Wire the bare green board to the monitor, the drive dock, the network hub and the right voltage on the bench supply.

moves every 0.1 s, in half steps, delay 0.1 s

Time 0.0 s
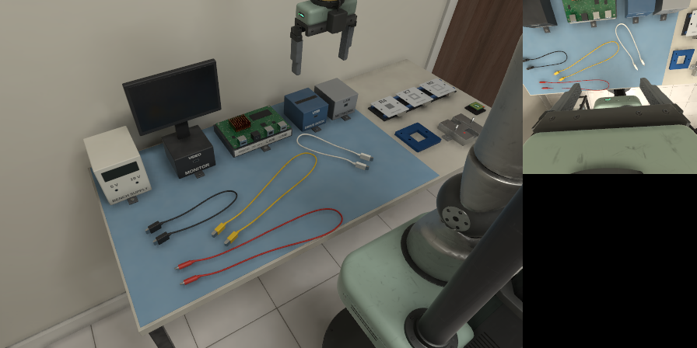C546 R528597423500600500587500549110e586529355

hold
B500505500
B500518500
B500533500
B500545500
B500550500
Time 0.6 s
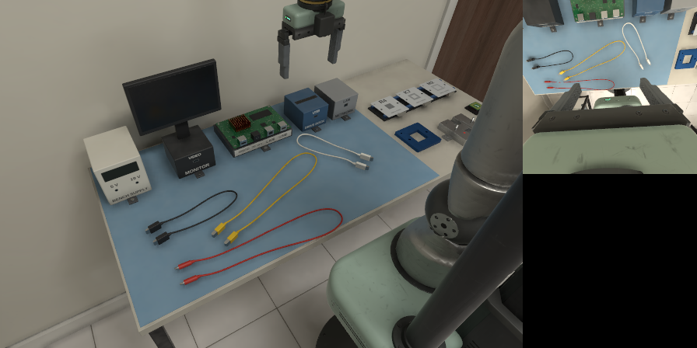C546 R519597418500600500587500549110e580529352

B500548500
B500539500
B500524500
B500508500
hold
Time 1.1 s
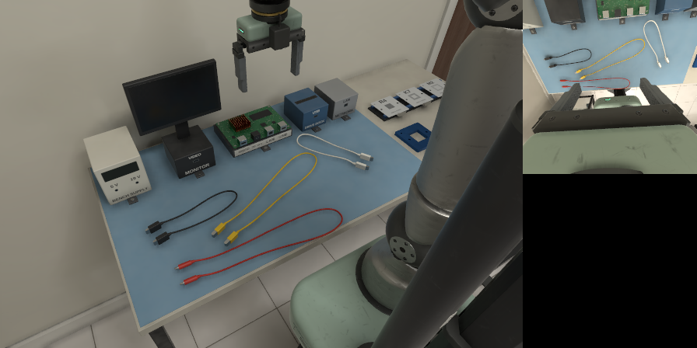C546 R500597408500600500587500549110e560529340

hold
hold
hold
R486508487502492499460
R471518473503484496460
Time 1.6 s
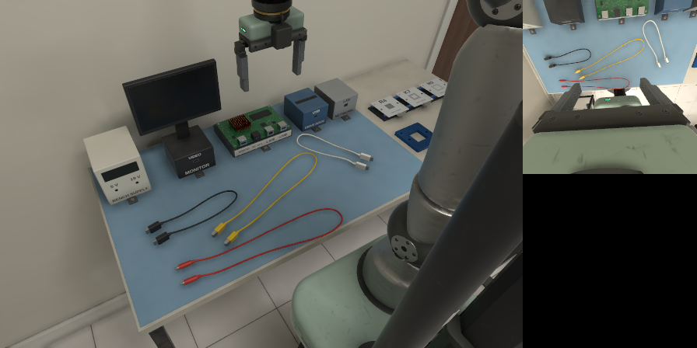C546 R501597408500600500587500549110e560529340

R455530461503472494460
R446542452505462493476
R441552446509456491500
R442558445511450491500
R441560446510446492500
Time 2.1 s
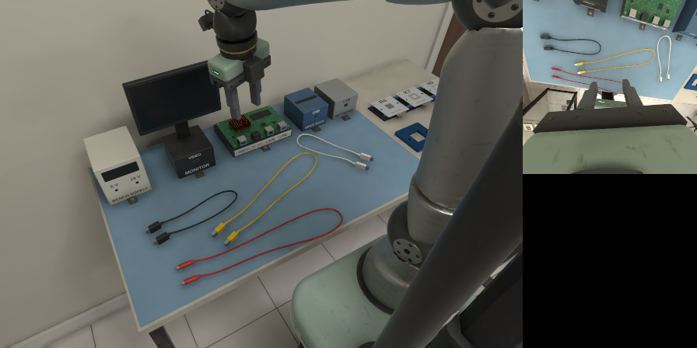C546 R487608396506600507565490575046e557530341

R442562450511446494500
R442564452513446495500
R444562453514444497500
R444562453514444497500
R444564453515446498500
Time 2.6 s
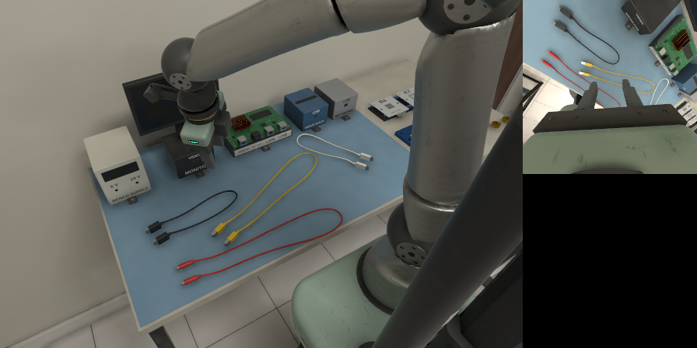C546 R471626382504597522517477596046e548531344

R443568454514446501500
R443568454513444502500
R441570455512446505500
R440572453513448507500
R446570457512454505500
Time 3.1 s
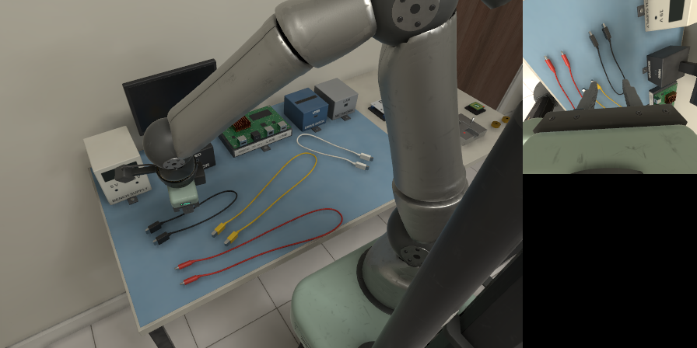C546 R455645369488594533467465588046e535534348

R452564463507462505500
R460554474506470506500
R470542482505478504500
R483528494502488504500
R492518502501496502500
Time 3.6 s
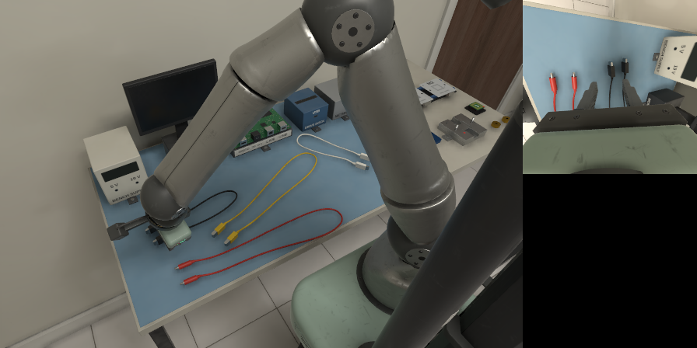C546 R444660361474591534444458571046e521541348

R497508504
hold
hold
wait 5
R491526512500500500476
R480548522
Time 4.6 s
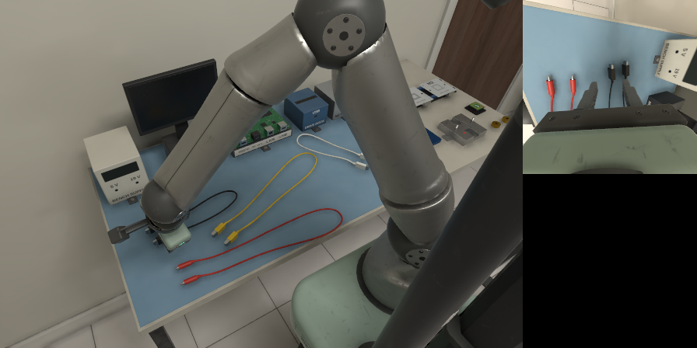C546 R443662361474590534444457571046e519542349

R484546516
R496530505
R500520500
R500516500
R497508504
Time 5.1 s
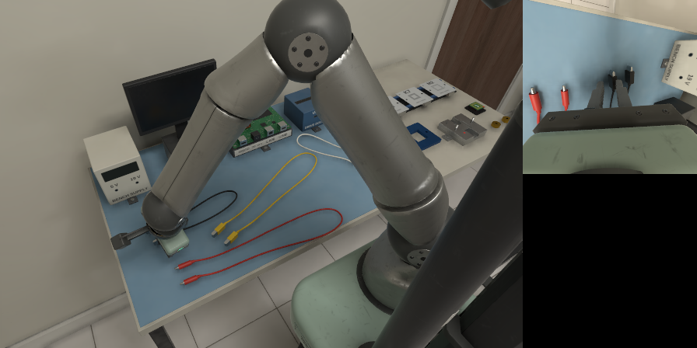C546 R440672364474590534444457571022e510547350

R495506507
R493506508
R493508508
R495508507
R497508506
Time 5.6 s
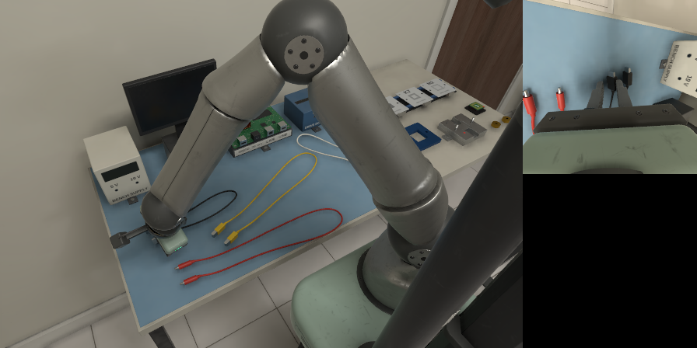C546 R439672366473590534444456571023e509548350

R497510506
R497510506
R497510504
R496506505
R496504505
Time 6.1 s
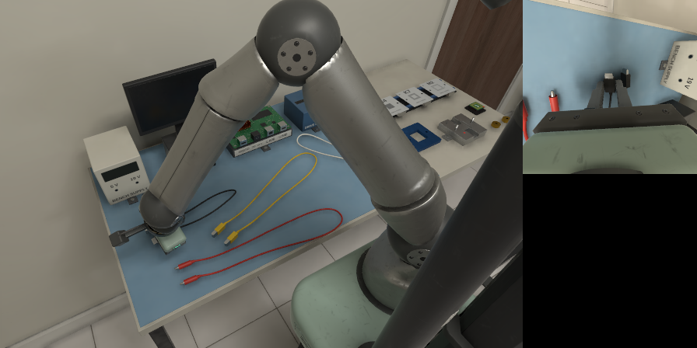C546 R438674368474590534444457571022e508549352

R496504505500500500496
hold
R496506505500500500500
R497508506488500491500
R497512506476500481500
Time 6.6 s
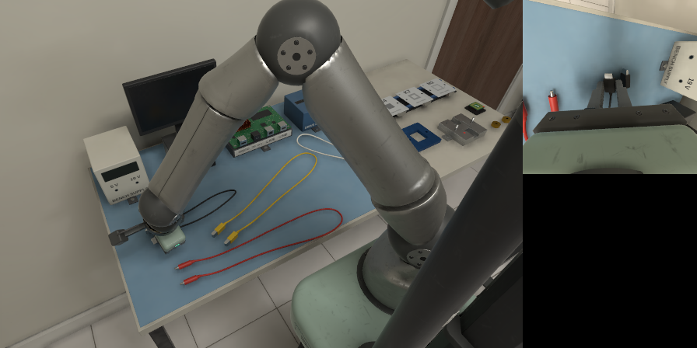C546 R437674368474591533443458571022e508549352

R497512506471502477500
R497512504471502477500
R497510504472500479500
R497510504473500481500
R498506501483500489490
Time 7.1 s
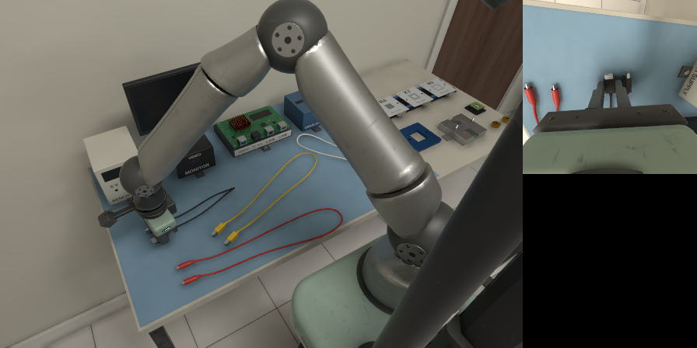C546 R437676368495600507438491578020e508557373

R498504501494500497490
R500504500500500500490
hold
hold
hold
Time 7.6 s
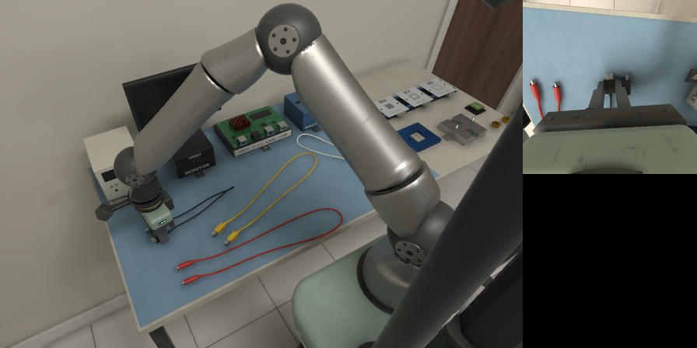C546 R437676368500600500438500578019e507561378

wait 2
R497486504500504500500
R496466509500510500500
R497450524500526500500
R498446538500544500500
R505446550500554500500
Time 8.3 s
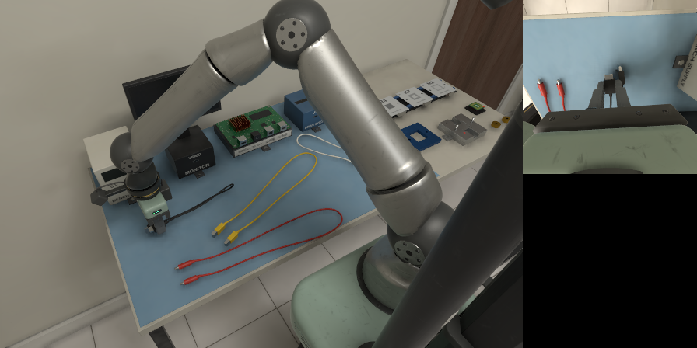C546 R436668372500600500451500587019e510558377

R514452554500560500500
R523460554500562500500
R528468551499560498500
R535474551499560498500
R537482550500562500500
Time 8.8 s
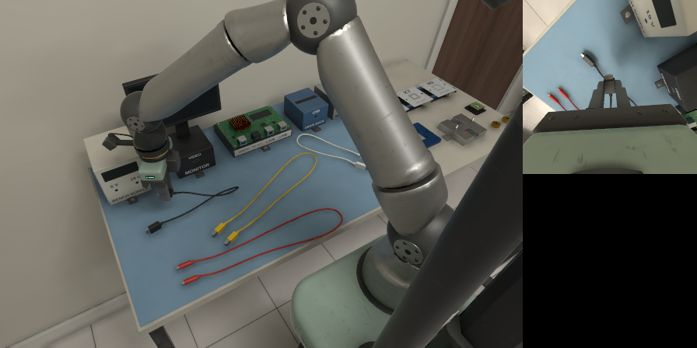C546 R442656387500600500506500600019e517551375

R539488549500562500500
R541494553500560500500
R540504556500560500500
R538514557502560499500
R529526553502556499500
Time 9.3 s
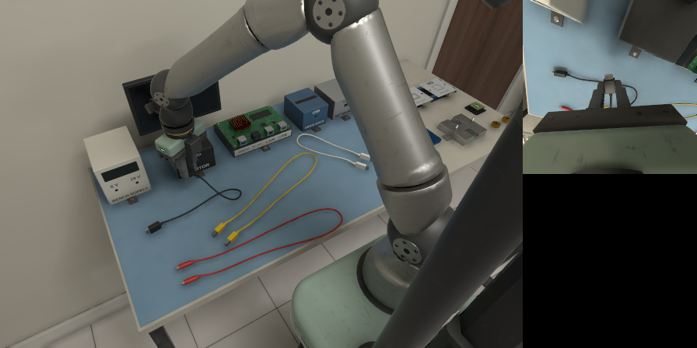C546 R453655402500600500562500579019e524547374

R521534546500550500500e495514523
R509536536500538500500e490518524
R501534527500528500500
R497526515500516500500
R497516511
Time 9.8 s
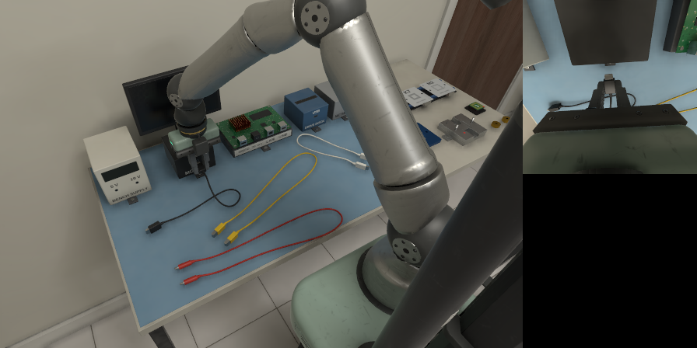C546 R456664412500600500587500550019e521551378

R497508506
R498502501
hold
hold
hold
hold
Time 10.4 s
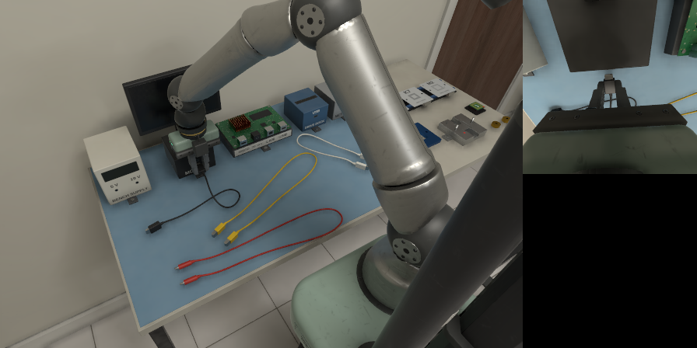C546 R456665413500600500587500549019e520552380

hold
R498504508500502500500
R496506514
R494504515
R493500513
R493500513
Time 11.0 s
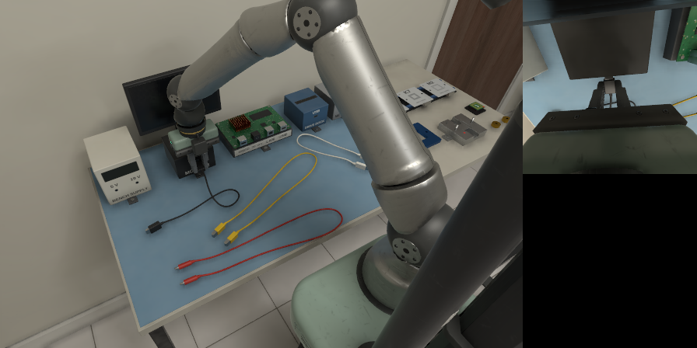C546 R455666416500600500588500548019e519553381

R493500513
R493500513
R492500514
R491500516
R490502519
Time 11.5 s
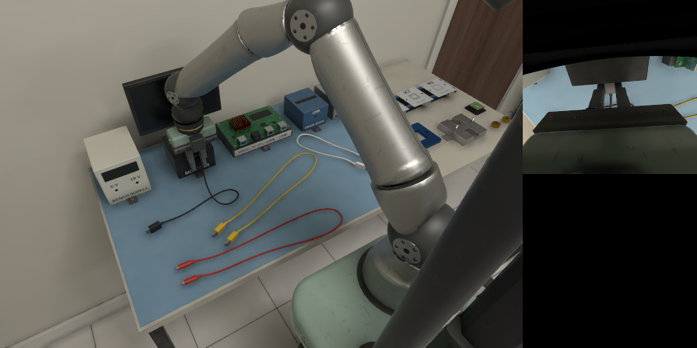C546 R454666418501600499587500548019e518555383

hold
hold
R497500504
R502502499
R503500496
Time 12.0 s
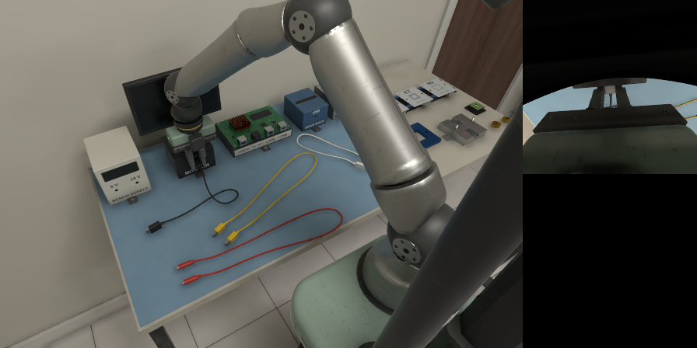C546 R453666419500600500588500548019e518556383

hold
hold
R503500496500502500511
hold
hold
hold
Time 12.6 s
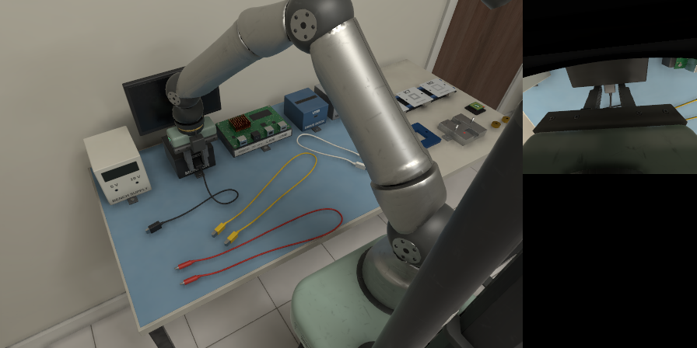C546 R454666418499600501588500548030e518555382

hold
hold
R500480500499496498500
R499462494501490497516
R490460474504474495500
R480470452507456492500
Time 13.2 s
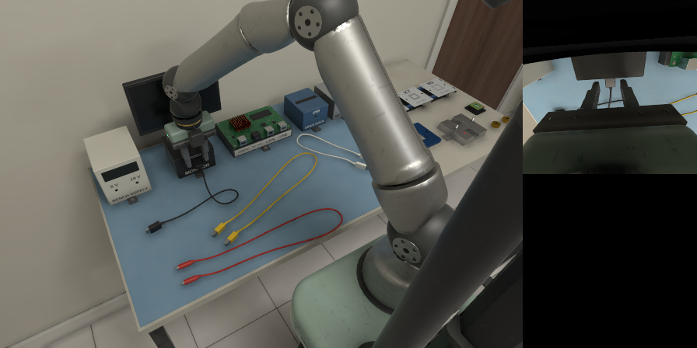C546 R453661417501600501585499553046e519553381

R477478442510446490500
R476484440512440489500
R477490442512438489500
R477494442514438492500
R476496445515438494500
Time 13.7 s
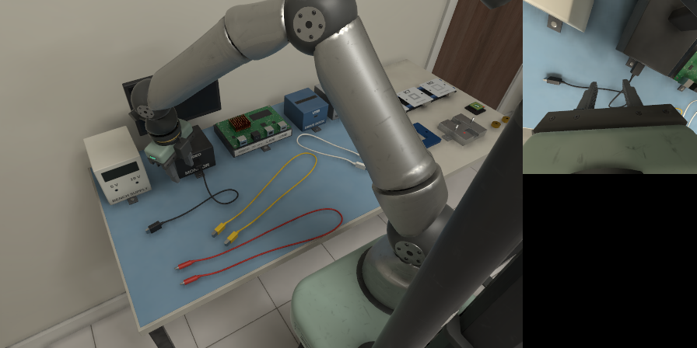C546 R447656401506599514544485589046e517550372

R476496445516440496500
R476498445515440498500
R478500444515438498500
R477504442516438500500
R478508439515440503500
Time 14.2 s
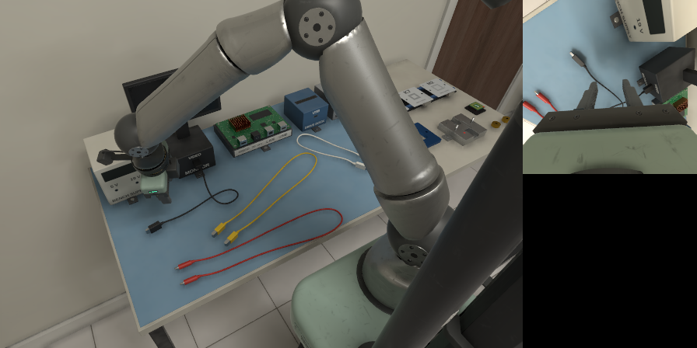C546 R440655385496595530486470594046e516547363

R482512439513444507500
R487516443511450508500
R494518453509460504500
R499520464506472503500
R499518482504484503500
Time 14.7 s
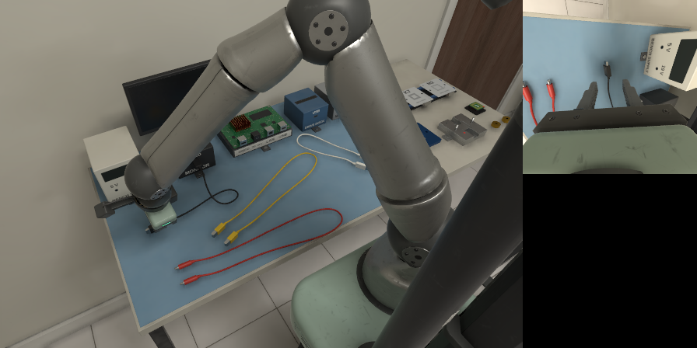C546 R437660370476591534447458574046e517544356

R499514494501494502500
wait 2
R501500502500500500500
hold
R500500500
hold
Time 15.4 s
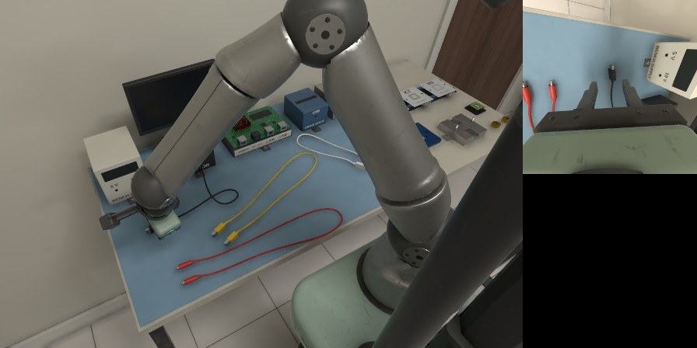C546 R437662369473590534444457571046e516544354

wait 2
R490526515500502500476
R481548527
R486546519500502500500e467528518
R497530504e481516511
R500520500e487510501
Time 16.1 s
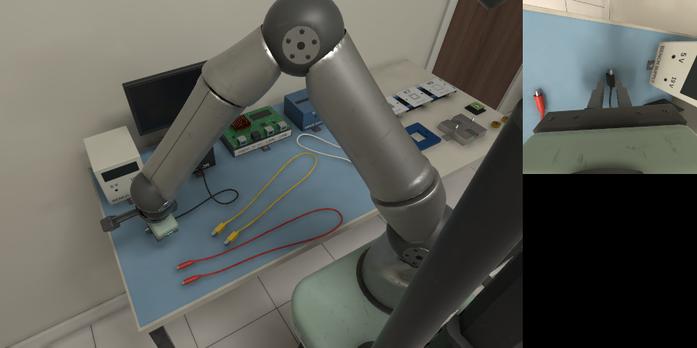C546 R434670372474590534445457571022e510549357

R498516501e490508499
R497508504e494506501
R497506506e495504503
R493506508
R495508507
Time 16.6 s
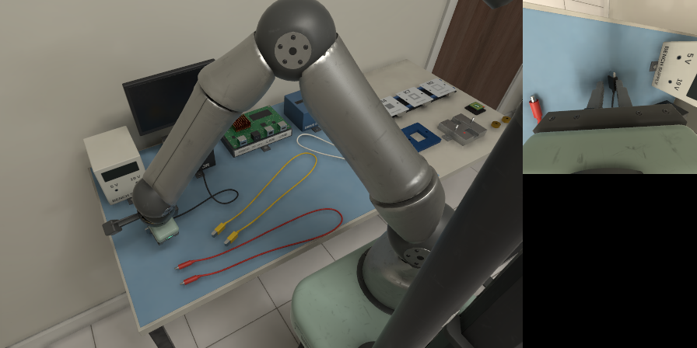C546 R433672373473590534445456571023e508551357

R497508506
R497508506
R497510506
R497510506
R497510504
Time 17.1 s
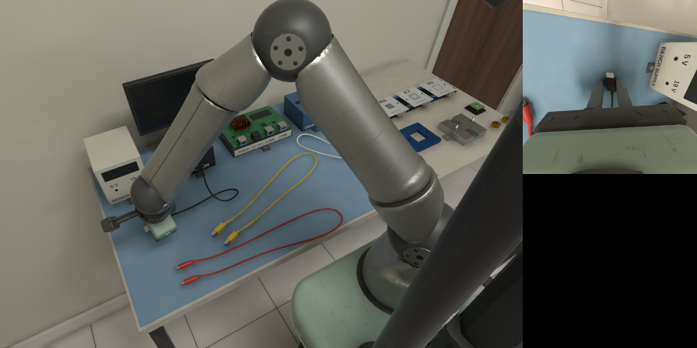C546 R432673375473590535445456571023e507552358

R496504505
R496504505500500500496
R496504505500500500500
hold
hold
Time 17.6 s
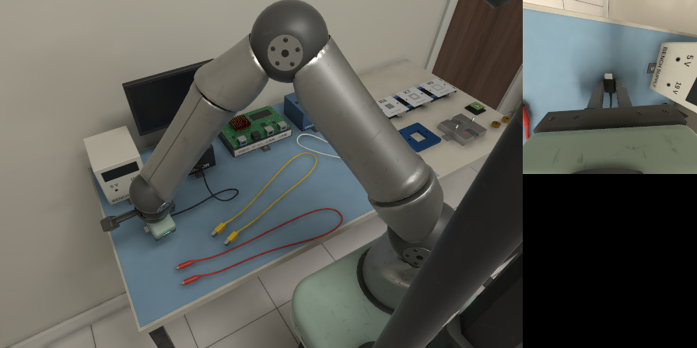C546 R431674376474590534445457571022e506553359

R497506504493500495500
R497510504481500486500
R497512504472500479500
R499512503471500477500
R499512503470500478500
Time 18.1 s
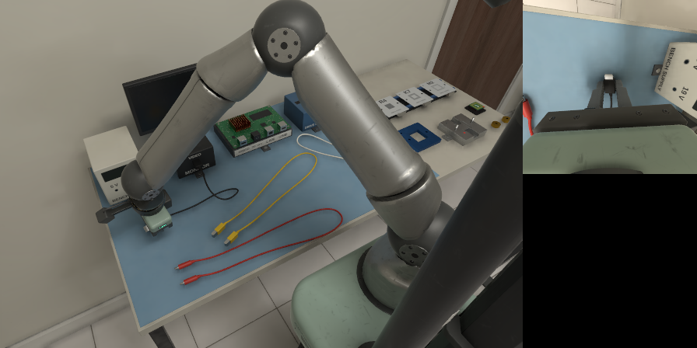C546 R431675376483596522441473576021e506556370

R498510501470500478500
R498508501477500483490
R498504501490500494480
hold
hold
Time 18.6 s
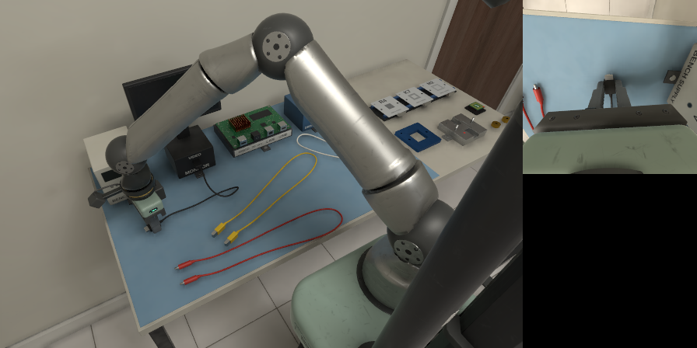C546 R431676376500600499439501579020e505566383

hold
hold
hold
hold
R501482502502502499500
R505458504502510499500
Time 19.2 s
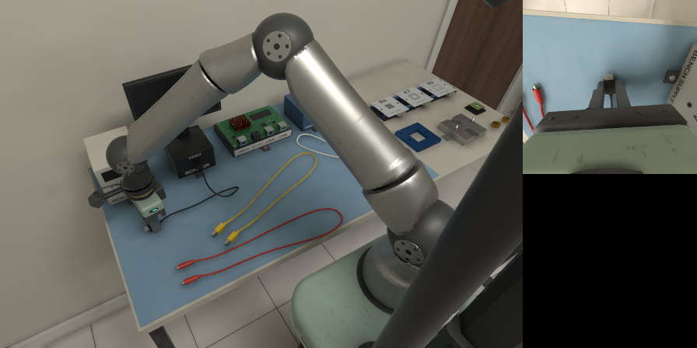C546 R431676376500600499439500579019e505566383

R524440519500526500500
R546438538500540500500
R562448555500552500500
R572464561500558500500
R576476563499562498500
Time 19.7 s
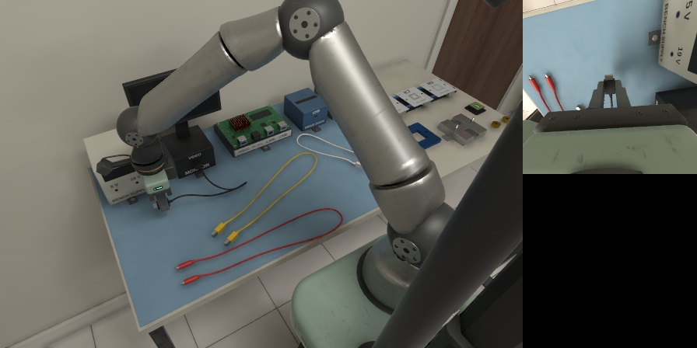C546 R440662384500600500465499594019e517555381

R574482564497564499500
R572488565500564500500
R574492564500562500500
R572498565500562500500
R573502567499562498500e534488504
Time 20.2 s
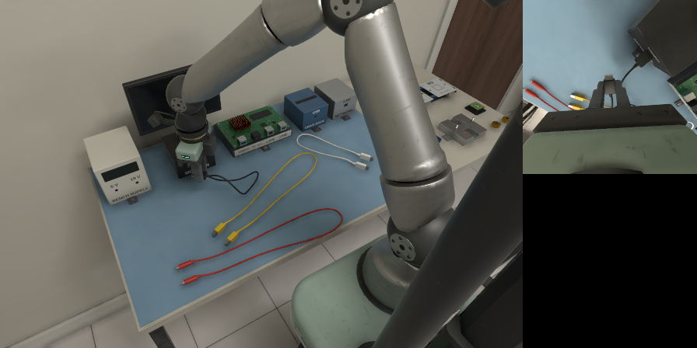C546 R461657402499600500525500597019e531546378

R573504567499562498500e533492507
R573508570502562499500
R567514568502554499500
R558518564500546500500
R543524554500536500500
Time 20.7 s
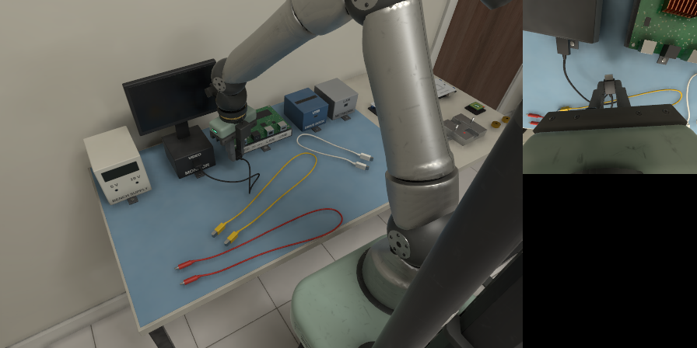C546 R481659421500600500575500567019e539544380

R527526540502526499500
R509524525502514499500
R500516512500504500500
R498508505
hold
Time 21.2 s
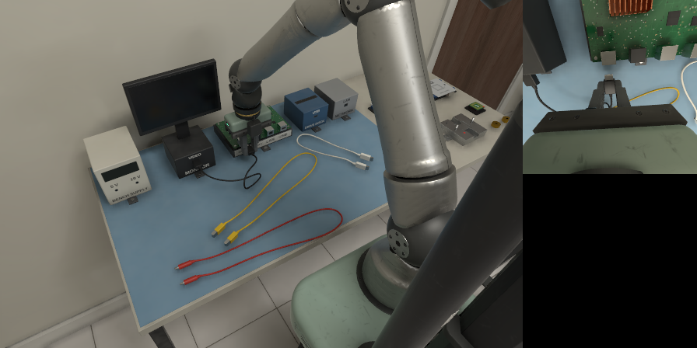C546 R487666430500600500587500549019e538547385

hold
hold
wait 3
R497502506500502500500
R494504515501504502500
R494504517
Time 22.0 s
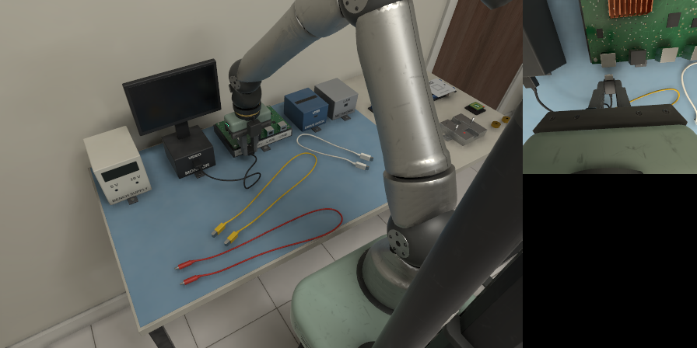C546 R487666432500600500587500548019e538548386

R493500513
R492500511
R494500510
R493500513
R493500516
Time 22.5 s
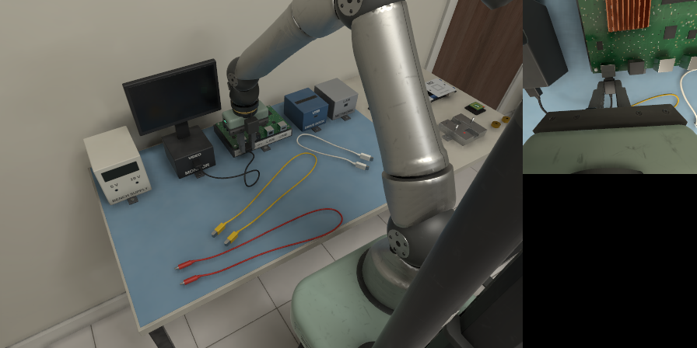C546 R485666435500600500588500548019e537549388

R491500516
R490500519
hold
hold
R497500504
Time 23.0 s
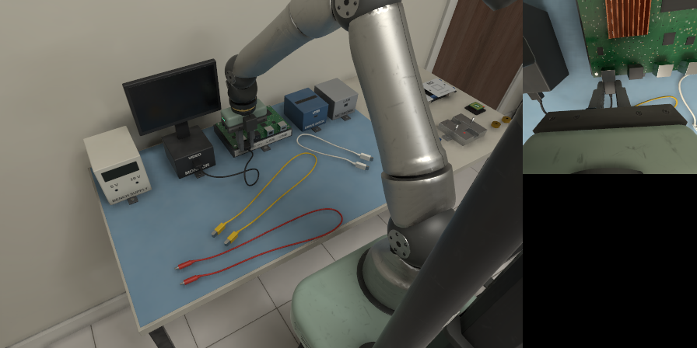C546 R485666436500600499588500548019e536551389

R501500497
R503500496
hold
hold
R503500496499500498511
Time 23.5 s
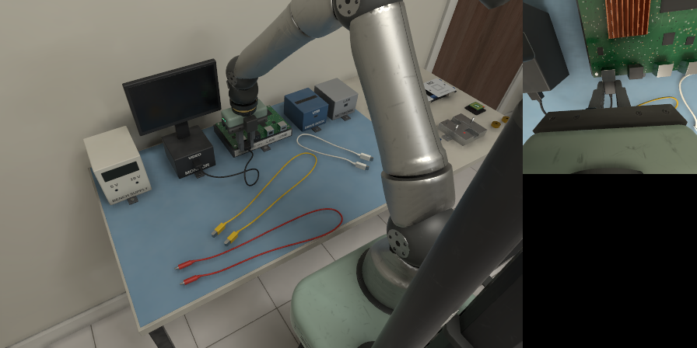C546 R485666436499600501588500548019e537550388

hold
hold
hold
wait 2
R500478500500504500500
R507458501500510500516
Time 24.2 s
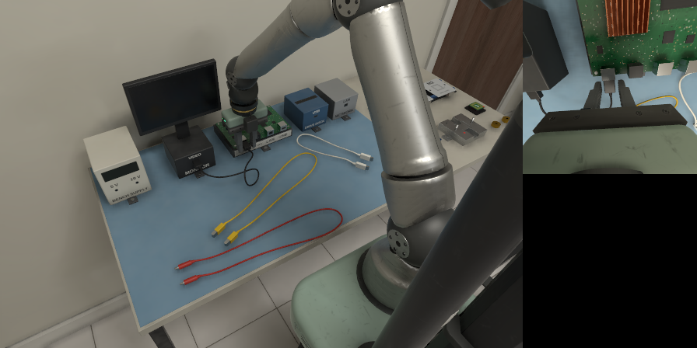C546 R485666436500600501588500548030e536550388

R532454500502526495500
R560464501502544492500
R576472501501558490500
R581482501501564490500
R578490500500564488500
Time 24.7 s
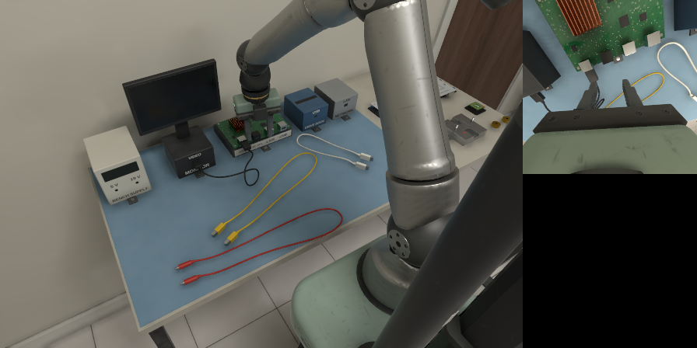C546 R497656436505600501598495517046e541543380

R578492500498564488500
R575494500496564489500
R574496498496564489500
R571498497494564489500
R569500496492566490500
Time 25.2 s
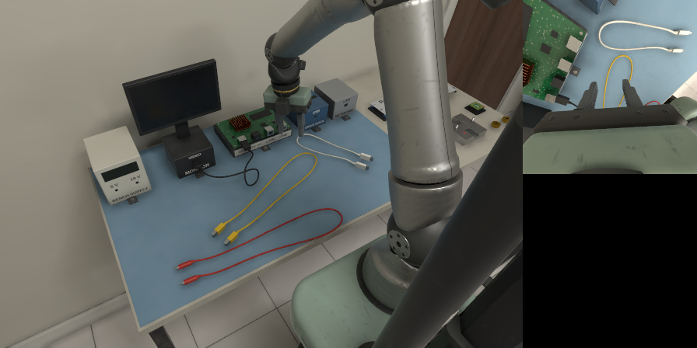C546 R518654436514599493589484457046e544541376

R569500496492566490500
R566500496492564493500e519502514
R566502496490564494500e523504517
R568504495490564494500
R566506496488564495500
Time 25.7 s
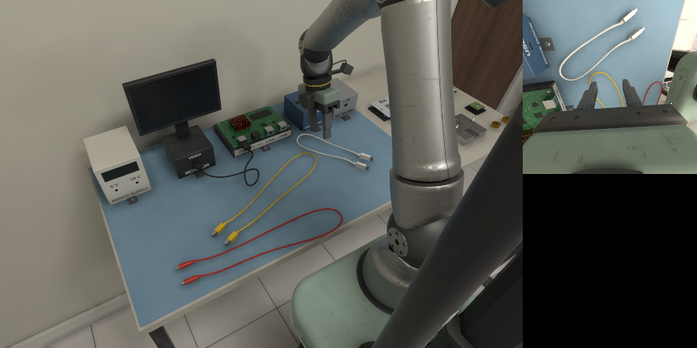C546 R537654434512596476544473414046e548541380

R568506495487564498500
R569508496488564500500
R571510495489562501500
R568516495491558500500
R562520493491552500500
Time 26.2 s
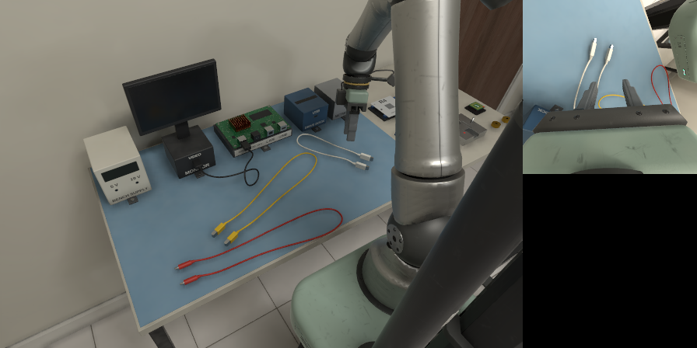C546 R556656433494593463486463408046e555543385

R546522493492540502500
R532524492495530503500
R514522492498518501500
R501516493500506500500
hold
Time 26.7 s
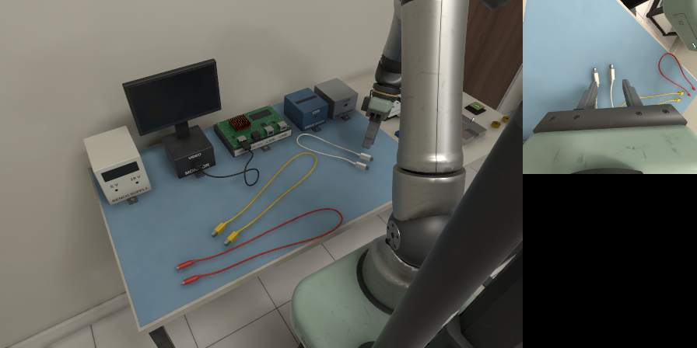C546 R567662431479590462456457421046e560546390

R499502498500500500500
hold
hold
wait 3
R492526486500500500472
R485548476
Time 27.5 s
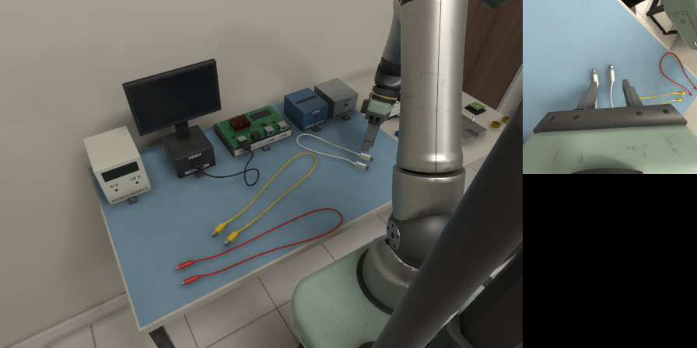C546 R567663430479590463456457421046e560546391

R488546482500498500500
R497530495
R500522500
R500516500
R498508496
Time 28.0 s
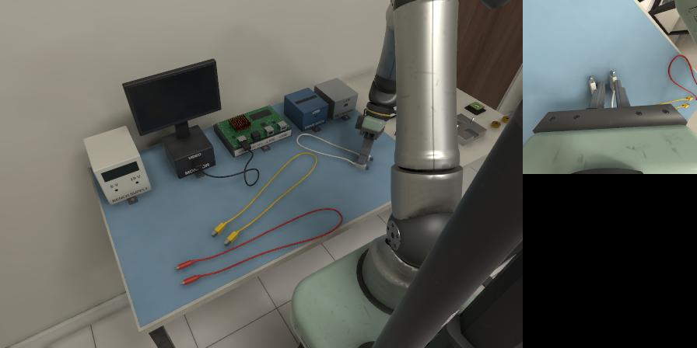C546 R565673427479590462457457421019e560550395

R496508493
R495508491
R495508491
R495510491
R496510493
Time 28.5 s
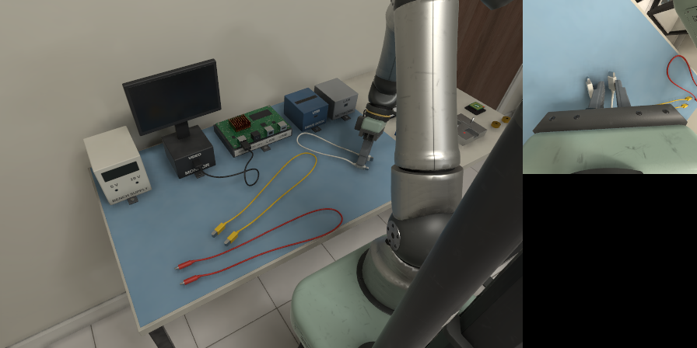C546 R564673425479590462457456421019e559549395

R497510495
R498510496
R499508498
R497508495502500499497
hold
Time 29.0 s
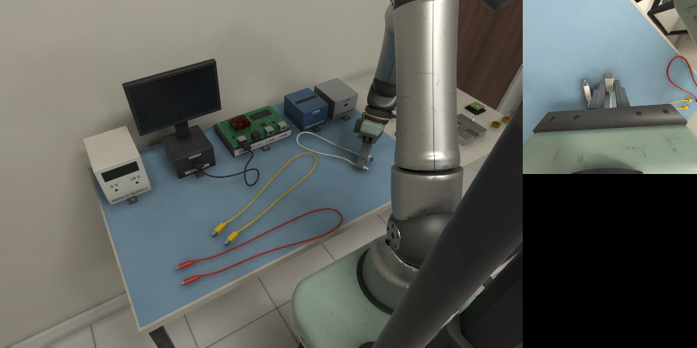C546 R563674424479590463456457421018e559549394

R497506495502500499500
R497508495514500492500
R497510495526500485500
R497512495532500483500
R498512496532500483500
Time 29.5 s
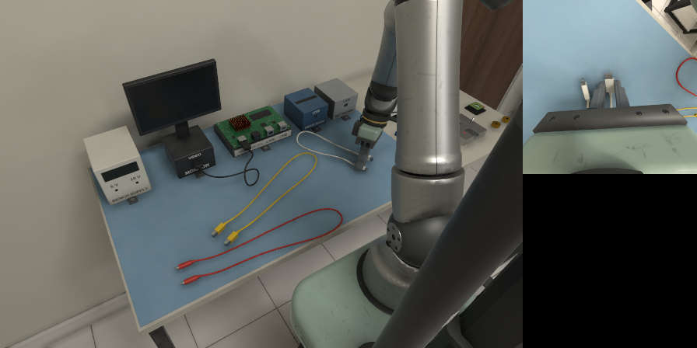C546 R563675424487596477454473416017e557545389

R498510496532500483500
R498510496530502484492
R498506496518500490492
R498504496504500498492
hold
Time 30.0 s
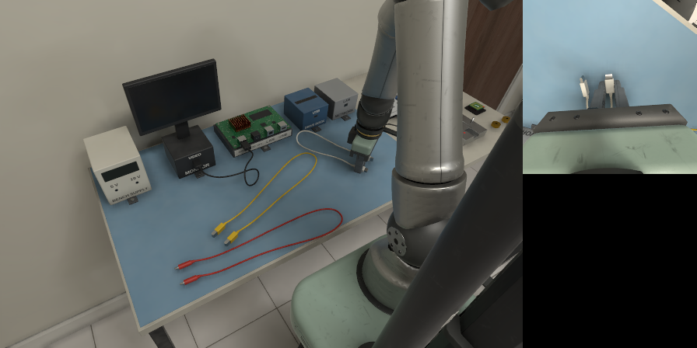C546 R563676424500600501452501412015e553540378

hold
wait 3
R500488500500496500500
R497470504500488500500
R492462514500470500500
R485462522498452501500
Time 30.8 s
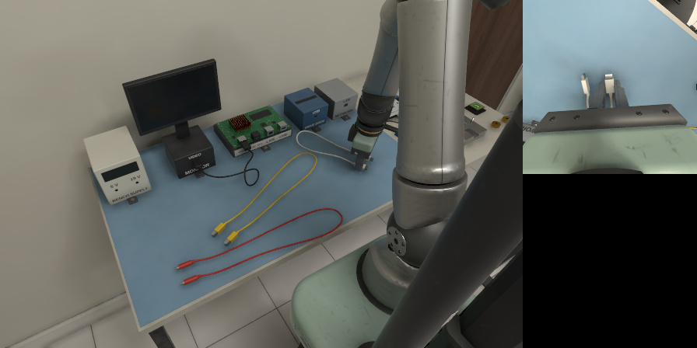C546 R563673424500600501455501411015e553538375

R483464528499442503500
R484466529501438502500
R484468529500436500500
R481470529500436500500
R483472528501436502500
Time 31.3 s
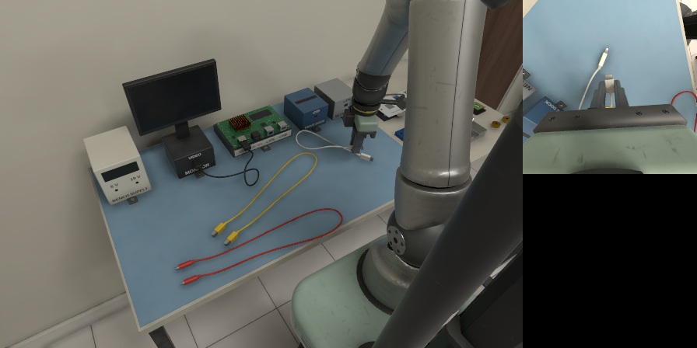C546 R558663431499600500509500400015e556536371

R484476529501436502500
R482478530498436501500
R480480529498436501500
R481484531500436500500
R481488531500436500500
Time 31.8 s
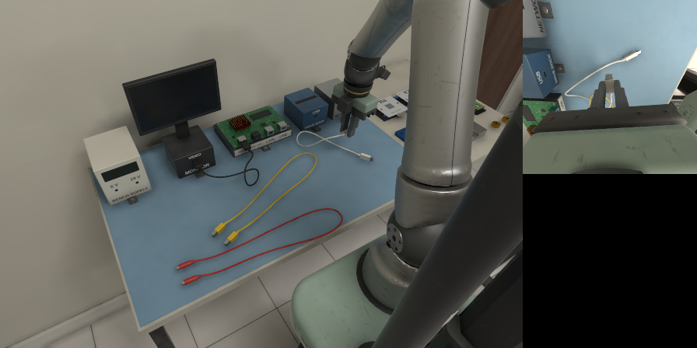C546 R553656440498600499566500425015e557537373

R482492533500436500500e509510525
R480496534498436501500
R479502537498436501500
R478508535500436500500
R480514534500436500500
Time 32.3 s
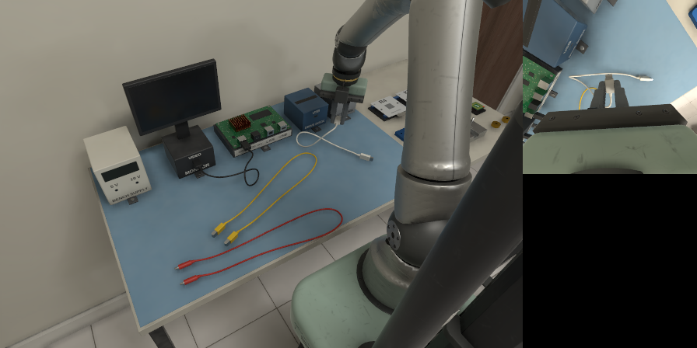C546 R548654449499600497597500477015e558540380

R482522533500438500500
R483528532500442500500
R485530527500448500500
R488528520500458500500
R492524514500470500500
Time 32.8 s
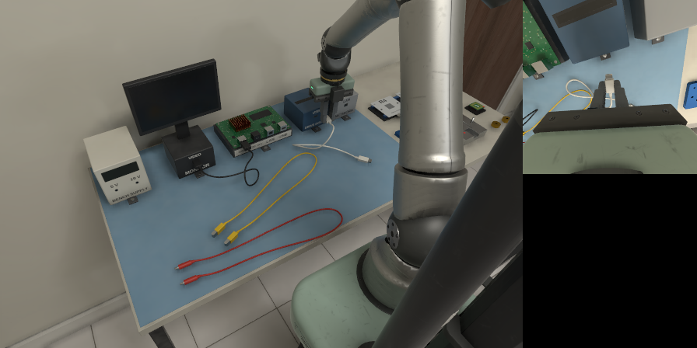C546 R543661458501600496594500534015e559546390

R494518510500482500500
R497514506
R497508504
hold
hold
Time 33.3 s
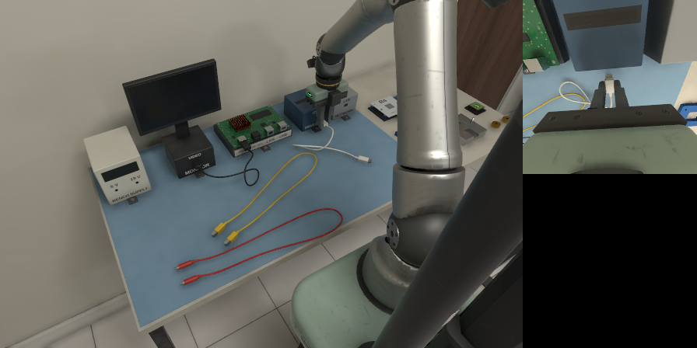C546 R541665460502600496587500549015e559550395

hold
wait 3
R498502508500498500500
R494506517
R492504518
R493500513
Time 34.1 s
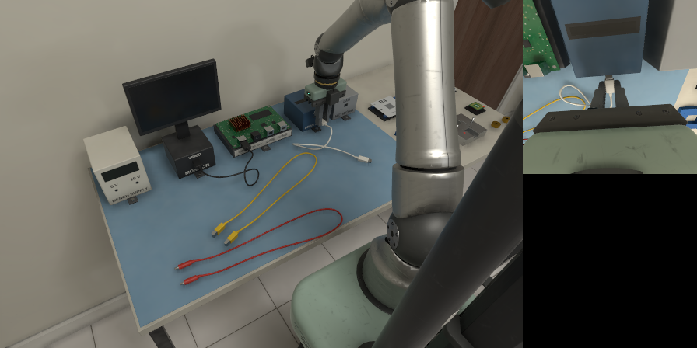C546 R540666463502600496587500549015e558551396

R494500510
R493500513
R493502513
R492502514
R491502516
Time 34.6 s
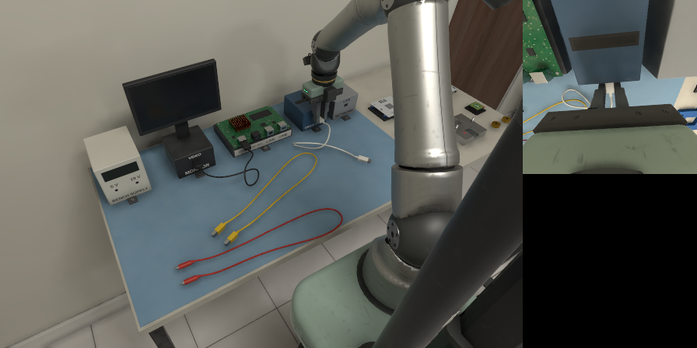C546 R539666465502600496587500549015e557552398

R490502519
hold
hold
R497502504
R501502497
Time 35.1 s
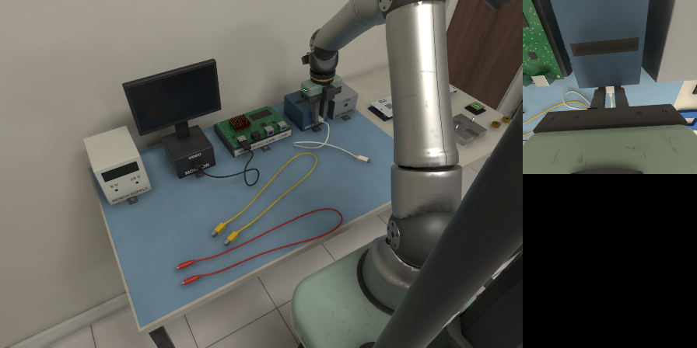C546 R538666466502600495587500549015e557554399

R503502496
hold
R503502496499500498500
hold
hold
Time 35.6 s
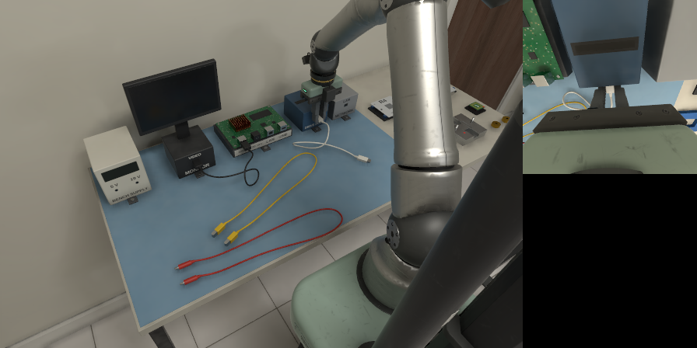C546 R538666466502600497587500549015e557553398

R503502496497500499511
hold
hold
hold
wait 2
R501482497500502500500
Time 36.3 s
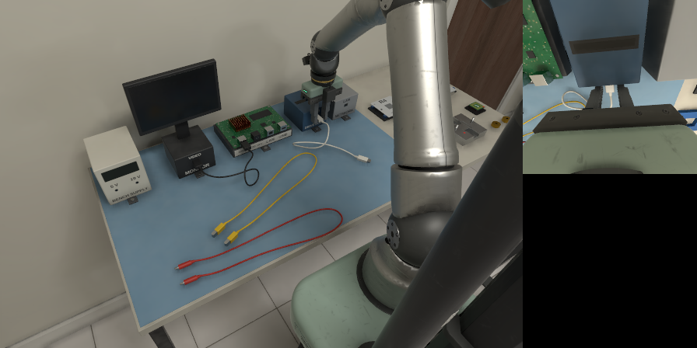C546 R539666466502600496587500549026e557553398

R503466494500508500500
R511470483500528500500
R518482474501548502520
R522488470503558501500
R524490469502562499500
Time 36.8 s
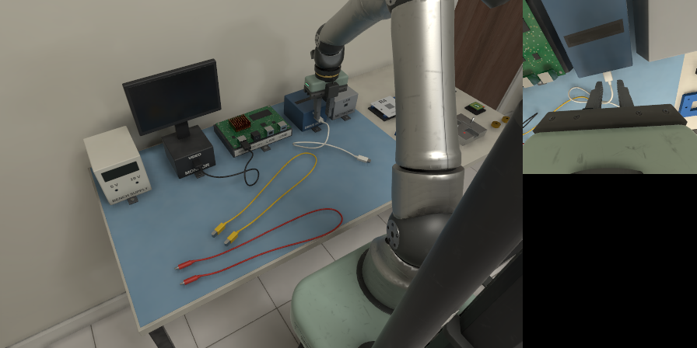C546 R541660462501600496595500530026e557548393

R522494470500564500500
R523496471500564500500
R524496473500564500500
R524496473500564500500
R524498473500564500500
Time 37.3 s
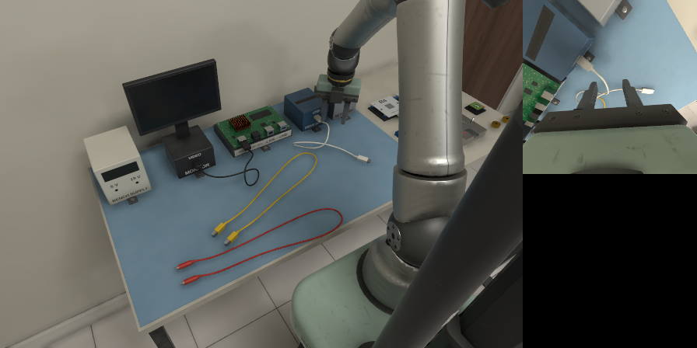C546 R548658454499600497595500469046e556543385

R523500476502562499500
R523502476502562499500
R522502474500564500500
R523502476500564500500
R523502476499564498500
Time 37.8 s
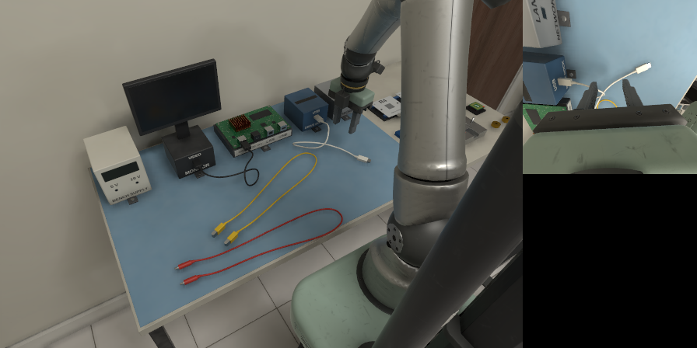C546 R554658447498600499559500419046e555540379

R525502475501564497500
R525504475502564499500
R526506472500564500500
R526508472499562498500
R525510475499558498500e504496491
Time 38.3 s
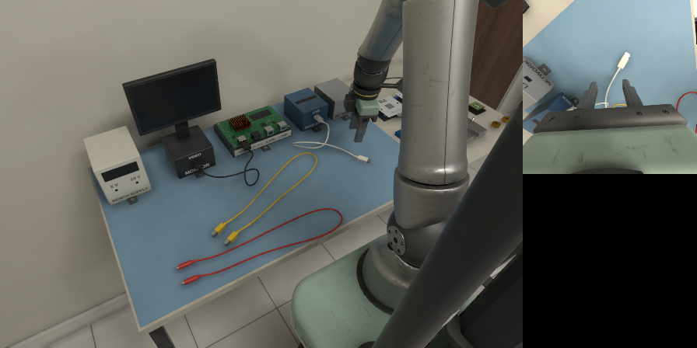C546 R561659439499600500500500400046e555538375

R523512476500552500500
R522514481500542500500
R514514488499530498500
R508514493499518498500
R503514496500508500500
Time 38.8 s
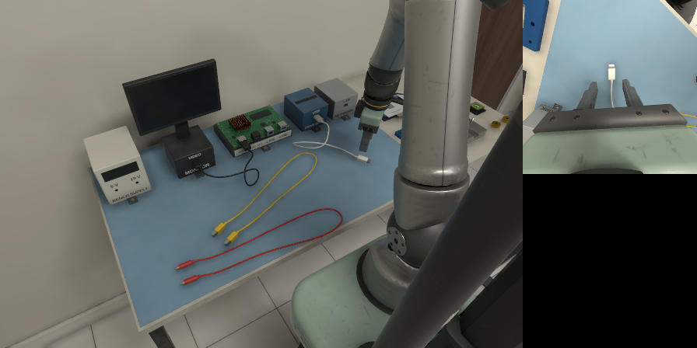C546 R567663434500600500457500410046e555537374

hold
hold
hold
hold
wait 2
R497526499500500500483
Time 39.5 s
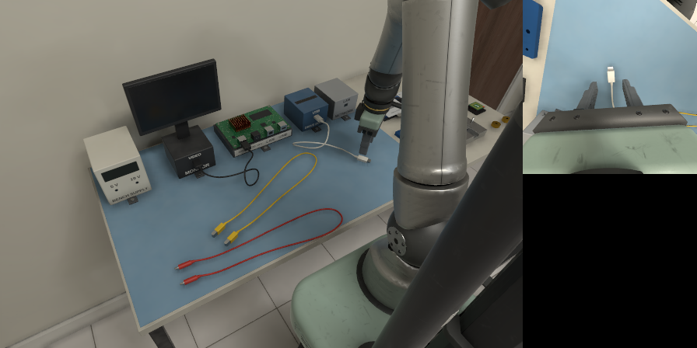C546 R567664433500600500454500411046e554538375

R496550497500502500500
R497550499
R499538498
R500526500
R500516500
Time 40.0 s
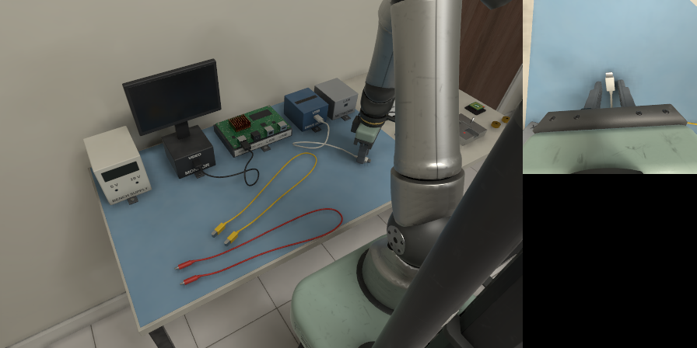C546 R567675433500600500453500412029e553542382

hold
hold
R500504500500500500471
hold
R499504498
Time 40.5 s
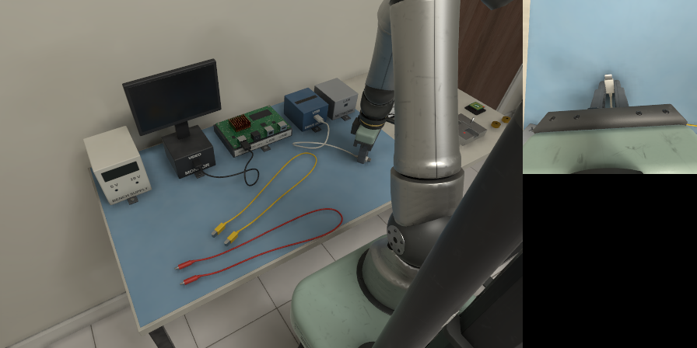C546 R567676433500600500453500412015e553543384

hold
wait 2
R498486501500496500500
R494468506500488500500
R485456515501470502500
R475456521501454502500
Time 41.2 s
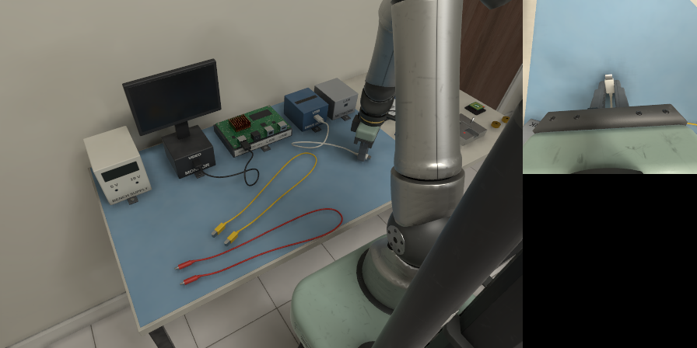C546 R566673434500600500456500410015e553541381

R469458522501444502500
R462460519501438502500
R459466516499436503500
R457470513498436501500
R456474508498436501500
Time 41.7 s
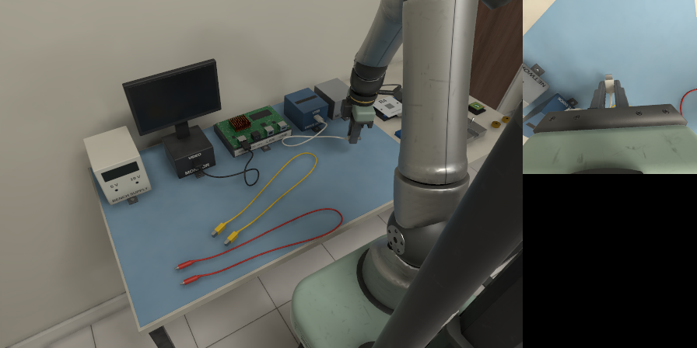C546 R557661439498600500509500400015e555538375

R453478506499436503500
R455482505499436503500
R455484505499436503500
R454488503498436501500
R454492503498436501500
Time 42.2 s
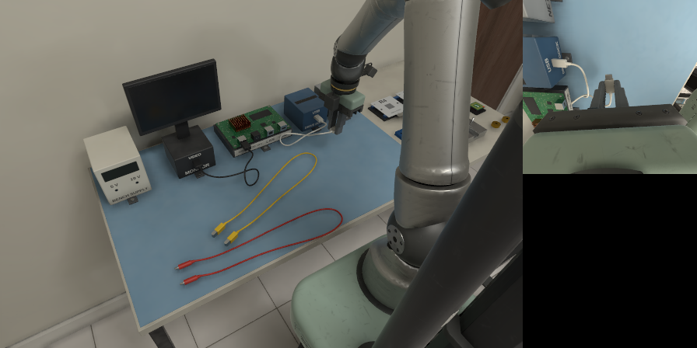C546 R544655441497600498566500425015e555538374

R451496502498438501500
R451498502498438501500
R451502502498436501500
R451506502498436501500
R449512503498436501500
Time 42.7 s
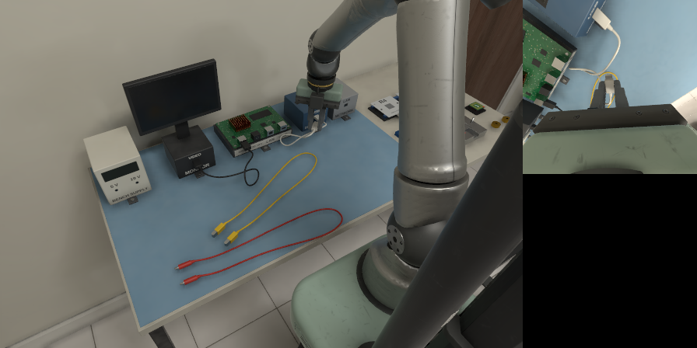C546 R531654441499600495597500478015e552539377

R449518507498438501500
R457526513497442499500
R465532515500448500500
R475532514500460500500e495522532
R484526513500470500500
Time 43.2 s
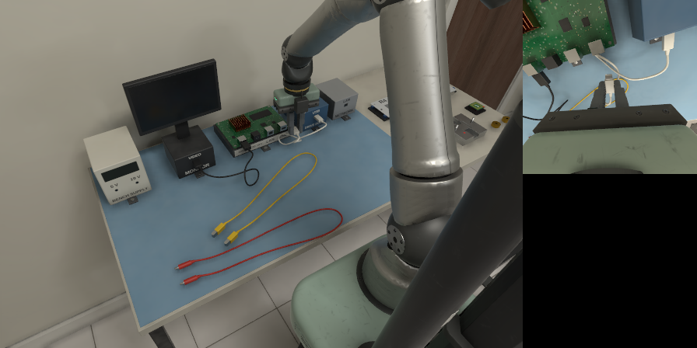C546 R518660444503600493594500535015e548544385

R492520511500482500500
R495514507
R497508504
hold
hold
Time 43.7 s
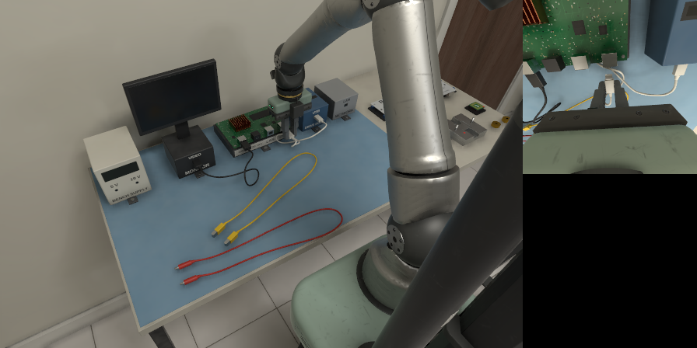C546 R516665446504600493588500548015e547548390

R502500499500500500500
hold
R500500500
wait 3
R499502510
R498506517500498500500
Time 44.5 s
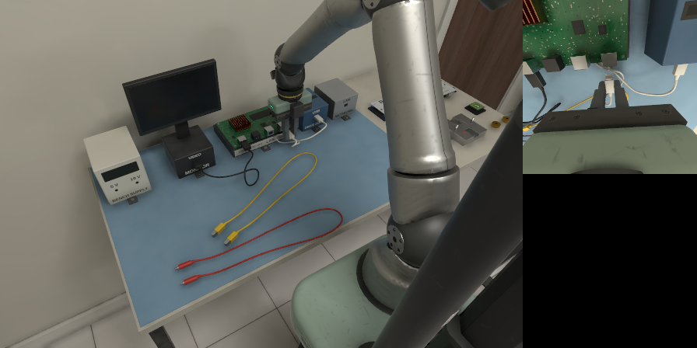C546 R516665446504600493588500548015e547548390

R496504518
R494500515
R493500513500500500500
R492500511
R493502513
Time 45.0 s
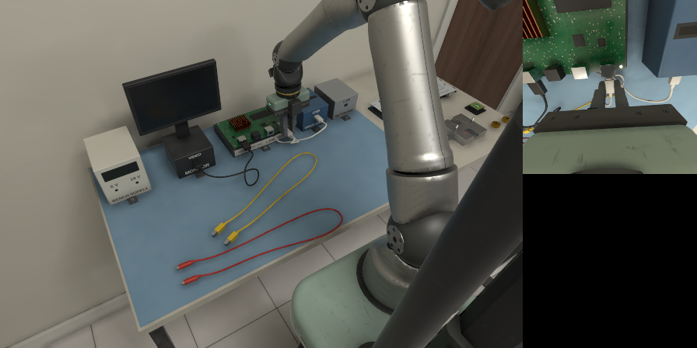C546 R515666450504600493587500549015e546550393

R492502514
R491502516
R490502519
R492502514
R493502513
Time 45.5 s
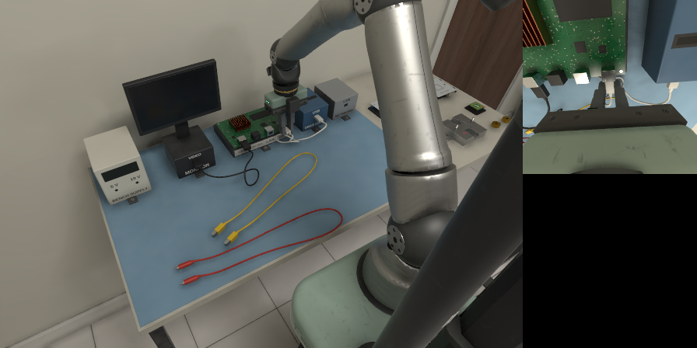C546 R514666452505600492587500549015e546552395

hold
hold
R496502505
R502502499
R501502497
hold
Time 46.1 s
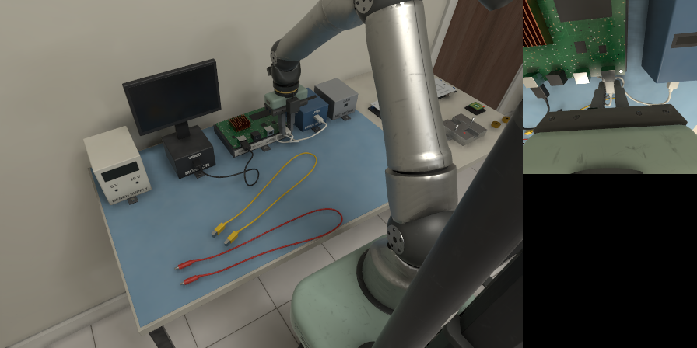C546 R514666452504600494587500549015e546551394

hold
R501502497497500499511
hold
R502500499500500500500
hold
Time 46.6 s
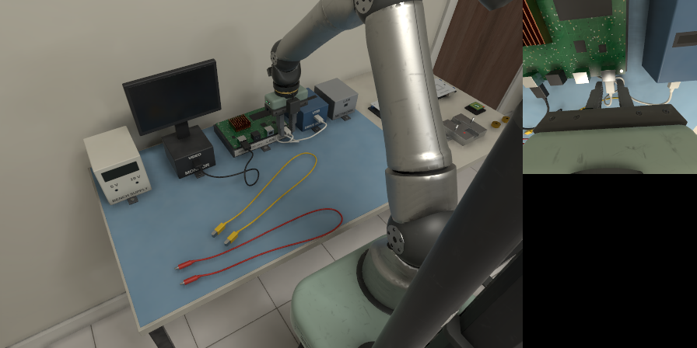C546 R514666452504600493587500549026e546551394

hold
hold
R498480496500498500500
R491460489498492501520
R473462464499476503500
R455474438498460505500
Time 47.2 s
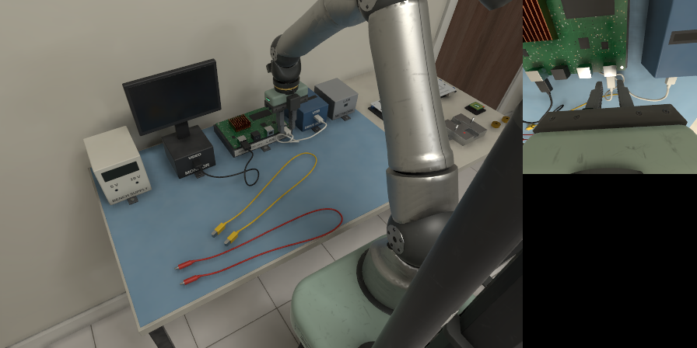C546 R513662451504600493586501551037e547549392

R446480423495448507500
R444484419493440508500
R444490419493438508500
R447492420492438507500
R449494423492438507500
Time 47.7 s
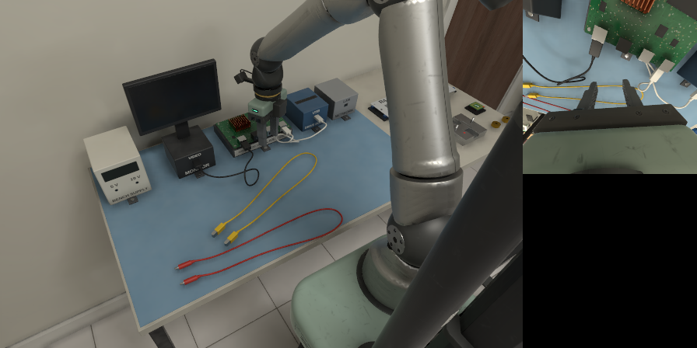C546 R499656430501600490550508586046e547543383

R449496423491438505500
R450496422490438503500
R451498424490438503500
R453500423489438501500
R453502423489438501500
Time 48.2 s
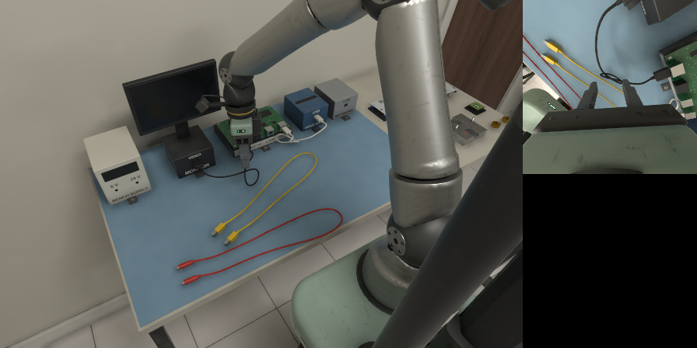C546 R485655409505598484491517598046e543543380

R449504421488438500500
R451504420490440499500
R455510422492444498500e459520513
R461514430494452497500
R471520443495464498500
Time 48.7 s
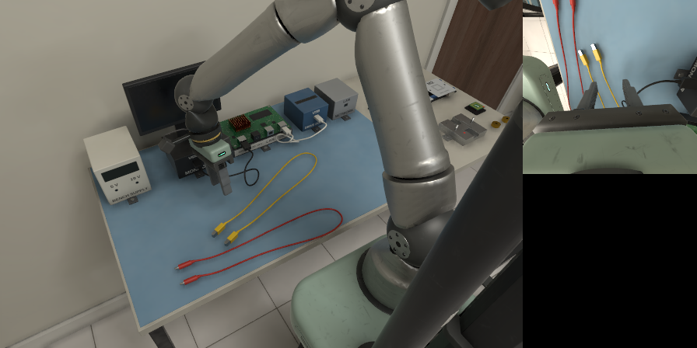C546 R471656387517597481439526575046e534547383

R481524458496474497500
R494522476497486499500
R500518491498494501500
R504508498
hold
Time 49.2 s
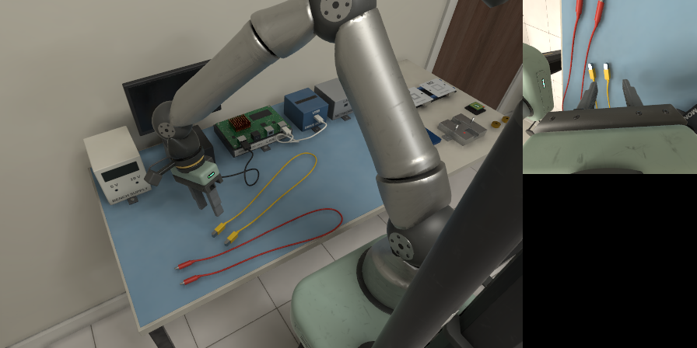C546 R467662377523596482424529559046e526552385

R500500500
hold
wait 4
R510528492502500499471
R516554484
R511548487
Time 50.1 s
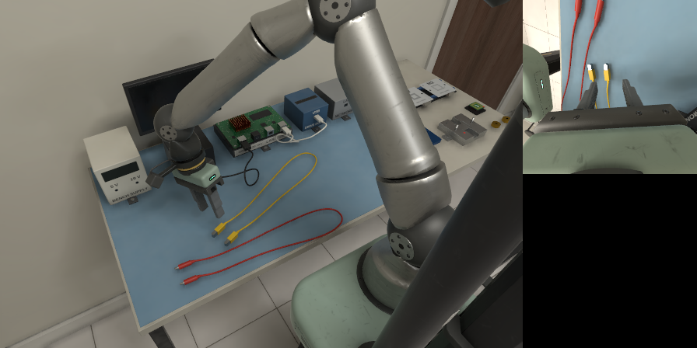C546 R469667376523596482425529559029e524553385

R504532495
R502524499
R502518499
R504508498
R505508497
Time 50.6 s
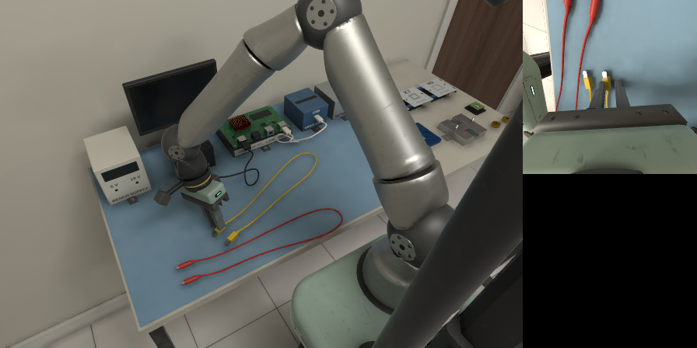C546 R470673375523596483425529559017e522555387

R509508495
R510508492
R508510493
R507510496
R505510497
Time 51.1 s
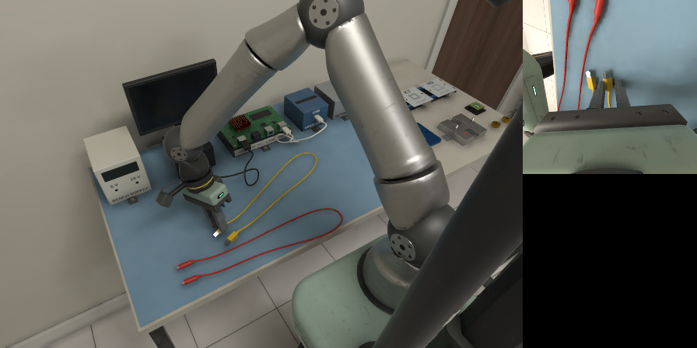C546 R471673373523596482425529559018e523555386

R504510498
R503506496
R504504495500500500496
R504504495
R506504494501500502500
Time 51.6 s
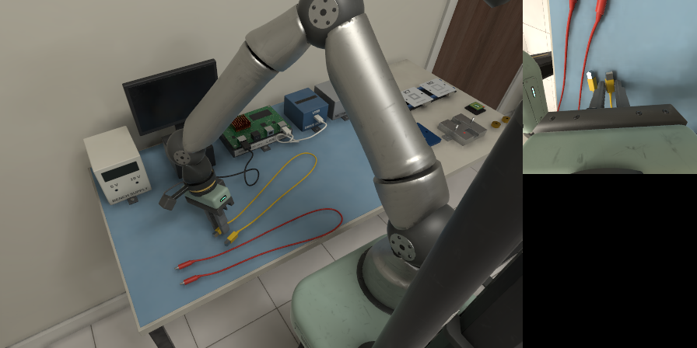C546 R472675373523596483425529559016e523555386

R503506496509500513500
R503508496517500523500
R503510496522500527500
R504508498522500527500
R502506499513500516500
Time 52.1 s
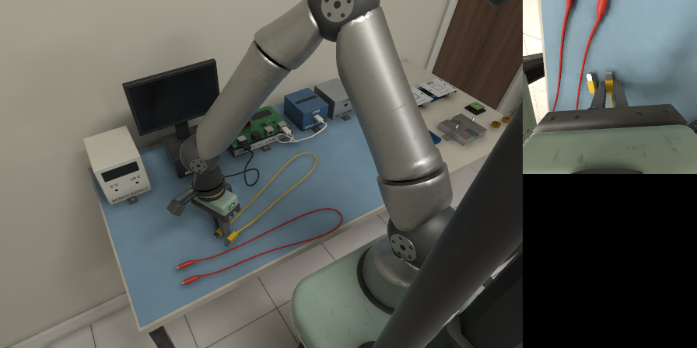C546 R473676372507600495422509562014e526548379

R502504499504500503493
R500504500500500500493
R500504500500500500493
hold
hold
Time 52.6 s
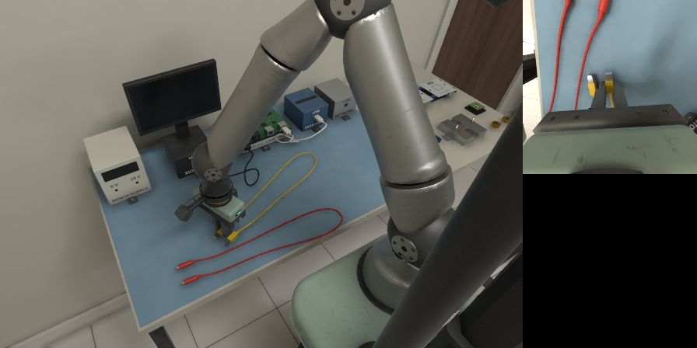C546 R473676372500600500421500562013e527545374

hold
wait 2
R497484504500504500500
R498464513500510500500
R499450535500526500500
R503446555500542500500
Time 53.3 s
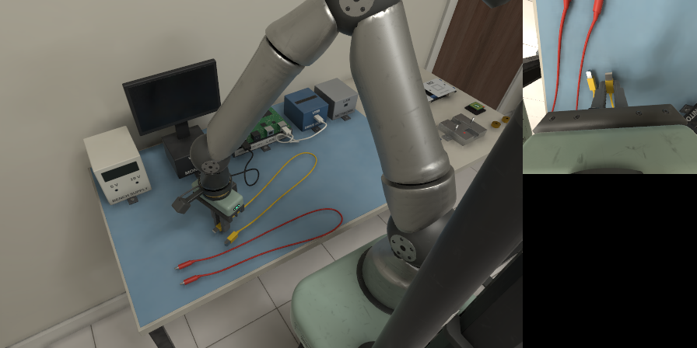C546 R473671374500600500425500567013e530544373

R515452569500552500500
R526462577500558500500
R534472577500562500500
R538478573500562500500
R540484569502562499500
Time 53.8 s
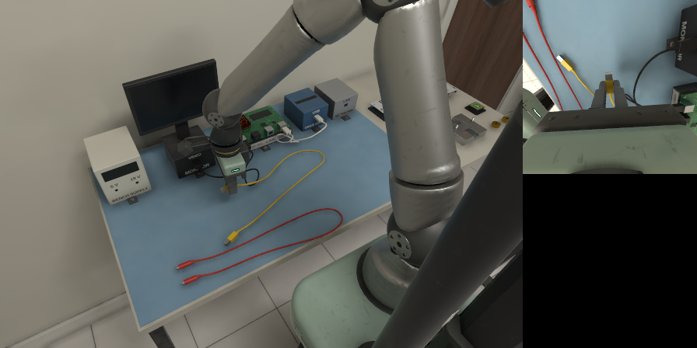C546 R479660394500600500471500596013e540539371

R543488570502562499500
R544492567500562500500
R546496566500562500500
R547498568502562499500
R545500569500562500500
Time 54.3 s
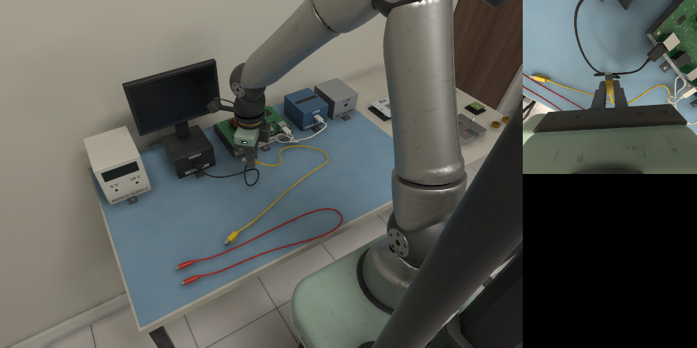C546 R491657413500600500531500595013e544538371

R549506571500562500500
R550510573500560500500
R545514569500554500500
R539518563502548499500
R528524551502538499500
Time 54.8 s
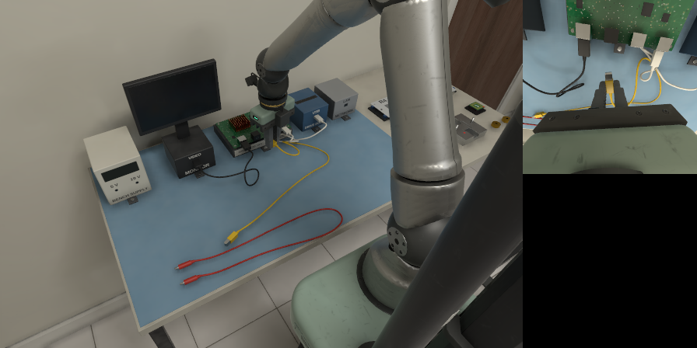C546 R504660432500600500577500564013e546541378

R514526538500526500500
R505522525500514500500
R500516512502506499500
R497508504
hold
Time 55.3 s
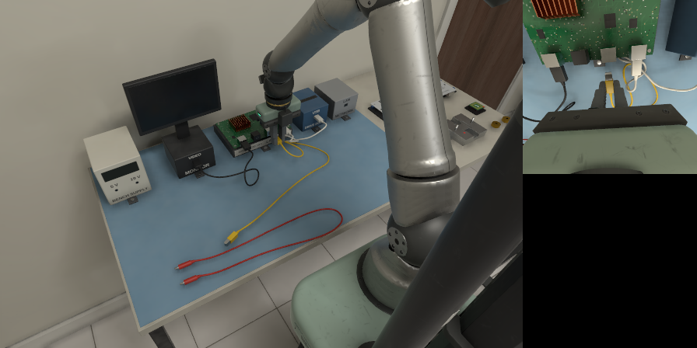C546 R507665440501600500587499549013e544545385

hold
hold
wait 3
R499502510499500503500
R497506520497502504500
R496506518
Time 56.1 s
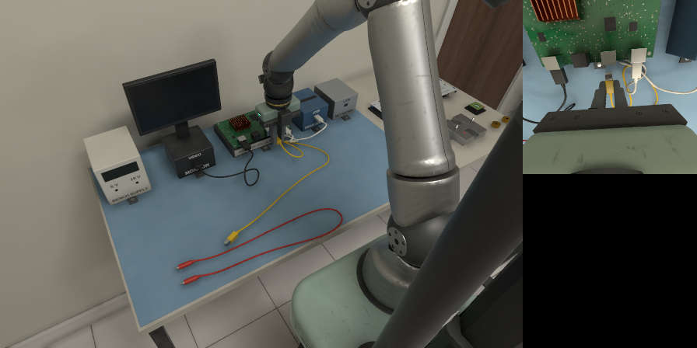C546 R507666442500600500587500549013e544545386

R493502513
R492500511
R493500513
R493500513
R492500514
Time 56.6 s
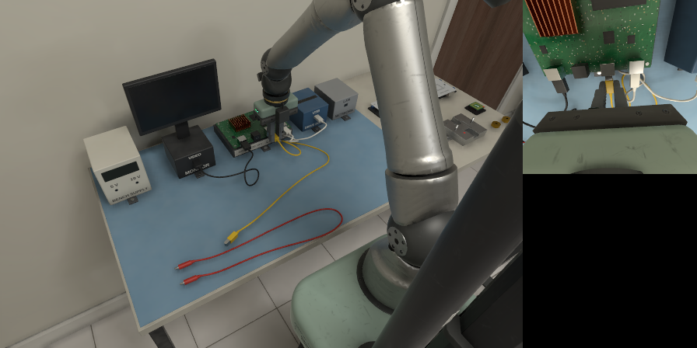C546 R505666445500600499588501548013e543548389

R494500510
hold
hold
R495500512
R493500516
R491500516
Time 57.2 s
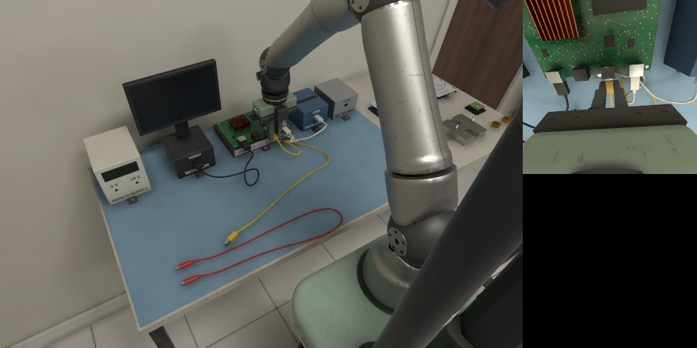C546 R505666446500600498588501548013e542549390

R491500516
R493500513
hold
hold
R498500505
R502500499
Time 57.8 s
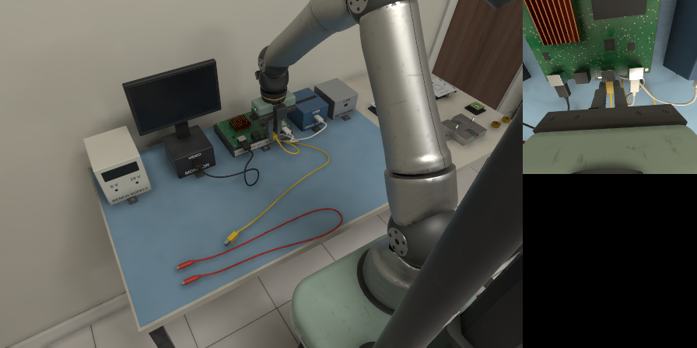C546 R504666447500600498588501548013e542549391

hold
hold
R501500497500500500511
hold
hold
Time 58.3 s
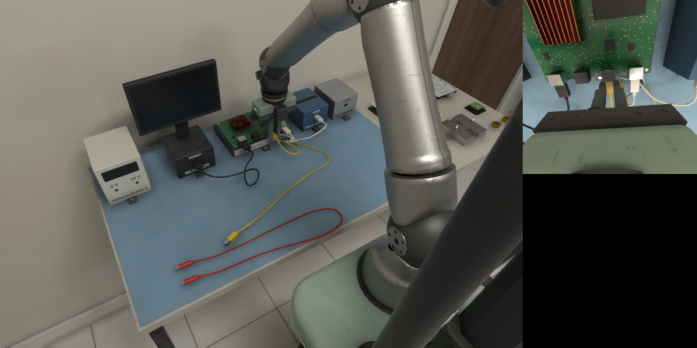C546 R504666447499600500587501548014e542549390

hold
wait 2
R499480498500498500500
R497460490500492500522
R484460463499476503500
R469472435496458505500
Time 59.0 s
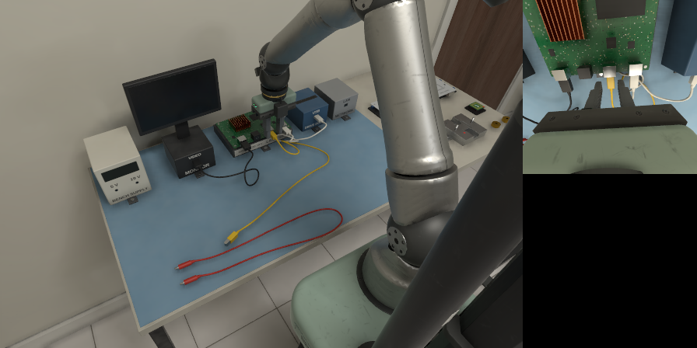C546 R504662446499600499586501551044e543547387

R462480418494446506500
R463484416494440506500
R464488417492438507500e514488483
R464492419491438505500e510494490
R468494422490438503500
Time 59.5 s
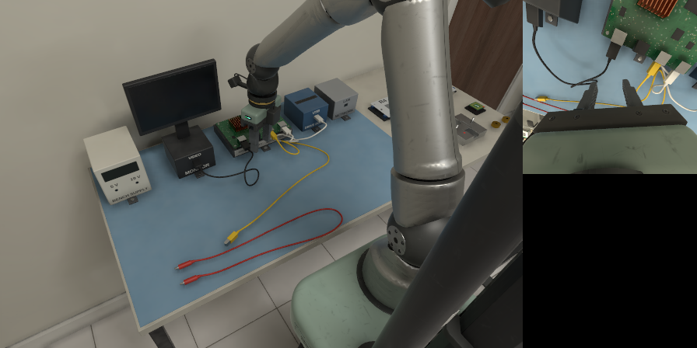C546 R494656424496600493550508586046e547541379

R467494420490438503500
R468496422489438501500
R469498423491436500500
R471500422490438499500
R472500420490438499500
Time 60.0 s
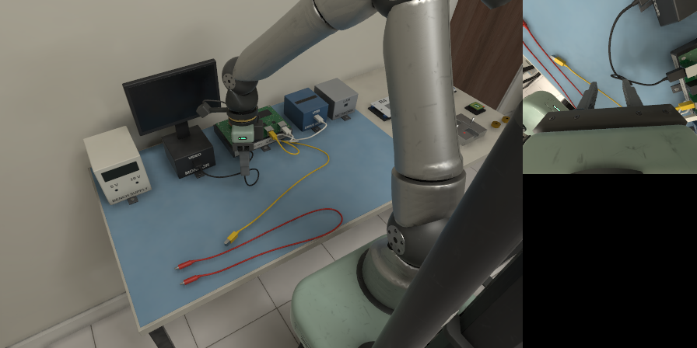C546 R485655403501599483491517598046e546541377

R470502421489438497500
R472506420491440496500
R474510423494444497500
R477514426495452496500
R484520442495464496500
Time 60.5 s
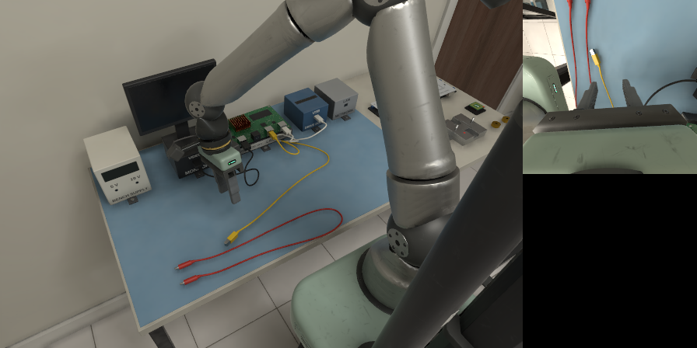C546 R477656380516597480439525575046e538543378

R491524459496474497500
R496522477497484499500
R501516490
R502508499500498500500
hold
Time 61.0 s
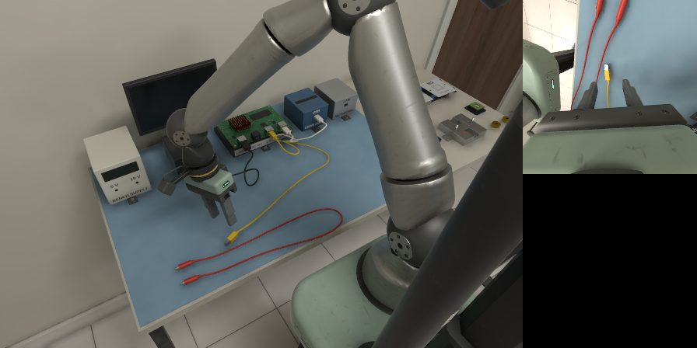C546 R475662370522596481425529559046e531547380

hold
hold
hold
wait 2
R510530492500500500471
R518556488502500499500
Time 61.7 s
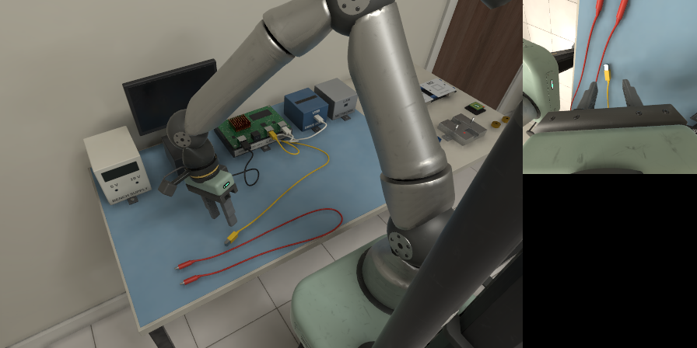C546 R475663370522596482424529559046e531547380

R513552491
R504532495
R502522499
R500518500
R502510499
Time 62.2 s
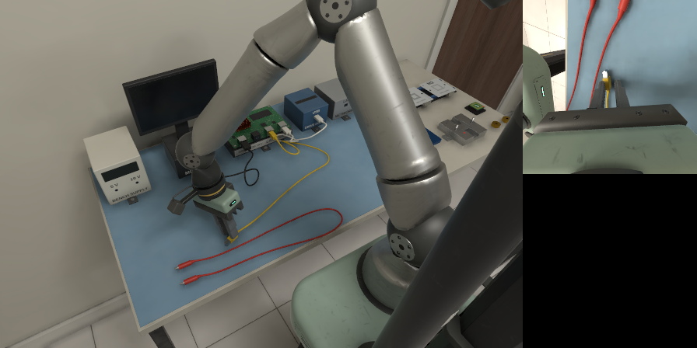C546 R478673368523596482425529559018e526551383

R505508497
R506508494
R508508493
R510510492
R508510493
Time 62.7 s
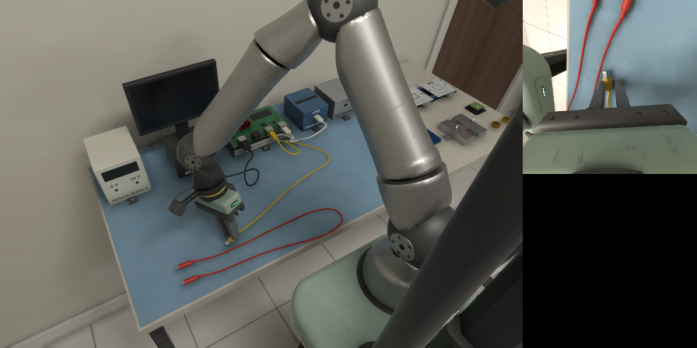C546 R479673368523596482425529559018e526551383

R505510497
R504510498
R504506495
R504504495500500500495
R504504495
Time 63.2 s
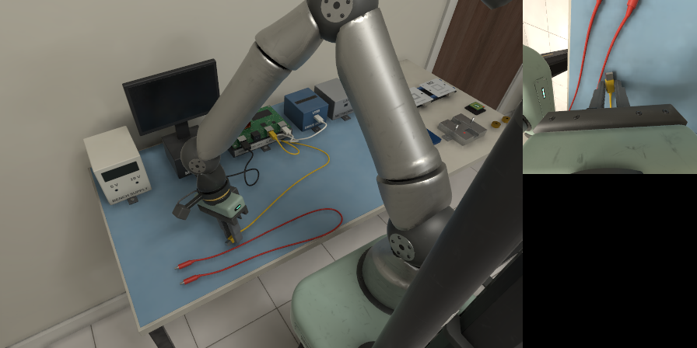C546 R480675367523596483425529559017e526550382

R504504495501500502500
R504508495509500511500
R504510495517500523500
R504510495523500529500
R504510498522500527486
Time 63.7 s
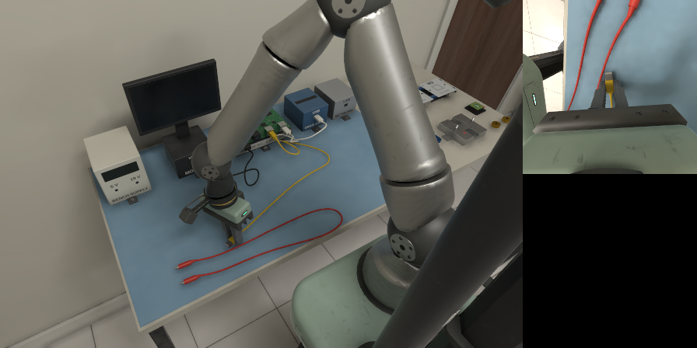C546 R480676366510599492422513561014e528546377

R504506498510500515500
R504508498503500505500
hold
hold
hold
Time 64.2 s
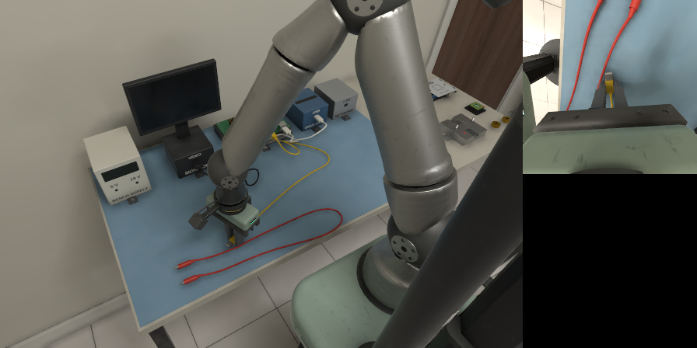C546 R480675366499600500422500562013e531542369

R504488500502502499500
R507466505502506499500
R525448525500516500500
R546444550499526498500
R563452568500534500500
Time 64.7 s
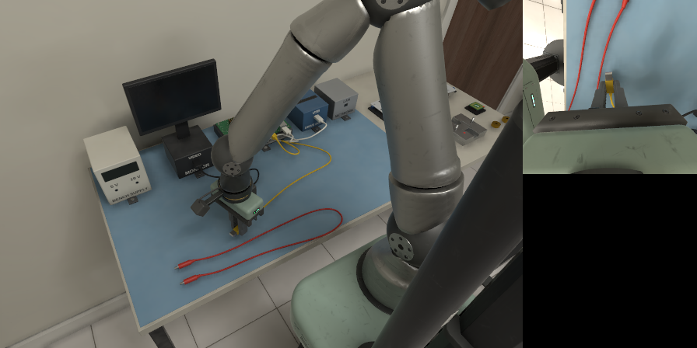C546 R485667370500600500428500569013e538538366

R570462578500540500500
R574470585500542500500
R574476585499544498500
R576480584499546498500
R576484584502548499500
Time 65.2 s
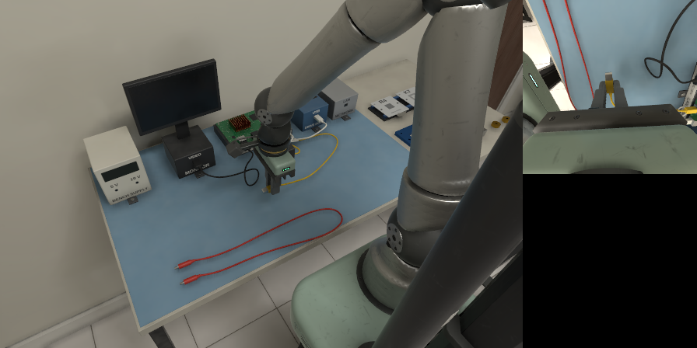C546 R505658392500600499460500592013e553532357

R575486586502550499500
R574488585500550500500
R574492585500550500500
R572494586502548499500
R573496587502548499500
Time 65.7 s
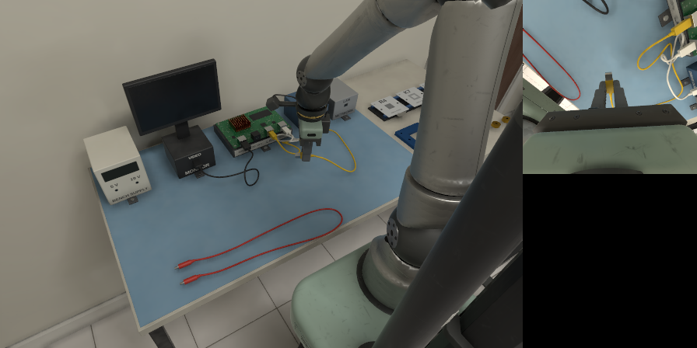C546 R526654416499600500507500600013e559532360

R573498587502550499500
R573500587500550500500
R573502587500548500500
R572504588502548499500e524524555
R570506589502546499500
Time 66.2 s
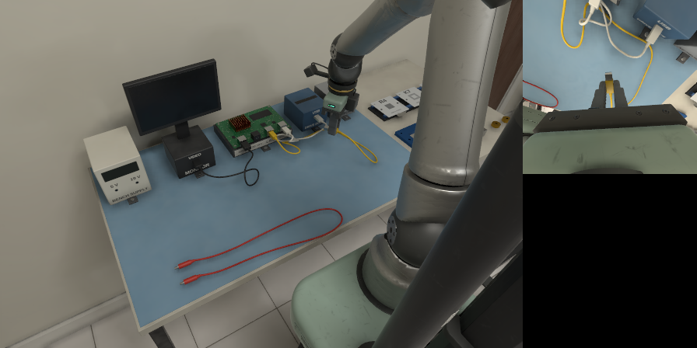C546 R546654440499600500552500585013e564536372

R569510592500544500500
R566516591500542500500
R559522586502536499500
R547526577502530499500
R530530559502524499500
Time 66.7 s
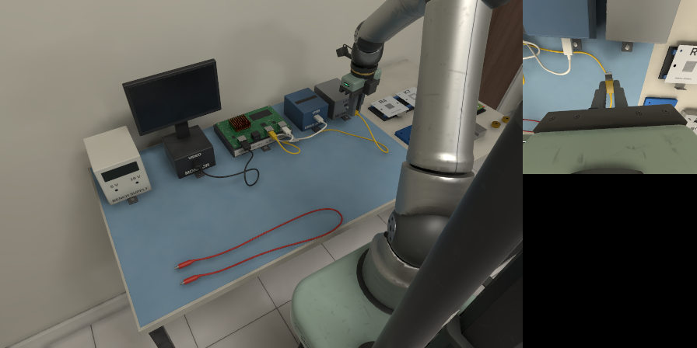C546 R564659465499600500581500558013e570546390

R513532541502516499500
R502526524502508499500
R496518514500504500500
hold
hold
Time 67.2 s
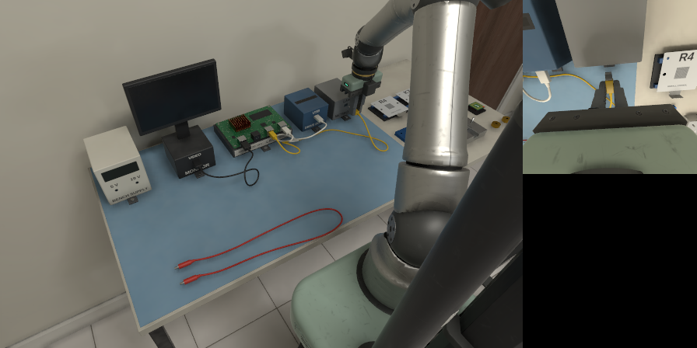C546 R567665474500600500587500549013e570554400

hold
hold
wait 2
R496504509
R492506518
R493506520
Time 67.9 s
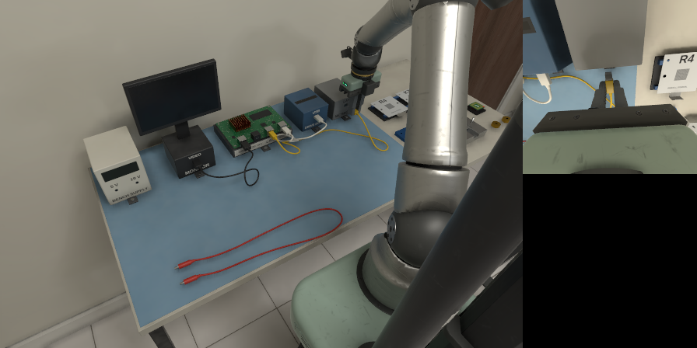C546 R566666475500600500587500549013e570555400

R494502515
R495500512
R492500511
R492500511
R492500514
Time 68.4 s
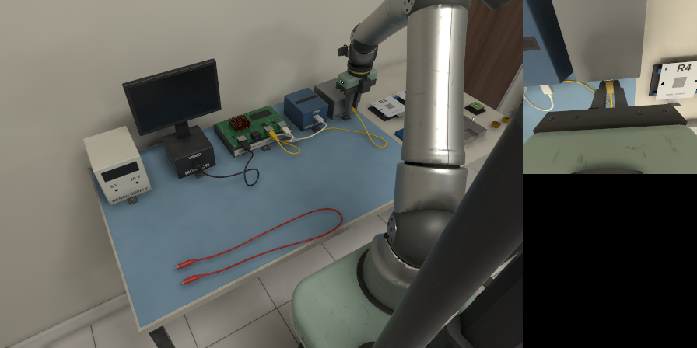C546 R564666478500600500587500549013e569557403

R494500510
hold
hold
R492502511
R491500516
R491500516
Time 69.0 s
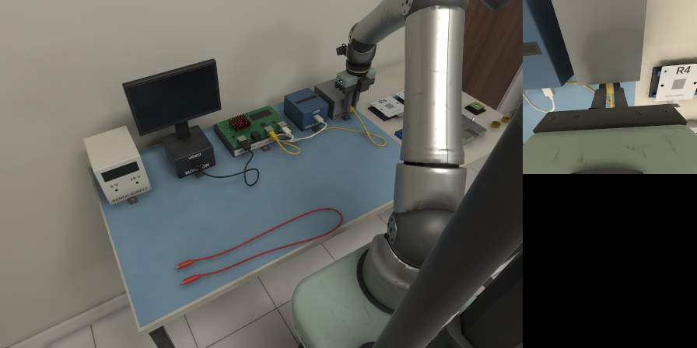C546 R564666479500600499587500549013e569558404

R491502516
hold
hold
R497502504
R501502497
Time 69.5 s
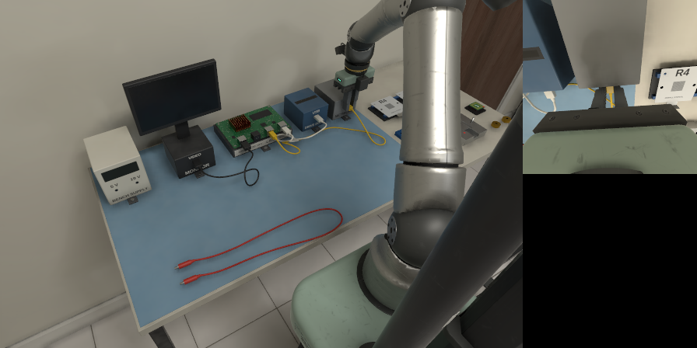C546 R563666480500600499587500549013e568559405

hold
hold
R501500497500500500511
hold
hold
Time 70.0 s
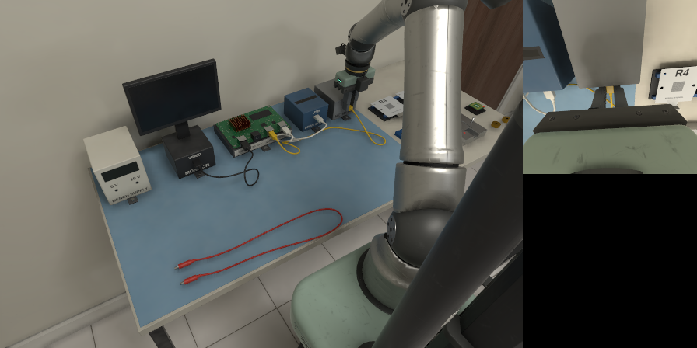C546 R563666480500600501587500549017e569558404

hold
hold
hold
R497480495500498500500
R491462487500496500522
R466464459500488500500
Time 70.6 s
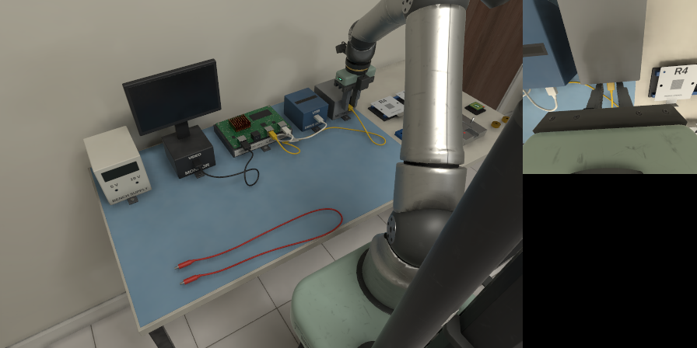C546 R563663479500600501587500549028e569557403

R442480432500482500500
R428486414500476500500
R423490406500472500500
R419492403498472501500
R420492405497470499500
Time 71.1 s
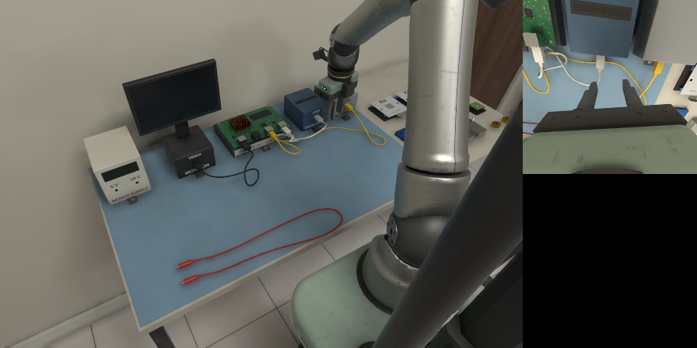C546 R545658458500600501575499567046e563545389

R420494405499468498500
R419496403500466500500
R420496405498466501500
R421496407498466501500
R420498405500464500500
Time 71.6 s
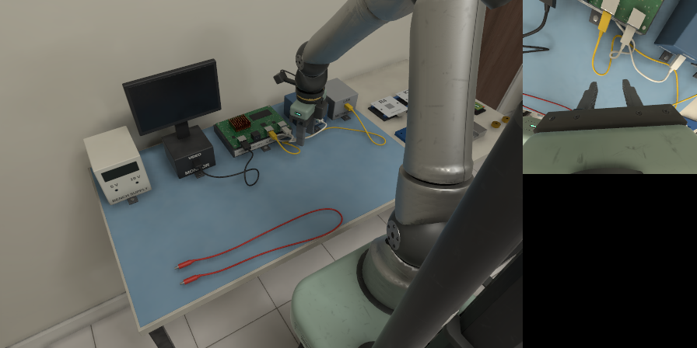C546 R523657431500600501550499587046e557537374

R420498405500464500500
R420498405498464501500
R420500405497464499500
R420500405497464499500
R420502405498464501500
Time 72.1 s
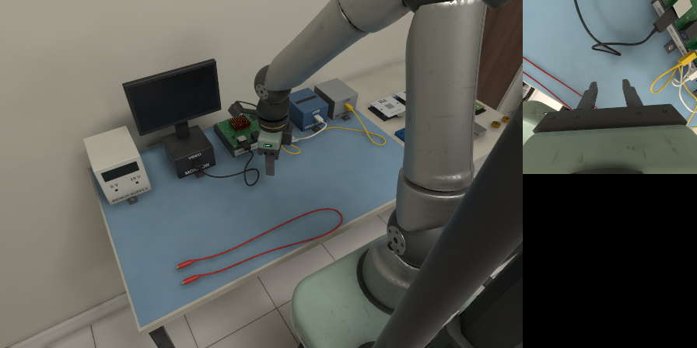C546 R500656405500600501517499599046e551534364

R420502405500466500500
R420504405500466500500
R420506405498466501500e465510508
R420506405498468501500
R420508405500470500500
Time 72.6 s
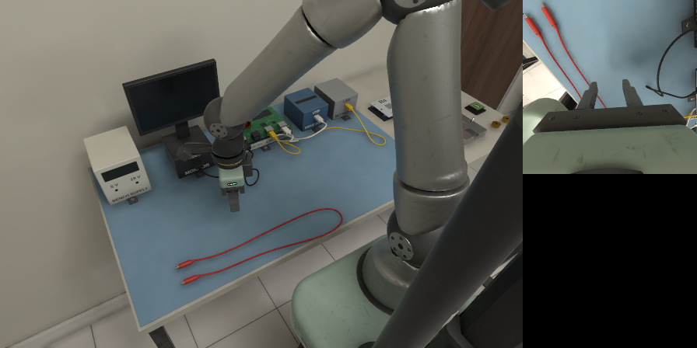C546 R478657378500600500483500599046e542535362

R420510405500472500500
R427512413498476501500
R435516424498478501500
R451518440501484502500
R465520458501488502500
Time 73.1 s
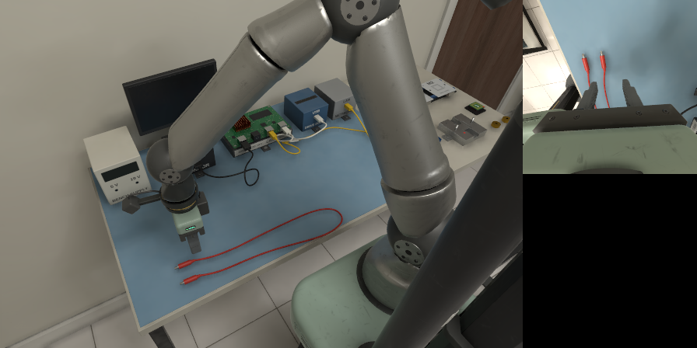C546 R458661354501600500460500592046e526541363

R481520478
R492518493498498501500
R499510498
hold
hold
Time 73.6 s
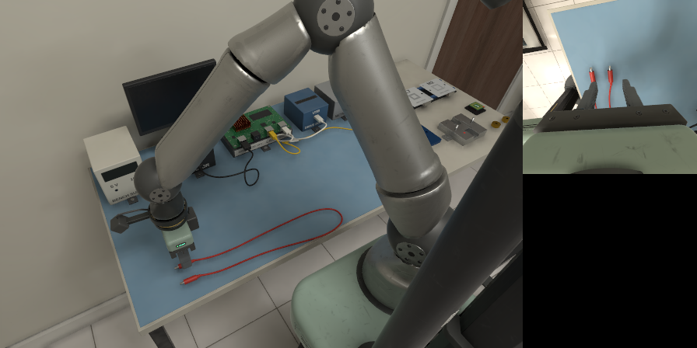C546 R454665350500600500456500590046e519545363

hold
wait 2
R498524501500500500478
R496546502500502500500
R496548502
R500536500
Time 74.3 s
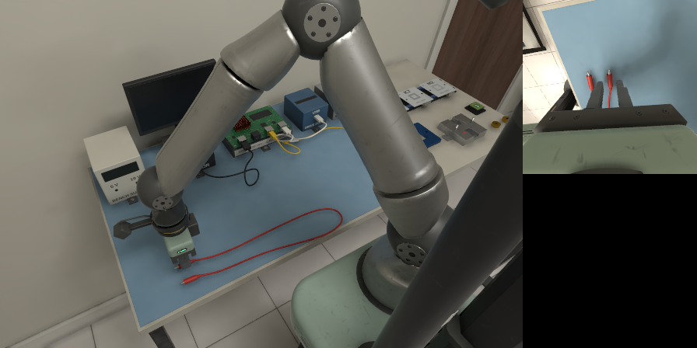C546 R454671350500600500457500590024e516547364

R500526500
R500516500
R500506500
R500502500500500500476
hold
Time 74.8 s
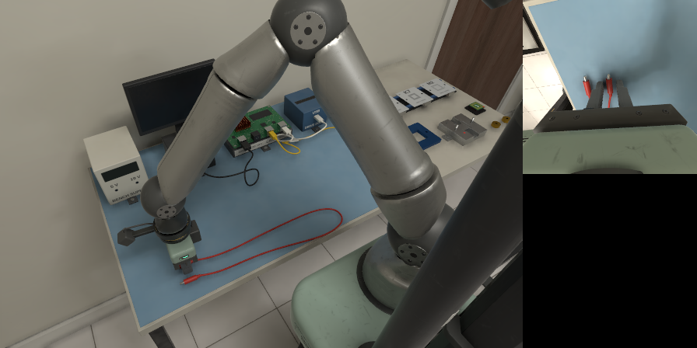C546 R454676350500600500457500590024e512550365

R500500500
R500500500500500500507
hold
hold
hold
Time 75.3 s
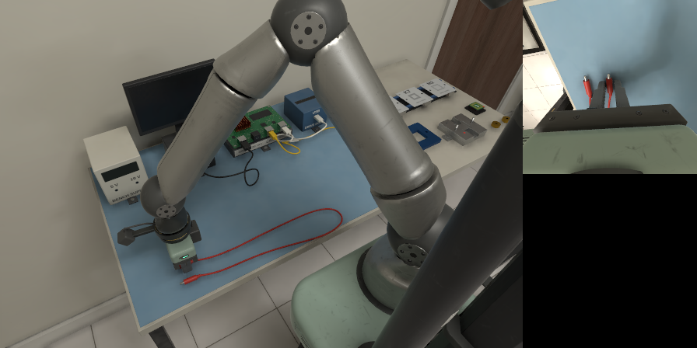C546 R454676350500600500457500590017e512550365

hold
R500500500500500500512
R500498500
hold
R500498500
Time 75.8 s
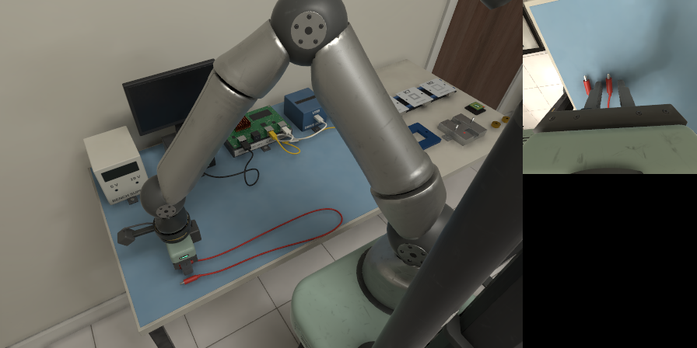C546 R454676350500600500457500590029e513550365

hold
hold
hold
R499502498500500500487
R499504498500500500471
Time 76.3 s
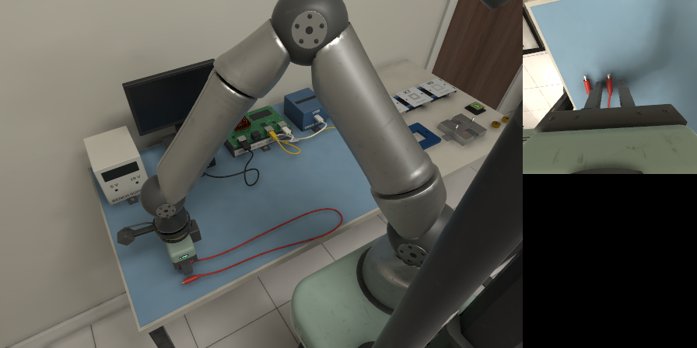C546 R454676350500600500457500590021e513550365

hold
hold
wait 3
R498482505500502500500
R496462514500506500500
R502448537500518500500
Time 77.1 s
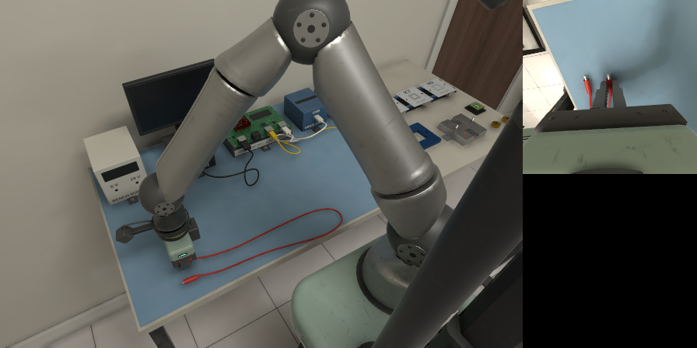C546 R453673351500600500458500591010e513549365

R511442565500530500500
R526446584500538500500
R540456592500542500500
R548466595500546500500
R554472594500550500500
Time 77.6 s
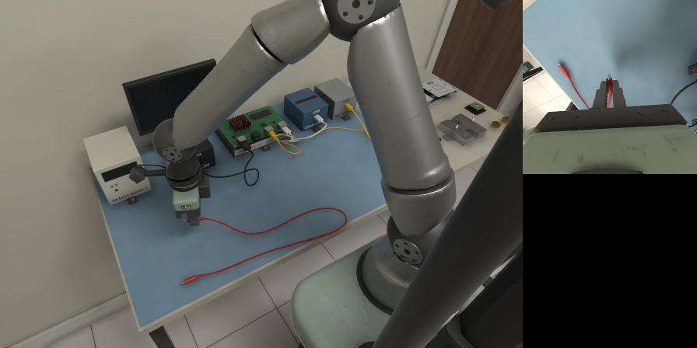C546 R460659371499600500490500600010e527542366

R557478592501550497500
R559482591501550497500
R559488591500552500500
R560492592500552500500
R560496592500552500500
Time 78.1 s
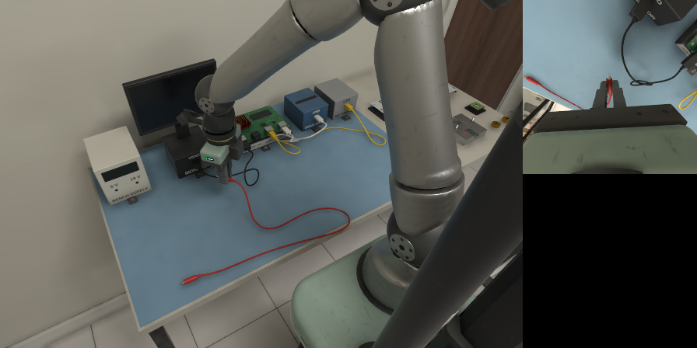C546 R477654397500600500539500592010e539538366

R560502592502550499500
R561508594502548499500
R558516593500546500500
R550522587500540500500
R538530577502534499500
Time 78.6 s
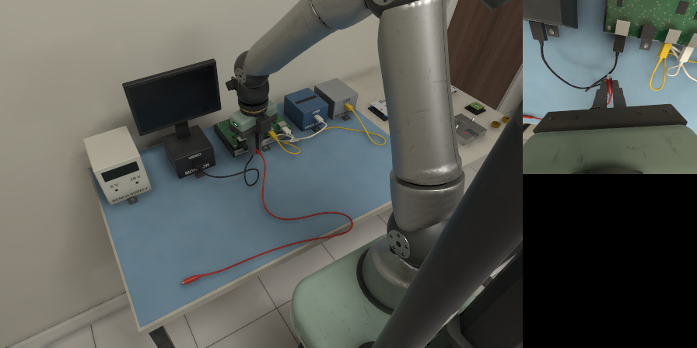C546 R493656423500600500577500564010e543539373

R521534559502526499500
R509536541500518500500
R500528525500510500500
R498516513
R496508502
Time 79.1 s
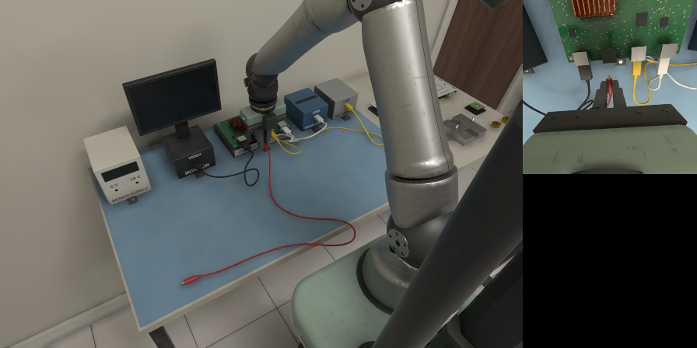C546 R497665435500600499587500549010e540545383

hold
R500500500
hold
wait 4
R499502510501502502500
R498504517
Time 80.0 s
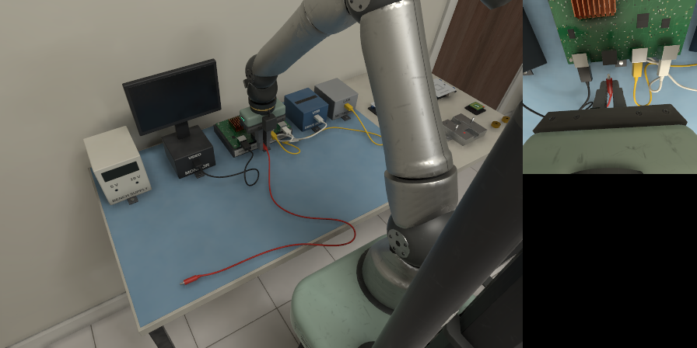C546 R497665435500600500587500549010e540546384

R496504518
R494502515
R493500513
R492500511
R493500513502500499500
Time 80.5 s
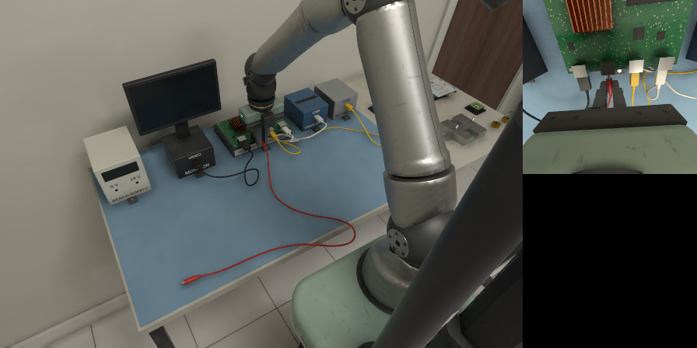C546 R496666439500600500588500548010e539548387

R493500516
R489500517
R490500519
hold
hold
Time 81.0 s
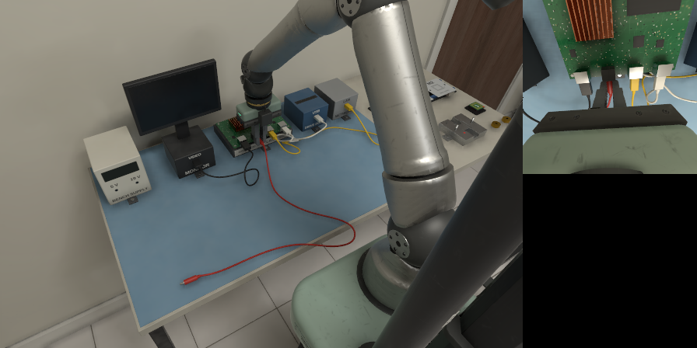C546 R494666441501600499587500548010e538549388

R497500504
R501500497
hold
hold
R503498496500500500511
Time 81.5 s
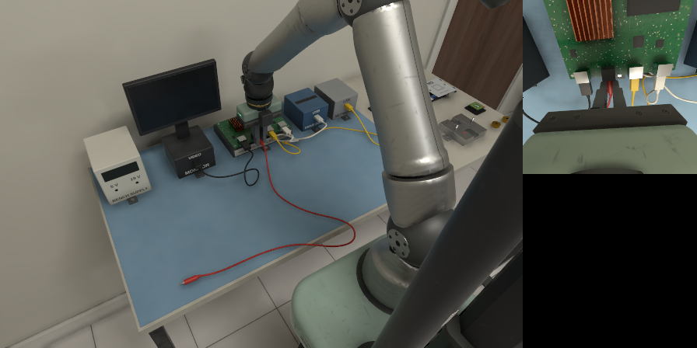C546 R494666441500600501587500548010e538549388

hold
hold
hold
hold
hold
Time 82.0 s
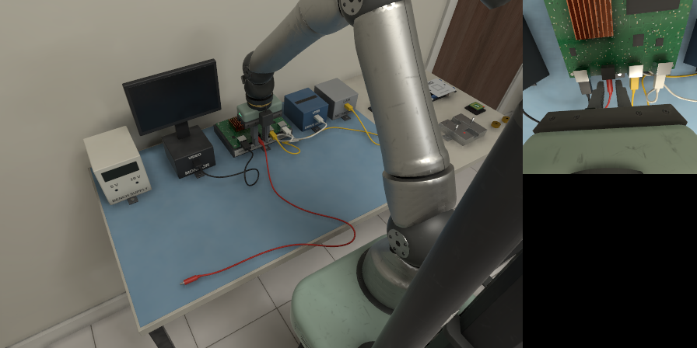C546 R495666441500600501587500548021e538548387

R498482496
R496462489500496500525
R485462456501484502500
R473474421503470501500
R465482400504462503500
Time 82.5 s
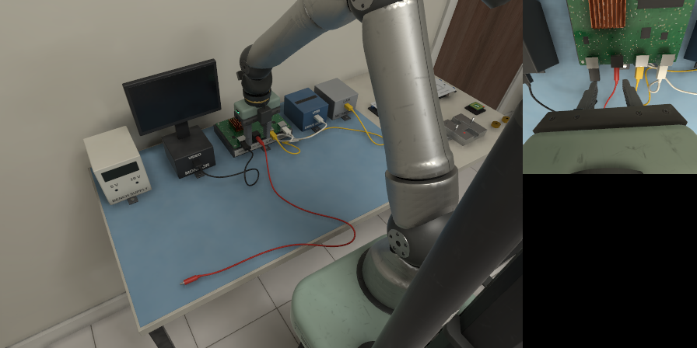C546 R492659434499600501583500556046e540545382

R464488394505456504500
R465492391505452504500
R462494391503450505500
R462496393503450505500
R464498394503450505500
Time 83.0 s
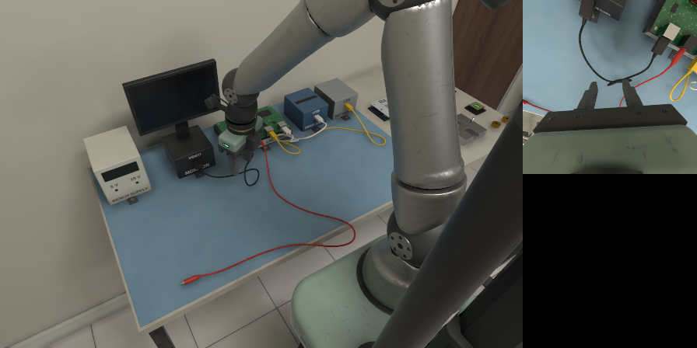C546 R482656404494600504551500586046e542537367

R462498391501448506500
R462500393499446507500
R462502393499448507500
R462504391499450507500
R461506389499450507500e486502496
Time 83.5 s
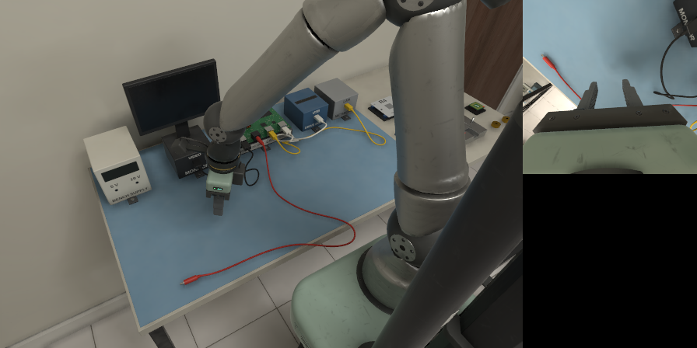C546 R470656371485599500498499600046e542534357

R461510392499452507500
R465514399498460505500
R468518408497466504500
R474522432497474504500
R481524453497482504500
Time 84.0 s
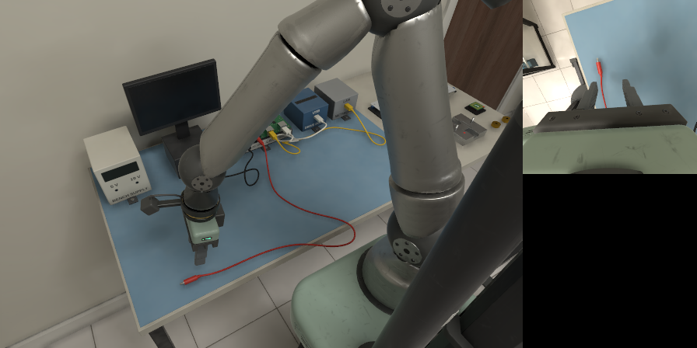C546 R462660347482598494463499593046e535536357

R488522475499490503500
R492516490498496501500
R499510498
hold
R500500500
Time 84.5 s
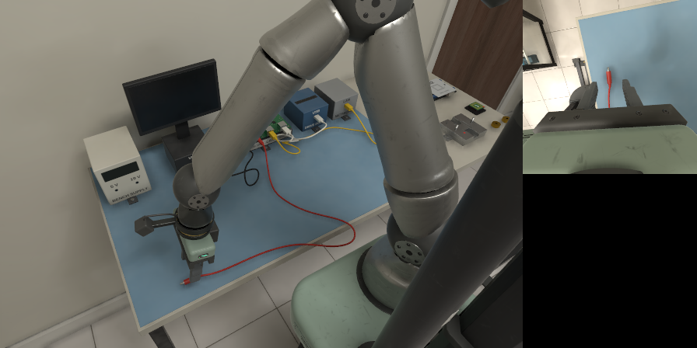C546 R459665342481598491457500590046e529539359

hold
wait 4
R495522496500498500478
R491544491
R492548493
R499536498
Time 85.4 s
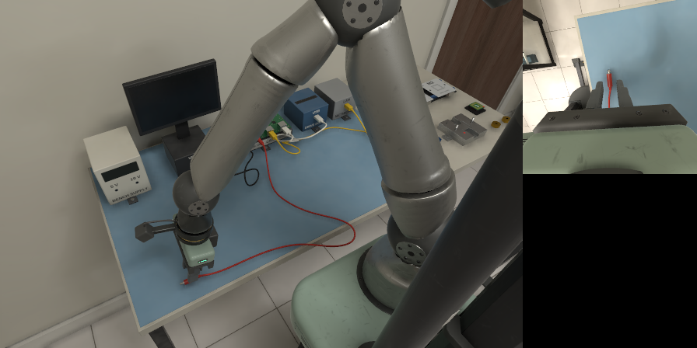C546 R458670341481598491456500590024e524541360

R500522500
R500512500
hold
hold
R500500500500500500476
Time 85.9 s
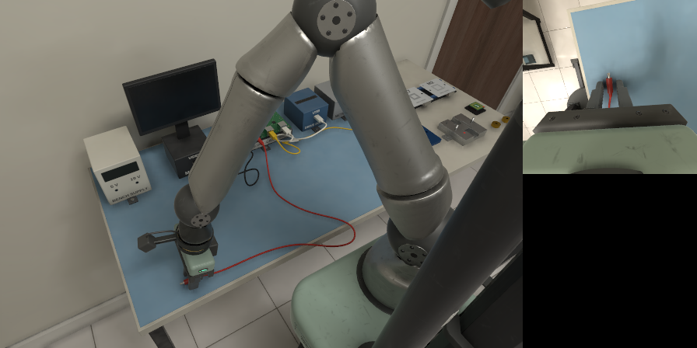C546 R458675341481598491457500590024e519544360

hold
hold
hold
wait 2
R498480501500504500500
R495458507500510500500
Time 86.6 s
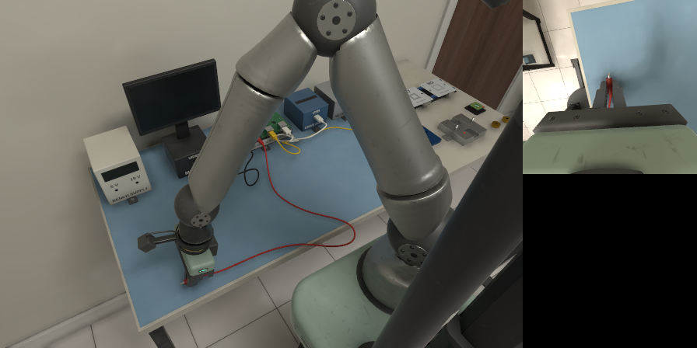C546 R458675341481598491457500590010e519544360

R481446527501526502500
R462446546500542500500
R451456561499554498500
R446468568500560500500
R446480571501562502500
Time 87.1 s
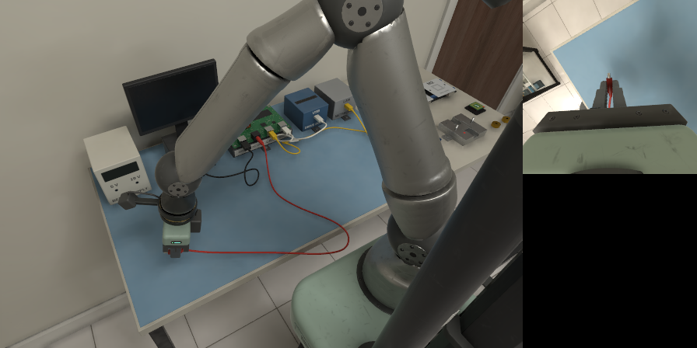C546 R449662352480598498492500600010e525540357

R447486573501564502500
R447490573500564500500
R448494572500564500500
R447500573501564502500
R448504575501562502500
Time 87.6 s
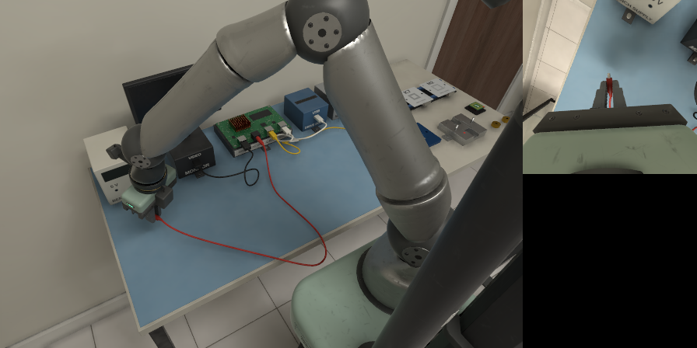C546 R434659372482598510552500585010e516544356

R453510572500556500500
R457514567500548500500
R466518555501538502500
R475518541503526501500
R484516525502514499500
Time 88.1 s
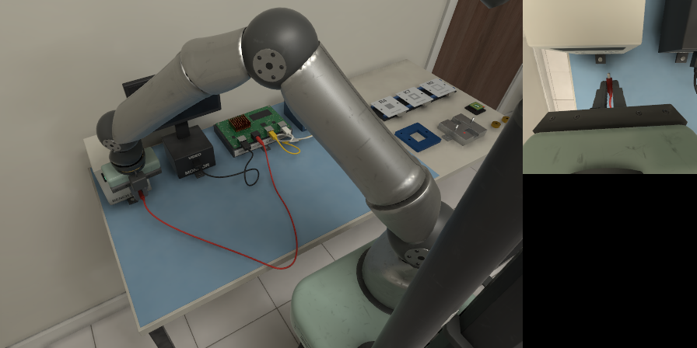C546 R423662390489598518585500553010e503555359

R492514514500506500500
R497508506
hold
hold
hold
hold
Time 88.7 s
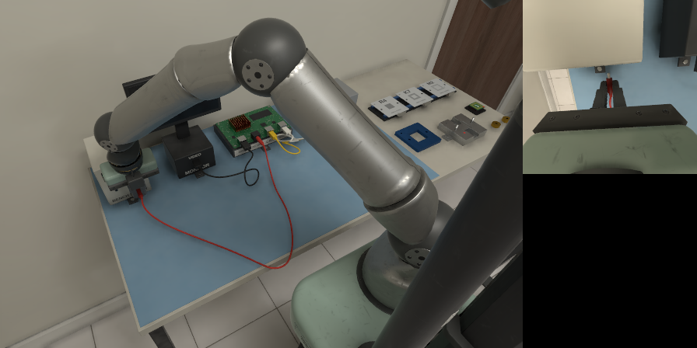C546 R421665393489598518587500549010e500558360

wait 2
R503504505
R506506511500502500500
R502504512
R495502512
R492500511
R492500511
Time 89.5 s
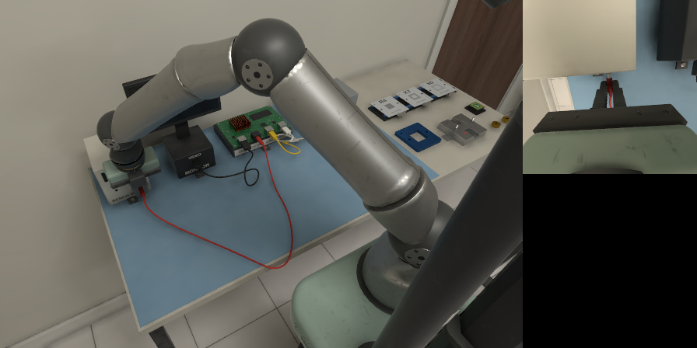C546 R421666395490598518587500548010e499559361

R493498513
R493500513
R494500515
R493500516
R492500518
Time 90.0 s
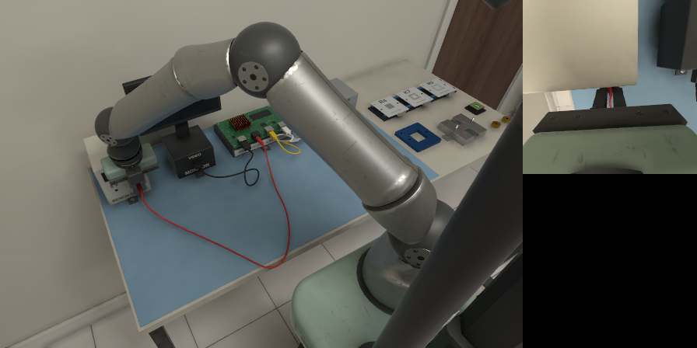C546 R419665398490598518587500549010e498561363

R490500519
R490500519
hold
hold
R498500505
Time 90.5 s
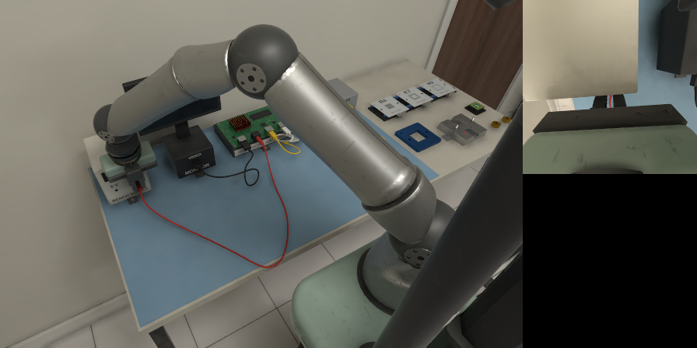C546 R419665399491598517587500548010e498562364

R502500499
R504500498
hold
hold
R504500498499500498511
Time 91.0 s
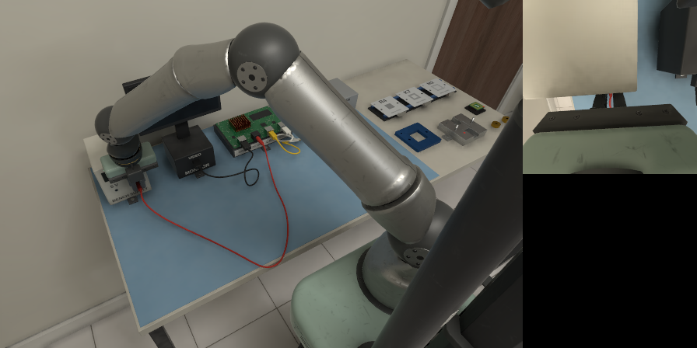C546 R419666399489598519587500549010e498561363

hold
hold
hold
hold
hold
R500482500
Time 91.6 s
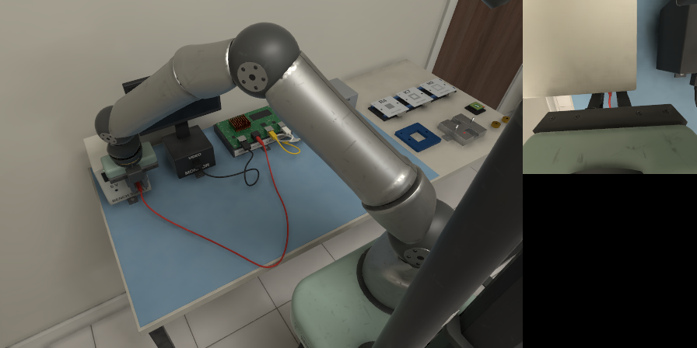C546 R419665399490598518587500549021e498561363

R503462496500500500525
R512448480496500497500
R523440462490500494500
R540442448486500492500
R550450438484500491500
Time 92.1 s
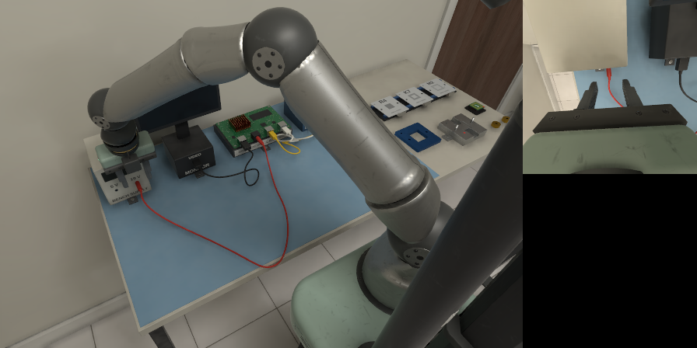C546 R423653393492599513587500549046e503556361

R546450443484500491500
R538448456486500492500
R526452472490500494500
R513458482493500495500
R506472490
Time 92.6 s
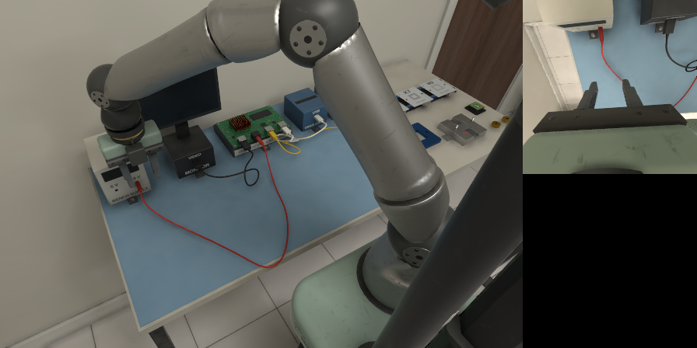C546 R433639381499600502587500549046e514546358

R502484495
R501492497
hold
hold
hold
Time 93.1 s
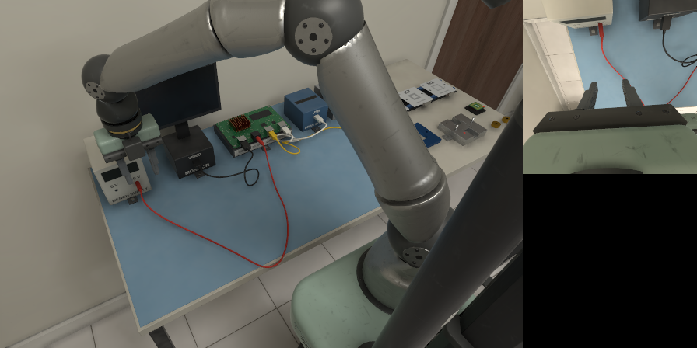C546 R433636380500600500587500549046e515545357

hold
hold
hold
hold
hold
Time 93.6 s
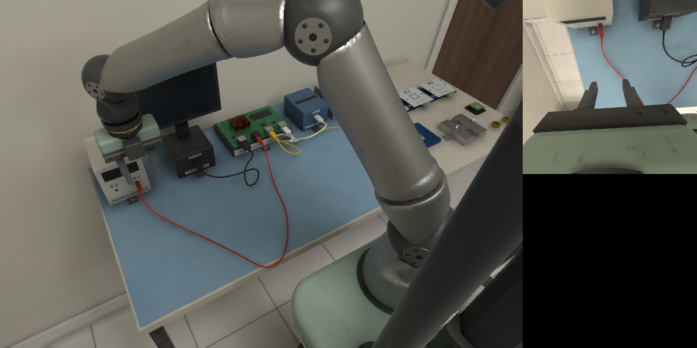C546 R433636380500600500587500549046e515545357

done
